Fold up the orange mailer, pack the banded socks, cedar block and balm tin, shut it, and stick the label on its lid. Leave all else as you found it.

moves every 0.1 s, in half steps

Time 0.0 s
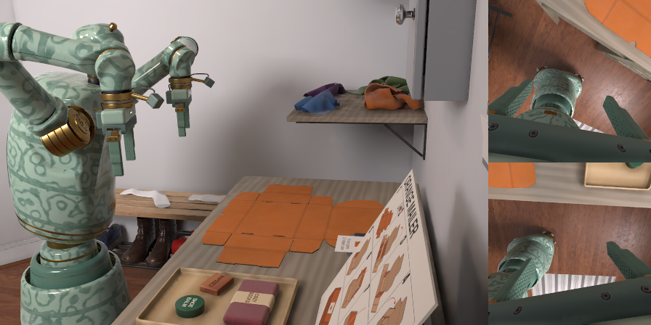C516 R437575505500600501502501400110e366505512 L454579612500600500502500400110e449522685

hold
R498492501 L498492501e492486500
R496478501e494486494 L496478501e478460497
R494460500501500498500e490472491 L494460500501500498500e468440496
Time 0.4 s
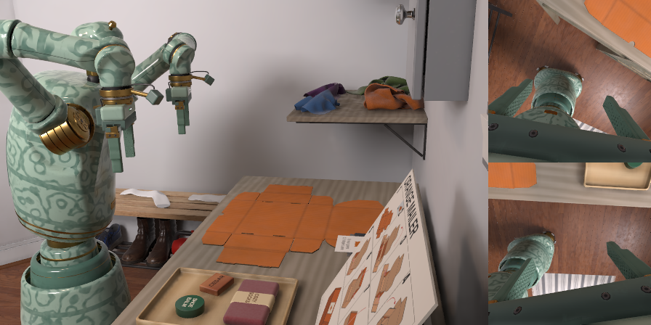C516 R437573505499600501502501400110e365504512 L454577613500600500502500400110e447518685

R494448498e492460491 L494446500e466434496
R498446499e496456493 L498444499e468438496
R502452501e499458491 L502452501e474446496
R502460501e501460490 L502460501e480454498
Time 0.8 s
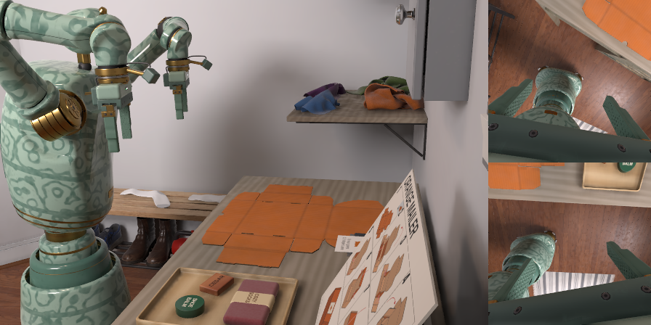C516 R436562504500600501502501400110e364496510 L454566612501600501502501400110e440506684

R502462501e502462488 L500462500e484458497
R502470501e505464485 L502470501e488462498
R502484501e506478487 L504486501499500502500e494478498
R502498501499500502500e504492493
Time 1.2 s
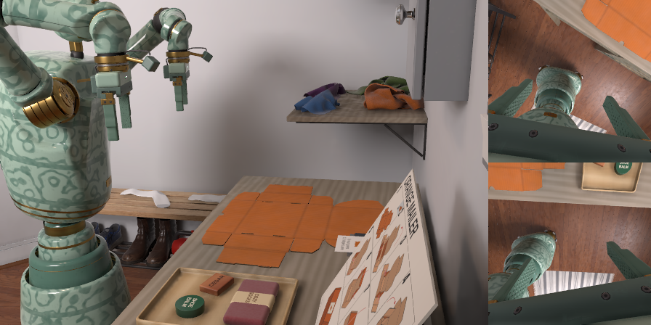C516 R437556504500600501501501400110e365488507 L454560612501600501502501400110e438498683

L500502500
hold
hold
hold
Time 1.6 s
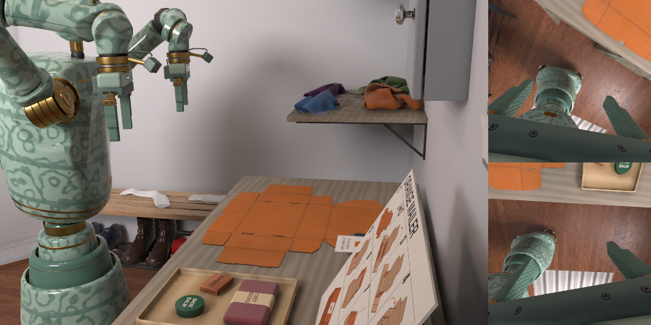C516 R437556505499600501501501400110e366489507 L454560612500600501502501400110e438498683

L502500501498504499500
L511502505496512499500
L523504513492524498500
L536506519489538497500
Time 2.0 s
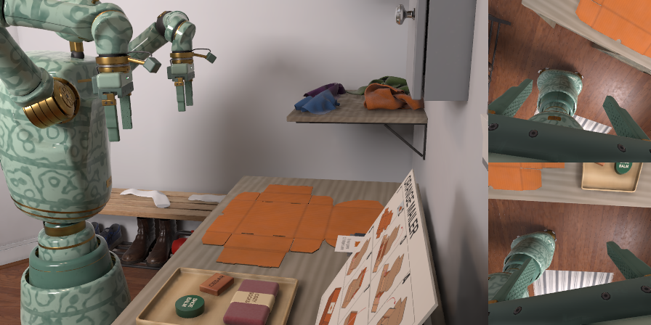C516 R437556504499600501501501400110e365489507 L458561614501600497489497401110e440501686

L550512528487550496500
L562518538486556492500
L572528551485560487500
L578536566486562483500
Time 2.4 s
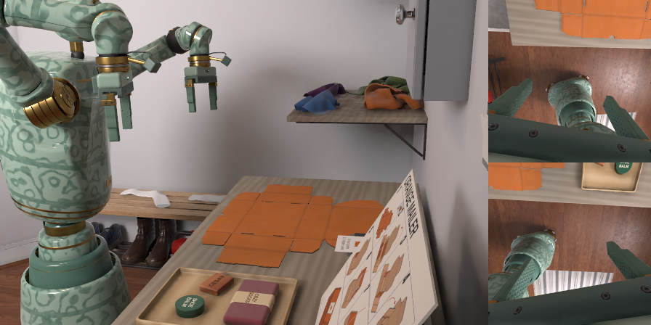C516 R437557504499600501501501400110e365489507 L471566623504599485450489414110e445514698

L581546579489562480500
L577552590496558478500e499594577
L571558597501554475500e490590572
L561558600505546476500e482578568
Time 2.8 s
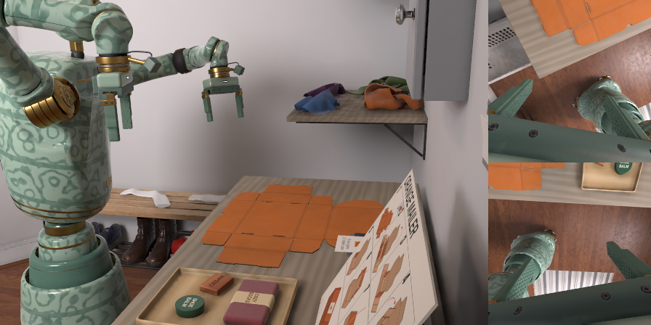C516 R437557505499600501501501400110e365489507 L487577642512597479418498442110e445533714

L549556594508538481500e479568556
L535548584511530485500e478554545
L524536566510522488500e482538532
L512522541507514492500e488522519
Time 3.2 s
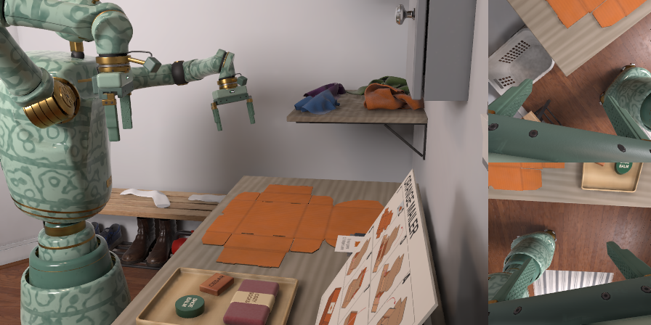C516 R437556505499600501501501400110e365489507 L494586658517597482409509460110e441545724

L505510518
L501502504502502499500
hold
L498498499
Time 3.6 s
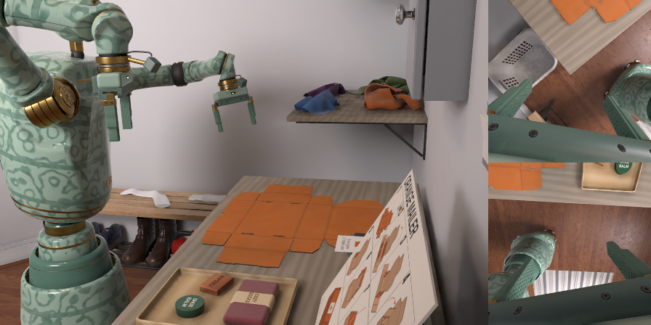C516 R437557504499600501501501400110e365489507 L494587659518597483408510462110e440546725

hold
R498498499501500498500
R499502496
R500508492505502497500e495518484
R502516486508504494500e490532470
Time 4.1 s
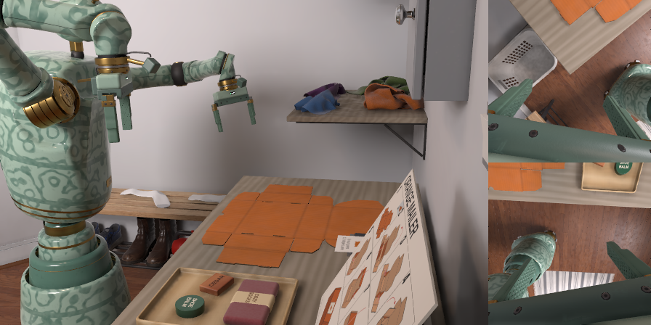C516 R437557504500600502501502400110e365490506 L494587659518597483408510462110e440546725

R505522483511506493500e487546460
R508530480513508491500e491556455
R512540481517506491500e495570448
R519550485519506491500e500582444
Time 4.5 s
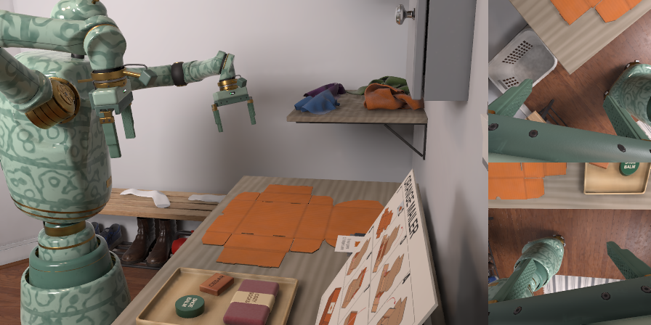C516 R439564500506599512497512401110e363502496 L494586659518597483408510462110e440546725

R528558492521504492500e511594443
R537566501521502492500e523602446
R550570515521500494500e538612451
R562572531520496496500e552612459
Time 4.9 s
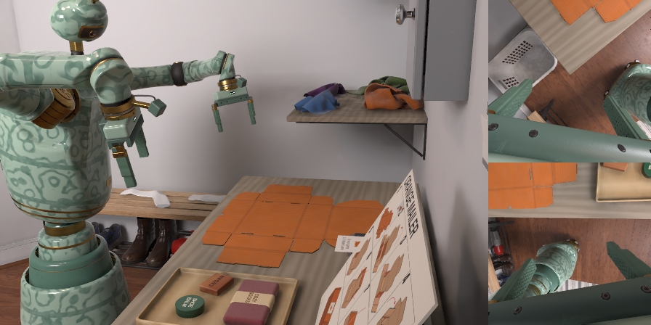C516 R447577500511595528496528404110e367523485 L494586659518597483408510462110e440546725

R573572547518492495500e574608470
R583566565514488496500e587602481
R589556584510484495500
R594546598506480495500e612580509
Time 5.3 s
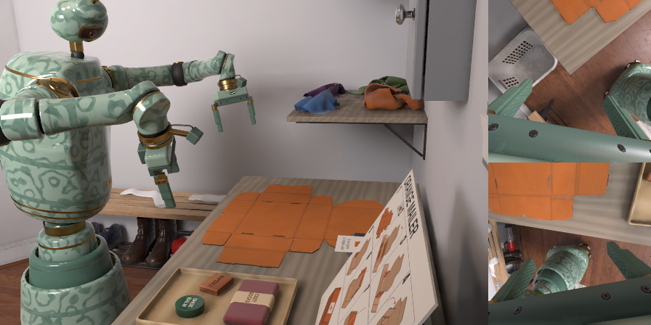C516 R463591514511591539505539408110e385544481 L494586659518597484408510462110e440546725

R594534610502478494500e620564524
R594516618496476493500e623542535
R587506620492474491500e622526546
R578494620488476490500e615508554
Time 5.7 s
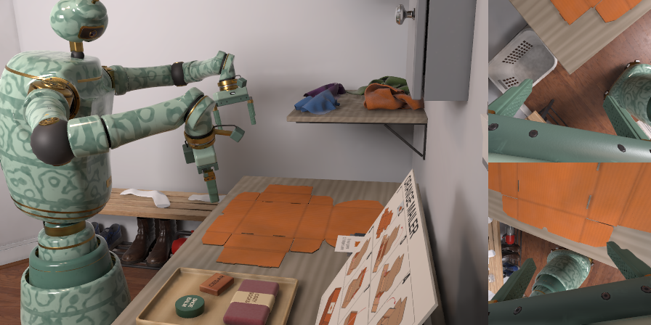C516 R482596538507592539522537410110e411555489 L494587659518597484408510462110e440546725

R571486618485476489500e609496562
R559478610481478486500e595484565
R551476601481480486500e581478562
R542472590481482486500e569472561
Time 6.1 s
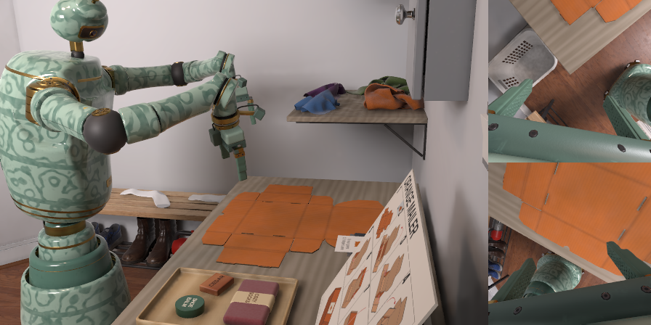C516 R493593559508595530538525411110e432552503 L494586659518597484408510462110e440546725

R534474575483486487500e555472554
R525474562485488487500e540474546
R516478549489492488500e531478537
R512484535492494491500e521484527
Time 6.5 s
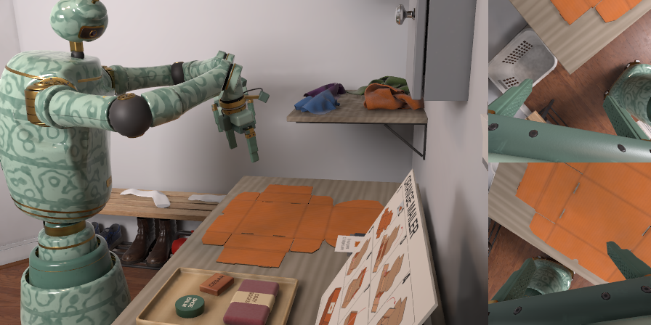C516 R500588575515597519549510413110e441546513 L494587659518597483408510462110e440546725

R507490519495496494500
R502496507
hold
R498498499500500500500
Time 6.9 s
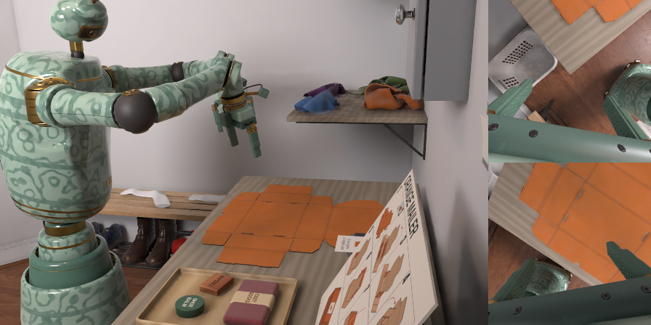C516 R501587578517597518551507414110e443545515 L494587659518597483408510462110e440546725

R498498499
hold
B501499498
B504498495
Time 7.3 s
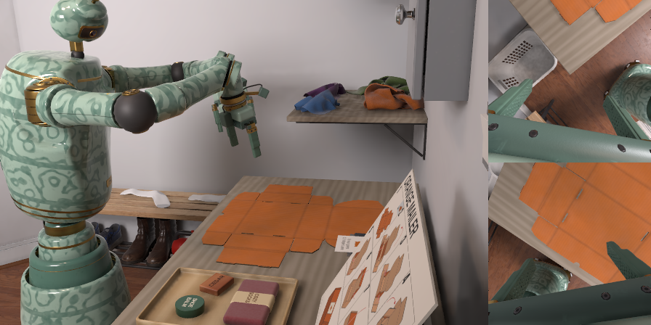C516 R501586578517597517551507414110e443545515 L494586659518597483408510462110e440546725

B507496492
B510494488
R500500500 B512493485
B514491481
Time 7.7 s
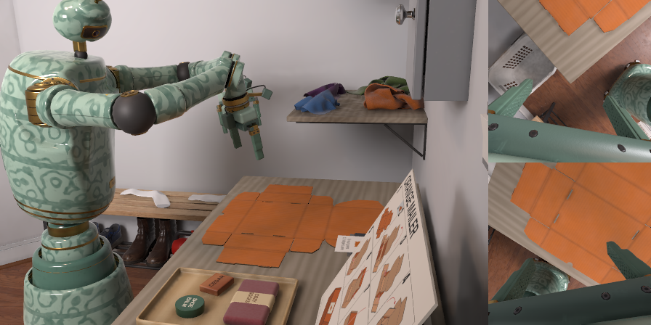C516 R503587572517597517549507413110e443545510 L499587653517597483407510464110e447546720

B517490479
B519489477
B520488475
B521487473
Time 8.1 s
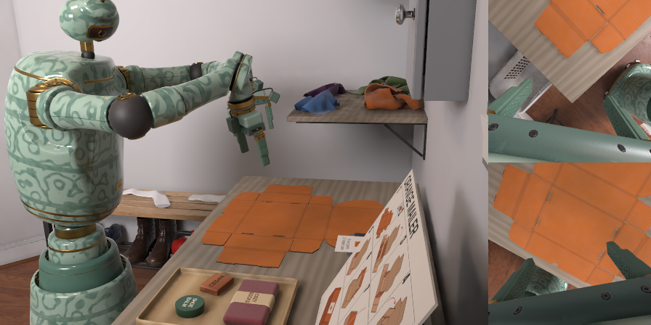C516 R507587559518597516543507410110e443545500 L508587640516597482405510470110e461546709

B521487472
B521487473
B521487473
B521487474
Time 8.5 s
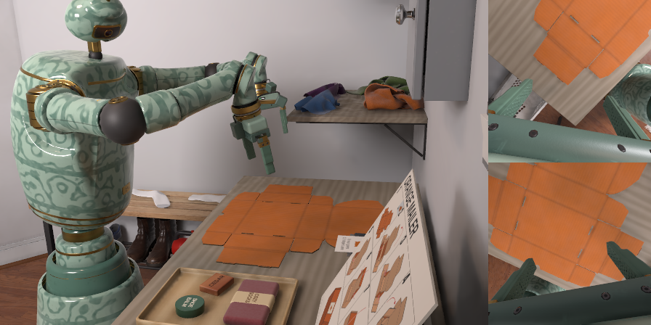C516 R510587541520597515536507407110e442545488 L517587622515597481403510478110e477546695

B520488475
B518489477
B515490480
B513492483
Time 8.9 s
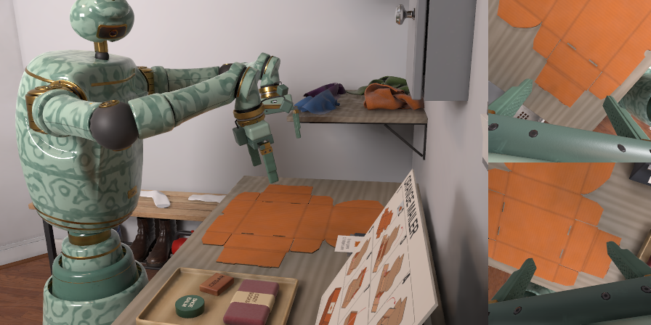C516 R512587524521597513529507404110e441545477 L526587604513597480402510485110e489546681

B511493486
B509495489
B506497493
hold
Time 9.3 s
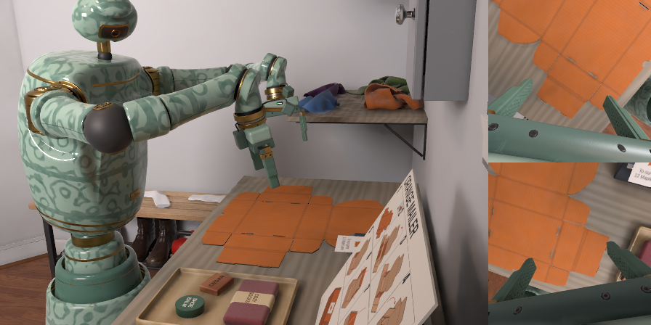C516 R513587516521597512525507404110e440545472 L529587596512597479401510489110e495546675

hold
hold
hold
hold
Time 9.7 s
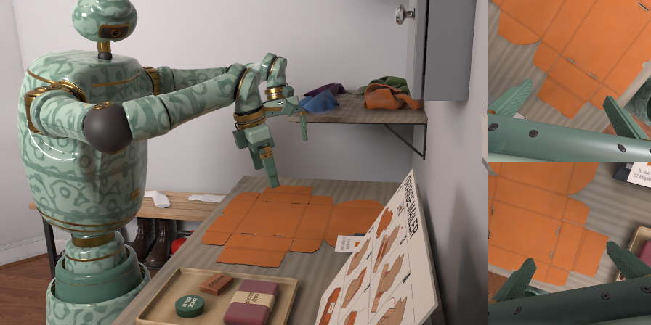C516 R513587516521597512525507403110e440545472 L529587596513597479401510489110e495546674

R514526496499512502460 L499518475493508502460
R530552492501526502460 L501538448486516506500
R543576490503534505460 L503556428481520509500
R548580487501538504470 L504562420477522508500
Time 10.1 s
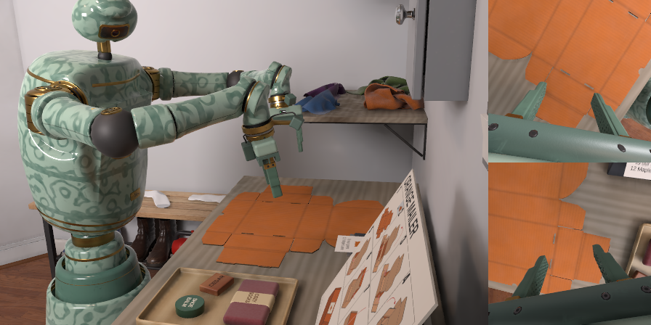C516 R517594515521597510514508401070e443549475 L530592589508596472400507495070e496553669

R550582488501540502500 L500564416475524507500
R547582489501540502500 L501564415475524507500
R543582490501538502500 L502564413475524507500
R534574492501532502500 L502564417475524507500
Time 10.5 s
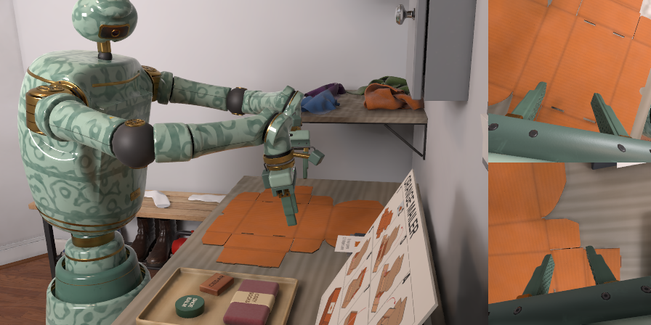C516 R528613513519598506482509402050e450557483 L530607569494589455401501514070e496566657

R521564494500518500500 L501562429477520506500
R510556495 L500558446482516505500
R503550497 L500554466489510503500
R500546500 L499550483
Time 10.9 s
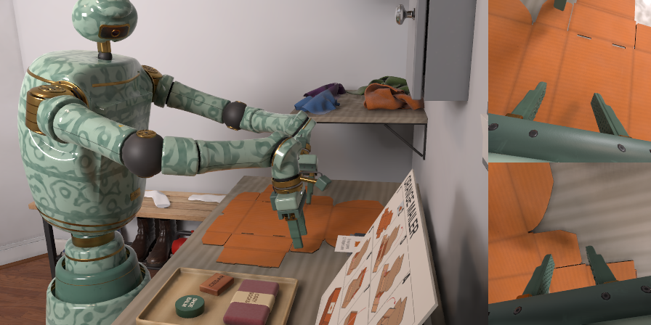C516 R531626512519598504475509404050e452563488 L531619558484582445404499526070e494575645

R499528502 L500546494
L500540500
R500502500500502500500 L500524500
L499512502
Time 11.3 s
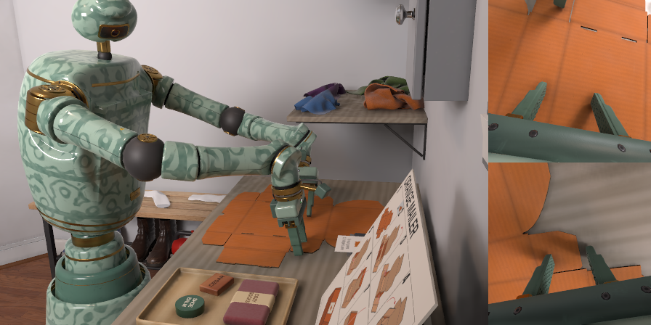C516 R531629512519598504474509404050e452565489 L531626557485581444404500526070e492578643

R500502500500500500500
hold
R501502502
R504502514 L498516501
R507502525 L498520501
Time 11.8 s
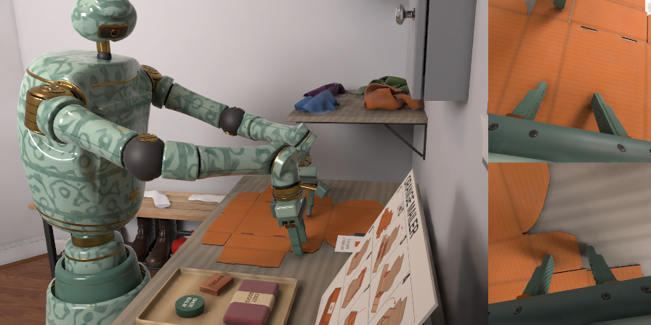C516 R531629513519598503474508404051e452565490 L531626557485581444404500526070e492578643

R507502525
R506500514
R505496510
R505488510 L498520499
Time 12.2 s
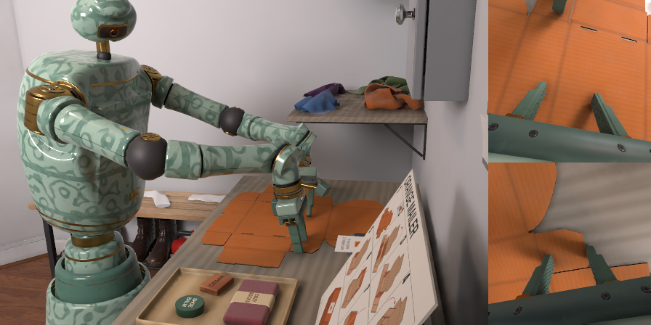C516 R532629515519598502474507404051e453565491 L531626557485581444403500526070e492578643

R505478512504500499500
R504472514507500498500
R505466516512500495500
R508460523518498495500
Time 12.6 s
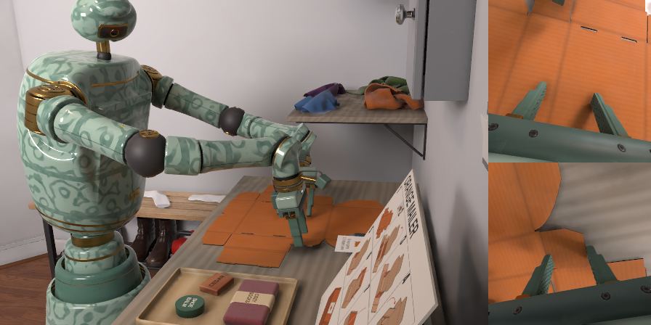C516 R532625515519598504474509404051e453563489 L531626557485581444403500526070e492578643

R508456528525498493500
R510458535532500491500
R512464541536500490500
R515472548537500488500
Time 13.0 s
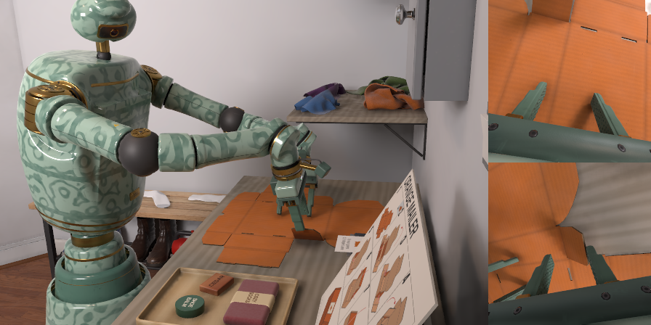C516 R533614520524594523475529408051e451561486 L531626557485581444403500526070e492578643

R517488553535498490500
R518506558532498491500
R519522560526498496500
R519536560518500497500
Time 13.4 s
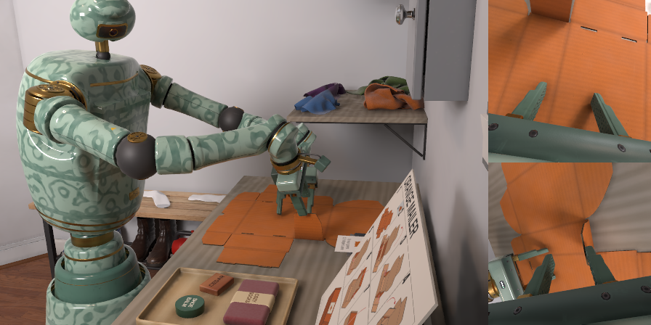C516 R536608530530586541478548415048e451563487 L531626557485581444403500526069e492578643

R517550553e513524527
R516556543504500499500e513522527
R514526536
R510530530
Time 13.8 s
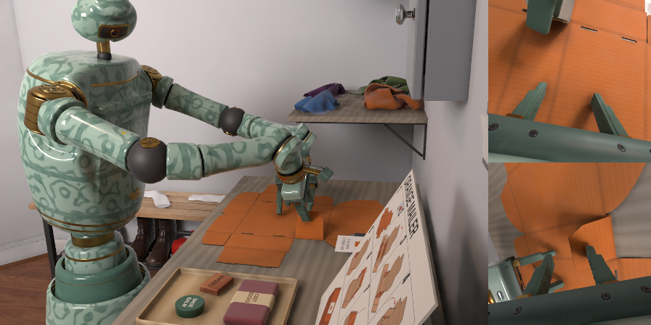C516 R539617540530585544478551417050e453568493 L531626557485581443403500526069e492578643

R506534521
R505532512
R503526505
R504520501
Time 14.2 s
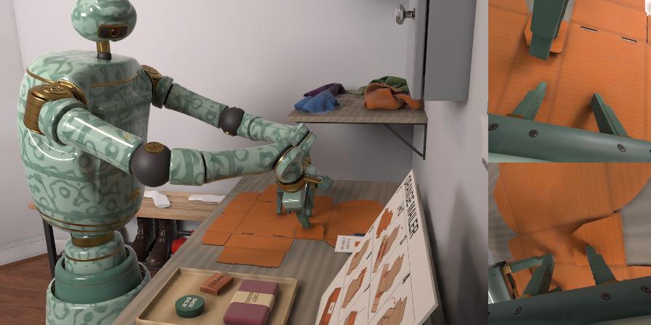C516 R539623543530584544478552417050e454571496 L531626557485581444403500526069e492578643

R502514501 L498520501502500499500
R502508499498500501500
R501480496488500505500
R497450491479500506506
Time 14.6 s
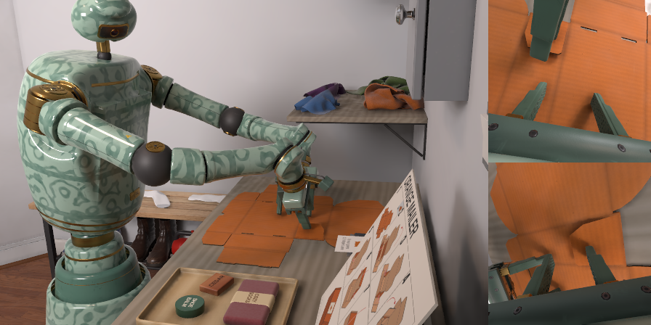C516 R539623543530585543478550416050e455569496 L531626557485581443403500526069e492578643

R485434493473494506500
R472442496472488504500
R458464500477478501500
R449484503481470500500
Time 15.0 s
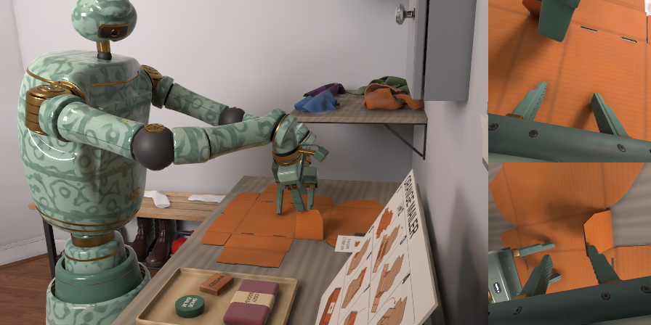C516 R534611542525593527484531406055e456560493 L531626557485581443403500526069e492578643

R441496507484466499500
R439500509484464499500
R437500508484464499500
R436500510486464498500
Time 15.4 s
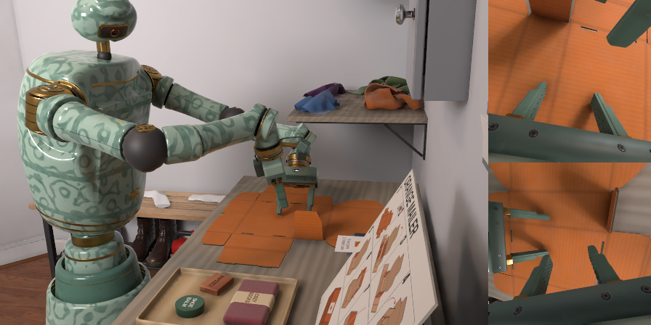C516 R521610544521595521508520402055e452559487 L531626557485581443403500526069e492578643

R436500510486464498500
R436502510484464499500
R440504511484466499500
R443506514484466499500
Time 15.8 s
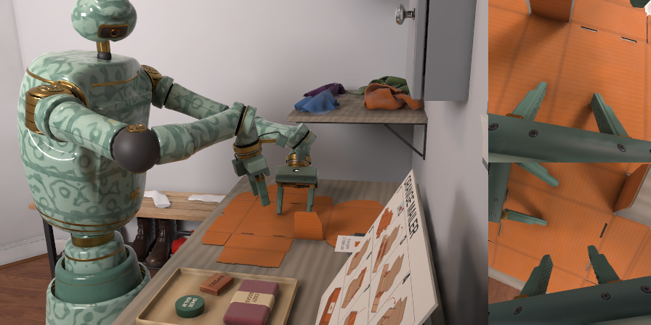C516 R508610546519597516533509406055e449559483 L531626557485581443403500526069e492578643

R451510516485464500500
R459512517487464502500
R465516519488462505500
R469516518488462505500
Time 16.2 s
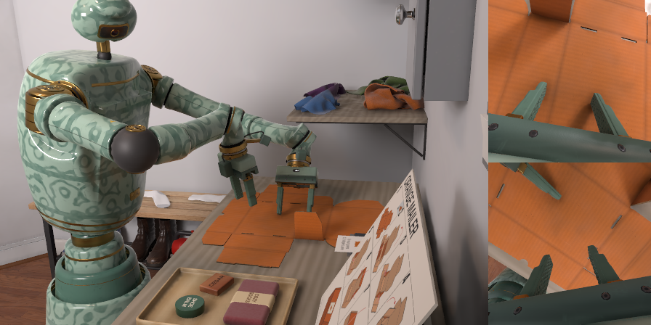C516 R499613549516598511556500417055e449559483 L531626557485581443403500526069e492578643

R473518521489464503500
R475518522491464503500
R474520523491464503500
R475520522489464503500
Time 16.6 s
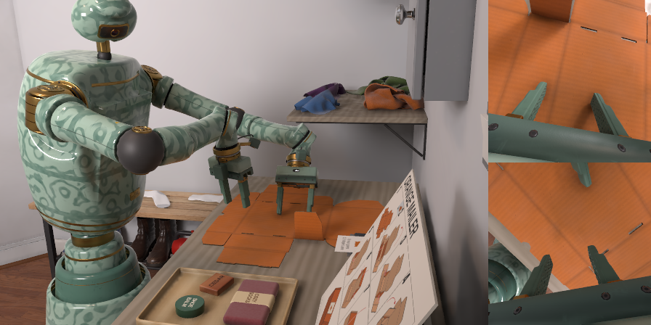C516 R494616553512599508574496433055e451560486 L531626557485581443403500526069e492578643

R476520524489464503500
R476522524488464505500
R477522522488464505500
R478522518489466503500
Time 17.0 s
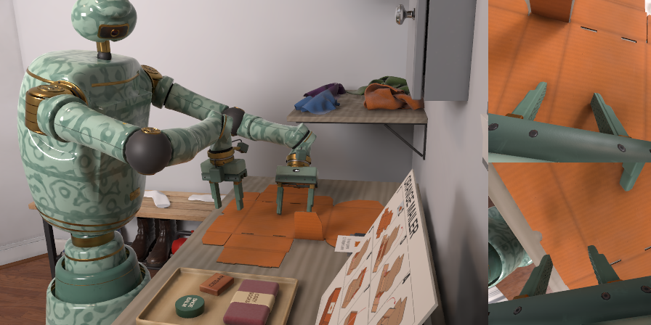C516 R488621558508600501590493458055e454562490 L531626557485581443403500526069e492578643

R482526518491470501500
R485530514493478502500
R491538510498488501500
R494540505
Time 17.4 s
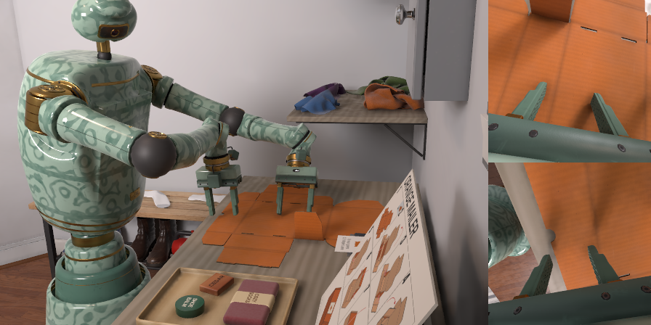C516 R484626561508600498596492473055e455566494 L531626557485581443403500526069e492578643

R498528501500498500500
hold
hold
R510506495 L496520501
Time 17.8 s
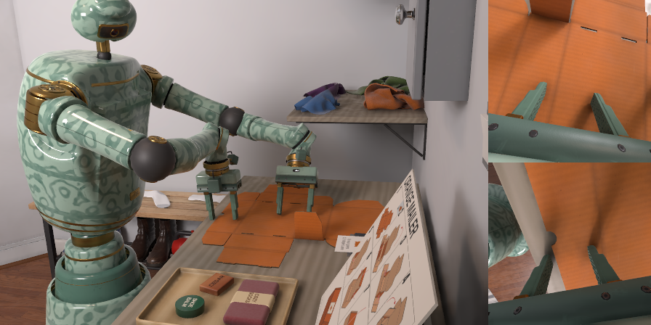C516 R484629561507600498596493475055e454567494 L531626557485581443403500526069e492578643

R519502491 L493520502
R522502490
R514500494 L491520503
R512494495
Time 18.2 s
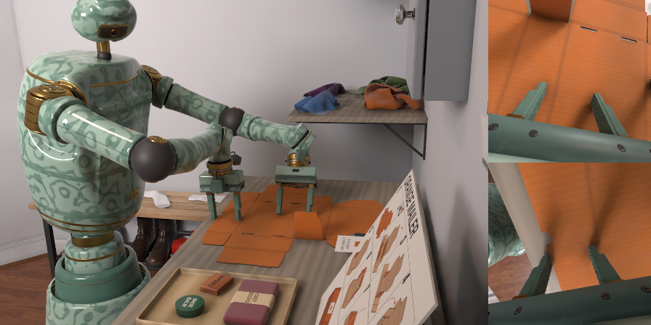C516 R486629561506600499597494475057e455567494 L531626557485581443403500526068e492579644

R512488495
R512478495
R514470494498502493500
R519466493497500491500
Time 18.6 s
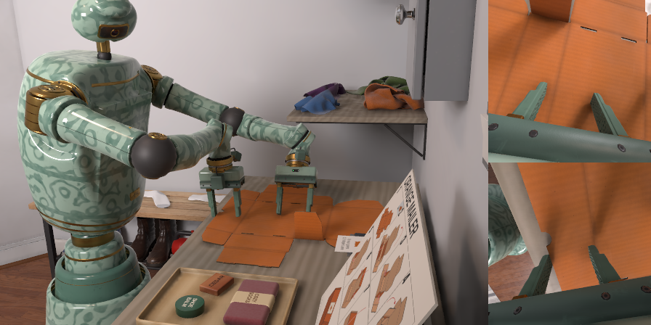C516 R486626561506600498597493475057e455565494 L531626557485581443403500525068e492579644

R519468493497500491500
R500504500500500500500 L502500499500500500500
R495514503
hold
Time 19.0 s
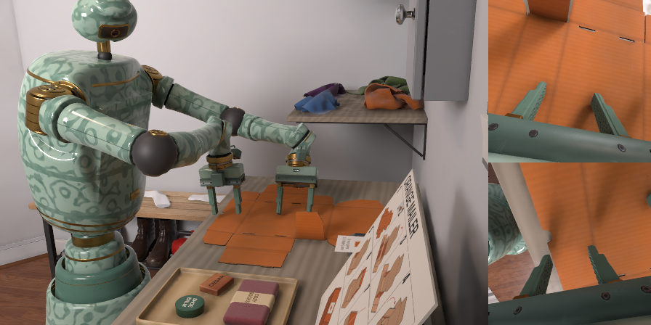C516 R486625560507600498597493475055e455564494 L531626557485581443403500525070e492578644

hold
hold
R489504501499500496500 L498510499
R479510502499500491500 L498518499
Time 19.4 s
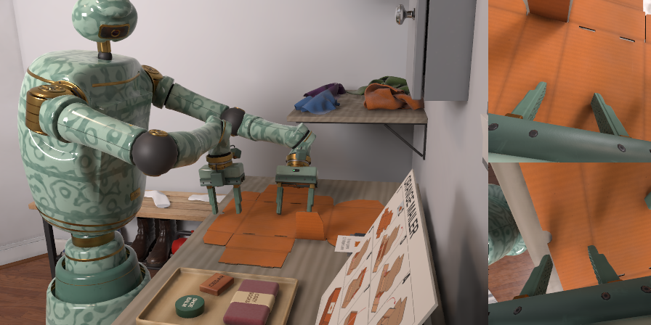C516 R486624560508600498596492475055e455564494 L531626557485581443403500526070e492578644

R483518501499500491500 L498520501
R494524500498500493500
R500518500
hold
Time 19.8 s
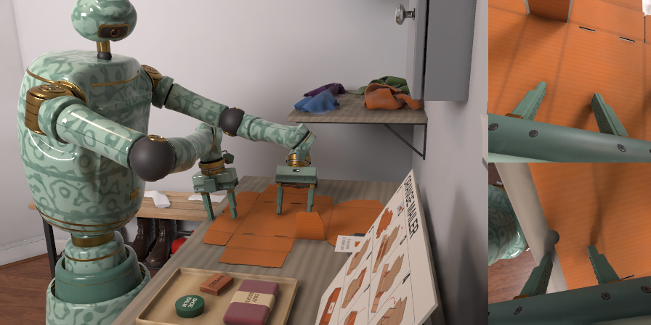C516 R483628561514599497596486475056e454566493 L531626557485580442403500526070e492579644

hold
hold
R502502499
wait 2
R517502493
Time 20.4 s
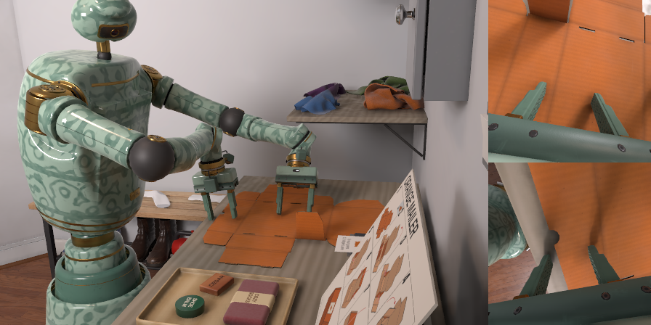C516 R483628561513599497596486475056e454566493 L531626557485580442403500526070e492579644

R531498488 L496520501
R526490491499500496500 L493520502
R514476496499500491500
R518462495500500485500
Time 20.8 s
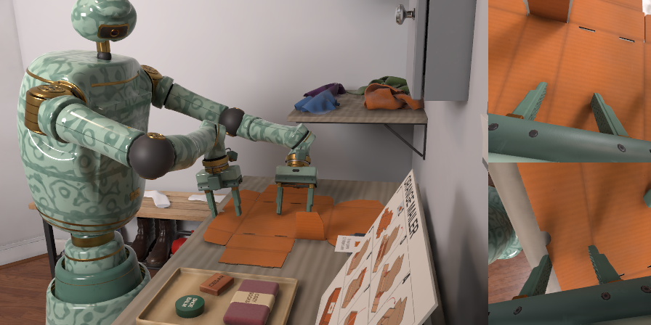C516 R486626560515599497596485476057e454565493 L531626557485580442403500525069e492579644

R523454492502502480500
R530450490502502471500
R537450488502502467500
R544458486502502467500
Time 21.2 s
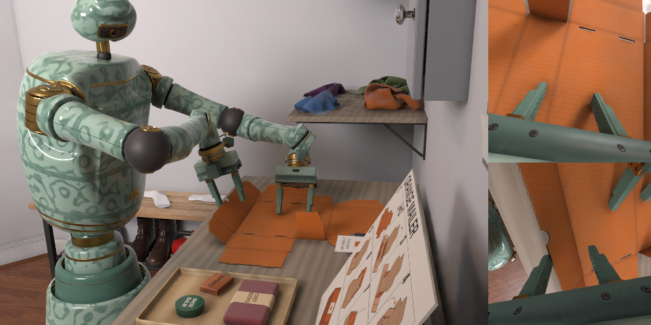C516 R491615558532595499591469474056e453561489 L531626557485580442403500525069e492579644

R546470485501502469500
R548482485502504471500 L496520501
R549488484501504475500 L498520499
R553496483501502482500 L500520500
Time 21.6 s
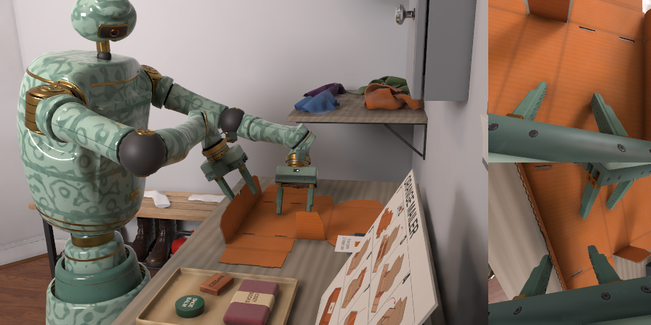C516 R500612556548588500584454472056e451562487 L531626557485580442403500525069e492579644

R556502481500502485500
R556512481
R551522482
R544532486
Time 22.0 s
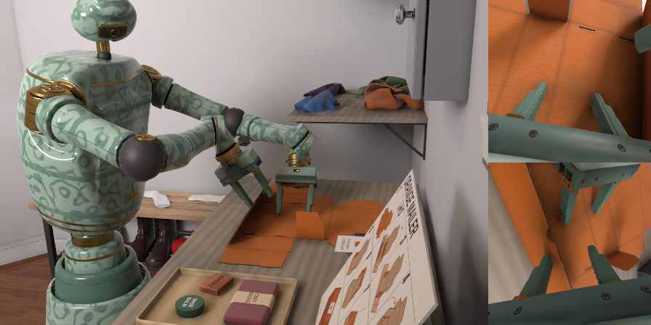C516 R510614553551586500582451471056e451564487 L531626557485580442403500525069e492579644

R535536490
R523532492
R517530493
R517532493
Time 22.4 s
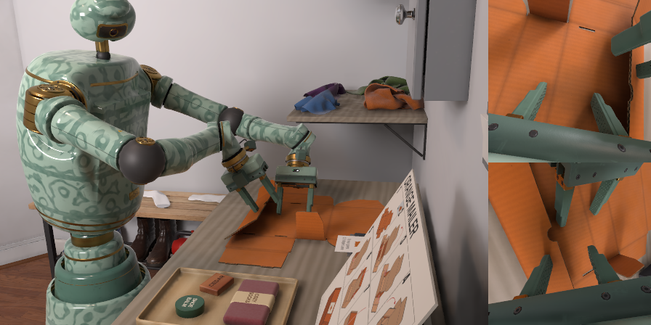C516 R513618552551586501582451471055e451566488 L531626557485580442403500525069e492579643

R515534492
R514534494
R514534494
R512534493
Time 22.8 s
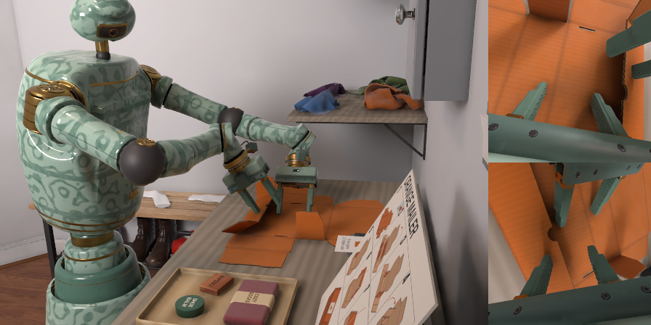C516 R514619552551586501582451471055e451567488 L531626557485580442403500525069e492579643

R512534493
hold
hold
hold
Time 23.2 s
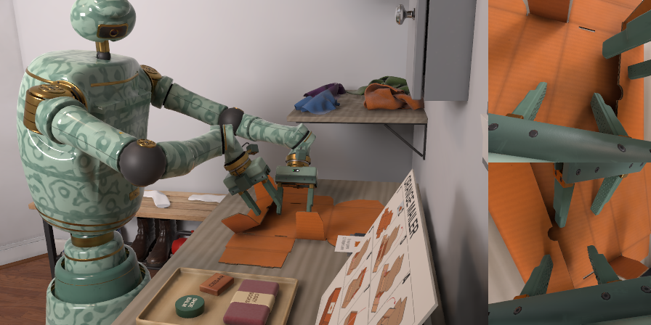C516 R515620552551586501582451471055e451568488 L531626557485580442403500525069e492579644

hold
hold
hold
hold
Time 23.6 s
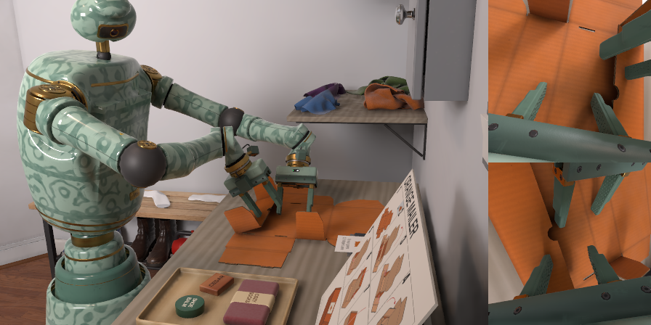C516 R515621552551586500582451471055e451568489 L531626557485580442403500525069e492579644

hold
hold
hold
R487490496498498506500
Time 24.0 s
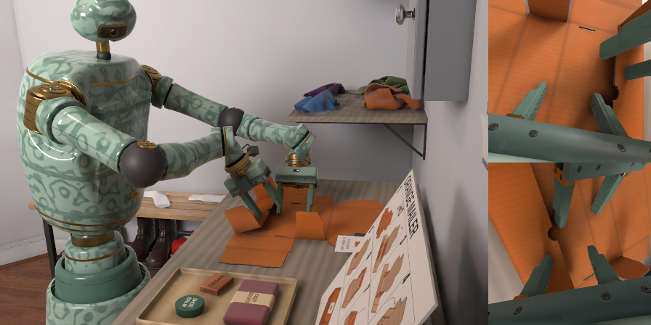C516 R515620552551586500582451471054e450568489 L531626557485580442403500525069e492579644

R466464496497498516511
R442450491497498522500
R426450488498498527500
R415464483499498531500
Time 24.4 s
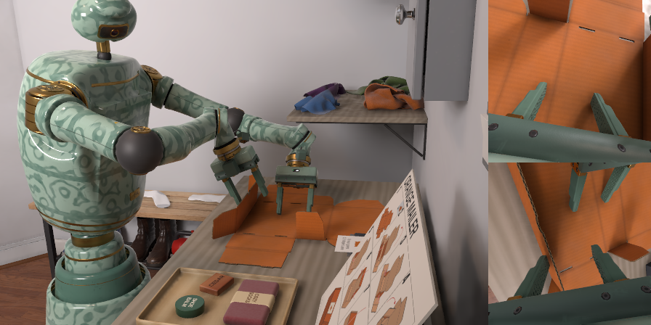C516 R502611550537593500589464473066e450560485 L531626557485580442403500525069e492579644

R408476478501498532500
R405484475501498532500
R403486475500498534500
R403488477500498534500
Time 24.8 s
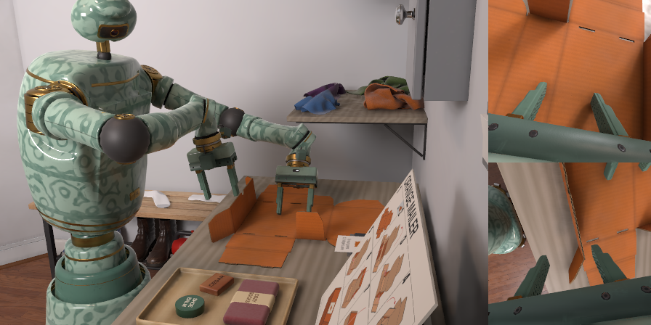C516 R485607545519598500595482474066e445552478 L531626557485580442403500525069e492579644

R406490478500498534500
R428506482500498527500
R452520487500500519500
R475518492
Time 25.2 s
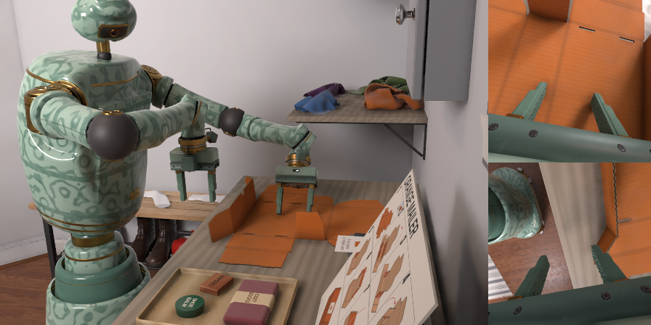C516 R469608541501600500597499475066e441549473 L531626557485580442403500525069e492579644

hold
R500502500
hold
R502506501
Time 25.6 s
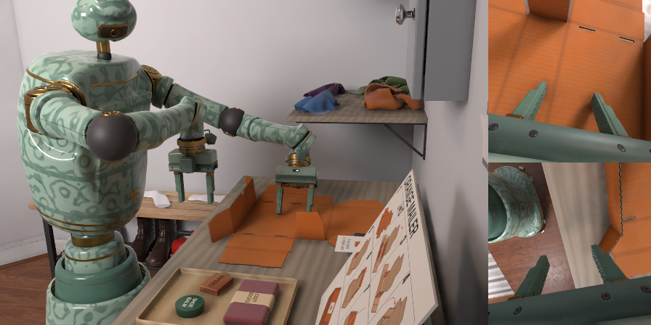C516 R469609540500600500597500475066e441550473 L531626557485580442403500525069e492579644

R502534501
R506562495499498502500
R510554474
R517528451
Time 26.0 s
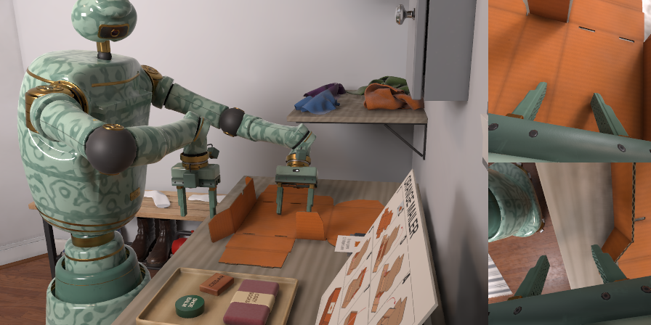C516 R470618537499600500597501476066e440556473 L531626557485580442403500525069e492579644

R533508445
R549502454
R557500471
R557502486
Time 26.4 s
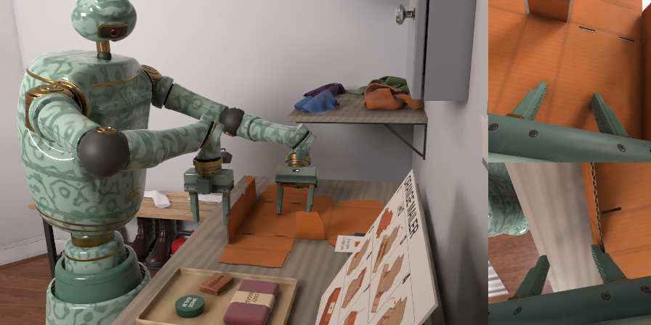C516 R478618530499600500597501476066e437557471 L531626557485580442403500525069e492579644

R555500504
R554500521
R546500535e539510537
R537500545
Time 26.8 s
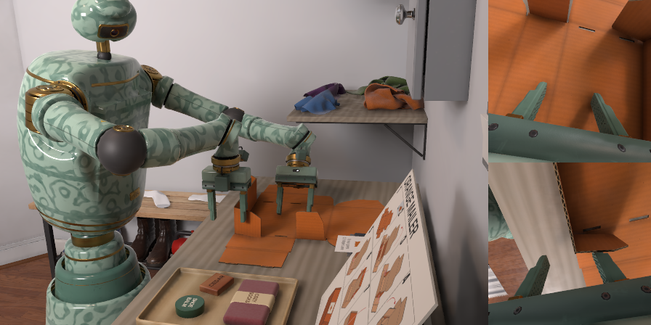C516 R489618534499600500597501475066e444557477 L531626557485580443403500525069e492579644

R521500548
R512502550
R501502544
R493500538501500498460
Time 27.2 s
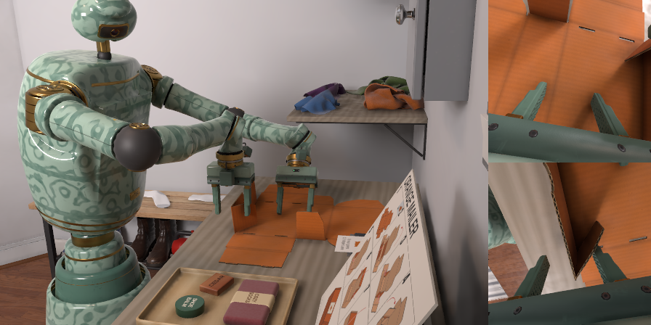C516 R491618544499600500597501475066e450558484 L531626557485580443403500525069e492579644

R499500523501500498460
R510500507500500500460
R515502498501498502472
R513502498
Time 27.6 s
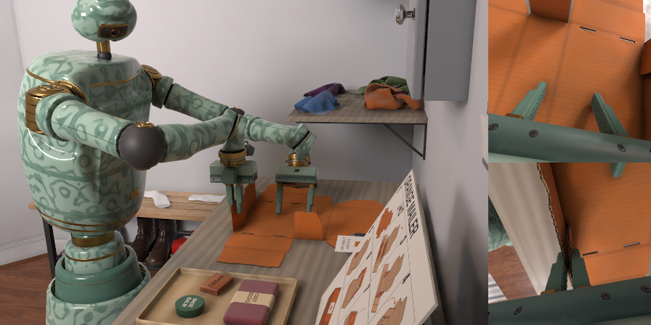C516 R493618545501600499597499475008e451558486 L531626557484580443403500526070e492579644

R504502501
R502502501501498502540
R513500498501498502540
R527498494502498501540
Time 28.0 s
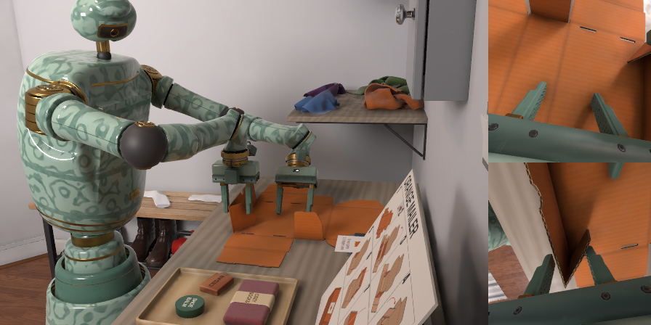C516 R495618545500600499597500475048e452558487 L531626557485580443403500526070e492579644

R535496490502498501537
R533492489
R519464493
R506436500502500499485 L499514502
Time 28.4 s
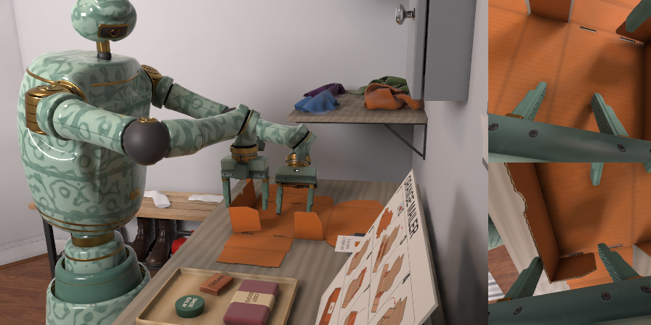C516 R500615544500600500597500476085e453556488 L531626557484580443403500526070e492579644

R510428503511500497500 L500486508
R521442506523500494500 L497452516
R540468514530500492500 L491418529
R556492523534500492500 L481410540502500499496
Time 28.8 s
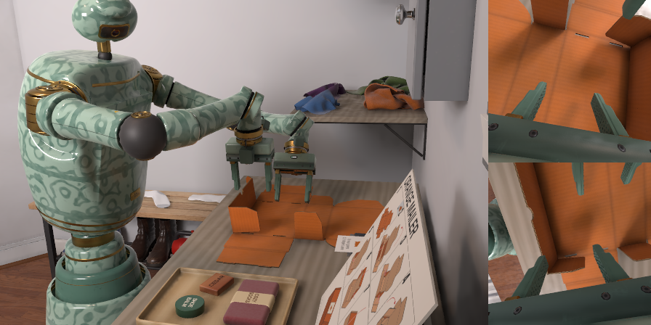C516 R505603545503599513597500476070e452552486 L530617560485581443403500525070e493576649

R568504529536500490500 L463428552511500497500
R571508528537500488500 L442450560523500494500
R570510525535500488500 L426470565531500493500
R565512526535500488500 L417480567533500493500
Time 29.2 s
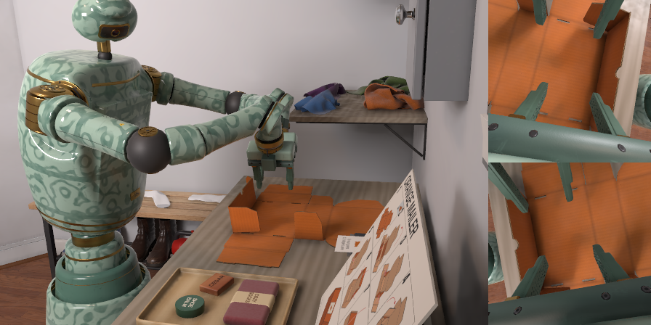C516 R521604552509591541597501476070e454561490 L517606574490590457403501525066e495568663

R559522524533502489500 L415486566535502494500
R552536520528502492500 L415486566535502494500
R534562512516500495500 L415486566533500493500
R517582507 L415486566533500493500
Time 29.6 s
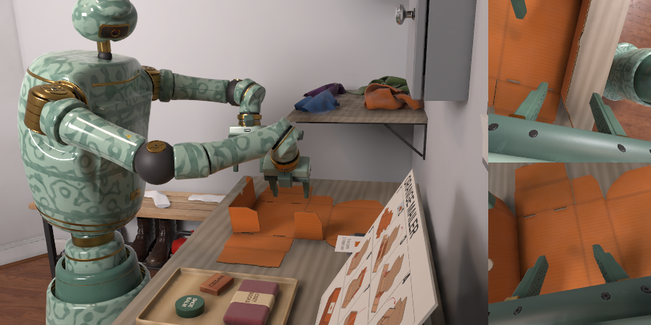C516 R529611556513582555597501476070e455570497 L502603585495597476403501525066e495559670

R505580504 L418490565535500494500
R502564501 L423496562533500493500
R498552499 L442516547525500495500
R498544499 L464534529515502498500
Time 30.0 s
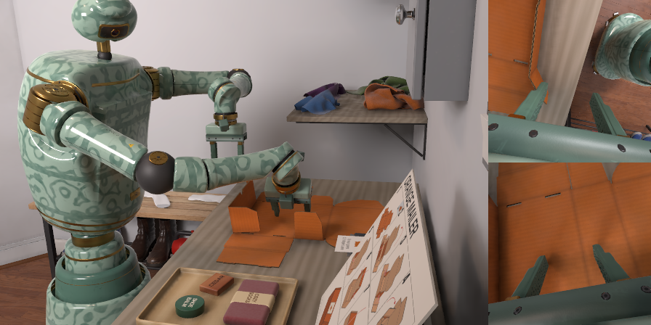C516 R530626556513582556597501476070e454576501 L486605598501600498403501524066e496550671

R500530500 L481528513
L493512504
hold
hold
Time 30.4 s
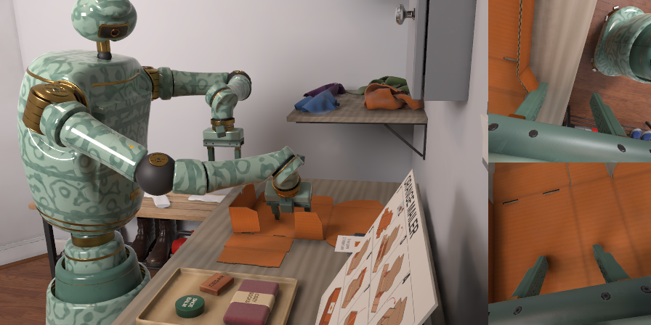C516 R530628556513582556597501476070e454577502 L485607599500600500403500525066e496552671

R498516501 L505532506
R498520501 L509560513
L523552528499502502500
L541526538
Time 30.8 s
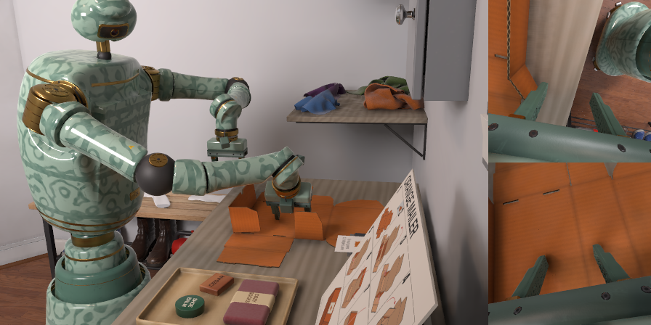C516 R530628556513582556597501476070e454578502 L488616602499600500403499526066e494558674

L558508530500500500500
L567502514
L562500494
L554500481
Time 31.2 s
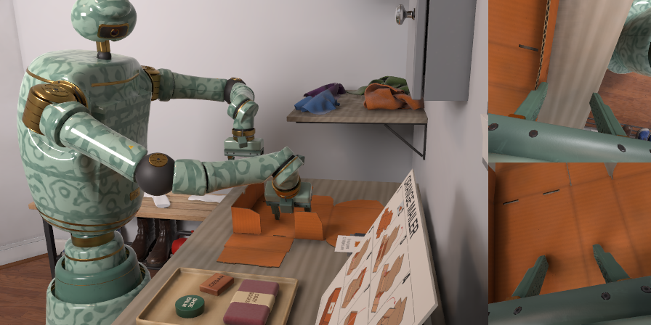C516 R530628556513582556597501476070e454578502 L499617605499600500403499526066e493558678

L543500467
L534500456
L520500448
L509500444
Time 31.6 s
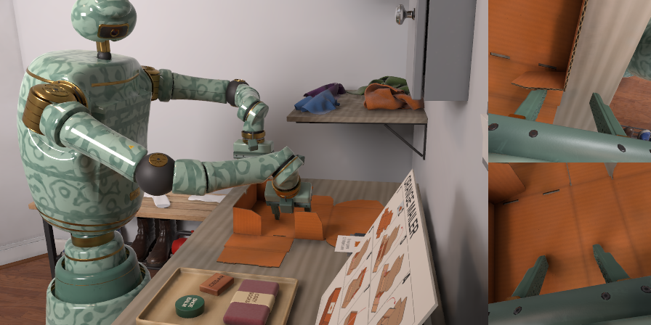C516 R530628556513582556597500476070e454578502 L506617596499600501403499526065e496559669

L495500448
L484500451
L476500461
L475500472498502499460
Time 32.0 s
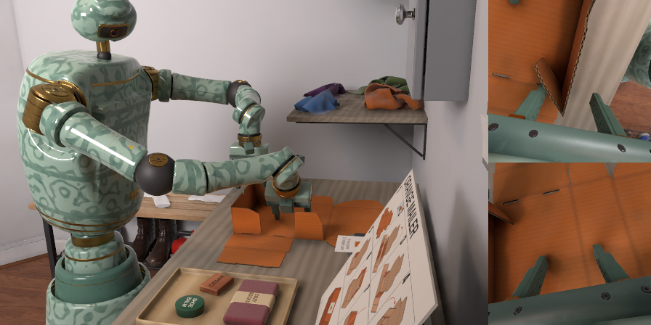C516 R530628556513582556597501476070e454578502 L503617586500600500403500526063e497559660

L487500481498500499460
L505500489500500500460
L514500494500500500474
L514502494
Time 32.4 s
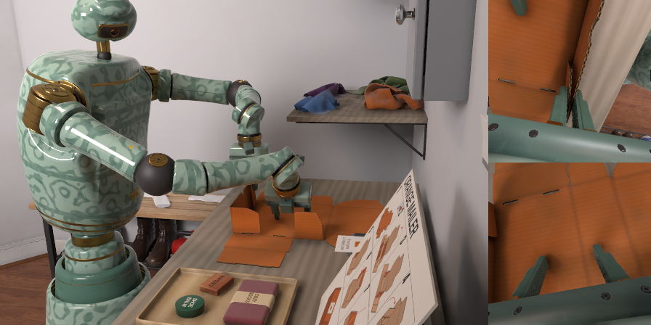C516 R530628556513582556597501476070e454578502 L504616584502600500403502525009e498558657

R499520502498502499500 L503506497
L502506499501502504540
R499520502 L512504495501502504540
L523502492499502504540
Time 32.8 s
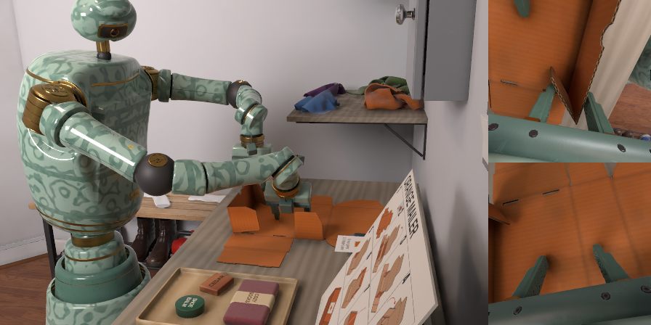C516 R530628556514581557597500476070e454578502 L506616583500600501403500526048e498558656

L532498491499502502540
L531492493500500500533
L520464496
L509436499500498500485
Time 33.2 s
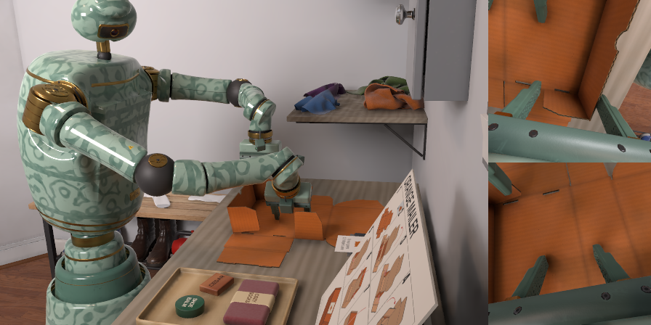C516 R530628556514581557597501476070e454578502 L511613582500600500403500526085e498557654

L509430505500488500500
L516444509500474500470
L526466512498466499500
L533482510496462501500
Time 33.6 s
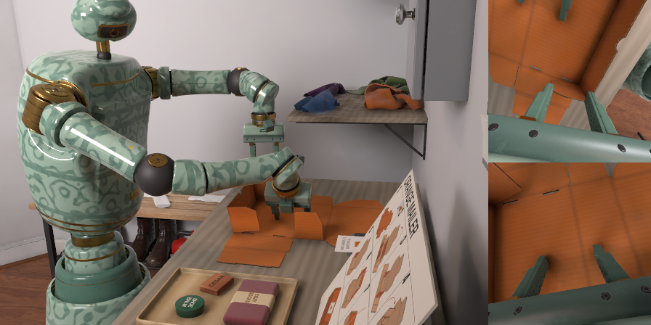C516 R530628556514581557597500476070e454578502 L514601584500600499400500507050e499548656

L537494509494462500500
L539500510494462500500
L539506510494460498500
L539506510494460498500
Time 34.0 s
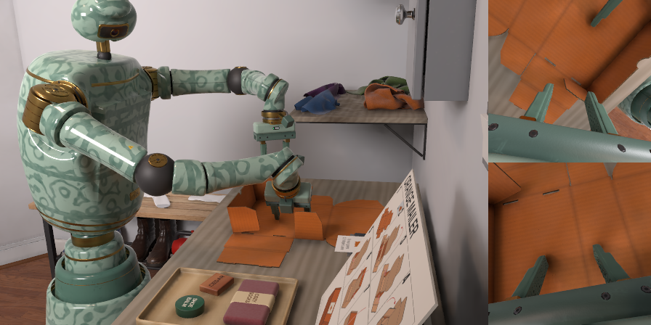C516 R530628556514581557597500476070e454578502 L522601586501600495402500479050e499547658

L539506508496462499500
L539506508494462500500
L541506508494462498500
L541506510494462498500
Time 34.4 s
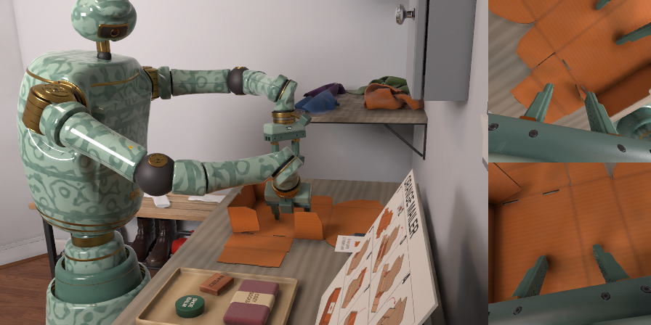C516 R530628556514581557597500476070e454578502 L530602588504600492412499453050e499548659

L539506510494462498500
L539506510494460498500
L541506508494460498500
L541506508494462500500
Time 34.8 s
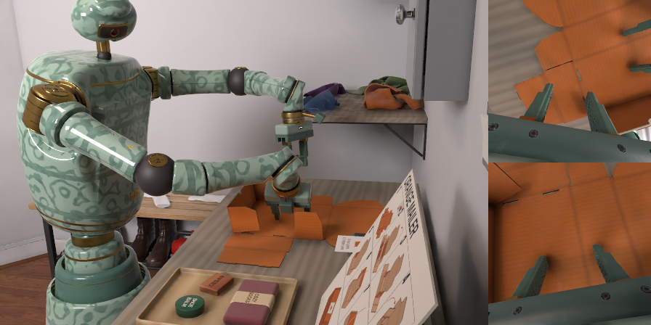C516 R530628556514581557597500476070e454578502 L538603590507599489429497430050e499548660

L539506508494462500500
L539506510494462498500
L535508509494462498500
L533510508494462498500
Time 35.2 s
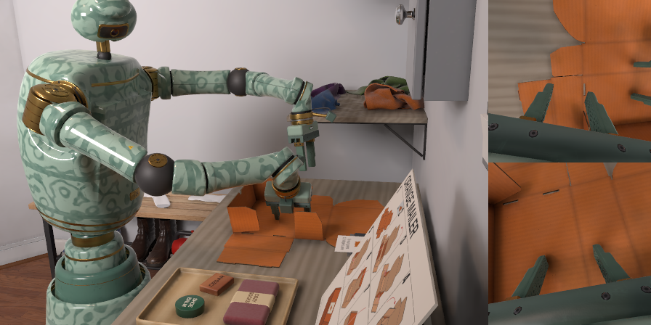C516 R530628556514581557597500476070e454578502 L546605592510599487451494413050e499548659

L531510507494462498500
L529516507496462499500
L529540507496472499500
L530564505498482499500
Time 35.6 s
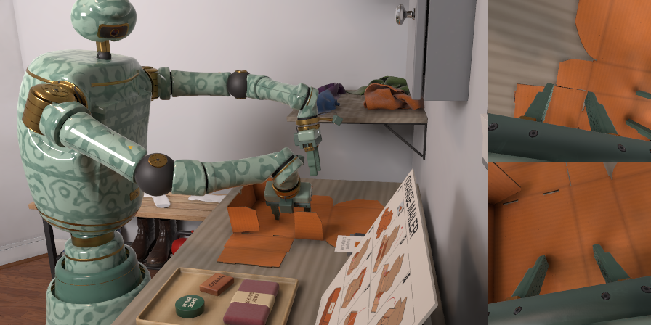C516 R530628556514581557597500476070e454578502 L552610593514598487472491404050e499550658

L520578504
L508578502
L500568500
L502554501
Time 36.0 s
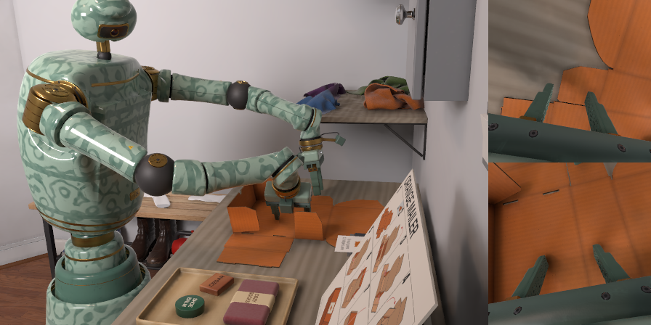C516 R530628556514581557597501476070e454578502 L553625593514598487474491404050e498559654

L502530501
L500512500
hold
hold
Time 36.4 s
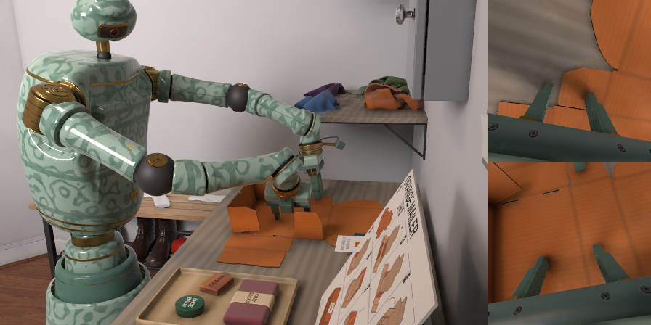C516 R530628556514581557597500476070e454578502 L554627594515598487474492404050e498561654

L498504485
L496502474
L496502472
L498500485
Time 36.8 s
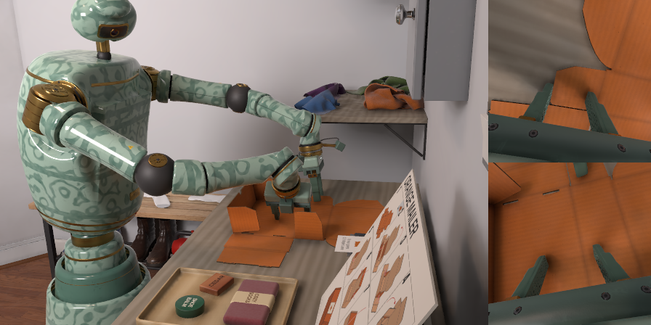C516 R530628556514581557597500476070e454578502 L553627591515598488474492404051e498561651

L499496489
L499490489496500501500
L499480489
L498472487493500502500
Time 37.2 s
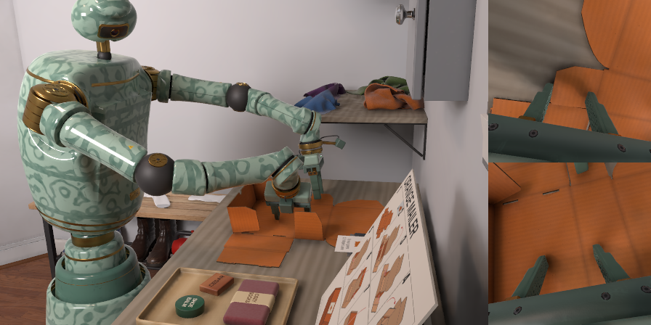C516 R530628556514582556597500476070e454578502 L553625590515598488475492404051e498560651

L497464482489500503500
L496460478482500503500
L494458473475500507500
L491458468468502509500
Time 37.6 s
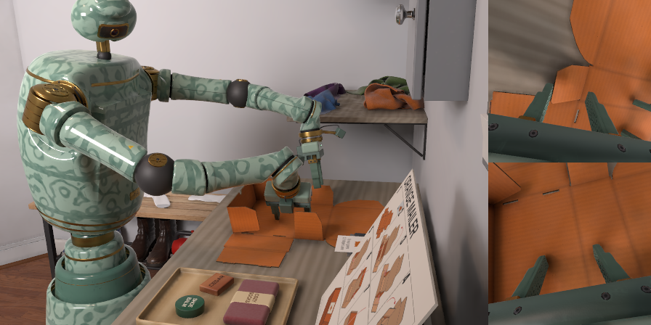C516 R530628556514582556597500476070e454578502 L552616588512596476476480405051e498557655

L489464459464502510500
L487474452464502510500
L487490446465500510500
L486506443470500510500
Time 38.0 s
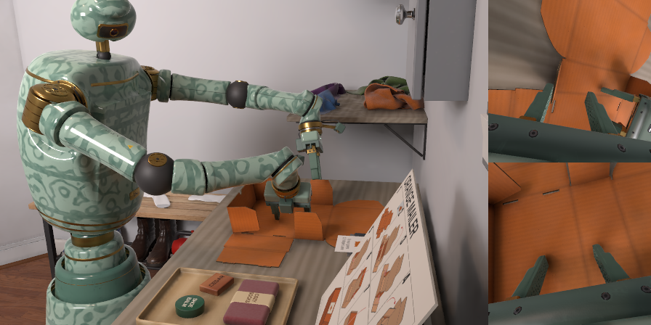C516 R530628556514581556597500476070e454578502 L550611579506589455477457413050e498559658

L488512444475500507500
L486504450482500503500
L487514452
L491522455
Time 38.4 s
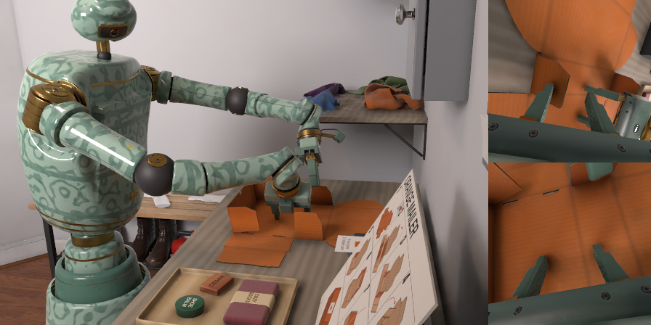C516 R530628556514581556597500476070e454578502 L547613568504584447478449417050e497563654

L492528464
L492532472
L496534480e498510480
L498534487
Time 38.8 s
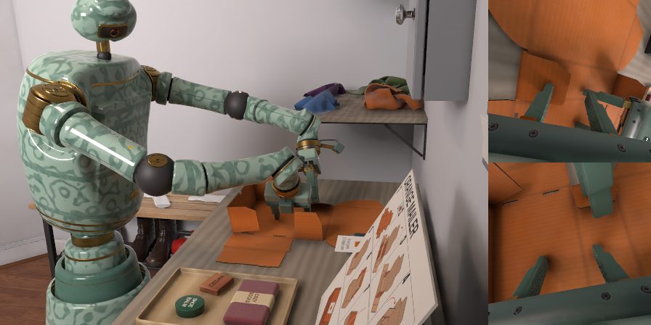C516 R530628556514581556597500476070e454578502 L546618563504584446478448417050e497566648

L500528494
L501520498
L500514500
L501512502502500501500
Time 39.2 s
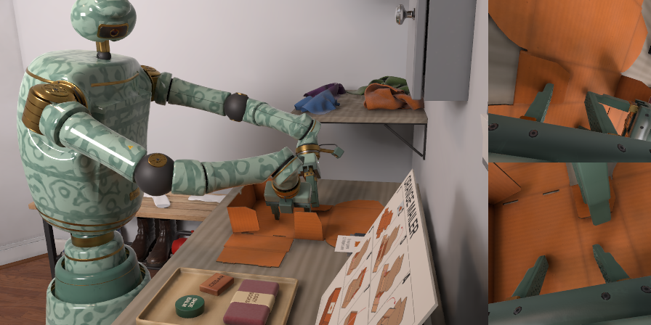C516 R530628556514581556597500476070e454578502 L546621562504584446478448417049e496567647

R499516504 L506496514511500499500
R499508504496500501525 L510478530520500496500
R495478503491500501500 L516464543528500492500
R490444505487502502500 L518458543532500491494
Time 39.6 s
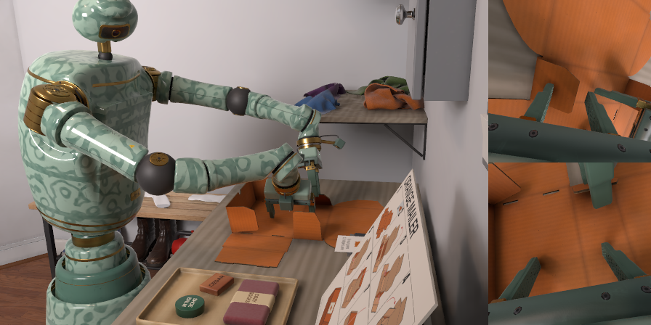C516 R530625556513584553597501476095e454577501 L548617569508591460476462410046e498562648

R483410507482502503500 L524472537533500489500
R469408512477502506500 L529492530533500487500
R447430524476500509500 L536514526532500485500
R424458535476498511500 L539522522531498482500
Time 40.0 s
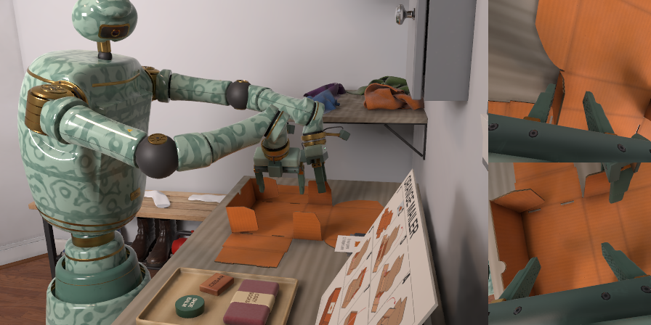C516 R522609559510591539597500474095e456566497 L555617575516597481474486404044e498556641

R407480543478498512500e504462487 L534522519526498485500
R407498545480498511500 L525514514521498487500
R427534532484498510500 L514508508512500493500
R456564522489498507500
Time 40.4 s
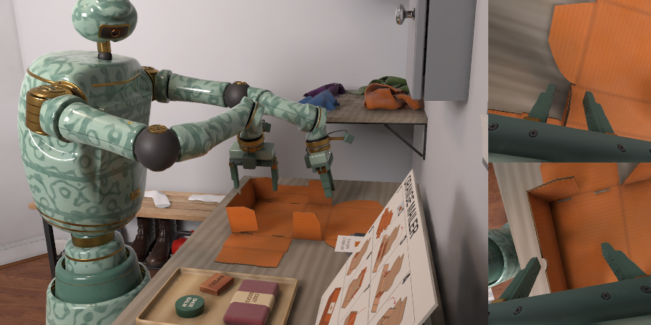C516 R505612567504596527597503475095e457561495 L559619577523597494474500403044e497557634

R481582509494500505500
R500582500
R511568497 L500500500
R514550496
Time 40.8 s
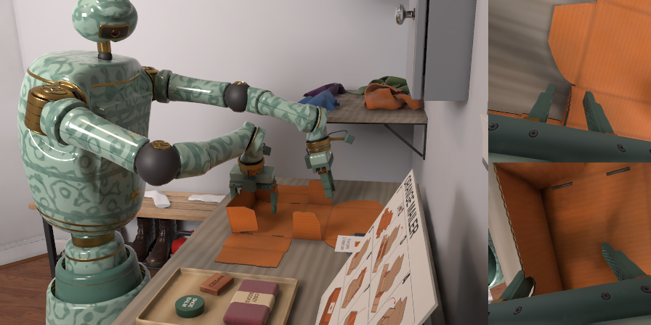C516 R506627567503597526597504475095e456570498 L559620577523597494474500403044e497557634

R509526497
R502508499500500500500
hold
hold
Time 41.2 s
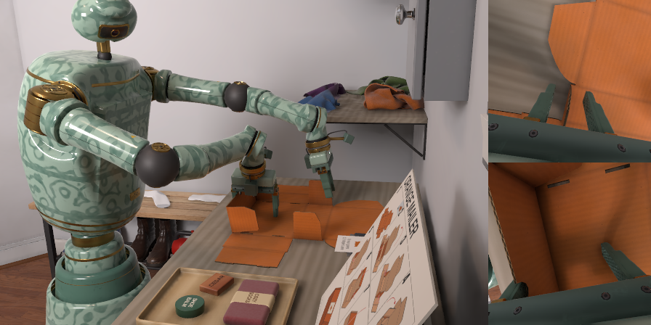C516 R506628567504597526597503475094e455572499 L559619577523597494474500403044e497557633

hold
hold
R501510498 L499500498500500500470
R501514498 L499500496500502500460
L499500496500502500461
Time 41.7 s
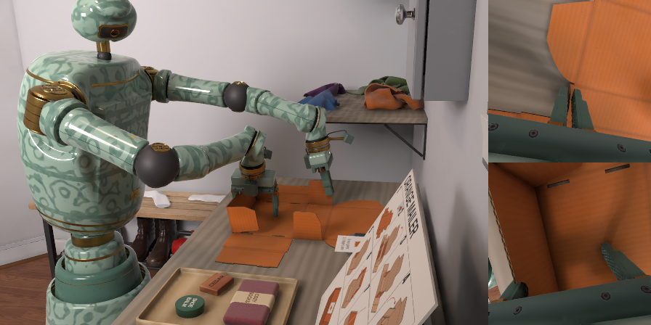C516 R506628567505597526597502475094e455572499 L559619577523597494474500404008e497557633

hold
R500514500
L499500502
L489494503501500504500
L477486508503500511500
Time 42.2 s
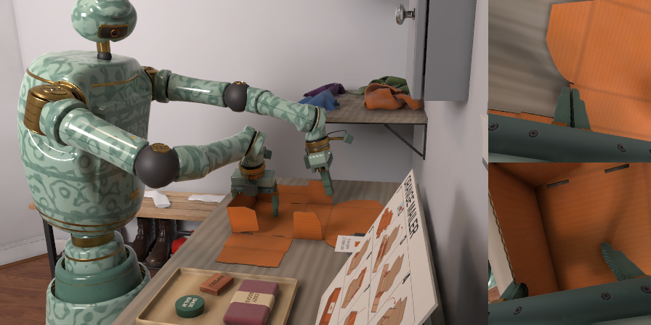C516 R506628567505597526597502475094e455572499 L559619577524597494474500403002e497557634

L460478509506500521500
L447474509506500529500
R500500500500500500500 L502500499500500500500
hold
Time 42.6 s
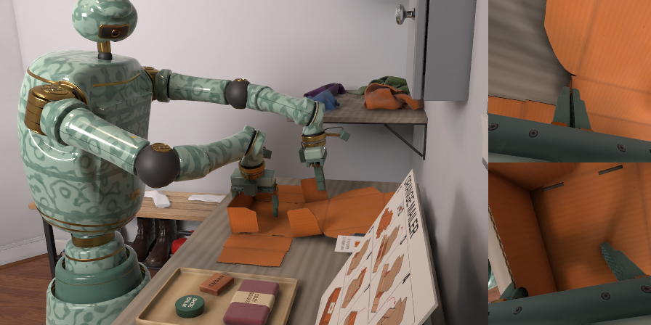C516 R506628567505597525597501475094e455572498 L553616579515599497476500403003e498555636

L516510496
hold
hold
R500504500 L491502503500500500500
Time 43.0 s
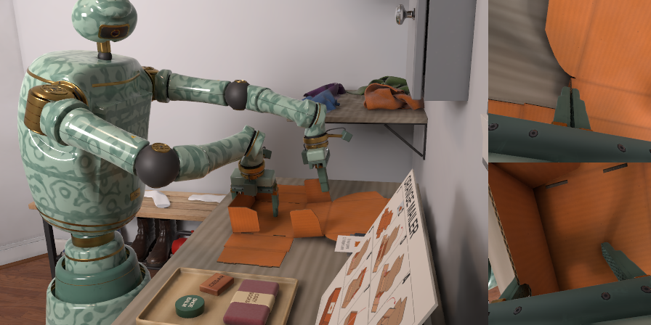C516 R506628567505597525597501475095e455572499 L556617578518598496475501403002e497556634

R500506500 L477498506500500506500
L462494507502502513500
L456488507502502520500
R501508498 L450486506503504524500
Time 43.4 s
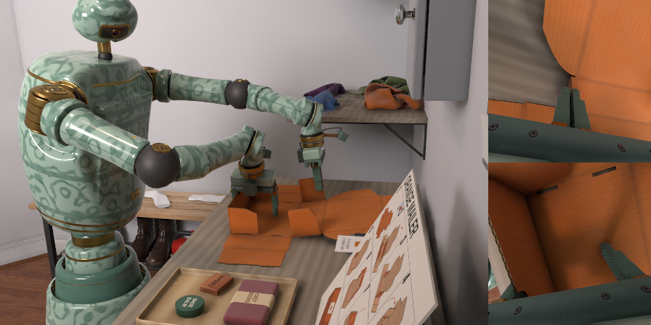C516 R506628567506597525597501475094e455572498 L551617581514599498477501403003e498555639

L444488504504504526500
L440494505504506528500
L439500507503506524500
L446512505500506506500
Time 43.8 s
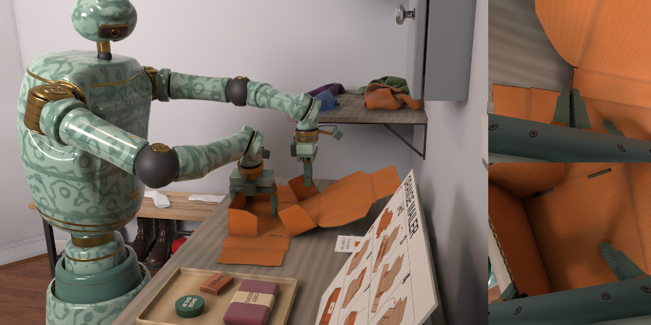C516 R506628567505597525597501476095e455572498 L544614583503600500478500402003e499553642

L455520503496508486500
L461528503493508475500e502506563
L464534502492508470500
L468542503494506471500
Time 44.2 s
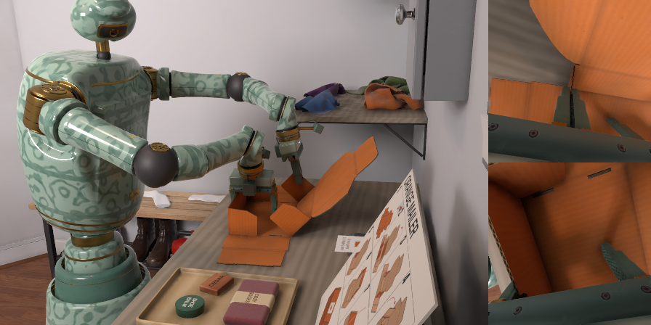C516 R506628567505597525597501476095e455572499 L538613584525597494478500403003e499552655

L470548501494506473500
L474554503494506473500
L479558502493508475500
R505504497 L509504499501500504500
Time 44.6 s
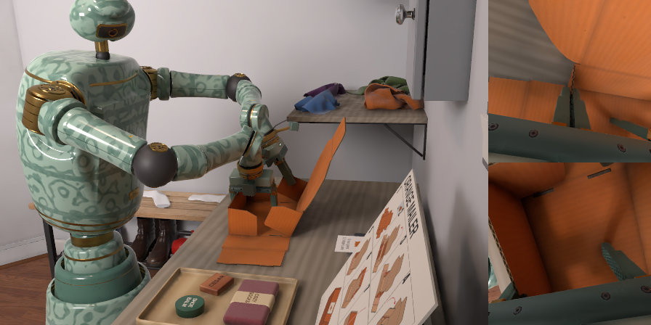C516 R505628567506597525597501475096e455572499 L533613585550586488477500403003e497554663

hold
R505504497 L517500493
hold
hold
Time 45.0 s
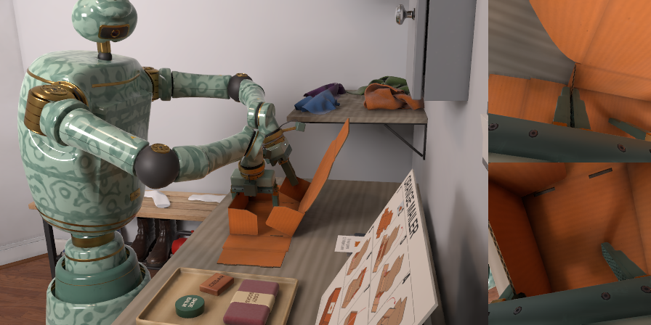C516 R507628567506597525597500475095e455572498 L535613584542590490478499402002e498553661

hold
L493504502500500487500
L488506505497500476500
L486506506496502472500
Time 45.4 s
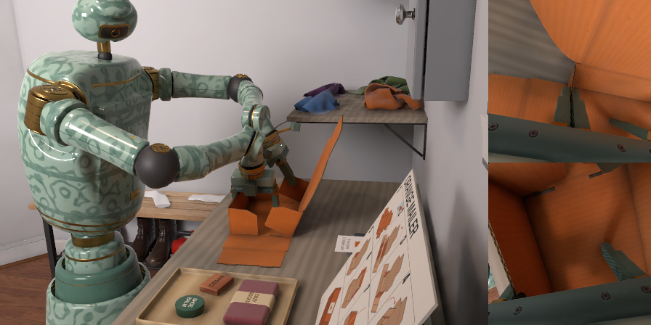C516 R507628567506597525597501475095e455572498 L534614584550586488479499402002e498554662

L486506506497502474500
L486506504497500474500
L487506502499500477500
L491506503500500481500
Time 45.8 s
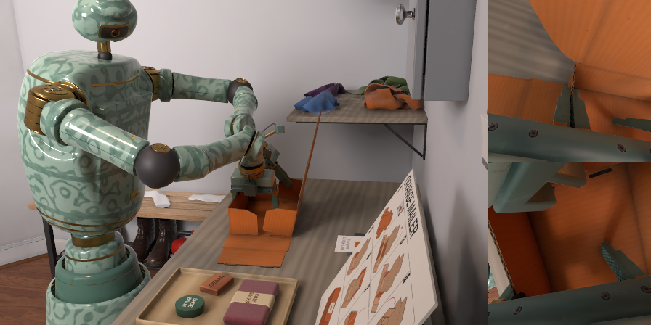C516 R507628567506597525597501475095e455572498 L532615585565574485478500402002e497558664

L491506503498502485500
L495504503500502492500
hold
hold
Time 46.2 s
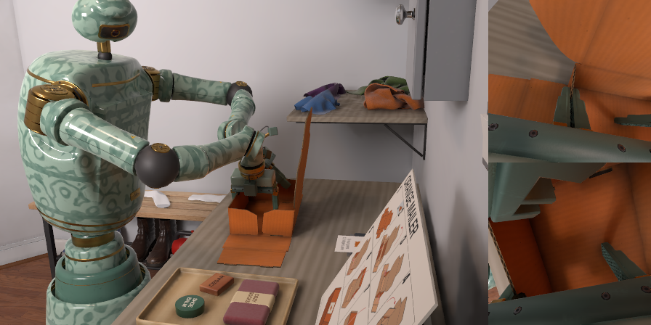C516 R507628567506597525597501475095e455572498 L531615585570569484478500403002e496560665

R494468498501506504500 L498502501502500499500
R489432495500516506500
R489402488500522508500 L499502502
R486398483499526510460 L499502502
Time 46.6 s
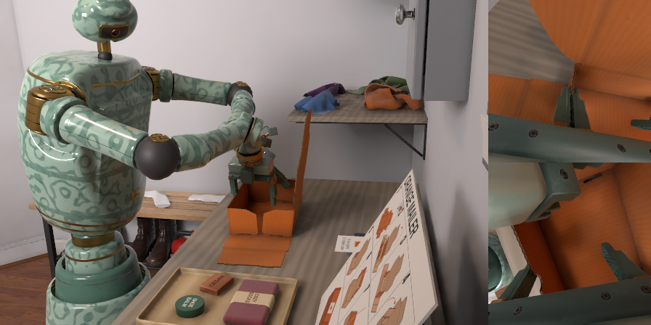C516 R505617566505597524594504466095e456564496 L531615585571569484478500402002e496560665

R487416467499530510460
R489446448500534508460 L499502502501500498500
R486470435501536511475 L499502502
R486480429499538510500
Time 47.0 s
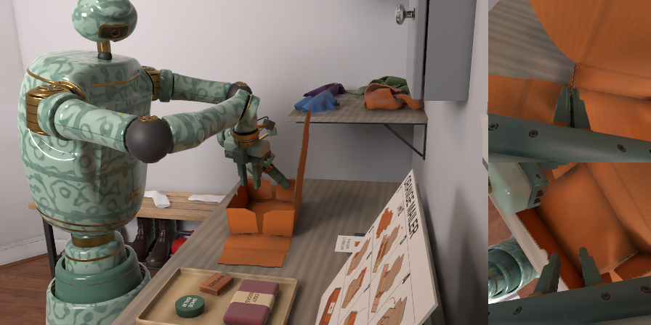C516 R503604556504597523583509445030e453554488 L531615585571568483478499403002e496561666

R487484425499536510500
R487486425499536510500
R487488425500536508500
R489490426498538508470
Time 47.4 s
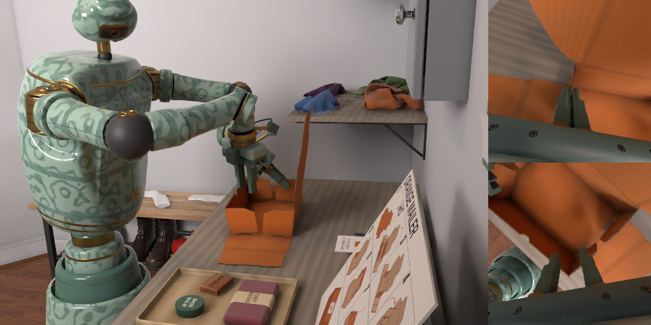C516 R501602542504598521567513427030e446550478 L531615585571568483478499403002e496561666

R491492426499538510500
R493496427500538508500
R496502425500538508500
R497506426498536508500 L499502502502500501500
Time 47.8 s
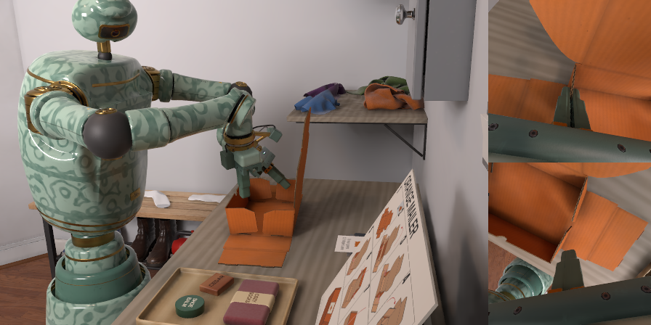C516 R500601525503598519541516410000e439548471 L531615585571568483478499403002e496561666

R497506426498536508500 L501502504498500501500
R499508427498538506500 L502502507491500503500
R499508427498538506500 L501502509486500504500
R499510427498536508500 L501502509484500504500
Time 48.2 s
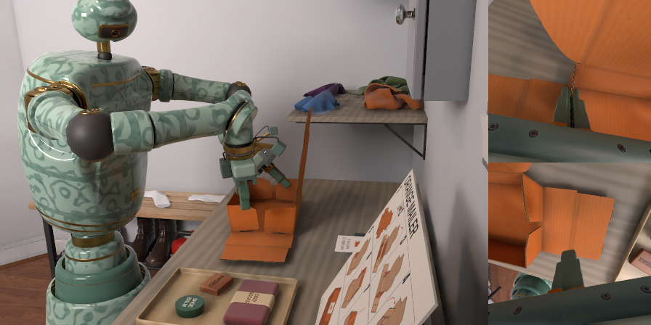C516 R500603509504598517514517402000e433547467 L531615586570568479477494403002e495561669

R499508427498536508500 L500502508484498504500
R499510429498538506500 L500502506486498504500e494498521
R500520439499534504500 L501502504
R500534452499528504500 L499502502
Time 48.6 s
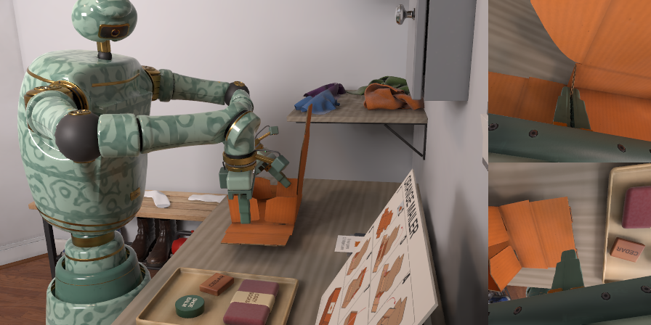C516 R501605495503599515488516402000e429548465 L531615587569568473478485404002e494561673

R502554471499516504500 L499502502498500501500
R502566492
R501568504
R501560504 L498502499
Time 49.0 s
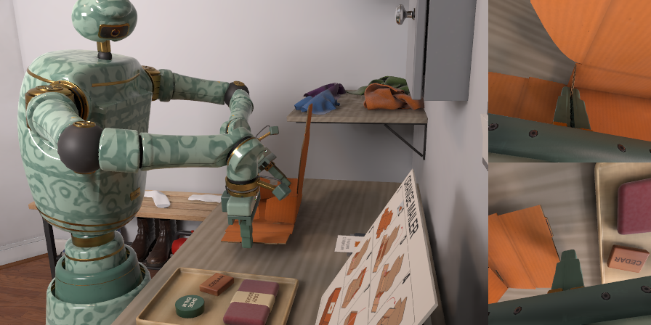C516 R501618491502599515480515403000e430553465 L531615588569567473477484404002e494561674

R499536502
R499512502
hold
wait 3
R499498502
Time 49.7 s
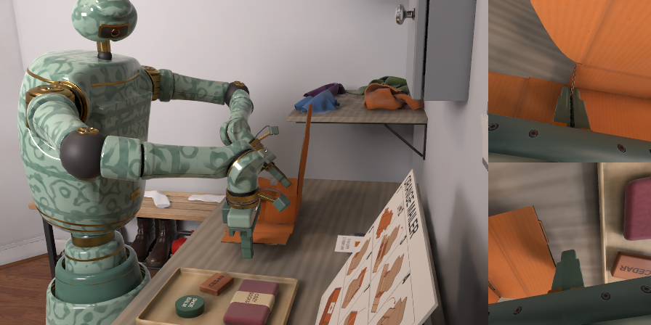C516 R501623492503599515481515403000e430556466 L531615588569567473478484404002e494561674

R497498503
hold
hold
R500498500
hold
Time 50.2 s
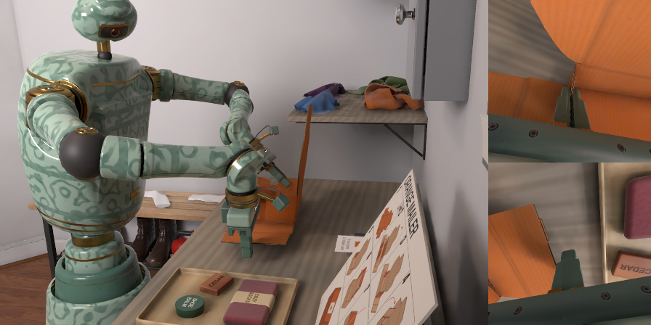C516 R501623492503599515481515403000e430555466 L531615588569567473478484404002e494561674

R506484506500498500500
R520456517501496498500
R525438528507496498500 L498502499502500501500
R520440537516498496500 L499502496509500499500
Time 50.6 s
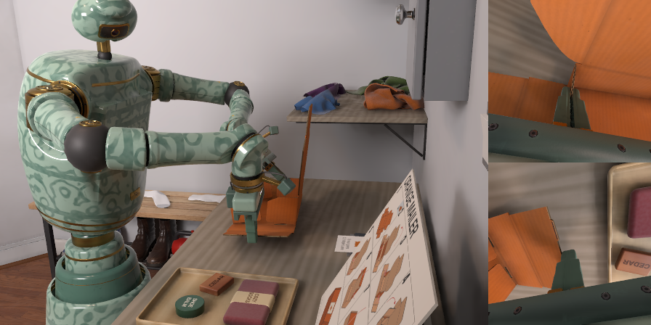C516 R504614496503598518483518403000e432553467 L531615588569568475478487403002e494561673

R514452550525498495500 L497502491511500499500
R512462562533500493500 L495502488511502499500
R514470571538500493500 L495502488511502499500
R515478576538500491500 L495502488511502499500
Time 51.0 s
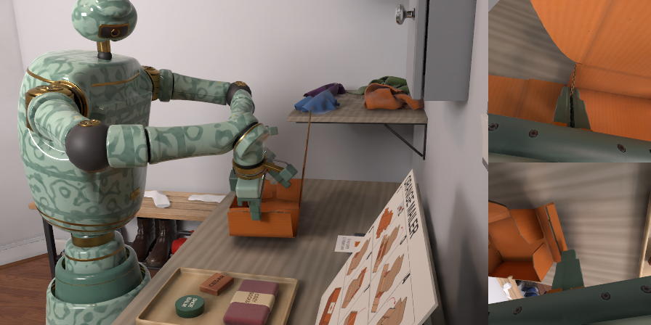C516 R507606508507592540484540410000e432552467 L531615586571568483479498402002e495561668

R514482571540500491500 L497502491509502499500
R512480562540500493500
R511486553538500493525 L497502497502502499500
R511500553536500492500 L495502496501502496500
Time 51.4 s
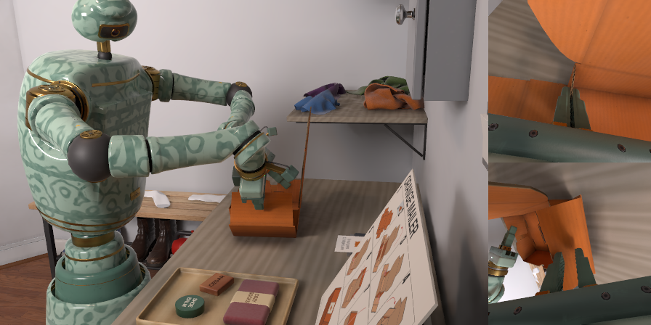C516 R509603521511577563487564424025e433557468 L531615586572568484479500402002e496561666

R510510551525500495532 L494504498500502494500
R507512544507500498500 L494504498500502492500
R507512540491500501507e521492513
R507518538482500503500 L496502499
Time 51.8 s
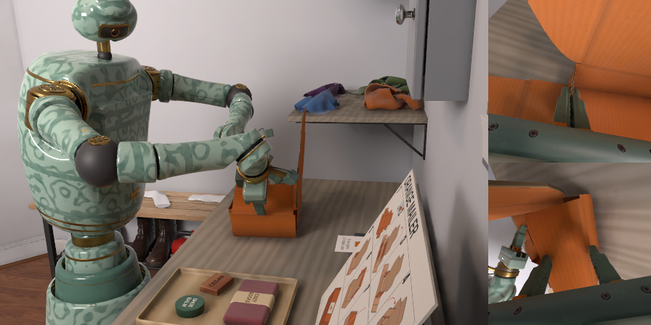C516 R510605530511575565487566426058e435561470 L530616586575564483478500402002e496562666

R507522538478500504504
R507524538474500504500
R505532531471500506504
R504548522471500506500
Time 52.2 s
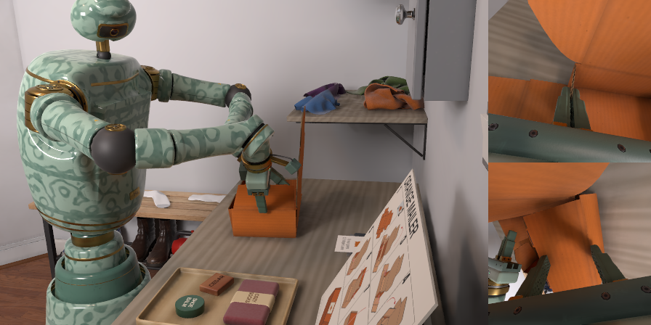C516 R512607537510585552486553417064e442557475 L530616586575564484479500402002e496562665

R501564511470500508500 L499502498502502501500
R500576500470500508500
R505504497502500501500 L505504497500500500500
hold
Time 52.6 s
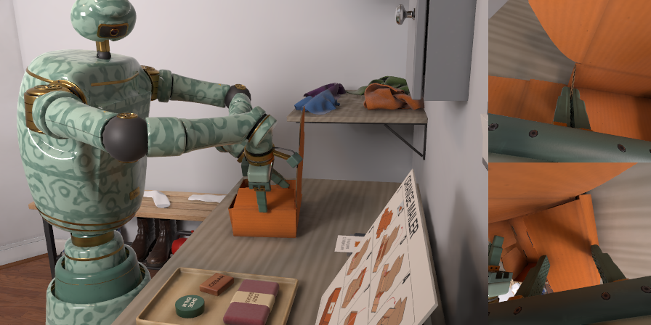C516 R512608538507591541484542411065e446552479 L531616586575563483479499402002e495563665

hold
R499502504503500497497
hold
R500498500
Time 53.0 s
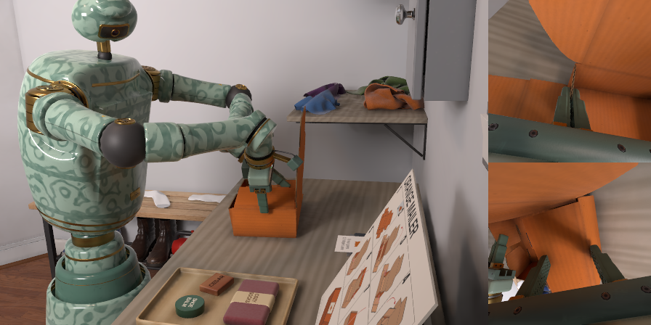C516 R513609538508590543484544412063e445554478 L531616586575564483479499402002e496563666

R501504498501500498504
R503518497500498500500
R506534495
R506536495496498501500
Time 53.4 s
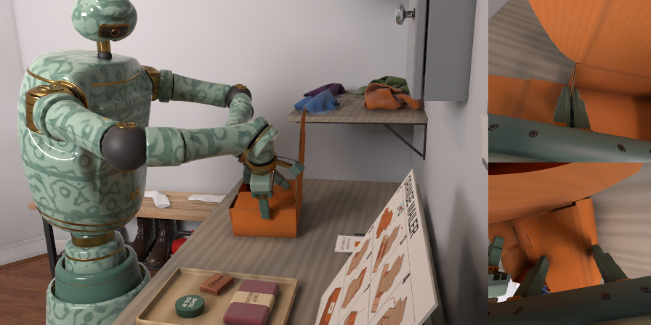C516 R513613537507590544485544412067e445556478 L531616586575564483479499402002e495563666

R502532499489500501496
R501526498485500502500
R501526498484500504500
R501518498489500503500
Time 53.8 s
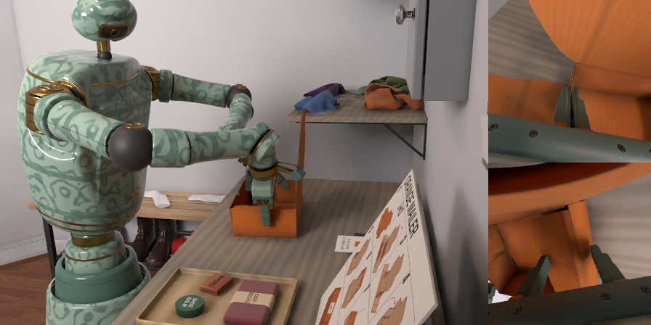C516 R513617537506593537485537408063e447557481 L531616586575564483479499402002e495563666

hold
hold
hold
hold
R499512496487500500500
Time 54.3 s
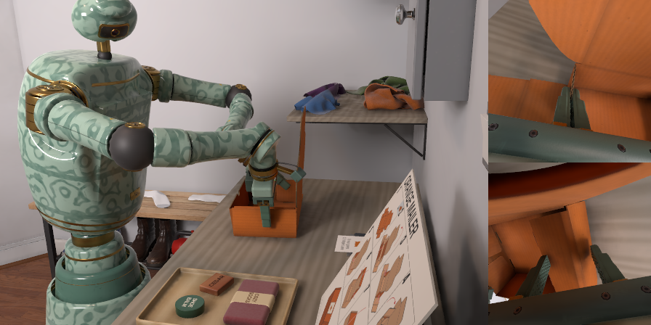C516 R514618537506594534485534407063e448557481 L531616586575564483479499402002e495563666

R499524491478500504490
R497528491471500506500
R498528487467500505488
R499524489465502500500
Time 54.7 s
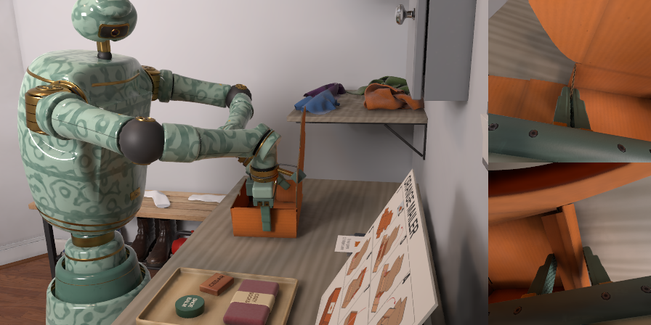C516 R513624535504599513485514402041e452555486 L531616586575564483479499402002e496563666

R499518491464502493460
R501510490472502481460
R505506491484500470500
R506506487488500463500
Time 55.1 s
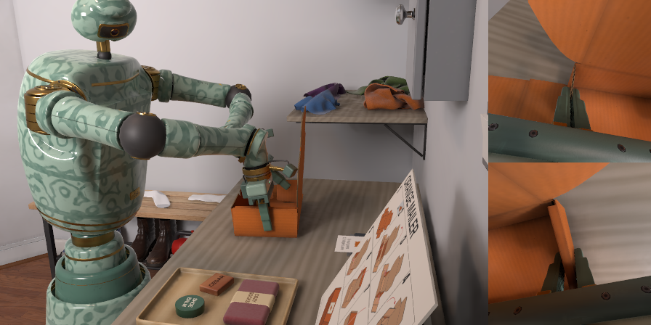C516 R514625532519598498484501401009e452553486 L531616586575564484480500402002e495563666

R507506492489500459500
R508502494492500458500
R508500494492500458500e476512476 L496502499501502502500
R506502495493500469500e485508487
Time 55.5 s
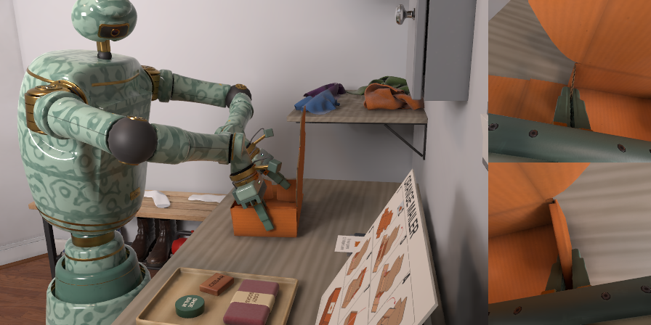C516 R515624532540592494484500401009e448554481 L531615586576563483479499402002e495563666

hold
R503504497 L496504499
hold
hold
R501504496498500493508
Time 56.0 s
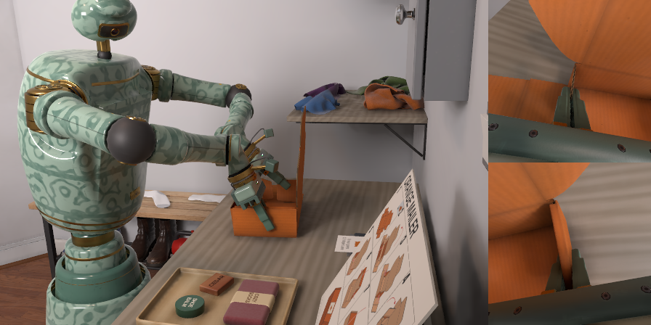C516 R515624532544589493485500401009e447554480 L531616586575564484479499402002e495562665

R501506496
R501510496
R501514498499502496508
R501520498
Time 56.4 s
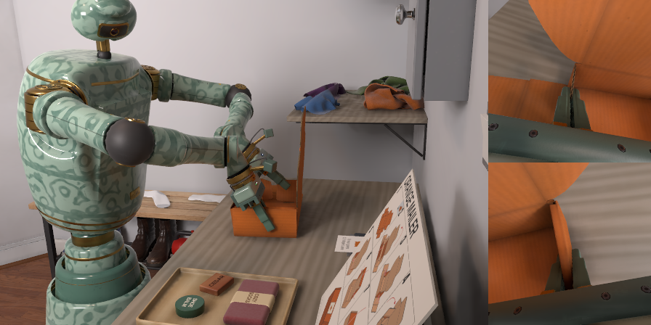C516 R515624532547588493485500401010e447554480 L531616586575564483479499402002e495562665

R499522498500500500508
R499522498
R499522498
R498518499
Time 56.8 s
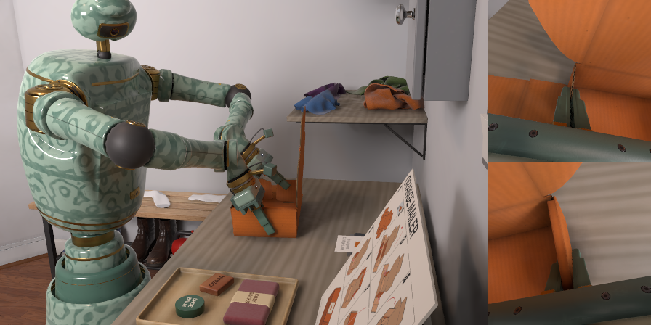C516 R515627532547588493485500401010e447556480 L531616586575564483479499402002e495562665

R499518498
R499518498500502500500
R501520498
hold
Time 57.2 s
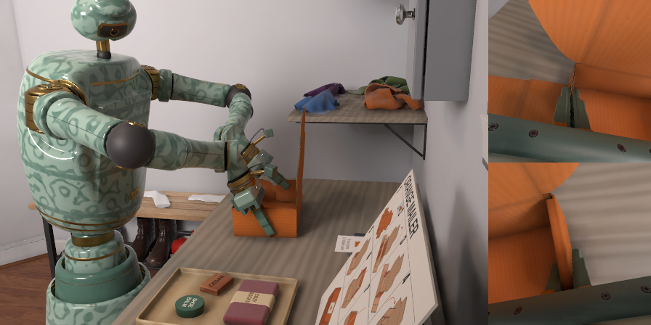C516 R515627532546588493485500401010e447556480 L530616586575564483479499402002e495562665

R501518498
hold
hold
R501510498501500498490 L501502498502502501524
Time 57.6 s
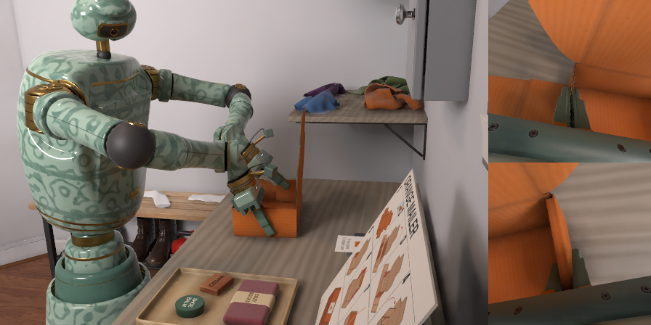C516 R515627532546588493485500401009e447556481 L530616586575564483479499402002e495563665

R501504498 L496498499
R501502498 L474476504
L450454514501500502500
L447448522501498509500
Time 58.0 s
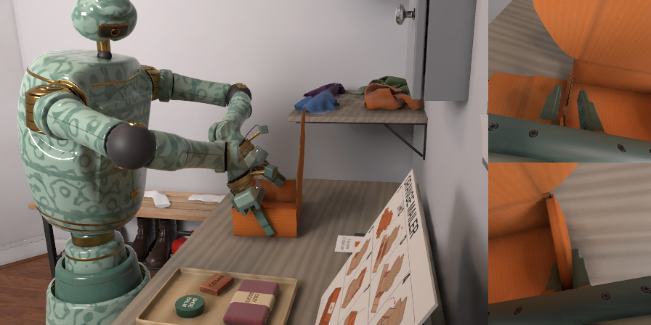C516 R515627532546588493485501401009e447556480 L525612587574565483478500402026e495561667

L461456526501498517500
L480472525504498526500e501458525
L493482523504498535500
L500486521505498539500
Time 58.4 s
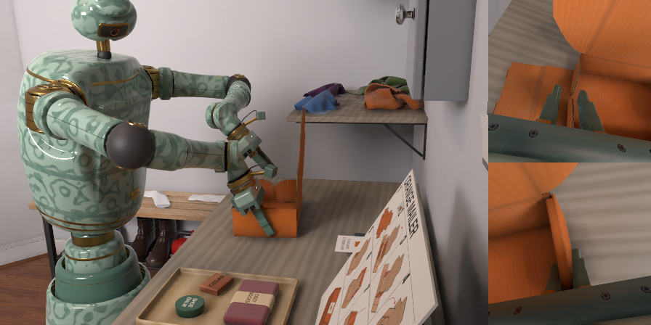C516 R515627532546588493485501401009e447556480 L520605592563577485479498402026e495554672

L501490523505498539500
L505490525503498539500
L506490527503496539500
R501502498505500497500 L506492529505498539500
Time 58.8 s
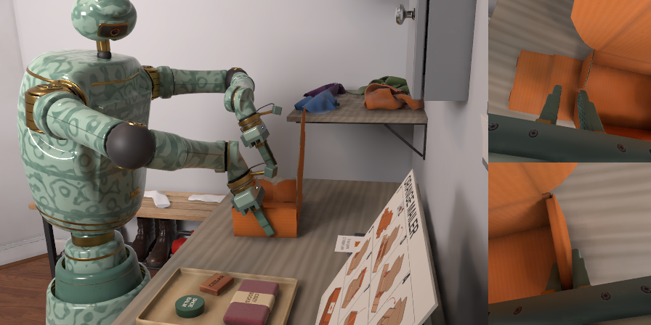C516 R515627532546588493485501401009e447556480 L520603597539591488482495402026e494549677

R501502498512500495500 L507494531505498537474
R501502498514500496500 L511496547502500536500
R501502498514500494500 L517496568499500531500
R501502498516500495500 L525500589498502529500
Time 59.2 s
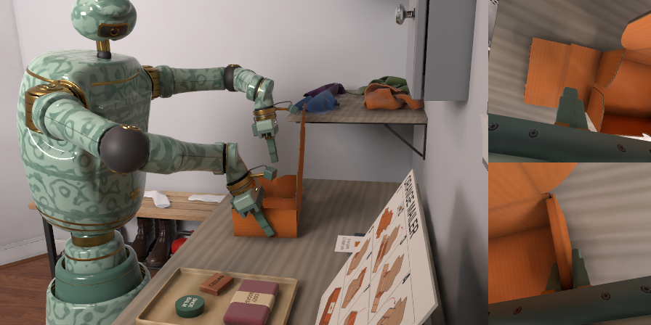C516 R515627531547588500484508402009e444557477 L522602605517598489483492402000e491547683

R500502500516500495500 L527506598497502524500
L526518594497502522500
R500502500 L522532580499502518500
L515552546498500512500
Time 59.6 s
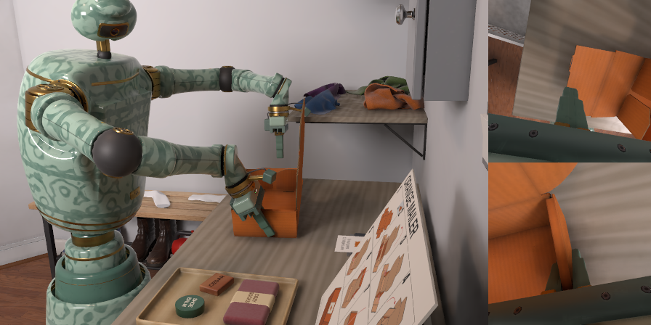C516 R515627531548587507485516403009e442558475 L528606626499599486483486402000e486549693

L505566516501500504500
L499570498
L497562495
L499538498
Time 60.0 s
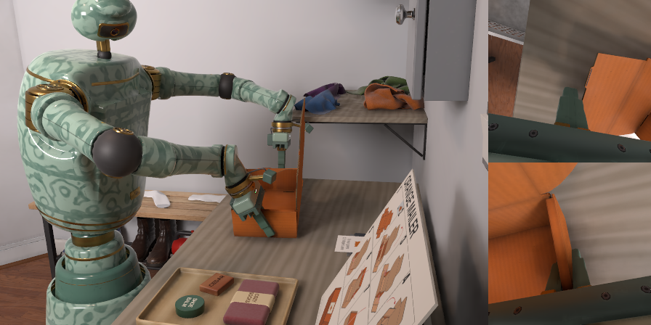C516 R515627531548587507484516403009e442558475 L529619627496599487484486402000e485556692

hold
hold
hold
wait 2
L501470484498498499500
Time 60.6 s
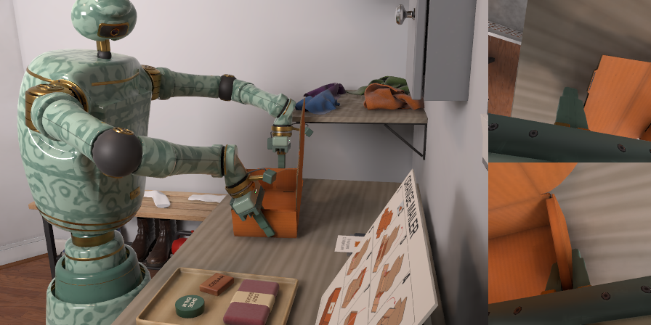C516 R515627531548587507484516403009e442558475 L529621627497599487484486402000e485557692

L501444469494498498500
R500502500496500499500 L498436458487500500500
R499502502490500499500 L492446451478500504500
R500502506487498500500 L489458440469500505500
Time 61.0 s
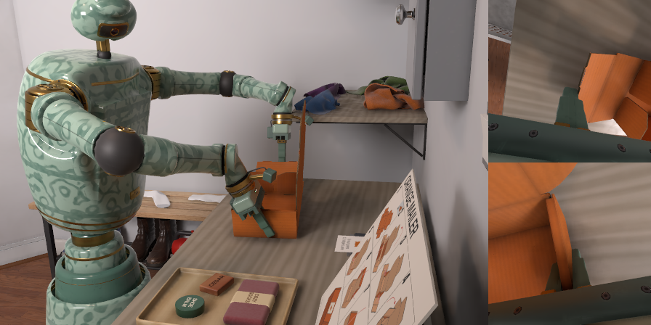C516 R515627530548588502484511402009e443557477 L528609620497598478484478404000e486553691

R502502507487498500500 L487466431465500506500
R502502507489498501500 L487474425462500507500
R500502506490498499500 L487482425460500507500
R500502506494498498500 L489482434460500507500
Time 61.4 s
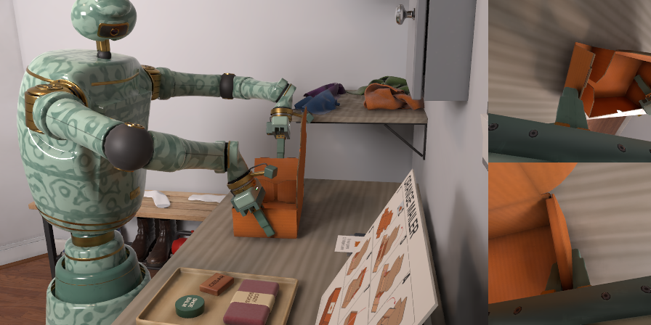C516 R515627531546588493483500401009e446556480 L526604606492589454486454413000e487556690

L488482442460500507525
L491492447463498505500
L491506447467498505540
L492512451485500502525
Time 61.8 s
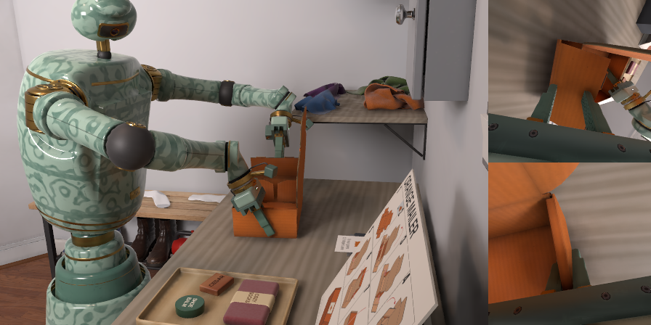C516 R515627531546588493484500401009e447556480 L525601596490575435488434426039e486562689

L492512458502500499516
L493516462513500498500
L492522464518500497505
L494526465524500497500
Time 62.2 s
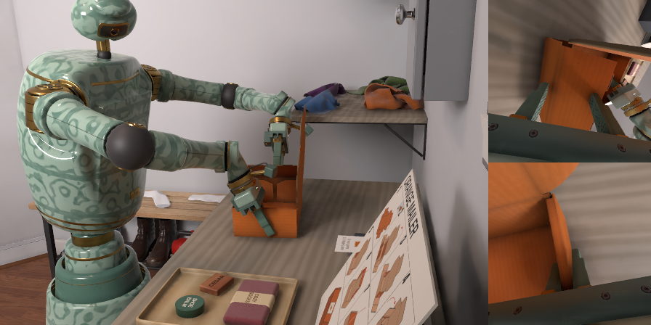C516 R515627531546588493485500401009e447556480 L523605587490576436488435425064e489563682

L493524467528500496505
L495526475527500494500
L496532486525500493500
L497534495522500496500
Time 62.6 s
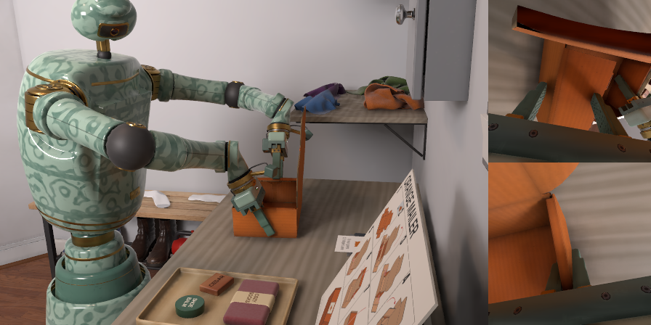C516 R515627531546588493485500401009e447556480 L522611581493588453486452413069e494561672

L499530498520502498497
L500526500520502498500
L499524504522500496496e511486470
L500524506523500494500e509484469
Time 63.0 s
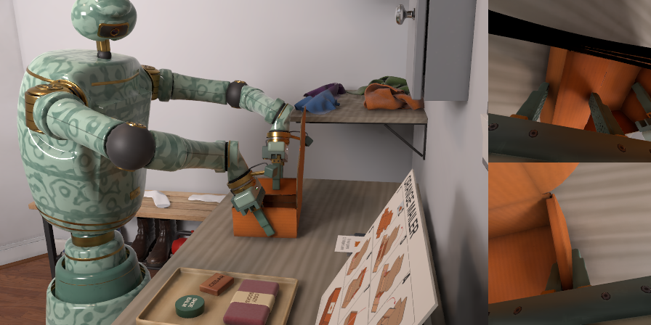C516 R515627531546588493485500401009e447557480 L522617581494594466485466407062e496559666

L502526507525500495491
L501524509526500496500
L501526511529500494490
L501522511531500488489
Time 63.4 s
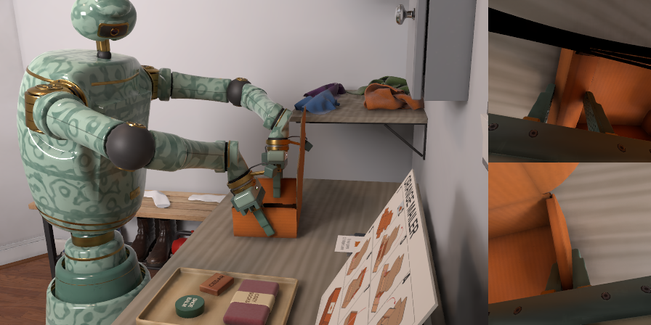C516 R515627531546588493484500401009e447556480 L522622582498599484484484403044e498556659

L502518507531500482490
L504510507519498472460
L506504506502498465490
L507502504495500461490
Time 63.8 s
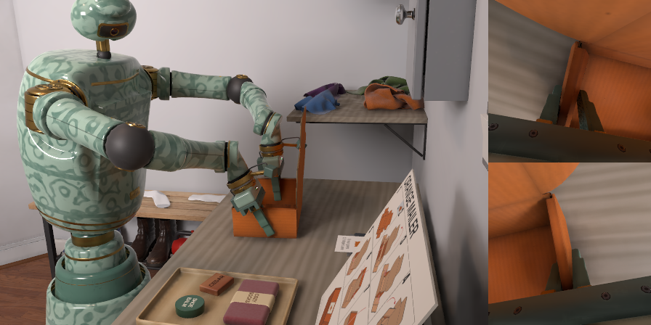C516 R515627531546588493484500401009e447556480 L523624584515599497484499401025e498554655

L511500505494500458490
L511498505494500458490
L510498503495500461491
L506500500497498474492
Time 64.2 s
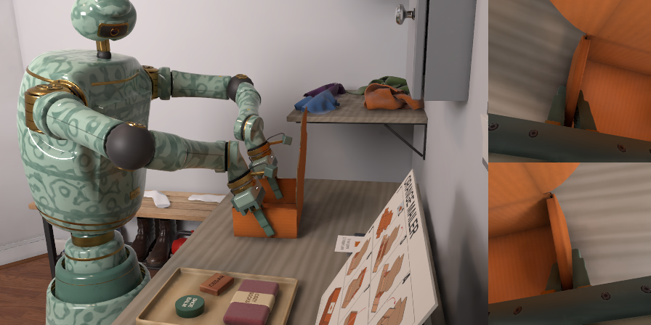C516 R515627531546588492484500401009e447556480 L525623585542590492483500401012e498554660

L502502499499498489494
L501502496499498496495
L501504496501498498495
hold
hold
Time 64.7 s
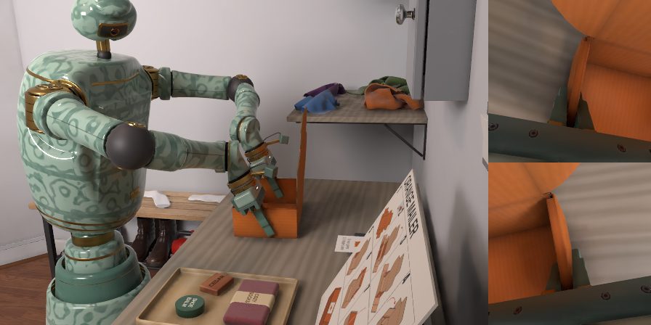C516 R515627531546588492484500401009e447556480 L525622586545589492483500401009e498554660

L501504496501498498508
L501506496
L501510498
L501514498501500498508
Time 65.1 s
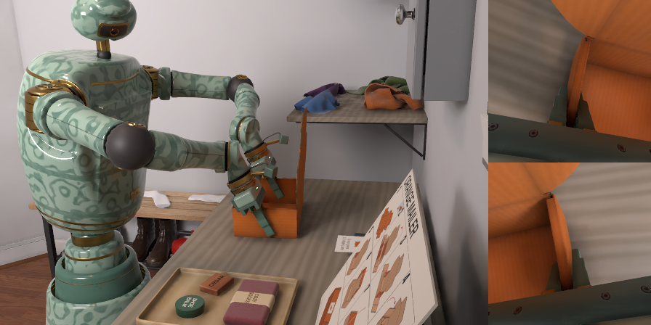C516 R515627531546588492484500401009e447556480 L525622585546589492484500401009e498555660

L501520498
L501522498500498500508
L499522498
L499520498
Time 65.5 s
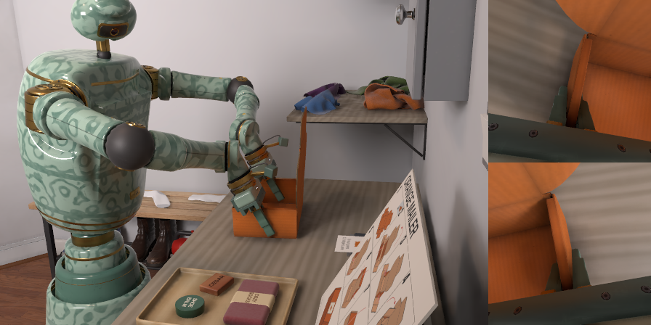C516 R515627531546588492484500401009e447556480 L526625585547588492483500401010e497556660

L499518498
L499516498
L501518498
L501518498
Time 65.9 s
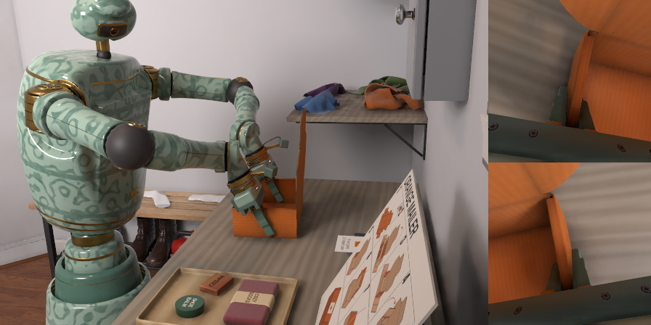C516 R515627531546588492484500401009e447556480 L525626585546588492483499401010e497557660

hold
hold
R501500504501498498515 L501508498501498498514
R496492505502498501500 L496494499502498501500
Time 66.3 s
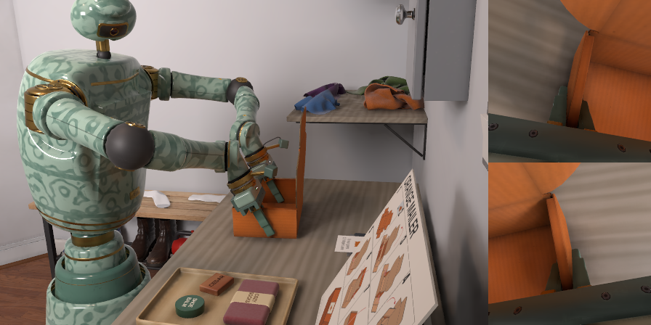C516 R515627531546588492484500401009e447556480 L525626585546589492483500401010e497557660

R477464508504500514500 L479462502502500513500
R461430505504502526500 L463426505506500527500
R467406505502502534500 L469404505510500535500
R484408504498502539500 L485408500516498536500
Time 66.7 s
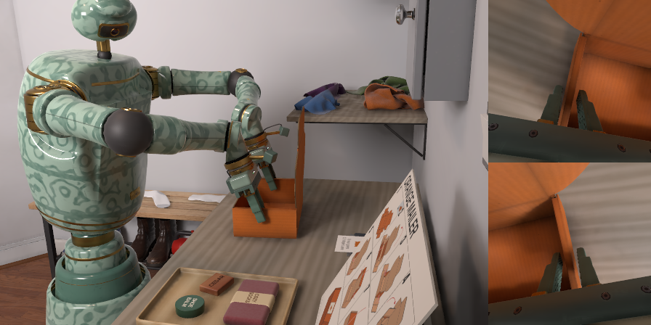C516 R510615531532595494483499401024e447547480 L520614586531595496483501401024e498548660

R496436505492502539500 L497436495524498532500
R500468506485502535476 L499470496527498527476
R499494504486502527500 L499494498523498520500
R499504502488502517500 L498504499515498511500
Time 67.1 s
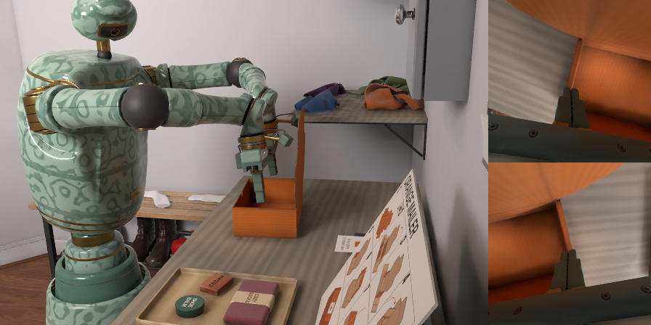C516 R509607532508599485483486402000e454538489 L520606586512599512483514402000e499540650

R499512502 L498512499
R500516500 L498516499
R498518499 L498518501500500500500
R498518499 L499516502
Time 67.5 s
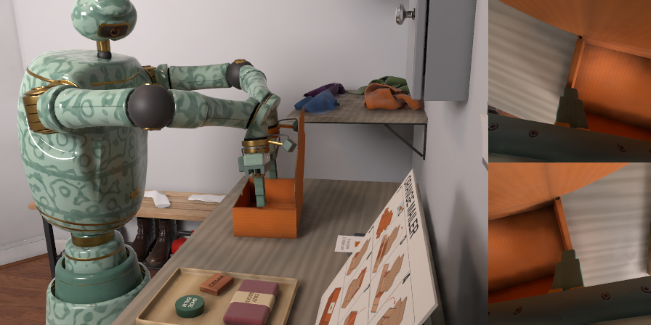C516 R509611532505598482483483403000e456540492 L520609586510598516483517403000e499541647

R500514500 L500516500
R499518502 L500518500
hold
R498518499
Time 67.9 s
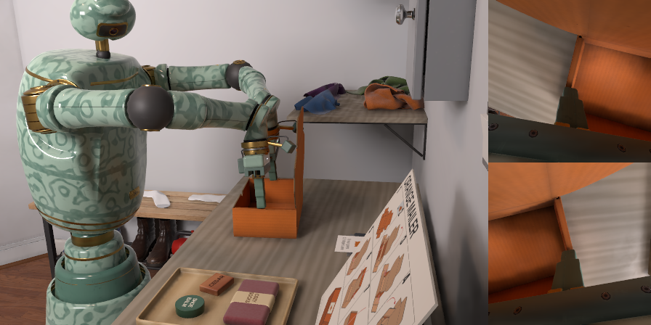C516 R509611532505598482483483403000e456540492 L520610585511598515483517403000e499542647

hold
hold
hold
R498520499 L499520502
R498522499 L499522502
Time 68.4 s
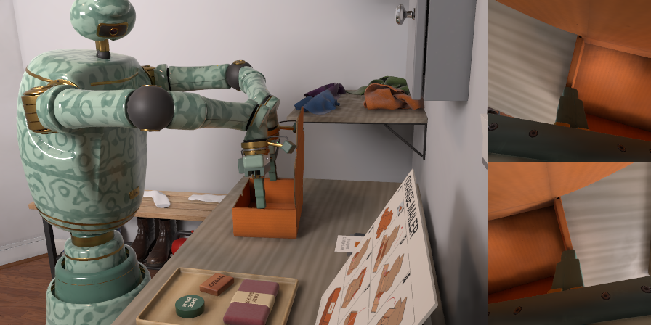C516 R509611532506598482483483403000e456541492 L520610585511598515483517403000e499542647

R498524499 L499524502
R498524499501500502500
hold
hold
R497488491507500498500 L502486507494500500500
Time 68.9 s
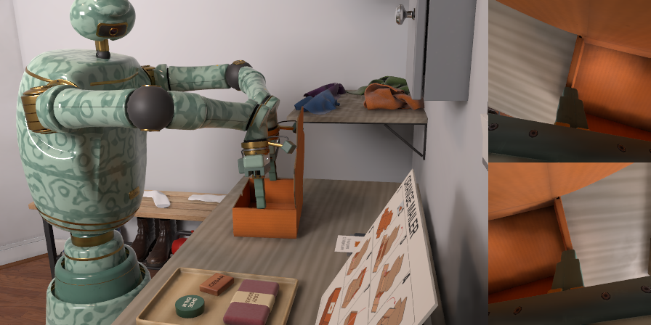C516 R509611532505598482483483403000e456541492 L520610586511598515483517403000e499542647

R496456480512496493540 L503452511488502498540
R494444458513484491540 L506432514486514498540
R487460446509470497540 L500438513490526499540
R489484432504462499540 L503454511493534502532
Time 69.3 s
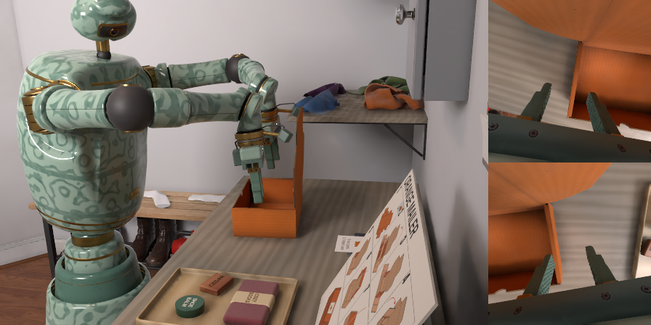C516 R508602523511599491498491400064e449538482 L520598588513599506471509405069e498537656

R493498427504462501539 L507462511495538503500
R491500426504460501500 L507464511497540503500
R489498426502460499500 L505464512498540501500
R489500426502460499500 L505466512498538501500
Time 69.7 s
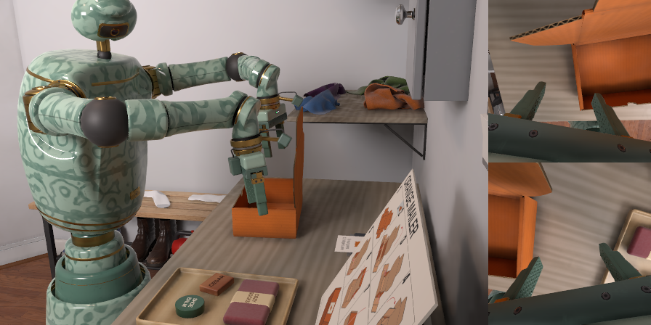C516 R507602508513599497526494404088e439542472 L522590591512599500445506417072e498536661

R489500426502460501500 L505466512497538503500
R489500426504460501500 L507466511497540503500
R490498424504460499500 L505464510495540503500
R489500426502462499500 L505464512495538503500
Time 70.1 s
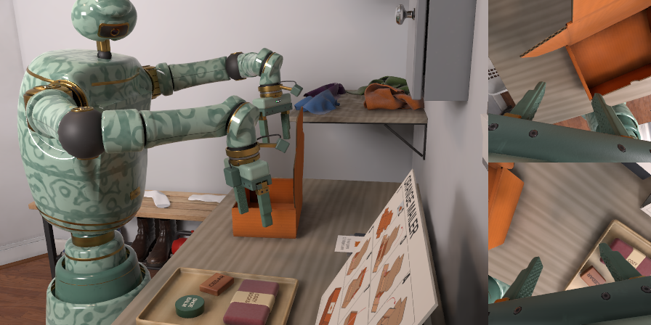C516 R505602492513599504553497415088e431546466 L523583593509599494423503436072e497536666

R489500426502460501500 L507464512498538501500
R489500426502460501500 L507466511498540501500
R491498426504460499500 L508468509497540503500
R489498426502460499500e492502493 L510470507497538503500
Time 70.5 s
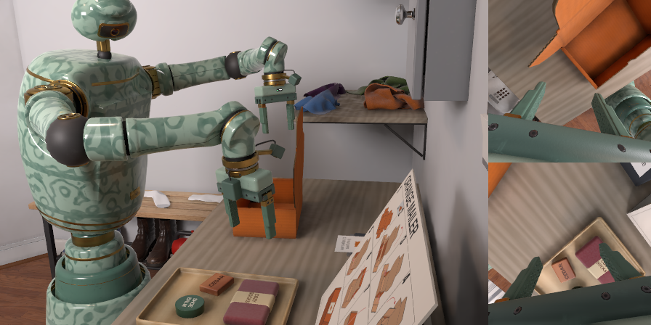C516 R504602478511599509572499431088e426548463 L524577595506599490410501457072e496535668

R491498426502460501500e496500499 L515472507498538501500
R491498426502460501500 L524470503498534501500
R491498428502460499500 L539468497498526501500
R489500428502462499500 L555474490498514501500
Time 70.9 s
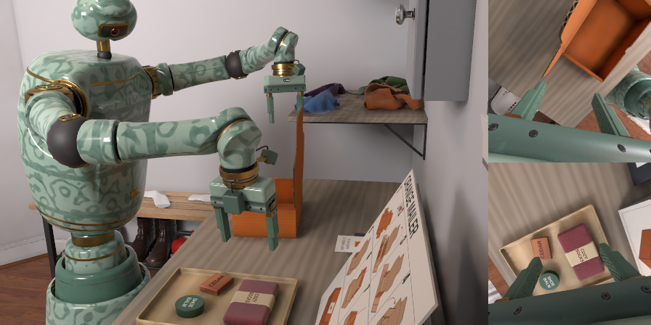C516 R503602463508599515589500454088e426549463 L530570595502599487402499480072e497535666

R491500433502464501500 L561482485
R495500448502472501500 L541492489
R497498470500482500500 L516498496501500498500
R496498486
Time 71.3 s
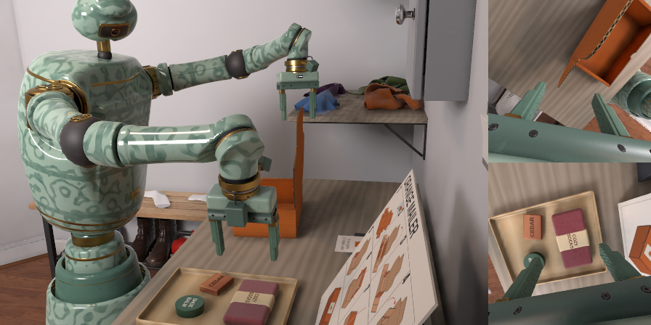C516 R502602451504598518597501474088e431549466 L538568593501599486402498483072e498534659

R499496496498498499500
hold
hold
R501528502500500500496
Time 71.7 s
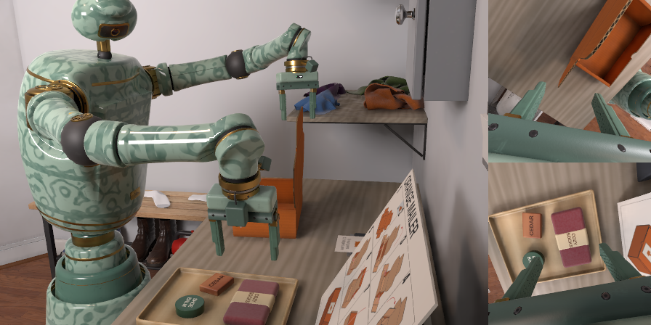C516 R502602451504598517597500475088e431549466 L538568593501599486402499483072e498534659

R503556505
R502576507498500499500
R504578507
R503570505
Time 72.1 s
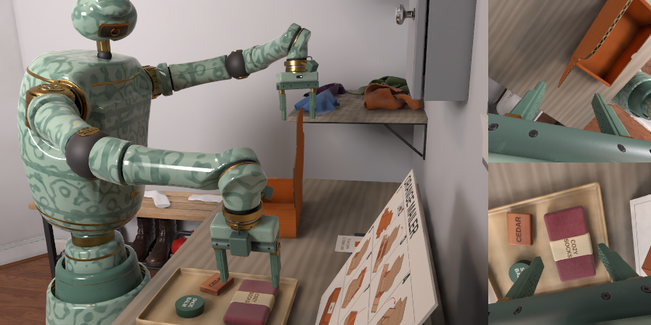C516 R502616452504598517597500475084e432556467 L538568593501599486402499482072e498534659

R501556502
R500546500
R499540502
R498524499
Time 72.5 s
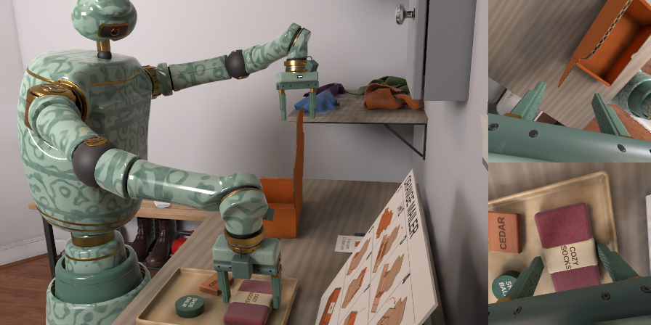C516 R503628452504598517597500475084e434561470 L538568593501599486402499482072e498534659

R498508499
hold
R499498502500502500460
R500498500500500500460
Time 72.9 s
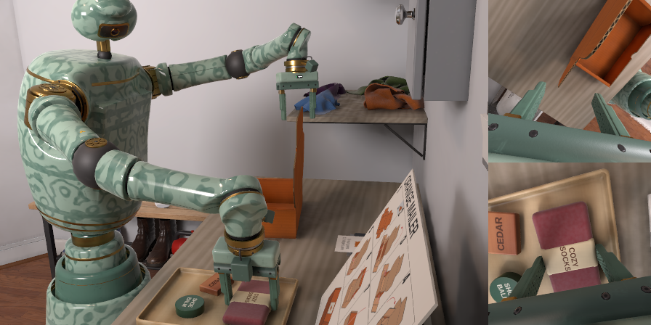C516 R503628452504598517597500474076e434561470 L538568593501599486402499482072e498534659

R500498500500500500460
R498500499500500500490
R498500499500500500490
R498500499500500500490
hold
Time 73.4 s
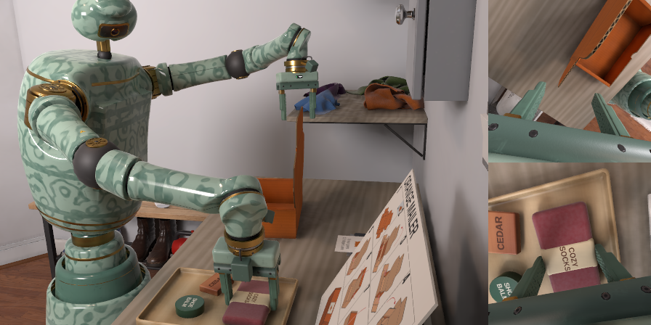C516 R503628452504598517597500474074e434561470 L538568593501599486402499482072e498534659

hold
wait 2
R499462502e491476489
R499426504
R499400516
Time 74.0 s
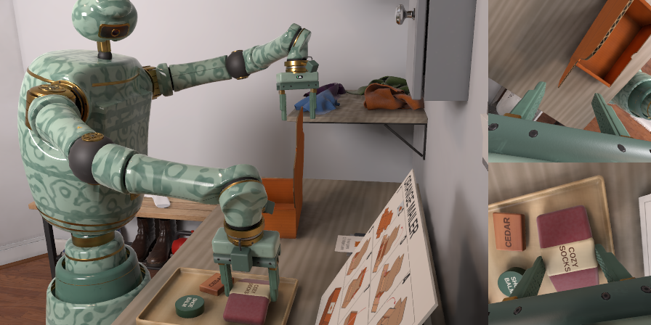C516 R503621452505599517597500474074e432557468 L539568593501599486402499482072e498534659

R500398535
R502414563500498500500
R502438589500496500500
R501466607500494500500
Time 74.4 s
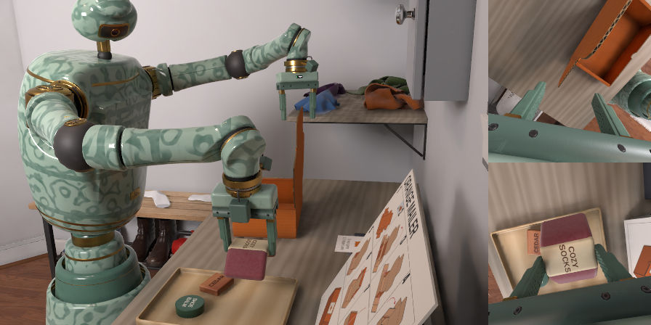C516 R503605461505599516597499475074e428551464 L538568593501599486402499482072e498534659

R503482614502494501500
R502492616e509490505
R504492618502496501500
R502492616502494501500
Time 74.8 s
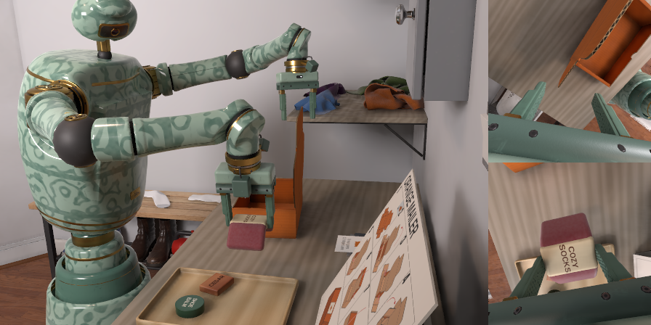C516 R503601487504599516598499478074e429549465 L538568593501599486402499482072e498534659

R502494616502494501500
R504494616500496500500
R506494617500496500500
R511496616
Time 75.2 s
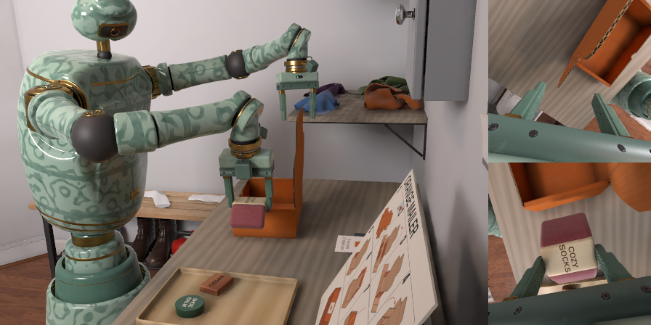C516 R503600511503599516598500481074e436548470 L538568593501599486402499482072e498534659

R518498614
R524500612
R527500609
R529502609501498498500
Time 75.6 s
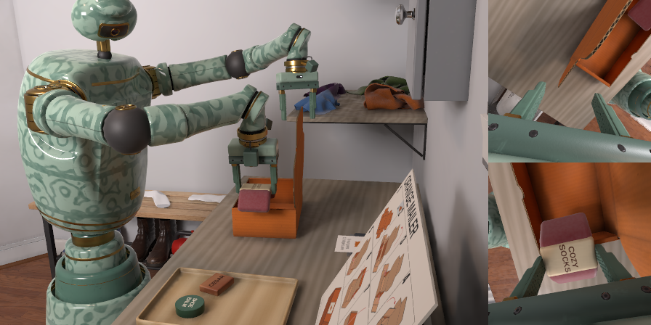C516 R507601535503599517598500482074e448548481 L538568593501599486402499482072e498534659

R529504609
R529514605
R528530594
R518564564
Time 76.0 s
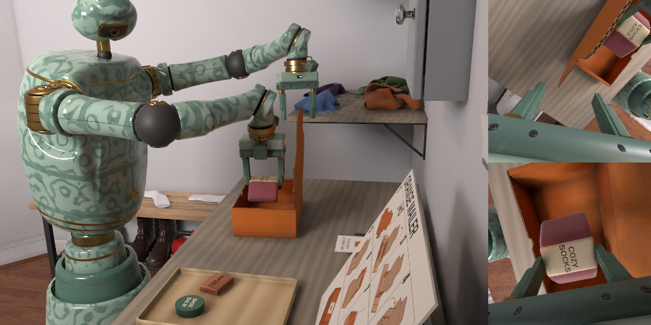C516 R513604557503599516599500483074e459549497 L538568593501599486402499482072e498534659

R510590530e510550528
R502592507
R500576500
R499560498500500500500
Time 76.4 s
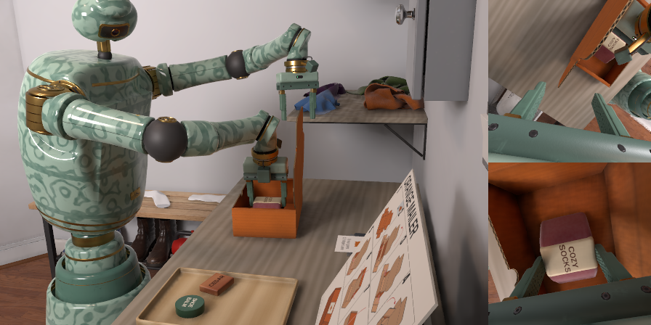C516 R514620561503599517599500483074e460559501 L539568593501599486402499482072e498534659

R499550498
R499530498
hold
hold
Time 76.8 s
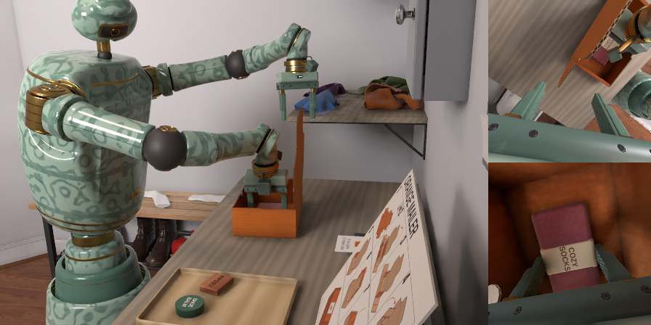C516 R514628561503598517598500483074e459563502 L538568593501599486402499482072e498534659

hold
R498502499500500500512
hold
hold
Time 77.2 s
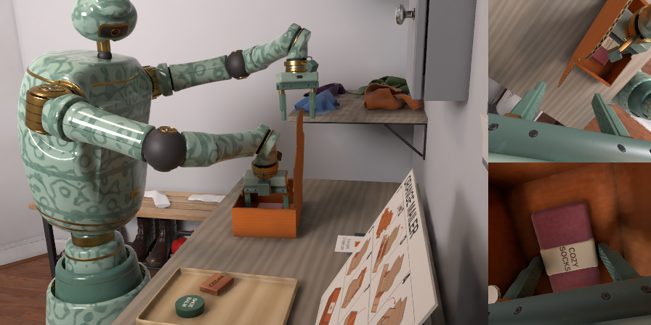C516 R514628561503598517598500483086e459564502 L539568593501599486402499482072e498534659

hold
R498492499 L498498499
R498462499
R498428499
R500402500
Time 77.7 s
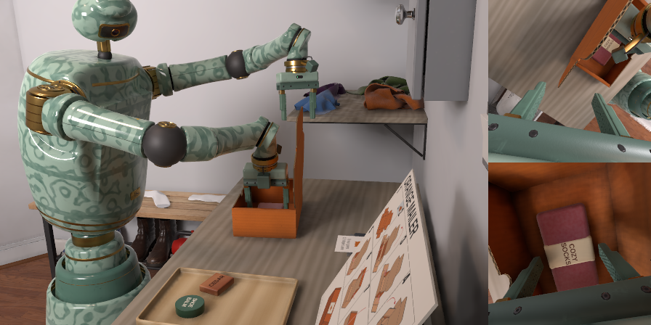C516 R514621560503598517598500483086e460559501 L539568593501599486402499482072e498534659

R495396494
R488414463
R478440428
R472468406
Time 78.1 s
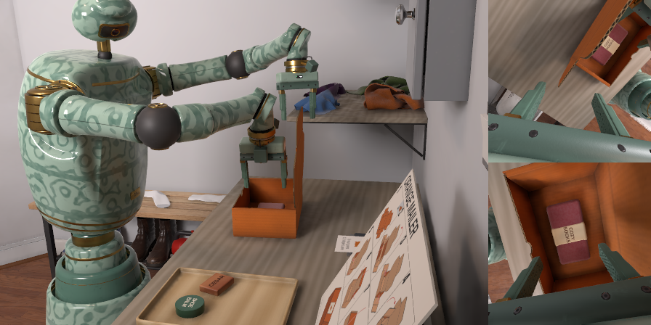C516 R513605556504598517598499483086e457550493 L538568593501599486402499482072e498534659

R469486396
R468498392
R466500391499500502474
R466498391
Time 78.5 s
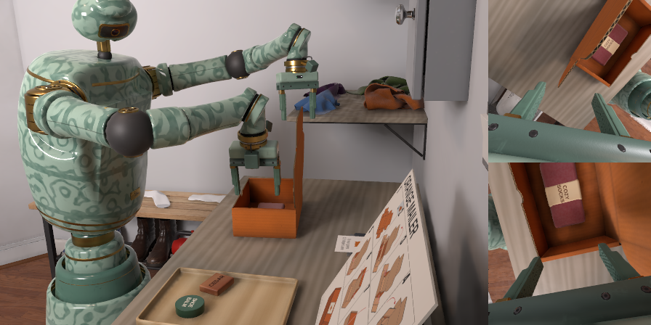C516 R507602534504598517598499483086e446549478 L538568593501599486402499482072e498534659

R464496393499502502500
R461498394499510502500
R459500395500518500500
R456500399500522500500
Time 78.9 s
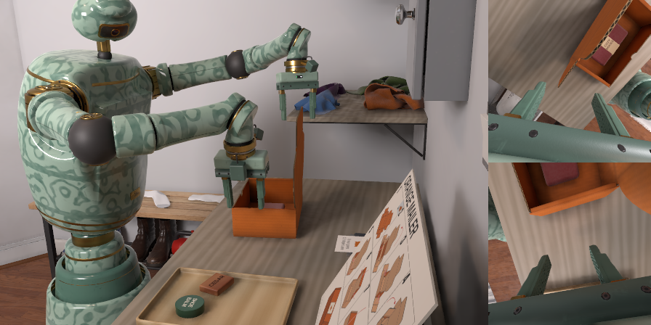C516 R501602512504598517598500478060e432550467 L538568593501599486402499482072e498534659

R454500398500522500500e426490461
R454500398499522502500
R456498399499522502500
R456500399500522500500
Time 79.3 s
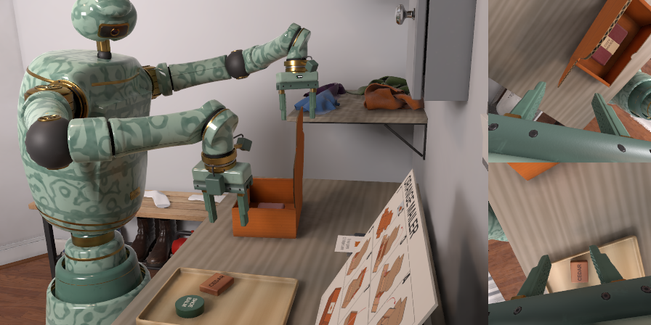C516 R491602487507598516592500461060e417548459 L538568593501599486402499482072e498534659

R457500401500522500500
R462498417500518500500
R472498439499514502500
R485498468498508501500
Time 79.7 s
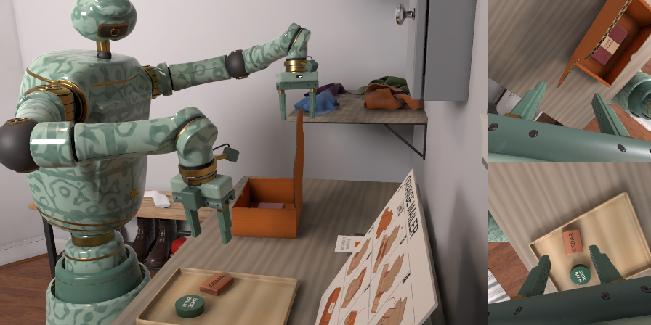C516 R484602470509598516586500449060e406548456 L538568593501599486402499482072e498534659

hold
hold
hold
R503528505
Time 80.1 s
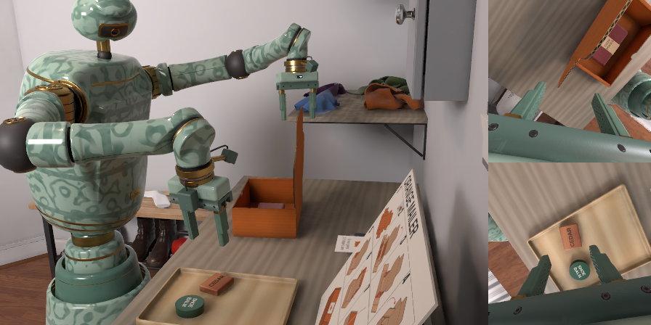C516 R483602468509599514585500448060e405548456 L538568593501599486402499482072e498534659

R507556511
R509576513
R507576511501500498500
R504568507
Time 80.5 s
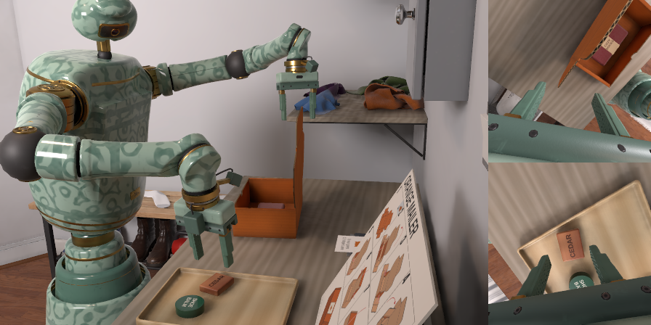C516 R485616471509599515585500448060e408553457 L538568593501599486402499482072e498534659

R501554504
R499546502
R499540502
R500524500
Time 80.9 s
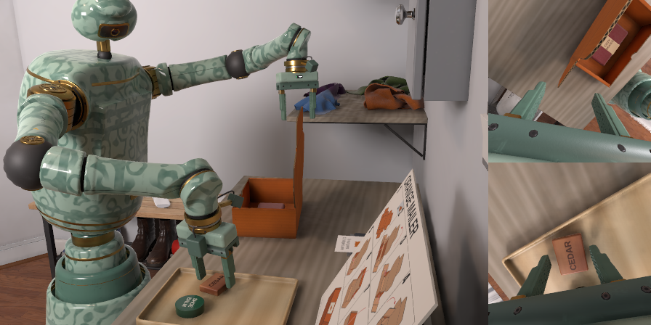C516 R485626471509598515585500448060e409557457 L538568593501599486402499482072e498534659

R500508500
hold
R499498502500500500460
R500498500500500500460
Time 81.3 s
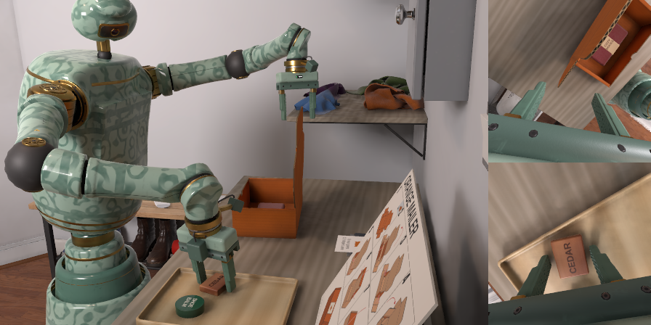C516 R485628471509598515585500448059e409558458 L538568593501599486402499482072e498534659

R500498500500500500460
R498498499500500500490
R498498501500500500490
R498498501500500500490
hold
R500500500
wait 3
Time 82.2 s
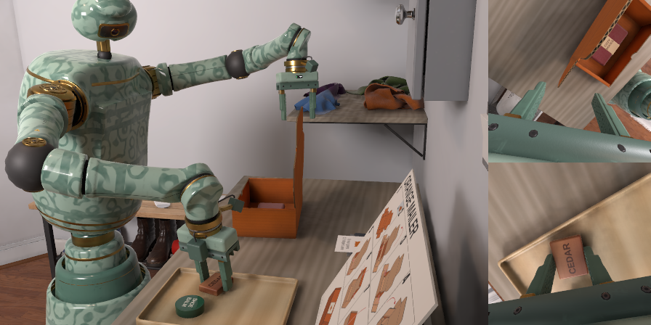C516 R485628471509598515585500448044e409558458 L538568593501599486402499482072e498534659

R498464501
R499428504e494468494
R504402514
R510400528500498500500
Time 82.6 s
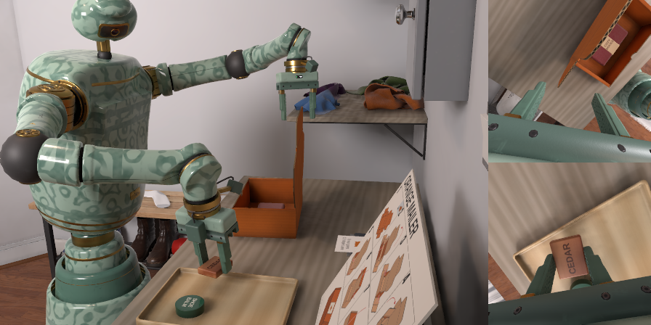C516 R486616472510598515585499448044e408553457 L538568593501599486402499482072e498534659

R522416553500488500500
R531436576502480501500
R538460593501476502500
R541480600499474502500
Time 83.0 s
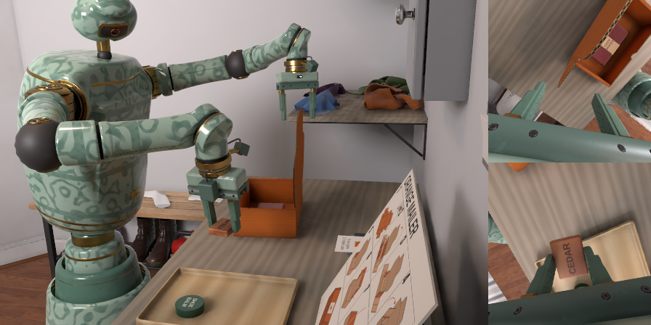C516 R491602486507598516591500458044e416549459 L538568593501599486402499482072e498534659

R542490603500474500500
R540492602501476498500
R540492602501476498500e572492539
R540494602500478500500
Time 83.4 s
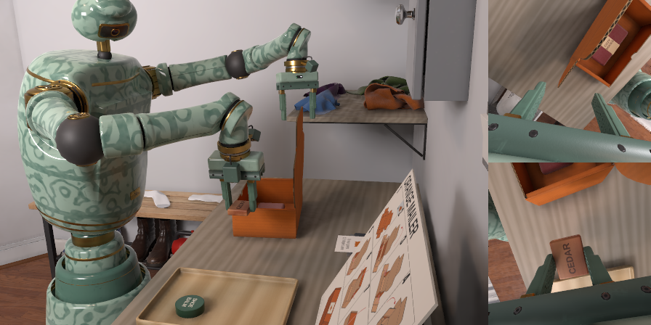C516 R499601508504599517597500475044e431548466 L538568593501599486402499482072e498534659

R539496604500484500500
R537498605501490498500
R533500604
R531502604
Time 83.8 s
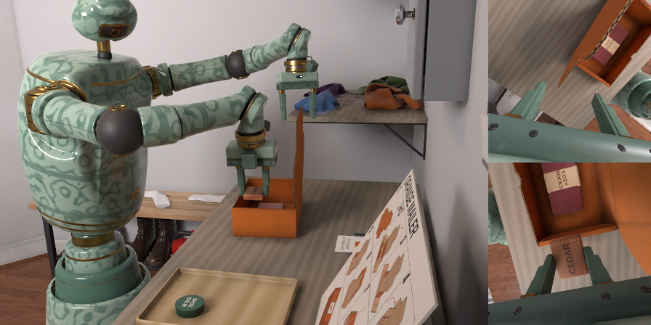C516 R506600530503599517599500484044e446548478 L538568593501599486402499482072e498534659

R531506604
R530514599
R522544578
R514572550
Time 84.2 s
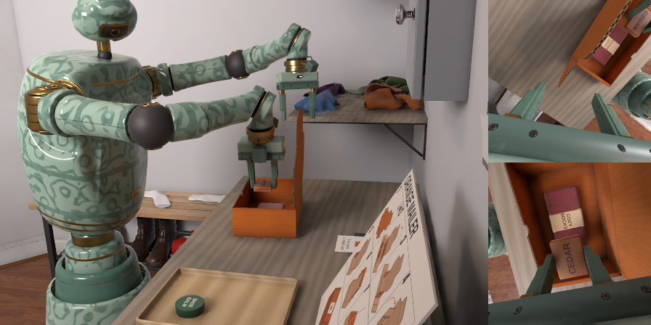C516 R512605550503599517599500484044e456550491 L538568593501599486402499482072e498534659

R506582523
R501572504
R499560498
R499548498
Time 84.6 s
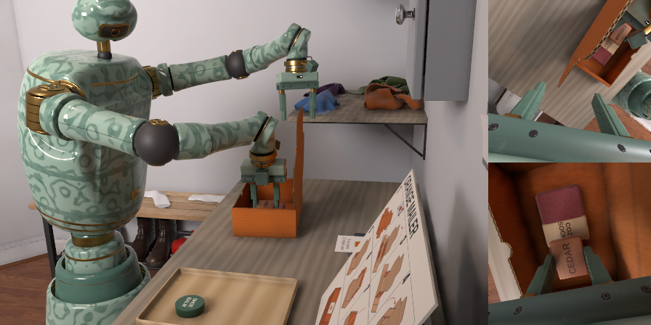C516 R513619553503598517599500483044e457559495 L538568593501599486402499482072e498534659

R498528499
R498510499
hold
hold
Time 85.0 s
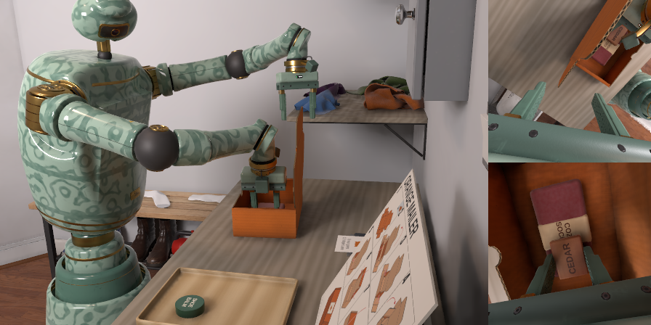C516 R513624553503598517599500483044e456561495 L538568593501599486402499482072e498534659

hold
hold
R500500500500500500514
hold
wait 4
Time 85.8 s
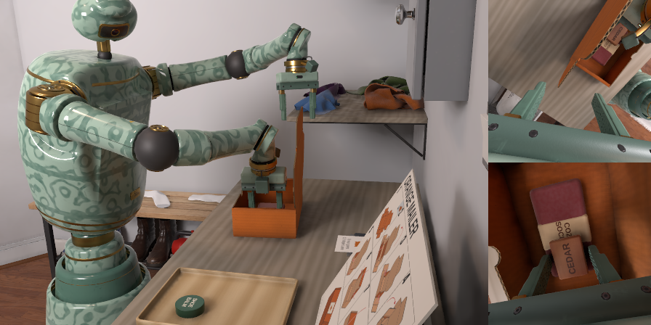C516 R513624553503598517599500483058e456561495 L538568593501599486402499482072e498534659

hold
hold
R498478499
R498444499
R497414495
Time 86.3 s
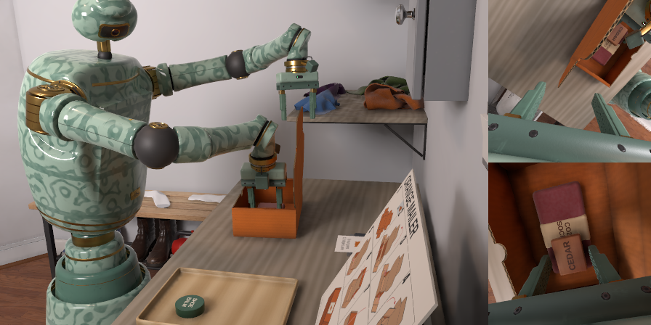C516 R513619552503598517599499483058e457559494 L539568593501599486402499482072e498534659

R494402486
R485418460
R477450426
R469480403
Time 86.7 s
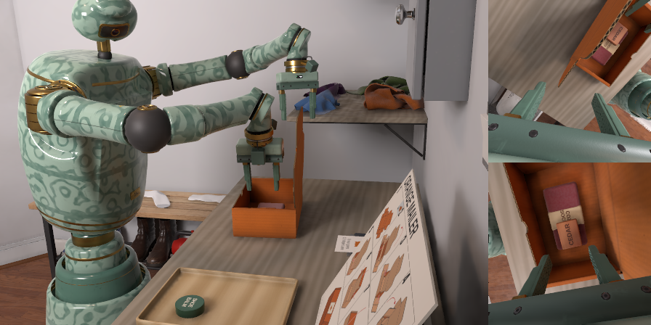C516 R510603544504598517599499483058e453550487 L538568593501599486402499482072e498534659

R466492393
R464496393499500502510
R463496395
R461498396
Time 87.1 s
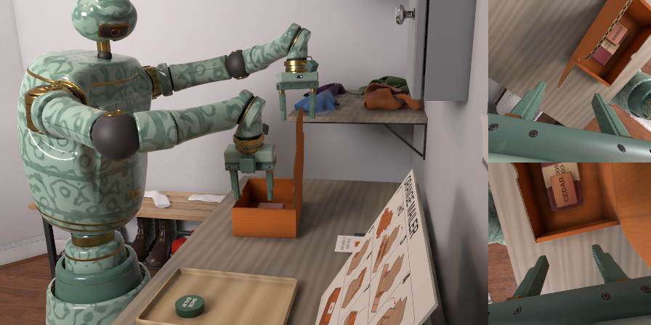C516 R505602525504598517599499483068e441550473 L538568593501599486402499482072e498534659

R456500397e432494450
R456500399
R454498398
R454498398
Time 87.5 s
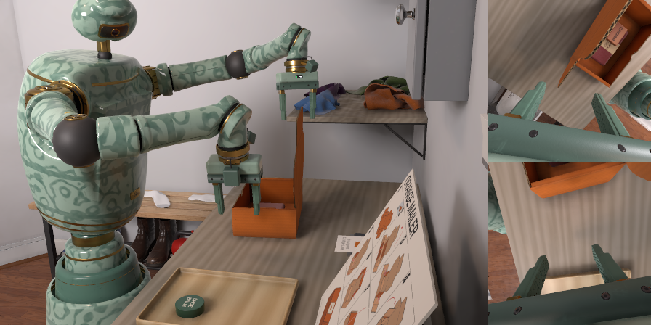C516 R496602501504598517599499483068e426549463 L538568593501599486402499482072e498534659

R453500400
R453500400
R453500400
R453498400
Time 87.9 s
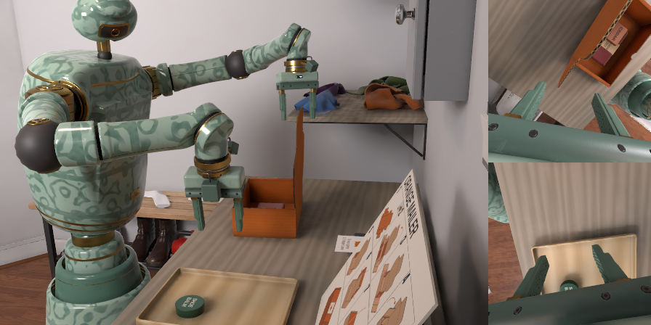C516 R487602479503598517599499483068e413549458 L538568593501599486402499482072e498534659

R453498400
R453500400
R453500400500500500500
R459500414
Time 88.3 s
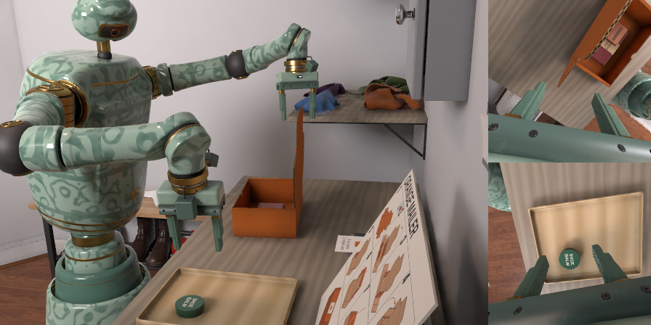C516 R479602460503598517599500483068e403549455 L538568593501599486402499482072e498534659

R470498434
R481498461
R491498483
hold
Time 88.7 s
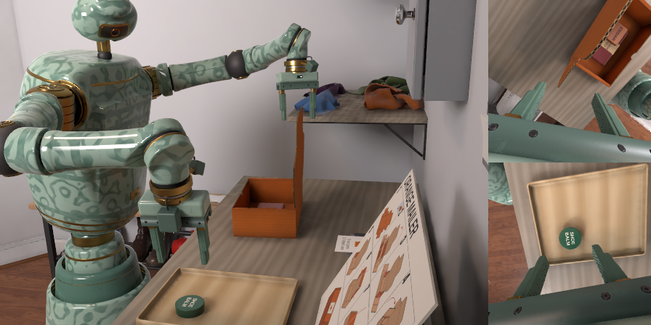C516 R474602448503598518599500483068e401549455 L538568593501599486402499482072e498534659

hold
hold
R500526506
R501556511499500502500
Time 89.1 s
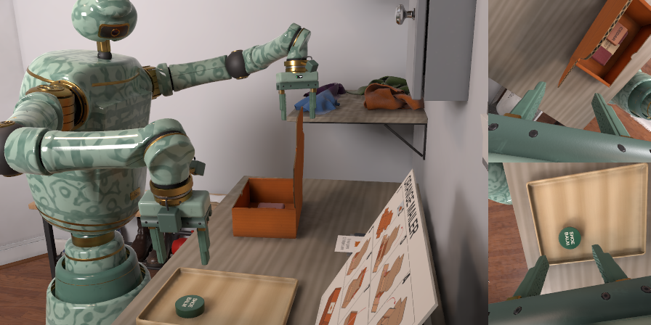C516 R474604448503598517599500483068e401550455 L538568593501599486402499482072e498534659

R500576513
R500576513e506516502
R500568508
R499554504
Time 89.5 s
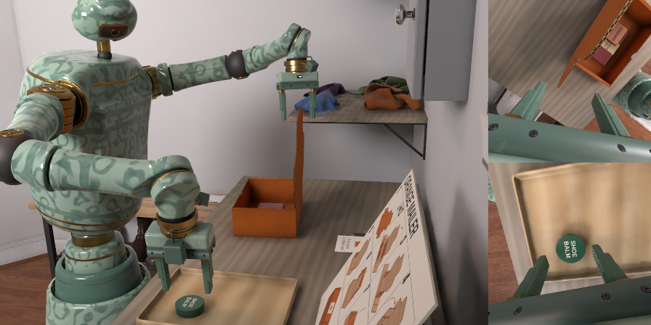C516 R474619451502598517599501483068e402553455 L538568593501599486402499482072e498534659

R499546504
R499540502
R500524500
R498508499
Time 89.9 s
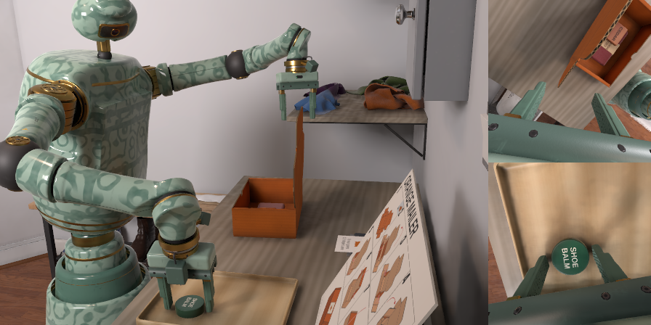C516 R474628451502598517599501483068e403556456 L538568593501599486402499482072e498534659

hold
R498498499500500500460
R500498500500500500460
R499498502500500500460
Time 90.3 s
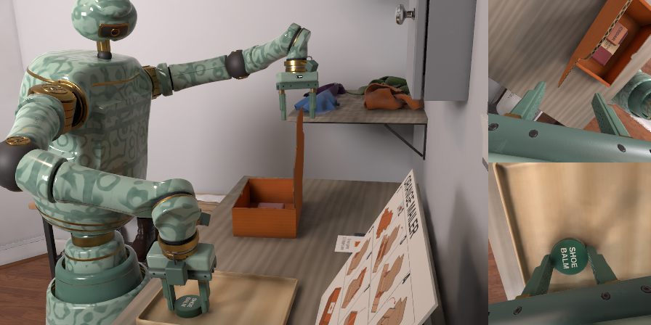C516 R474628451502598517599501483052e403556456 L538568593501599486402499482072e498534659

R499498502498500499490
R498498499500500500490
R500498500500500500490
hold
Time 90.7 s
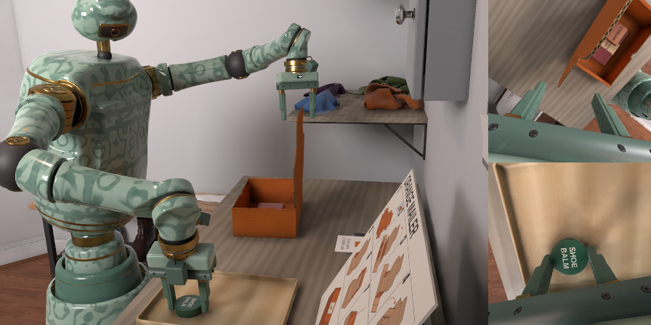C516 R474628451502598517599501483052e403556456 L538568593501599486402499482072e498534659

hold
hold
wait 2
R498462501
R499426504
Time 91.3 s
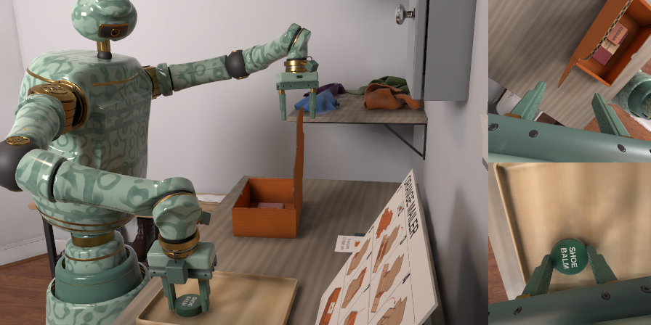C516 R474625451502599517599500483052e402556456 L539568593501599486402499482072e498534659

R504402514
R513400531
R525416556
R536440580
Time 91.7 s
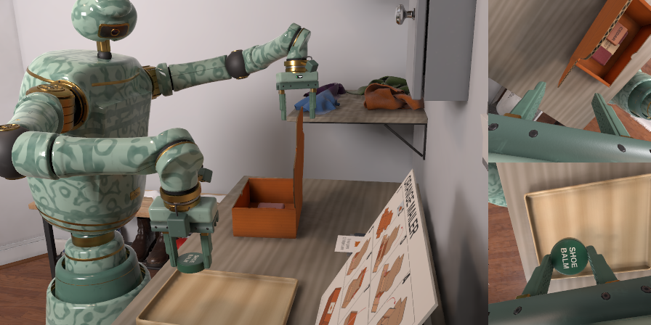C516 R477606457503599516599500483052e402550455 L538568593501599486402499482072e498534659

R544466595
R546484602e547494510
R546492602e550492513
R546494602
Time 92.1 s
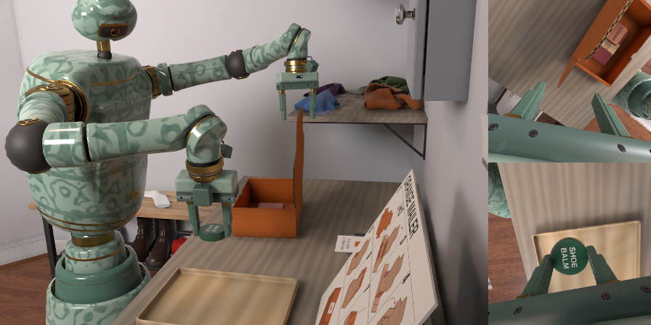C516 R486602478502599516599501483052e412549457 L538568593501599486402499482072e498534659

R546494602
R548494604
R548494604
R546494602
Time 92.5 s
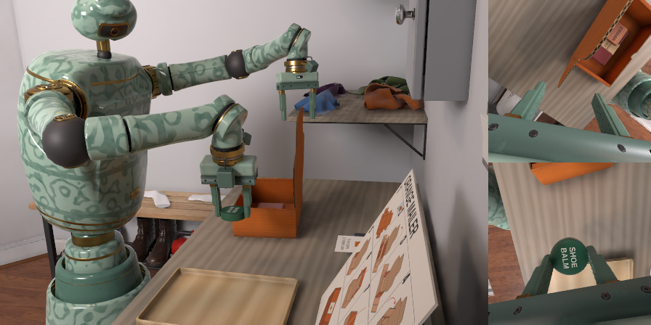C516 R494601497502599517599501483052e426549463 L538568593501599486402499482072e498534659

R544496601
R543496605
R541496606
R536498607
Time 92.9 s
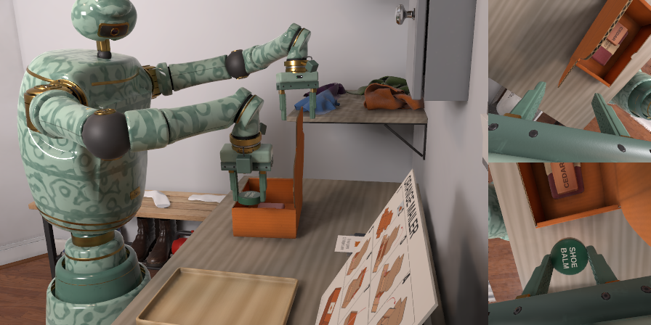C516 R504600521502599517599501483052e441548473 L538568593501599486402499482072e498534659

R532500608
R527500609
R527500609
R529502609
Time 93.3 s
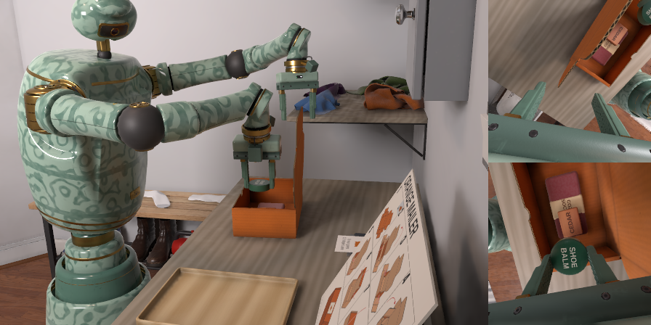C516 R509601544502599517599501483052e453548487 L538568593501599486402499482072e498534659

R529504609e549494578
R527510604
R521538582
R514570557
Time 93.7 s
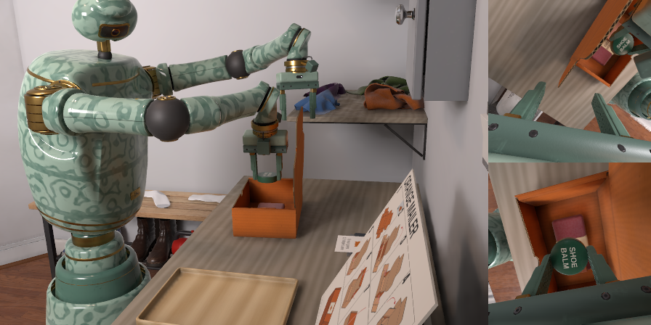C516 R515604565502599516599501483052e462549504 L538568593501599486402499482072e498534659

R508582528
R503576509
R500564500
R499550496
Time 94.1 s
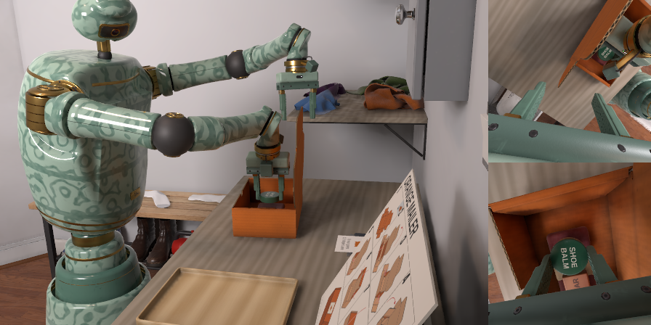C516 R516620569502599517599501483052e463559509 L538568593501599486402499482072e498534659

R499528496
hold
hold
hold
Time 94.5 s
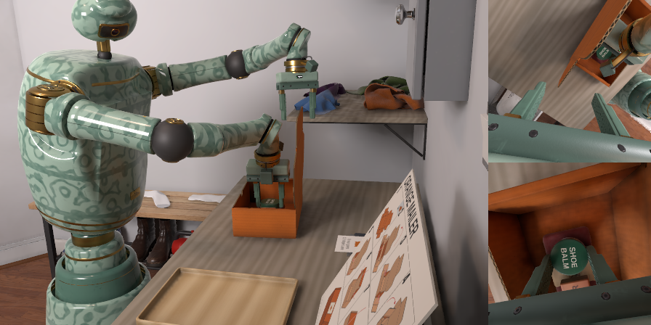C516 R516624569502598517599500483052e462561509 L538568593501599486402499482072e498534659

R498500499500500500514
hold
hold
hold
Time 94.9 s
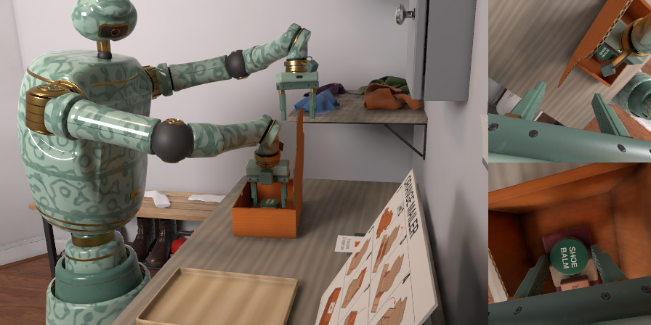C516 R516624569502598517599500483066e462561509 L538568593501599486402499482072e498534659

R498478501
R498444501
R499410496500502500506
R497394489500502500500
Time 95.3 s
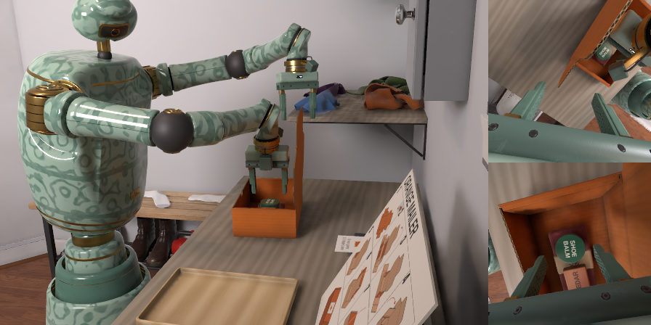C516 R515611568503598517598500483072e463555507 L538568593501599486402499482072e498534659

R494396471505506497500
R489408447512514493500
R485418426519520493500
R484424416521522492500
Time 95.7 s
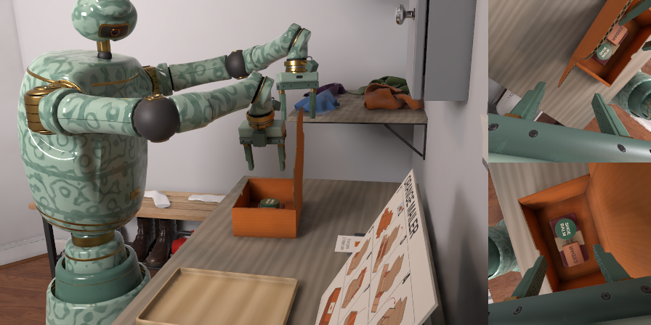C516 R514594559508597524597498474072e458546494 L538568593501599486402499482072e498534659

R484428416521522492500
R486428414519522491500
R489432411519524493500
R493440406521524492500e430486435
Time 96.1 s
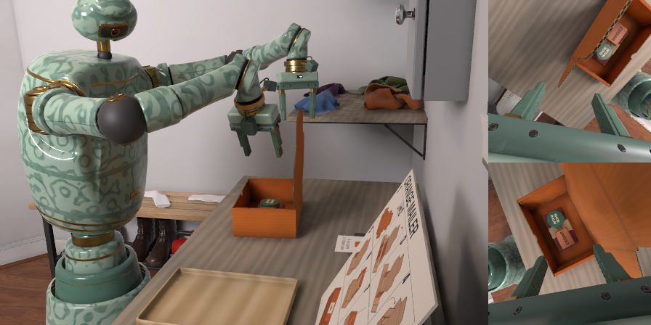C516 R512580541519592535591497458072e445543477 L538568593501599486402499482072e498534659

R503454401517518493500e442492451
R518470395
R528490402502502501500
R529504417
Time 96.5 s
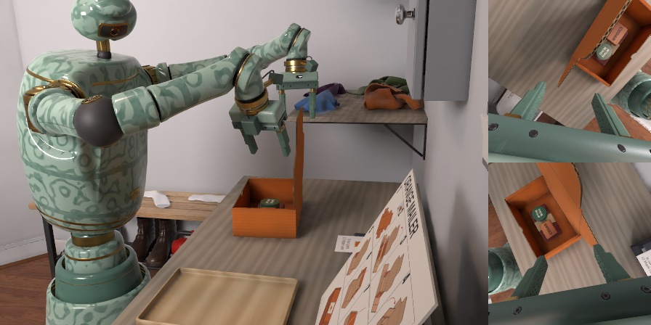C516 R516573520524588541587498451072e437542470 L538568593501599486402499482072e498534659

R521506444
R508504473
R502500494
hold
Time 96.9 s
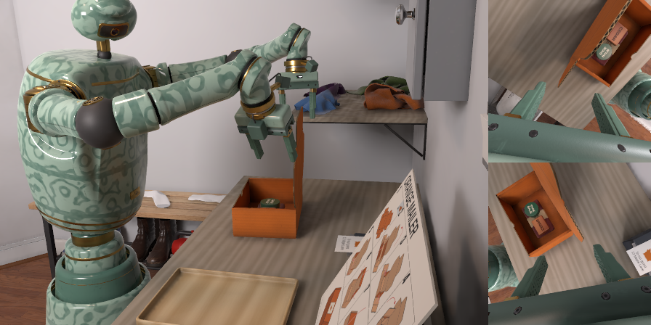C516 R519574512524588541587499451072e437543470 L538568593501599486402499482072e498534659

hold
R507526512 L497528497501500498500
R516552524501502498500 L491558495499500496500
R520564529 L491572495499500496500
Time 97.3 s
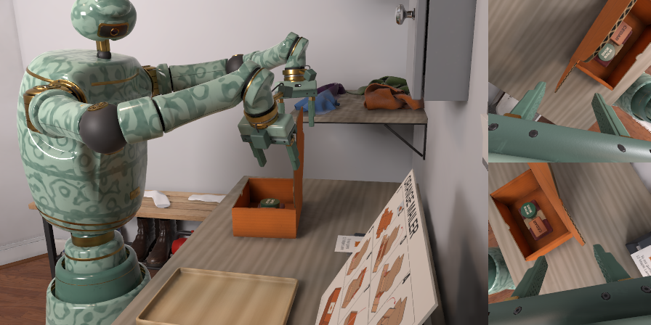C516 R521581515525588540587498450072e438545471 L538576592503599486402501482072e498538660

R517554526 L492562498499500496500
R508530515 L492536498
hold
hold
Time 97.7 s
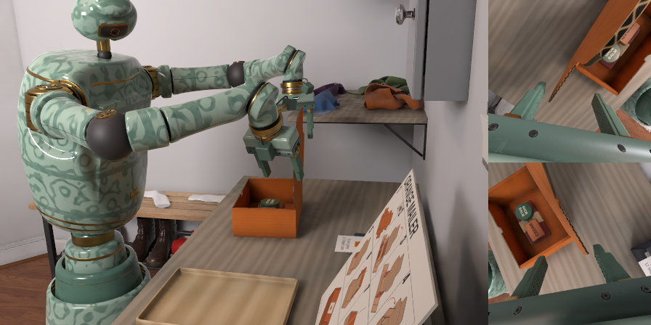C516 R523587518525588541587498450072e440549473 L537583592504599486402502482072e498543662

R498500501498500499460 L499498502500500500460
R499500502498500499460 L499498502500500500460
R500498500500500500460 L498498499500500500460
R498498499500500500461 L498498499500500500461
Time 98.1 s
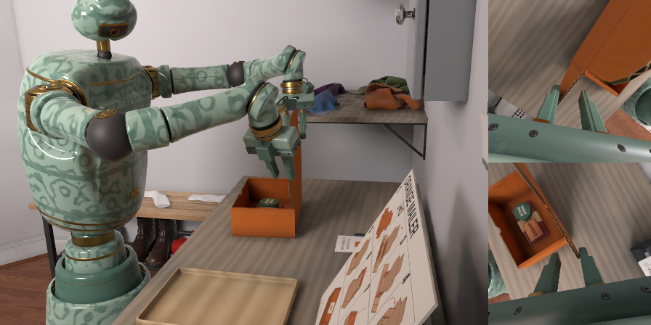C516 R523587518525588540587498450015e440549473 L537582592504599486402502482016e498543662

hold
hold
R497498497500504500500 L499500504500496500500
R489500501499516496500 L491500503499482496500
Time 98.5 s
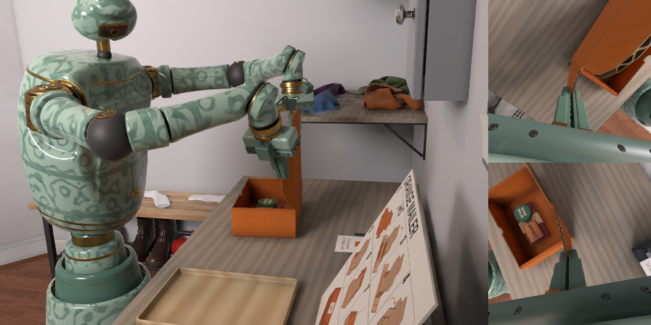C516 R523587519525588541587498450002e440549473 L536582592505599486402502482002e498543662

R481502507499532491500 L482500503498468493500
R476502509499540489500 L477502501497462491500
R476502511499540489500 L477502499496460493500
R478504512501538490500 L478502497496460493500
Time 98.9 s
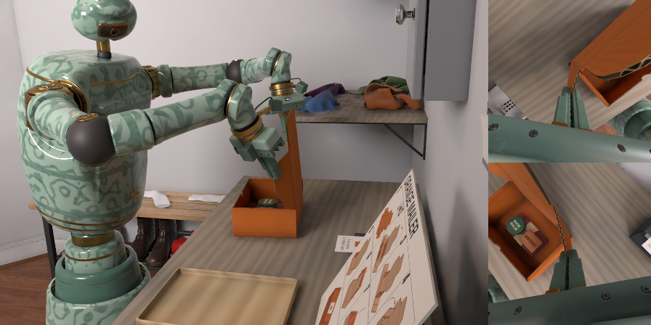C516 R518588521542585532569492428002e433550468 L532583591516598485411508456002e497542666

R479504513501538490500 L478504497496460493500
R481506515501540490500 L478504497494460492500
R483506516503540490500 L478504496494460494500
R483506516503538490500 L479504494494462494500
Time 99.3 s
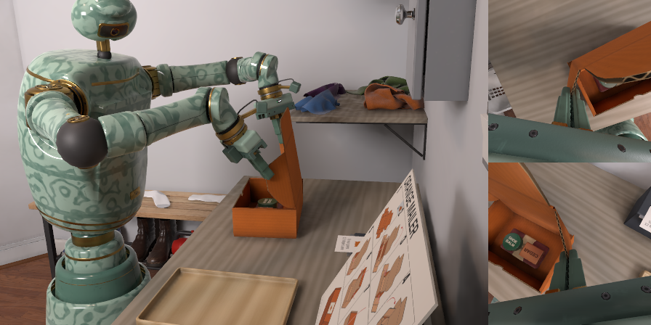C516 R514589524555581520546491412002e429550465 L528584590525596487427510432002e497540668

R485506516503538490500 L480504492494462494500
R487508517503538490500e511498505 L481506492492462493500
R486508519505538491500 L481506492492462493500
R488508519505538489500 L482506490492462493500
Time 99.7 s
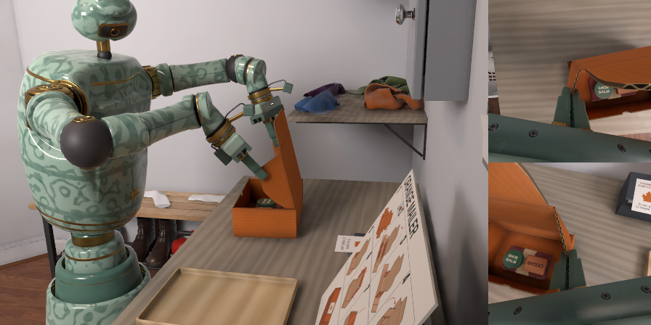C516 R511590528565576507520492402002e431550466 L524585588534593489448509415002e497538667

R490508518505538489500 L485506489490462493500
R492508519507538490500 L485506489489462495500
R494508521507538490500 L486504490489462495500
R494508521507536490500 L487504488489464495500
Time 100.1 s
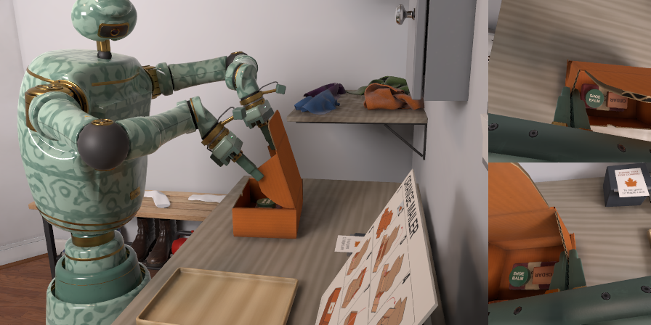C516 R510592532571570492492497400002e437553470 L521587585542590491474503404002e497535664

R494508519508534488500 L487506488488464492500
R493512517505528483500 L484510491487470488500
R490518514503522478500 L481516494489478480500e503506489
R483526509499512470500 L477522499492490472500
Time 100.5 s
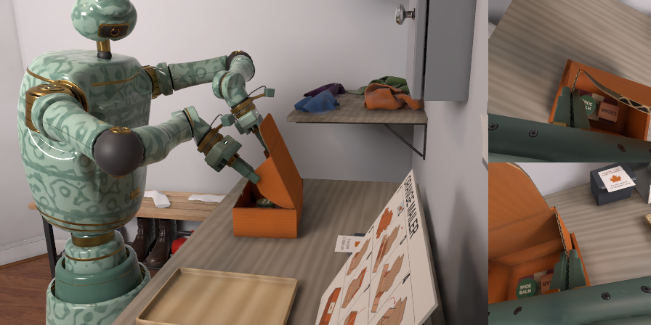C516 R508595535578560482473505404002e442558476 L518589584554584492492496400002e498535661

R480532504493504467500e493546504 L474528503494498465500
R479534502488496465500e485546502 L473532506497502463500
R482536499485494466500e481542500 L477532508499506462500
R484536497483492468500e481538500 L481534509503508463500
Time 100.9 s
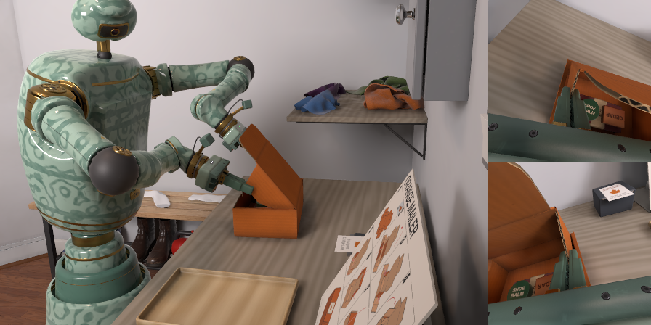C516 R504601535591536481478505403002e439567476 L514596585574566488488495401002e498539658

R487534496484492470500e485534502 L483532507504508466500
R492524498489496482500e493522502 L490520505503506478500
L496508501
hold
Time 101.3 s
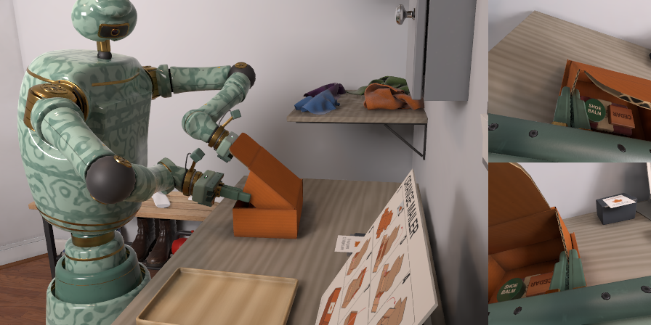C516 R503605535596524483482503402002e437571476 L512599586582555486484498401002e499544654

hold
R498502499498500501500 L500500500502500501522
hold
hold
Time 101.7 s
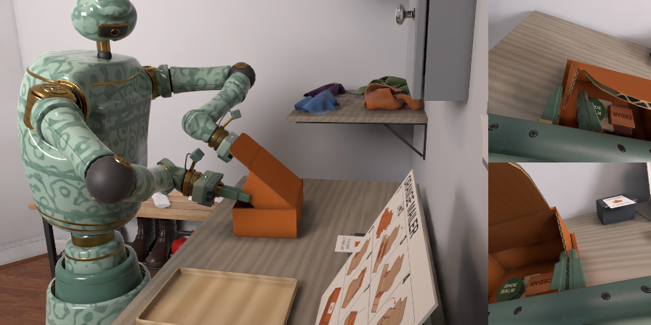C516 R503605535596523483482502402002e437571476 L512600586582555486484498401024e499544654

hold
L496494501
L472480504
L453466511
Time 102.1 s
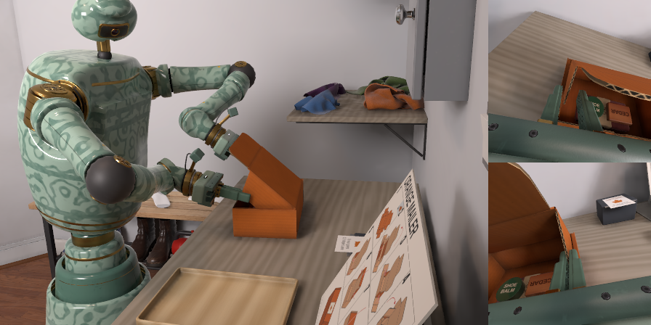C516 R503605535596523483482502402002e437571476 L508597586582556486484499401024e499543653

R500502500 L467468519506508506500
L494478525512518514500
L511484533515524519500
L512484535517528520500
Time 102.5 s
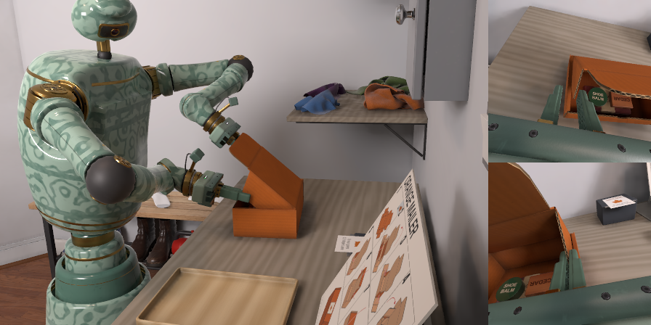C516 R503605535596523483482502402002e437571476 L507593591575563482473504404024e498539663

L513482533517530520500
L512478529517530520526
L511466520518532518500
L507456511518532516500
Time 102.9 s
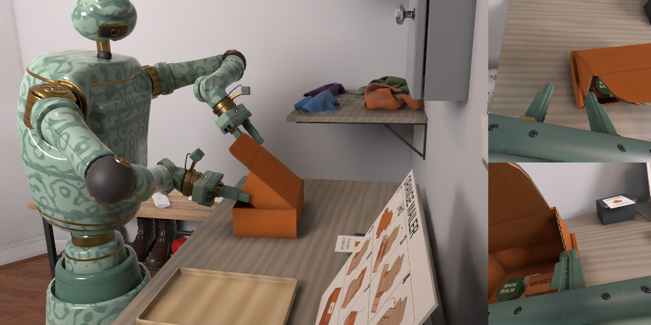C516 R503605535596523483482502402002e437571476 L509588597561576476452510413050e492535680

L504448501519532512500
L501444496519534512500
L500440492519534512500
L499440489519534512500
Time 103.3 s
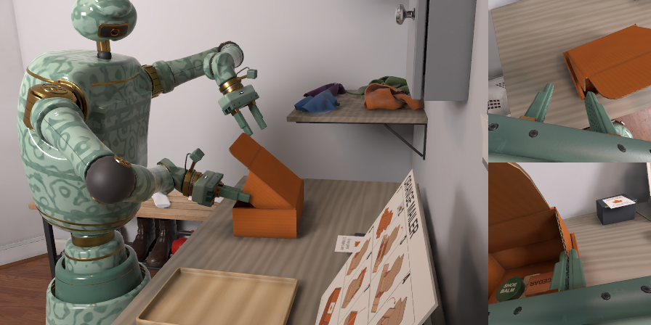C516 R503605535596523483482502402002e437571476 L509575596546585474430516431050e489528684

L500444487520534510500
L500450481520534510524
L500460466518534510500
L499470449514534508500
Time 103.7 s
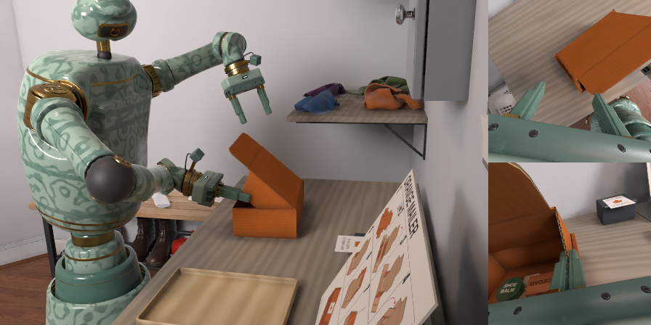C516 R503605535596523483482502402002e437571476 L509566591533591476414518453074e489521678

L500486431512536508500
L498498416510538507500
L499504408510538507500
L499504406510538507500
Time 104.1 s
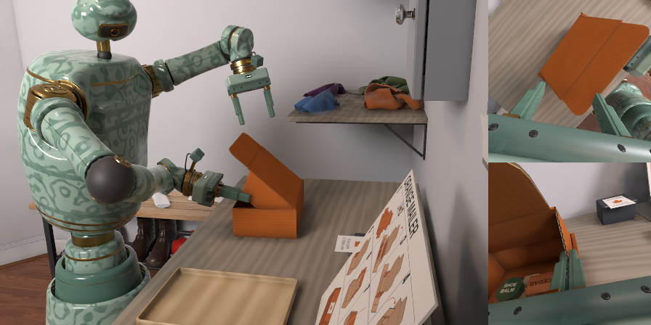C516 R503605535596523483482502402002e437571476 L509565573520595477403515479074e494521661

L499506406510538507500
L499506408509538505500
L498506410509536505500
L498512418509534505500
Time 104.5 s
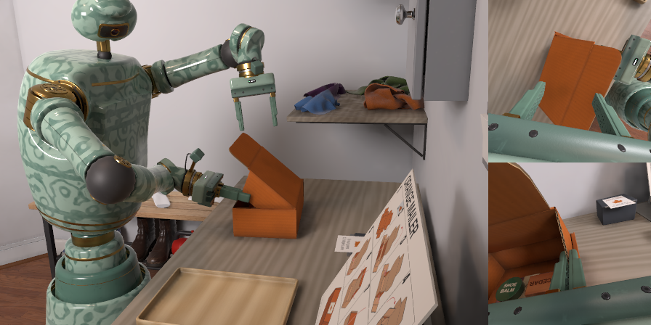C516 R503605535596523483482502402002e437571476 L509566554508598480401510507074e495523640

L498528439505524504500
L498544464502514501500
L490544486
L477538499
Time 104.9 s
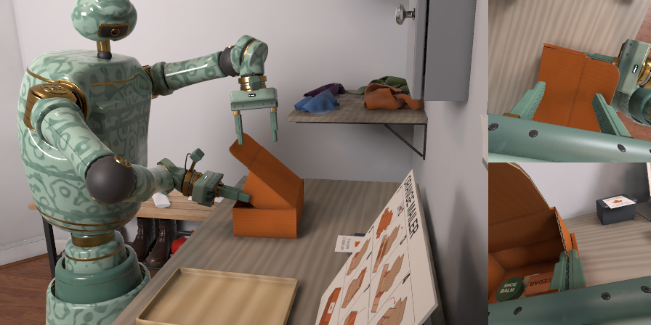C516 R503605535596523483482502402002e437572476 L507574547506598481402509517074e495529629

L475538505
L479542506
L486546504
L493552502501500502500
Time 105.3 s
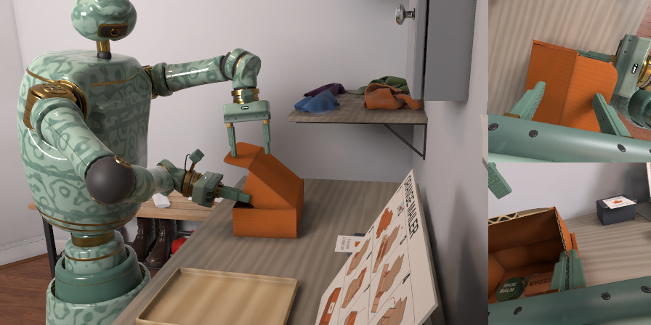C516 R503605535596523483482502402002e437572476 L503581548505598481402509517074e496533631

L504554501504500514500
L511552499504500520493
L513538500499500502500
L513522500497500476493
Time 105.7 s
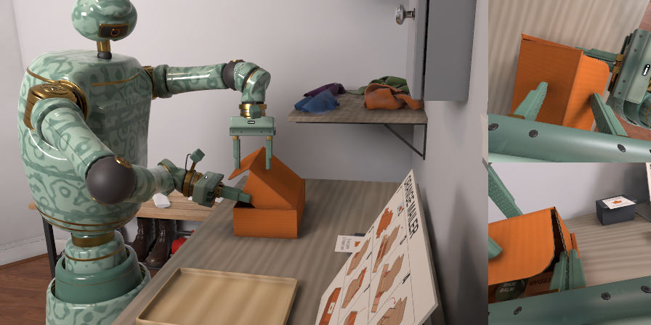C516 R503605535596523482481501402002e437572476 L504590548499598482401502517060e497539630

L510512501495500467500
L508508500496500472500
L508510500497500476500
L508508500495500475491
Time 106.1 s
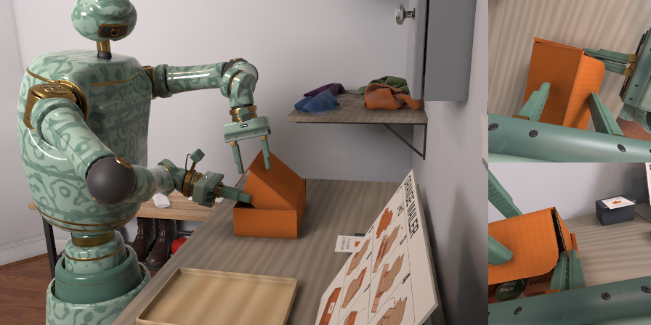C516 R503605535596523482481501402002e437572476 L506592547518596479404521517052e497539632

L511508499494500471500
L515506498492498464490
L519508500493498460500
L520506498495500463490
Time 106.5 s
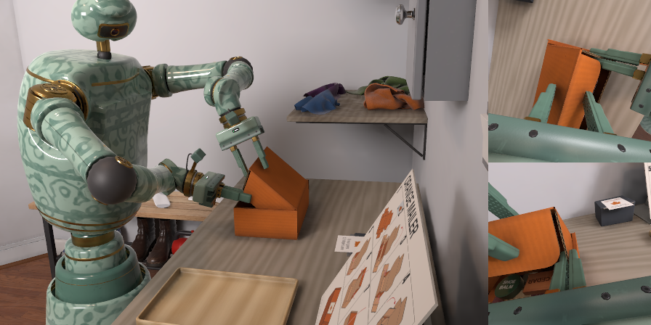C516 R503605535595523481480500402002e437572476 L508592547540588475412545515037e497538633

L515504498497500476490
hold
hold
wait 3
R500500500500500500500 L500500500500500500500
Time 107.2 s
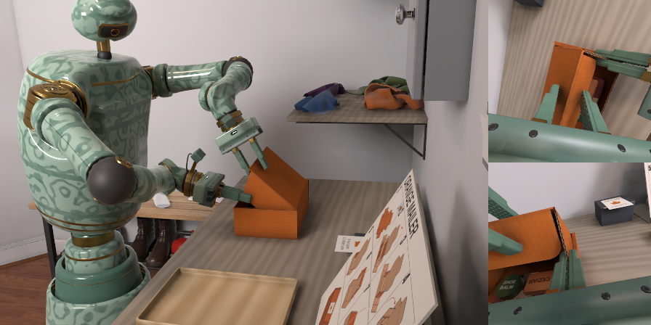C516 R503605535595523481480500402002e437572476 L509592547546585474415550515033e497538633

hold
hold
L500498500
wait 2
L502502501
L504504501499500498500
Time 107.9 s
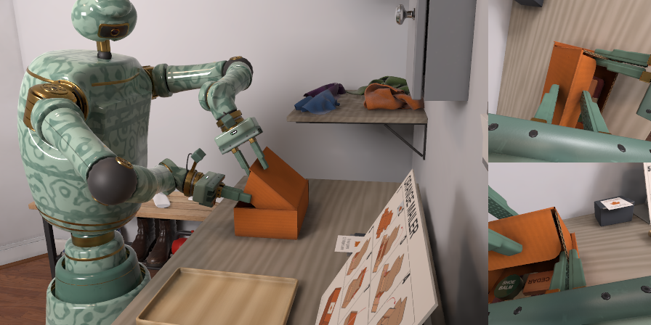C516 R503605534595523480480500402002e437572476 L508592547546585474415550515034e497538633

hold
L504504501501500498500
hold
hold
R499498498502500501510
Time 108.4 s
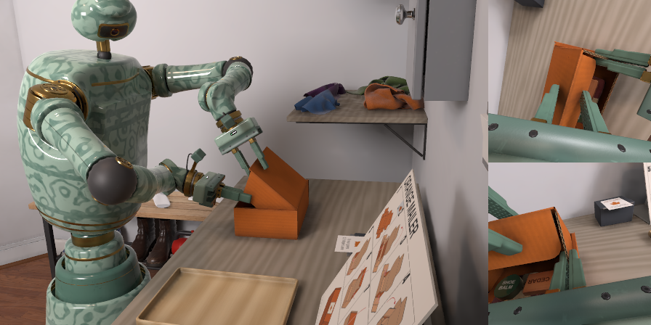C516 R503605534595523480480499402002e437572477 L509592547547585474415551515034e497538633

R490498497
R459490504
R428482509501498502528e472520487 L503504503501500498500
R442474491505498510500e469488472 L503508505499502491500
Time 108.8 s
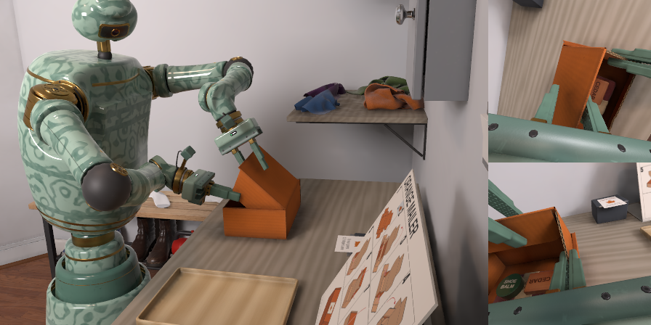C516 R495604535595526480480499402005e434575475 L508593547546585473415551515034e497538633

R476472461509498519540e466446454 L503514505497506482500
R502474440506496527524e459416444 L499518504496508480500
R510478434502492528500e448410444 L496522505496508480500
R513478437492484520500 L493530508496504474500
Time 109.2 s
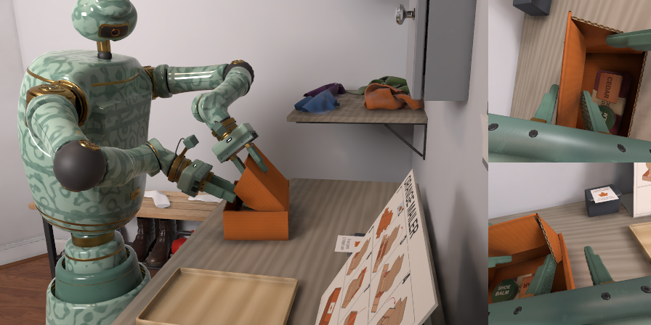C516 R496599523589543485485498401044e426561465 L509596548557575468425564517034e498540634

R514480440482478511500 L486540510495502467500
R516484442475474505500 L485544508493500467500
R522482436474474503500 L487546509496500474500
R529480425472476502500 L488546513501500496496
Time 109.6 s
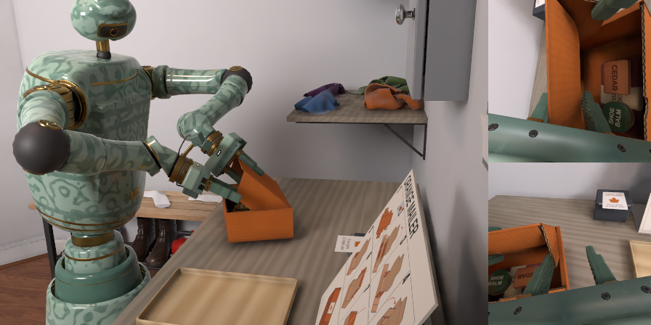C516 R498598517588548501510485402050e414550458 L507598546572560466440579513039e497545630

R502502499500500500500 L502500499500500500500
hold
R493502517
L497500503
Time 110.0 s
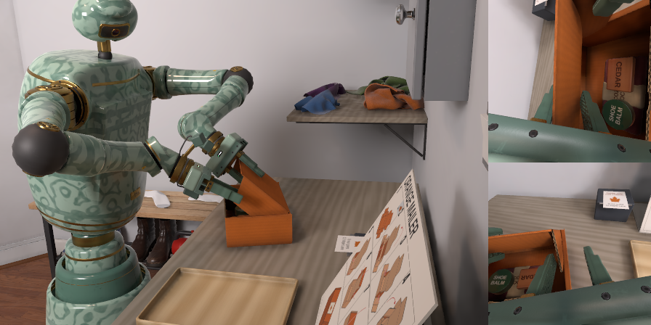C516 R497598518588548500507487401044e413551458 L507598547572561467440579514034e497545629

hold
hold
R500500500
R499502502501500498500
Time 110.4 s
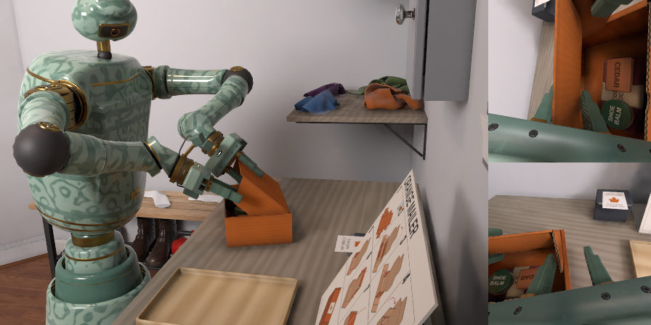C516 R497598518588548499507486401044e413551458 L507598547572561466440579514034e497545629

R502512507508500486500
R504524514516500474500
R505530518520500468500e500552508
R504528520518498468500e503550511
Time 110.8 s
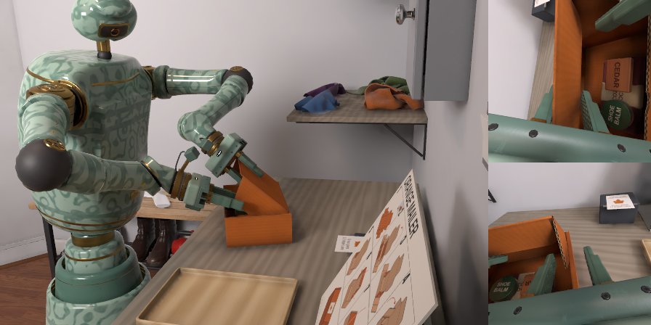C516 R498603520594535503505495400044e413558459 L507598547572561466440579514034e497545629

R502518515511498478500
R498508506505500491500
hold
R498500501500500500460
R499500502500500500460
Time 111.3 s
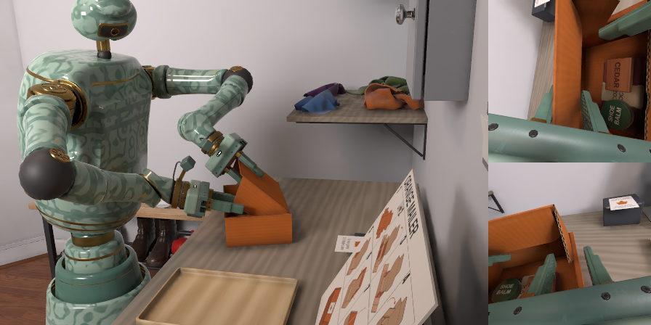C516 R498605522597525505505500400044e413563460 L507598547572561466440579514034e497545629

R500500500500500500460
R500498500
R498498499500500500460
R498498499500500500489
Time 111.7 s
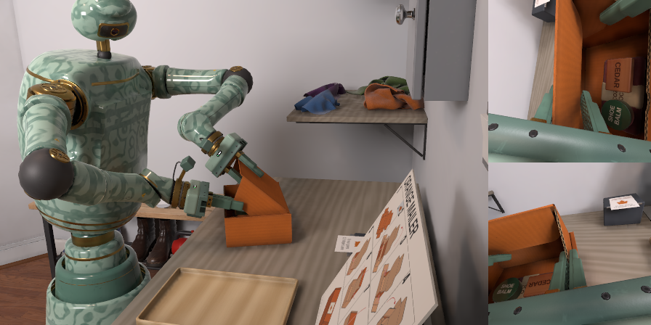C516 R498605522597525505505501400002e413563460 L507598547572561466440579514034e497545629

hold
hold
hold
hold
L496496501501490509504
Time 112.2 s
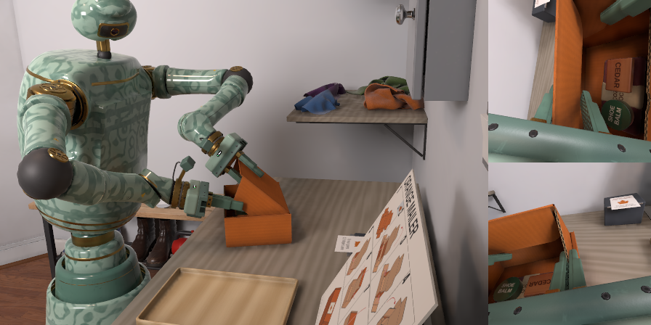C516 R498605522597525506506501400002e413562460 L507598546572561466440579514034e497545629

L490494499502480520510
L489490497501474523500
R499502504 L489490497501474523507
L486490498501474523500
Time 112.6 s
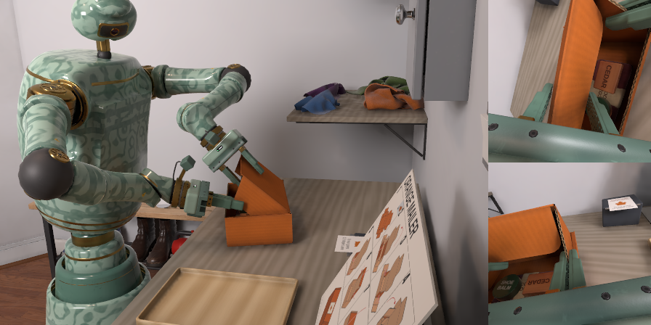C516 R499605521597525504504501400002e413563460 L505598546566572477427568504052e495543625

L487488496501476523500
L480486490501484525500
L474484482500494527508
L473482479497500530500
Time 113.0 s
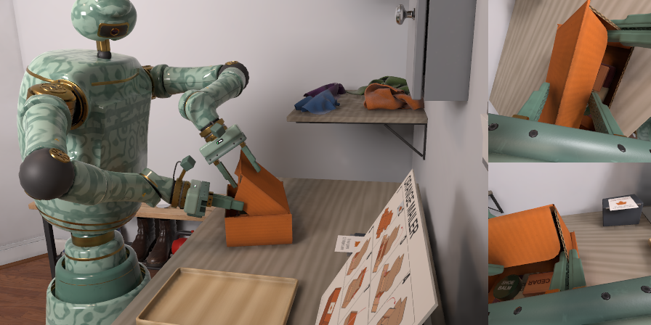C516 R499605522597525504505500400002e413563460 L500595543552584485414551495061e494540621

L480484483496500532500
L486486490497500530500
L494488492499500525493
L501492496500500506500
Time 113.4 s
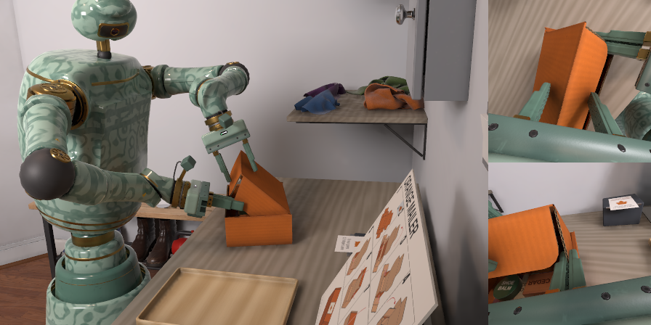C516 R499605522597526504505500400002e413563460 L498592541535592484406535495059e494541622

L507498498500500487484
L508500500499500475500
L508502500501500471500
L506502500500500479500
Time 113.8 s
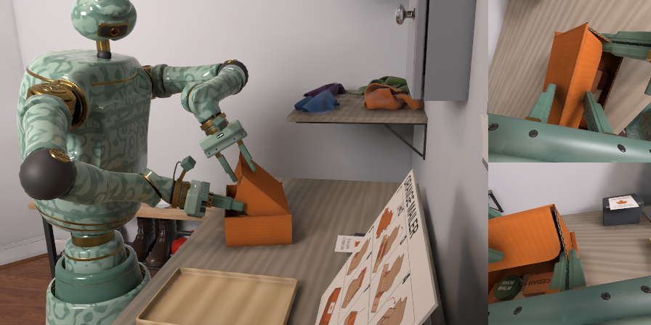C516 R499605522596526504505500400002e413563460 L499592541547587484412547495043e493539620

hold
hold
L501500502501500498491
hold
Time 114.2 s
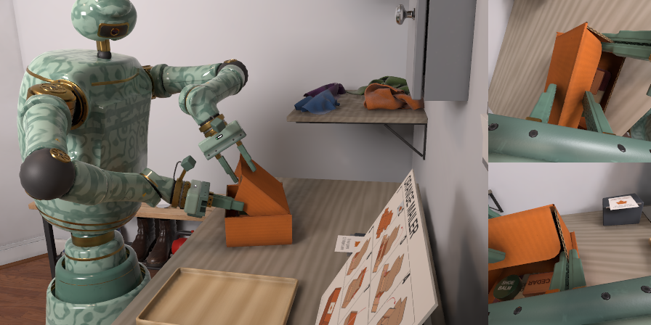C516 R499605522596526504505500400002e413563460 L500593541551585484414550495042e493539620

hold
L498500499
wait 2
R505498506501502498500 L507500504499504502500
R512498510501508498500 L518500510499510502500
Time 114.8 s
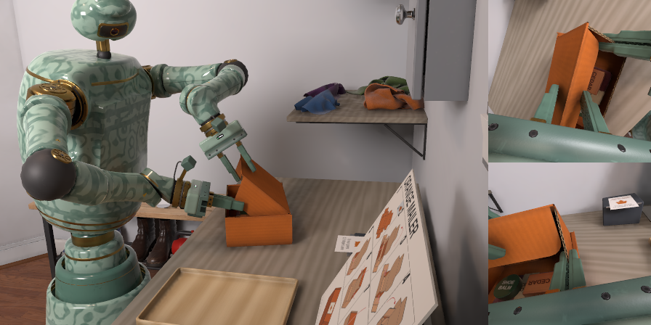C516 R499605522597526504504500400002e414563460 L500592541551585484414551495035e493539620

R522498517501514498500 L532502518500514500500
R527498523501518498500 L539502522500518500500
R530498526499520498500 L547502525500520500500
R532498526498522499500e560536543 L551502526500522500500
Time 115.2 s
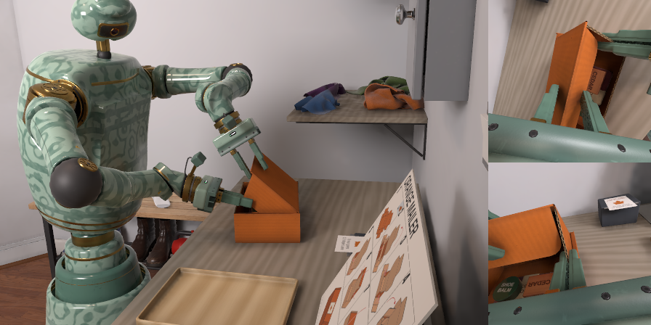C516 R505605527596526491490500400002e423569466 L509592546548585477414551508035e496542629

R528498525498520499500e552532541 L545502524500520500500
R521498521501514498500e538528534 L534502519500514500500
R511498512501508498500 L518504510500508500500
hold
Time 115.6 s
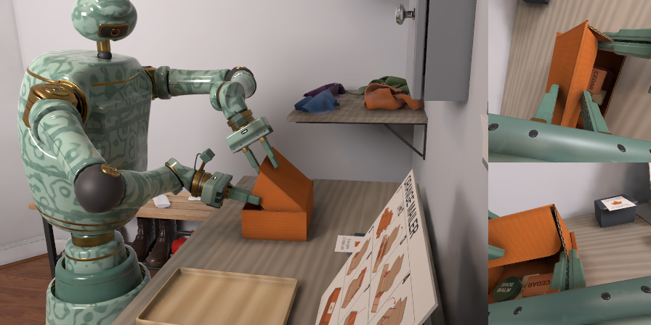C516 R509605531595526482482500402002e431575473 L515592549546585473415551516035e498545637

hold
hold
R500498500500500500512
hold
hold
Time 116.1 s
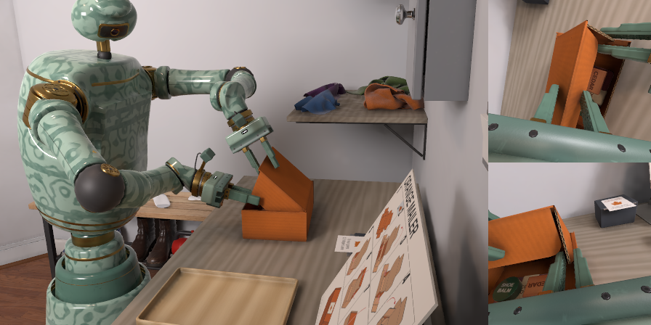C516 R509605531595526482482500402014e432575473 L515592549546585473415551516035e498546637

hold
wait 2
R469492505
R441484509
R436482512e477514493
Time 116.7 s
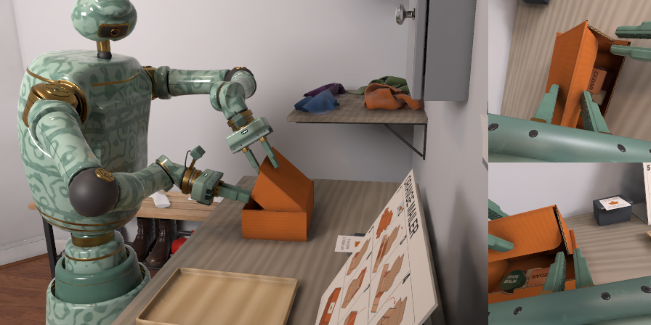C516 R501603531595526483482500402014e429576472 L515592549546585473415551516035e498546637

R449484503e481506492
R464486472501502509500e470480474
R479486437502502520530e453448454
R496484425496496522500e444424443 L496508501498500493500
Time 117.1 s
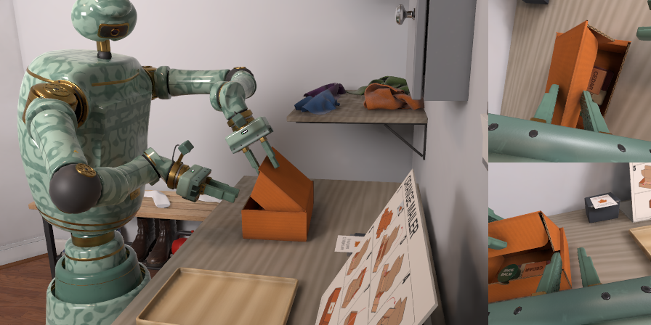C516 R495601526593532482481500402025e422572467 L515592549546585473415551516035e498546637

R506484431488486517500e440420450 L494514500496502484500
R514486440481478513500 L491520501496504480500
R519488445479474513500 L491522501496504480500
R521490450478472512500 L489530503496502474500
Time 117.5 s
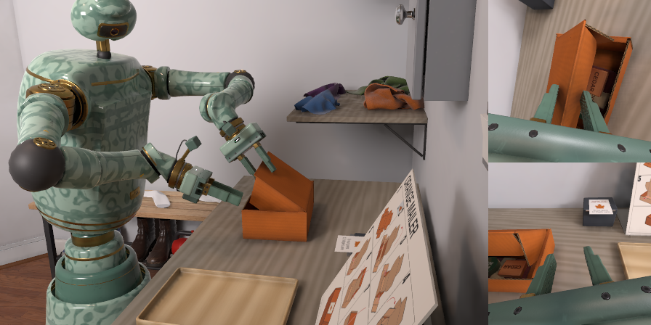C516 R499598511591541492498484401044e411558458 L513596549557576469424564516035e498548638

R523490451478472512500 L487536502495502467500
R525492453478470512500 L487538502494500465500
R528490456478470510500 L489534503492500470500
R528492463475474505500 L489522501498500493500
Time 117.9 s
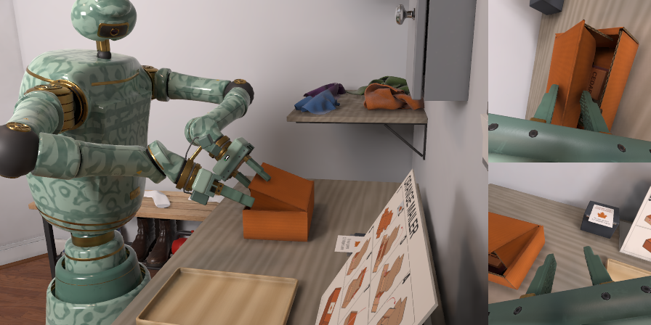C516 R504596502588546503520469407044e402550455 L511603550572560466440579513035e497555636

R529494467473478500500 L491508501503500518500
R529498473470480497500 L491500501506500529500
R530500476469480493500 L493500502507500531500
R532502478467482490500e518496503 L493498502507500531500
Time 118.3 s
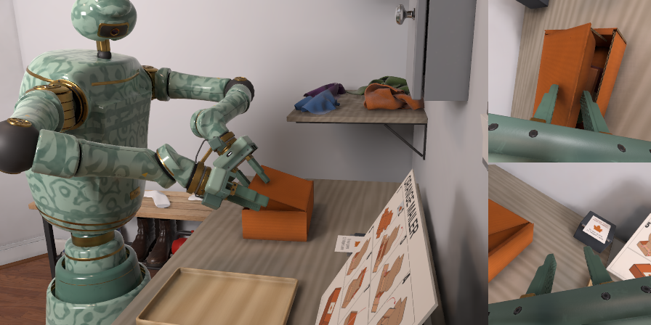C516 R511596496590544507531449420044e403548455 L510603550559574469426565516035e498554637

R531504480467482490500 L491498501507500531505
R533502481467482490500 L491498503507500533500
R533502481467482490500 L491498503506500535500
R533502481467484490500 L489500503508500536497
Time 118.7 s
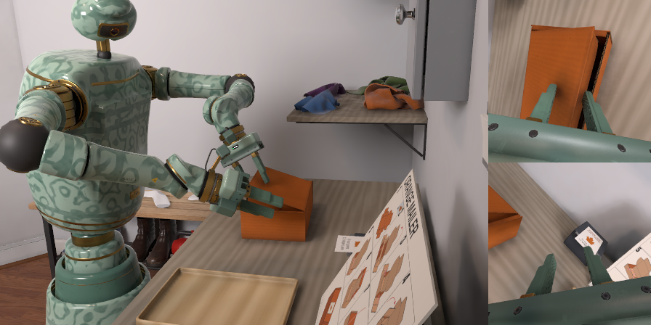C516 R518597492592539509536429439044e407548456 L508603551539588473413545519040e498551638

R533502481469484491500 L489500503508500534512
R533502481469482493500 L485500502507500531500
R533502481467482490500 L484502504504500526515
R534502483467482490500 L484516504503500518500
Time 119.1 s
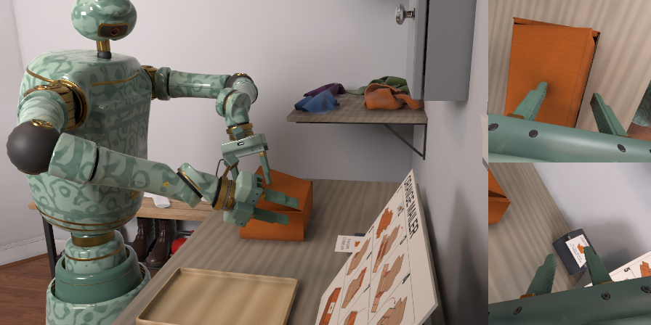C516 R525597489593535512537417459044e411549457 L505603551522595476406527521068e498550637

R535502481467484490500 L488528505
R535500481469484491500 L491536503
R531502482471484491500 L495536503
R523502486477486493500 L498526501
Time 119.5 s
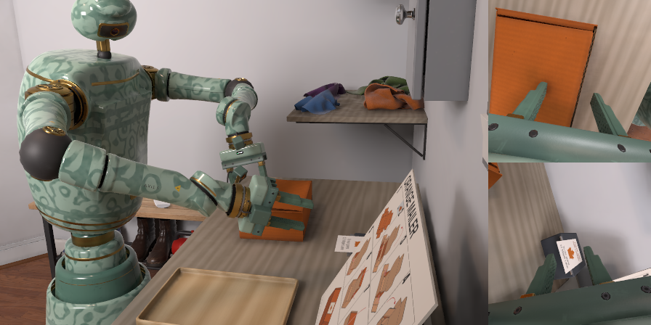C516 R533598485593531517534407485044e415553459 L504610551519595477405524521068e498554637

R516502490483492495500 L498518501
R507500496
L499498502
R498498499500500500500 L501470502
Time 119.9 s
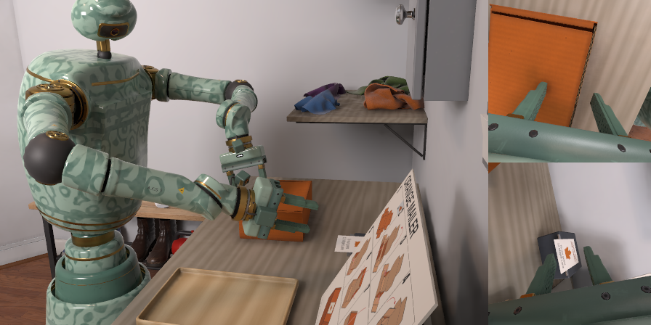C516 R534599484594530518532406491044e416555460 L504611551519596477405523521068e497556637

L508440507499500502460
L527432521493500508460
R499498502 L547440537489500515460
L561452548485502521472
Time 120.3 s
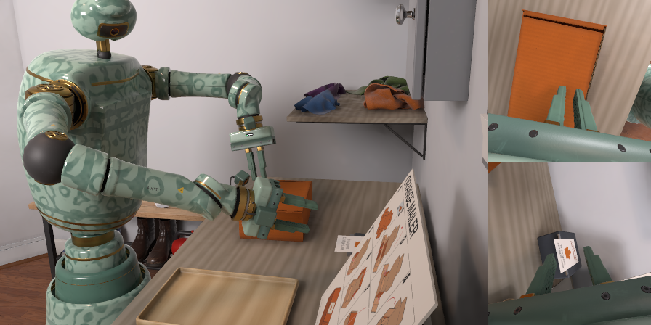C516 R534599484594530518532406491044e416555460 L509599555513595473404519520014e499550644

L566458551485502523500
L565464553484502524500
L563464553485502523500
L554470544486502519500
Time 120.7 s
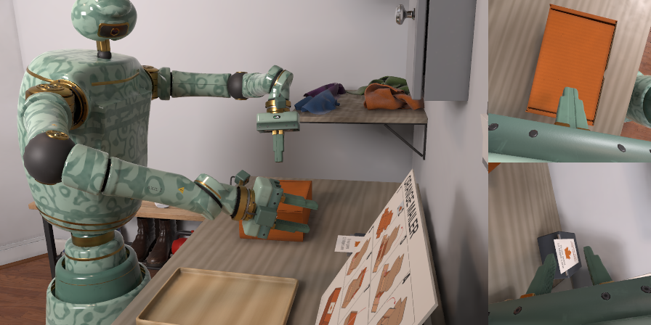C516 R534599484594530518532406491044e416555460 L522591566497593462402505520000e499551655

L540476533490502514500
L522488517
hold
L500500500500500500500
hold
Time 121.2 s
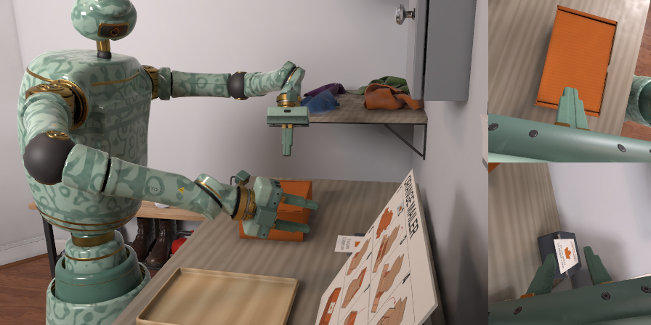C516 R534599484594530518532406491044e416555460 L528588571491590458402500521000e498551657

hold
L498498501
hold
R509510497
R528532492500498500500
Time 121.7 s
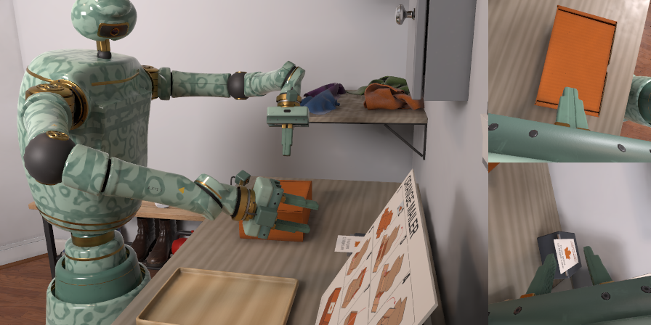C516 R535599484594530518532406491044e417556460 L528588571491590458402500521000e498551658

R542548486
R547550483
R545538484500500500500
R542522486
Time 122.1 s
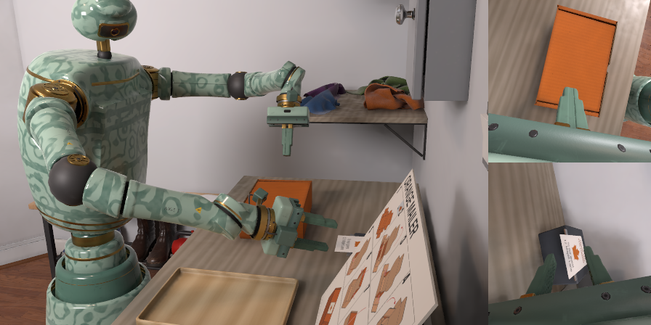C516 R545609481593531519533406491044e424569466 L528588571491590458402500521000e498551658

R533510489
hold
R502500499
hold
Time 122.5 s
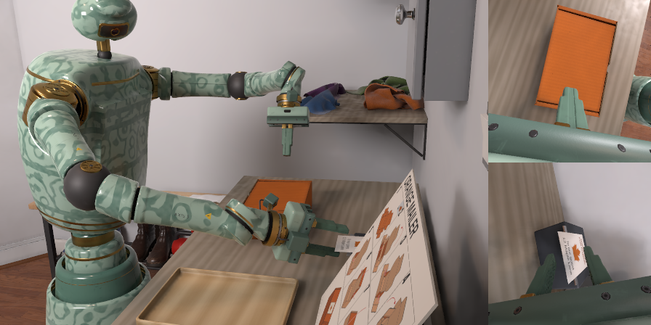C516 R549611480593531519533406491044e428572470 L528588571491590458402500521000e498551658

R500498500500500500460
R499498502500500500460
R498498501500500500465
R498498499
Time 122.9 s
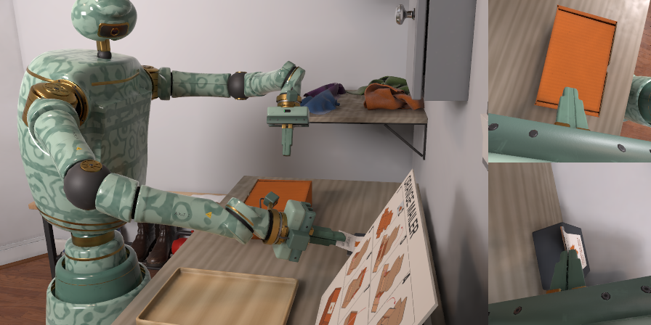C516 R549610480593530519532406491000e428572470 L528588571491590458402500521000e498551658

hold
hold
R496490501
R496476501
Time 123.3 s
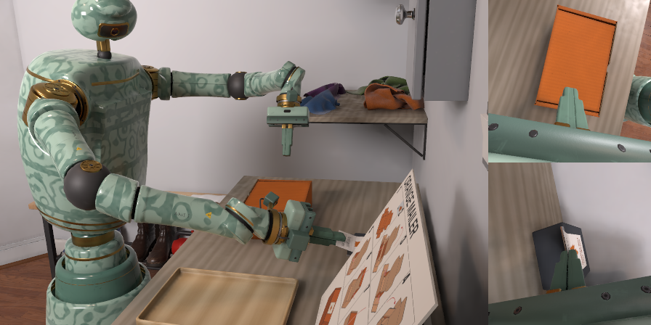C516 R549609480593530519532406491000e428571470 L528588571491590458402500521000e498551658

R496462501
R493452504
R485434514
R474420530
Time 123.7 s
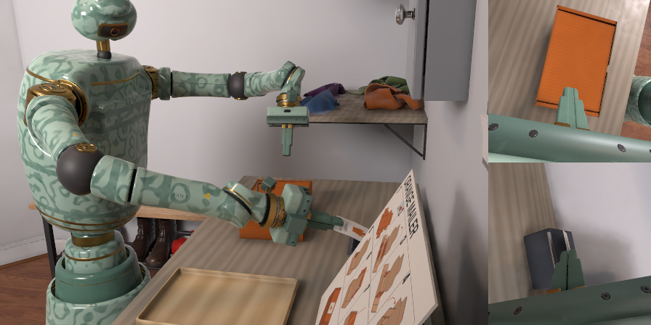C516 R548602480593531519533406491000e427560465 L528588571491590458402500521000e498551658

R463436560500498500500
R455466587
R454492603e504438501
R453502607e509456505
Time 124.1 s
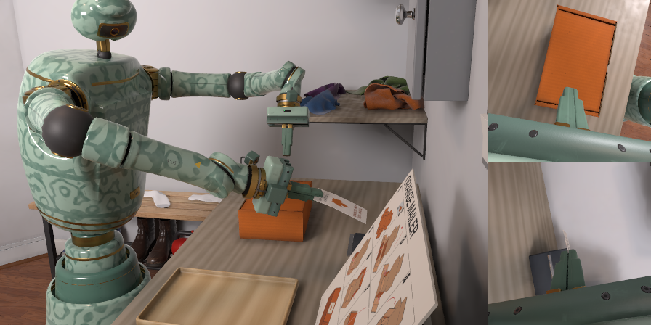C516 R539591496593531519533406491000e425543463 L528588571491590458402500521000e498551658

R452504609500496500500e514472508
R452506609e521482513
R454504609
R454506609
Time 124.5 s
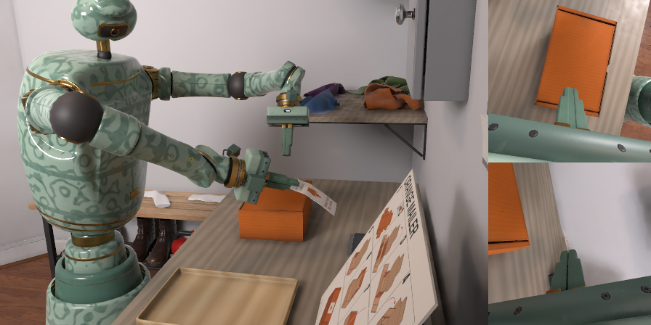C516 R528592518593530521533406492000e429538465 L528588571491590458402500521000e498551658

R455504607500498500500
R455502606500496500500e545506530
R455504607
R456504604
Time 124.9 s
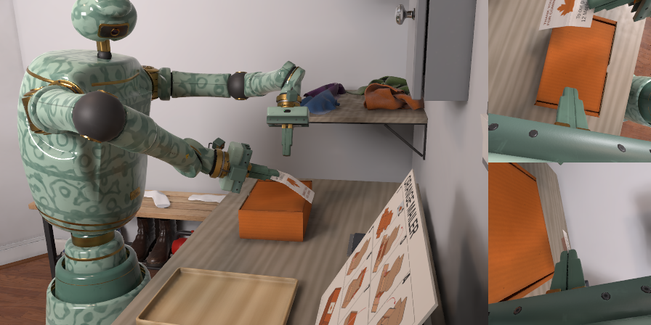C516 R518593540593531522533406492000e438540471 L528588571491590458402500521000e498551658

R464504583
R474500557500498500500e531512528
R487500529
hold
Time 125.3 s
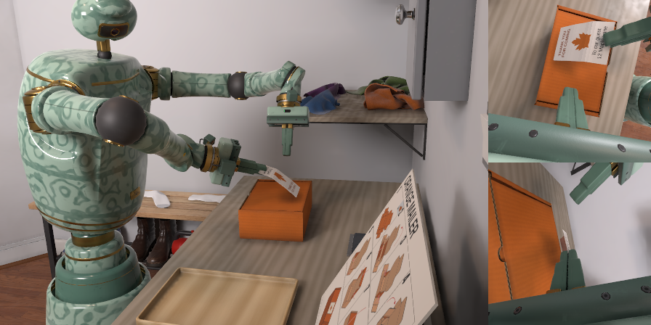C516 R513593552592531523533406493000e445543477 L528588571491590458402500521000e498551658

hold
hold
R494512500
R490528499 L499500496
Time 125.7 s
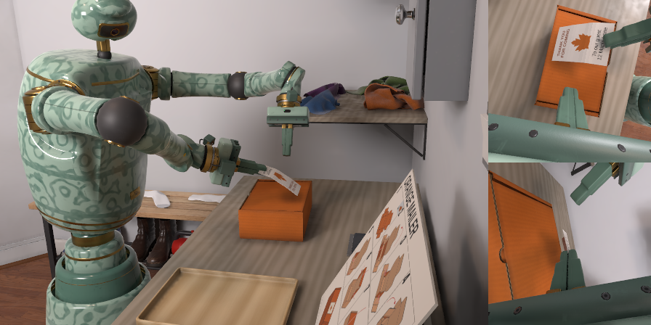C516 R512594553592531523533406493000e445544477 L528588571491590458402500521000e498551658

R487534500 L499510468
R487532500 L498518437
R487530502 L498526411
R489528503e505518506 L499528406502500499500
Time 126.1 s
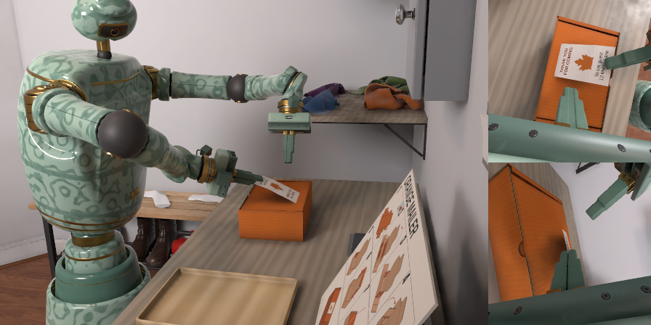C516 R510600553592531523533406493000e444550477 L528591562490590458402500521000e499553647

R491526503 L498524416
R491522501 L499516435
R493520502 L499508462
R496516501 L498508487
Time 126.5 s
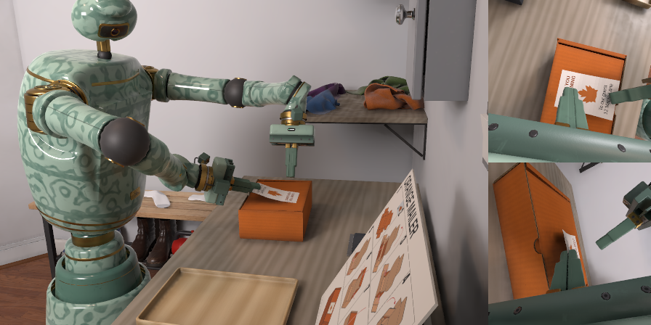C516 R508606553592531523533406492000e445554478 L528596546490591459402499522000e497554632

R498510501 L500536500
L499564502
L498558499
L498532499
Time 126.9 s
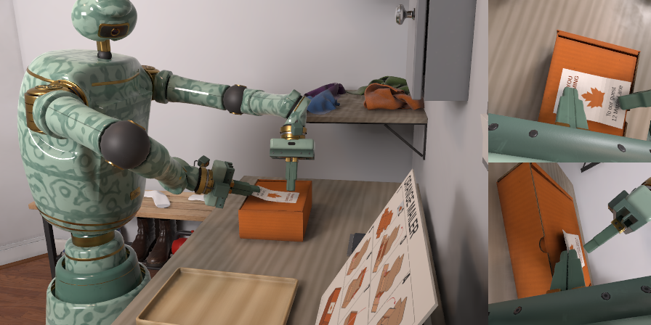C516 R508608553592531523533406492000e445555478 L528606546491591459402500521000e496559631

L499518502
L499516502
L500510500
hold
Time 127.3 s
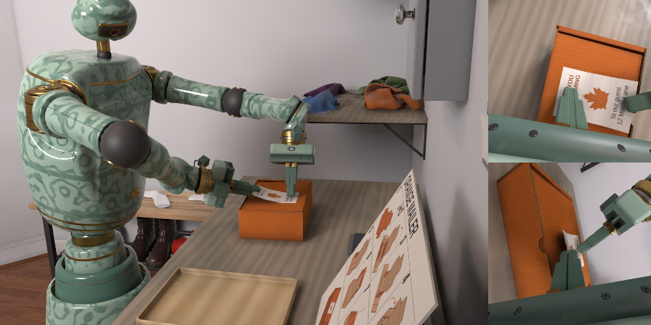C516 R508608553592531523533406493000e445555478 L528608546491590458402500521000e495561631

hold
R500492500500500500514
R498484499
R498486501
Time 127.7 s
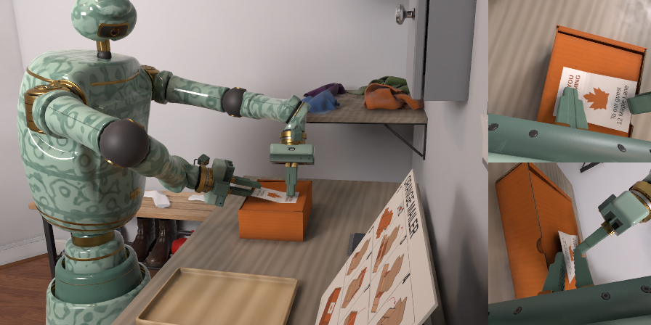C516 R508606553592531523533406493014e445554478 L528608546491591458402500521000e495561631

R496494501
R470494508e497502497
R445490508499500502526e488506490 L498504499500500500532
R443480487501502511500e475484473 L487486502
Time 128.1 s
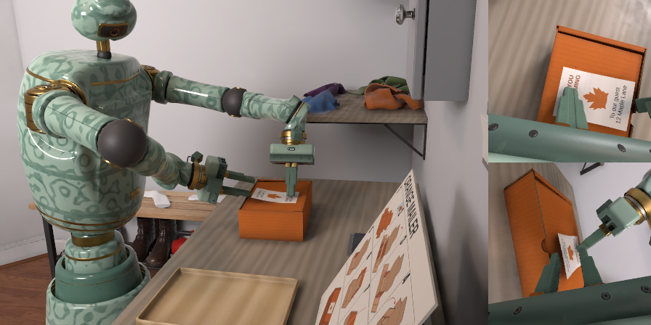C516 R502604554592531523533406493040e444554477 L528608546491590458402500521002e495561631

R460476459504504522500e458452458 L471470506
R485466433504504526500 L448470511
R500462418505504531500e420418446 L432486517
R507460410504504535500e410422452 L443506516
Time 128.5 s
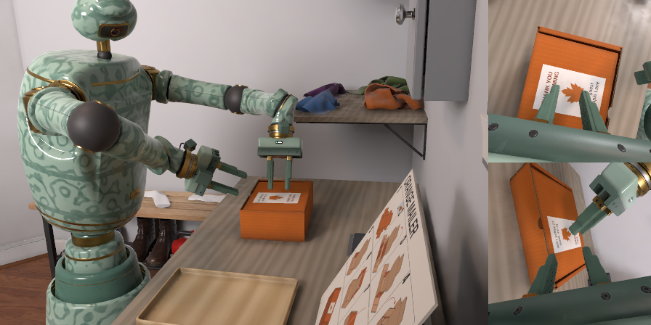C516 R498599542586547522549414490040e432542467 L519604548492591458402501521032e497560639

R509460409506506535500e413432463 L466520508
R510460411506506535500e422442474 L484530504
R509462415505504533500e436458483 L493530502
R508466431504502526500e454478488 L498520501
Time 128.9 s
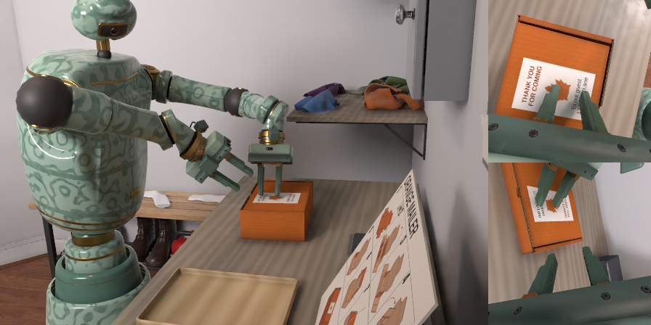C516 R500590523573566520568429485040e415530460 L514609549491590458402500521032e496563642

R505478449504502520500e473490494 Le500506500
R504488472502502513500e488492498
hold
hold
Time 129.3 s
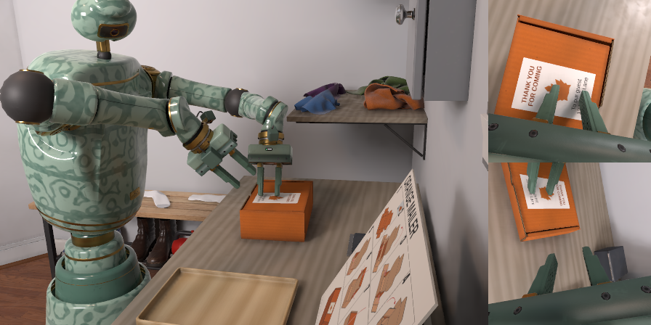C516 R501587516566572521575436483040e411528459 L514609549492590458402501521032e497563642

hold
L499476504
L500444515501500502528
L504428543
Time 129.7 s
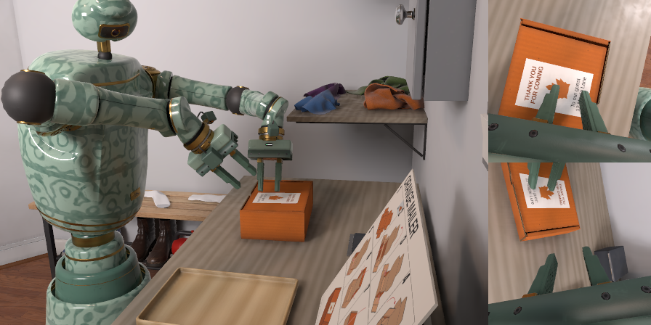C516 R502588516566572521575436483040e412528459 L514604550491590458402500521032e498560643

L506438575e508458569
L509448595e503466587
L509456601
L506462602
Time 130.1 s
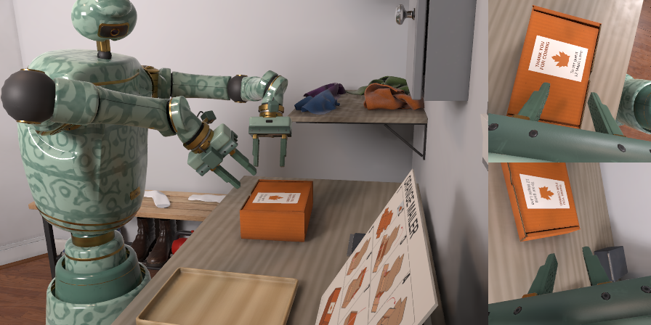C516 R502587516566572521575436483040e412528459 L515594565492590458402501521060e498553660

L508462598
L507468586
L505476564
L502486536
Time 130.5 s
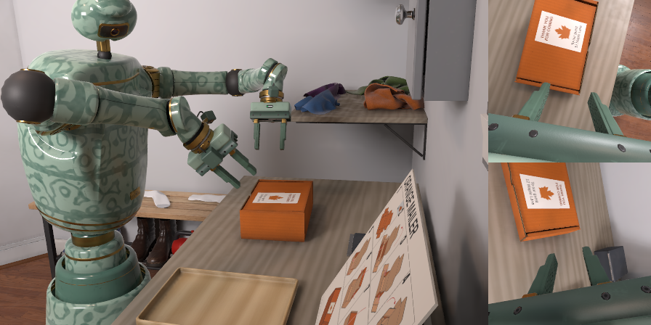C516 R502587516566572521575436483040e412528459 L517587584492590458402501521060e495550675

L500494515502500501500
hold
hold
hold
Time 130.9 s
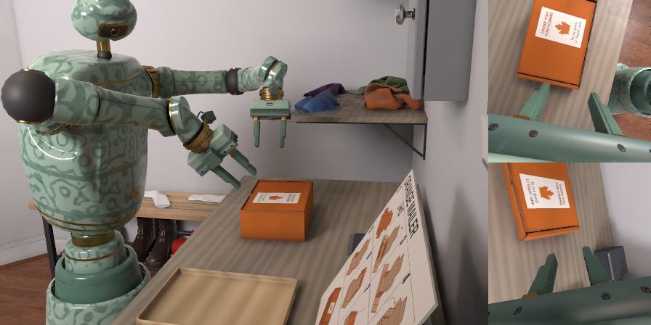C516 R502587516566572521575436483040e412528459 L517586587491591459402500521060e494550676

hold
hold
hold
hold
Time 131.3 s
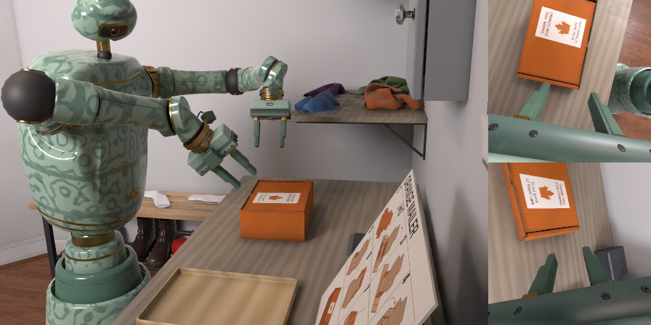C516 R502587516566572521575436483040e412528459 L517586587491591459402500521060e494550676

hold
hold
hold
hold
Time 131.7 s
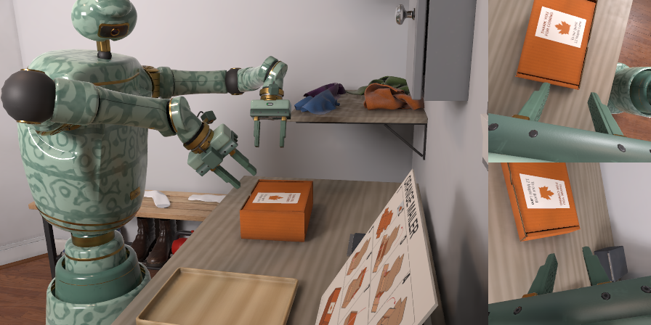C516 R502587516566572521575436483040e412528459 L517586587491591459402500521060e494550676

done
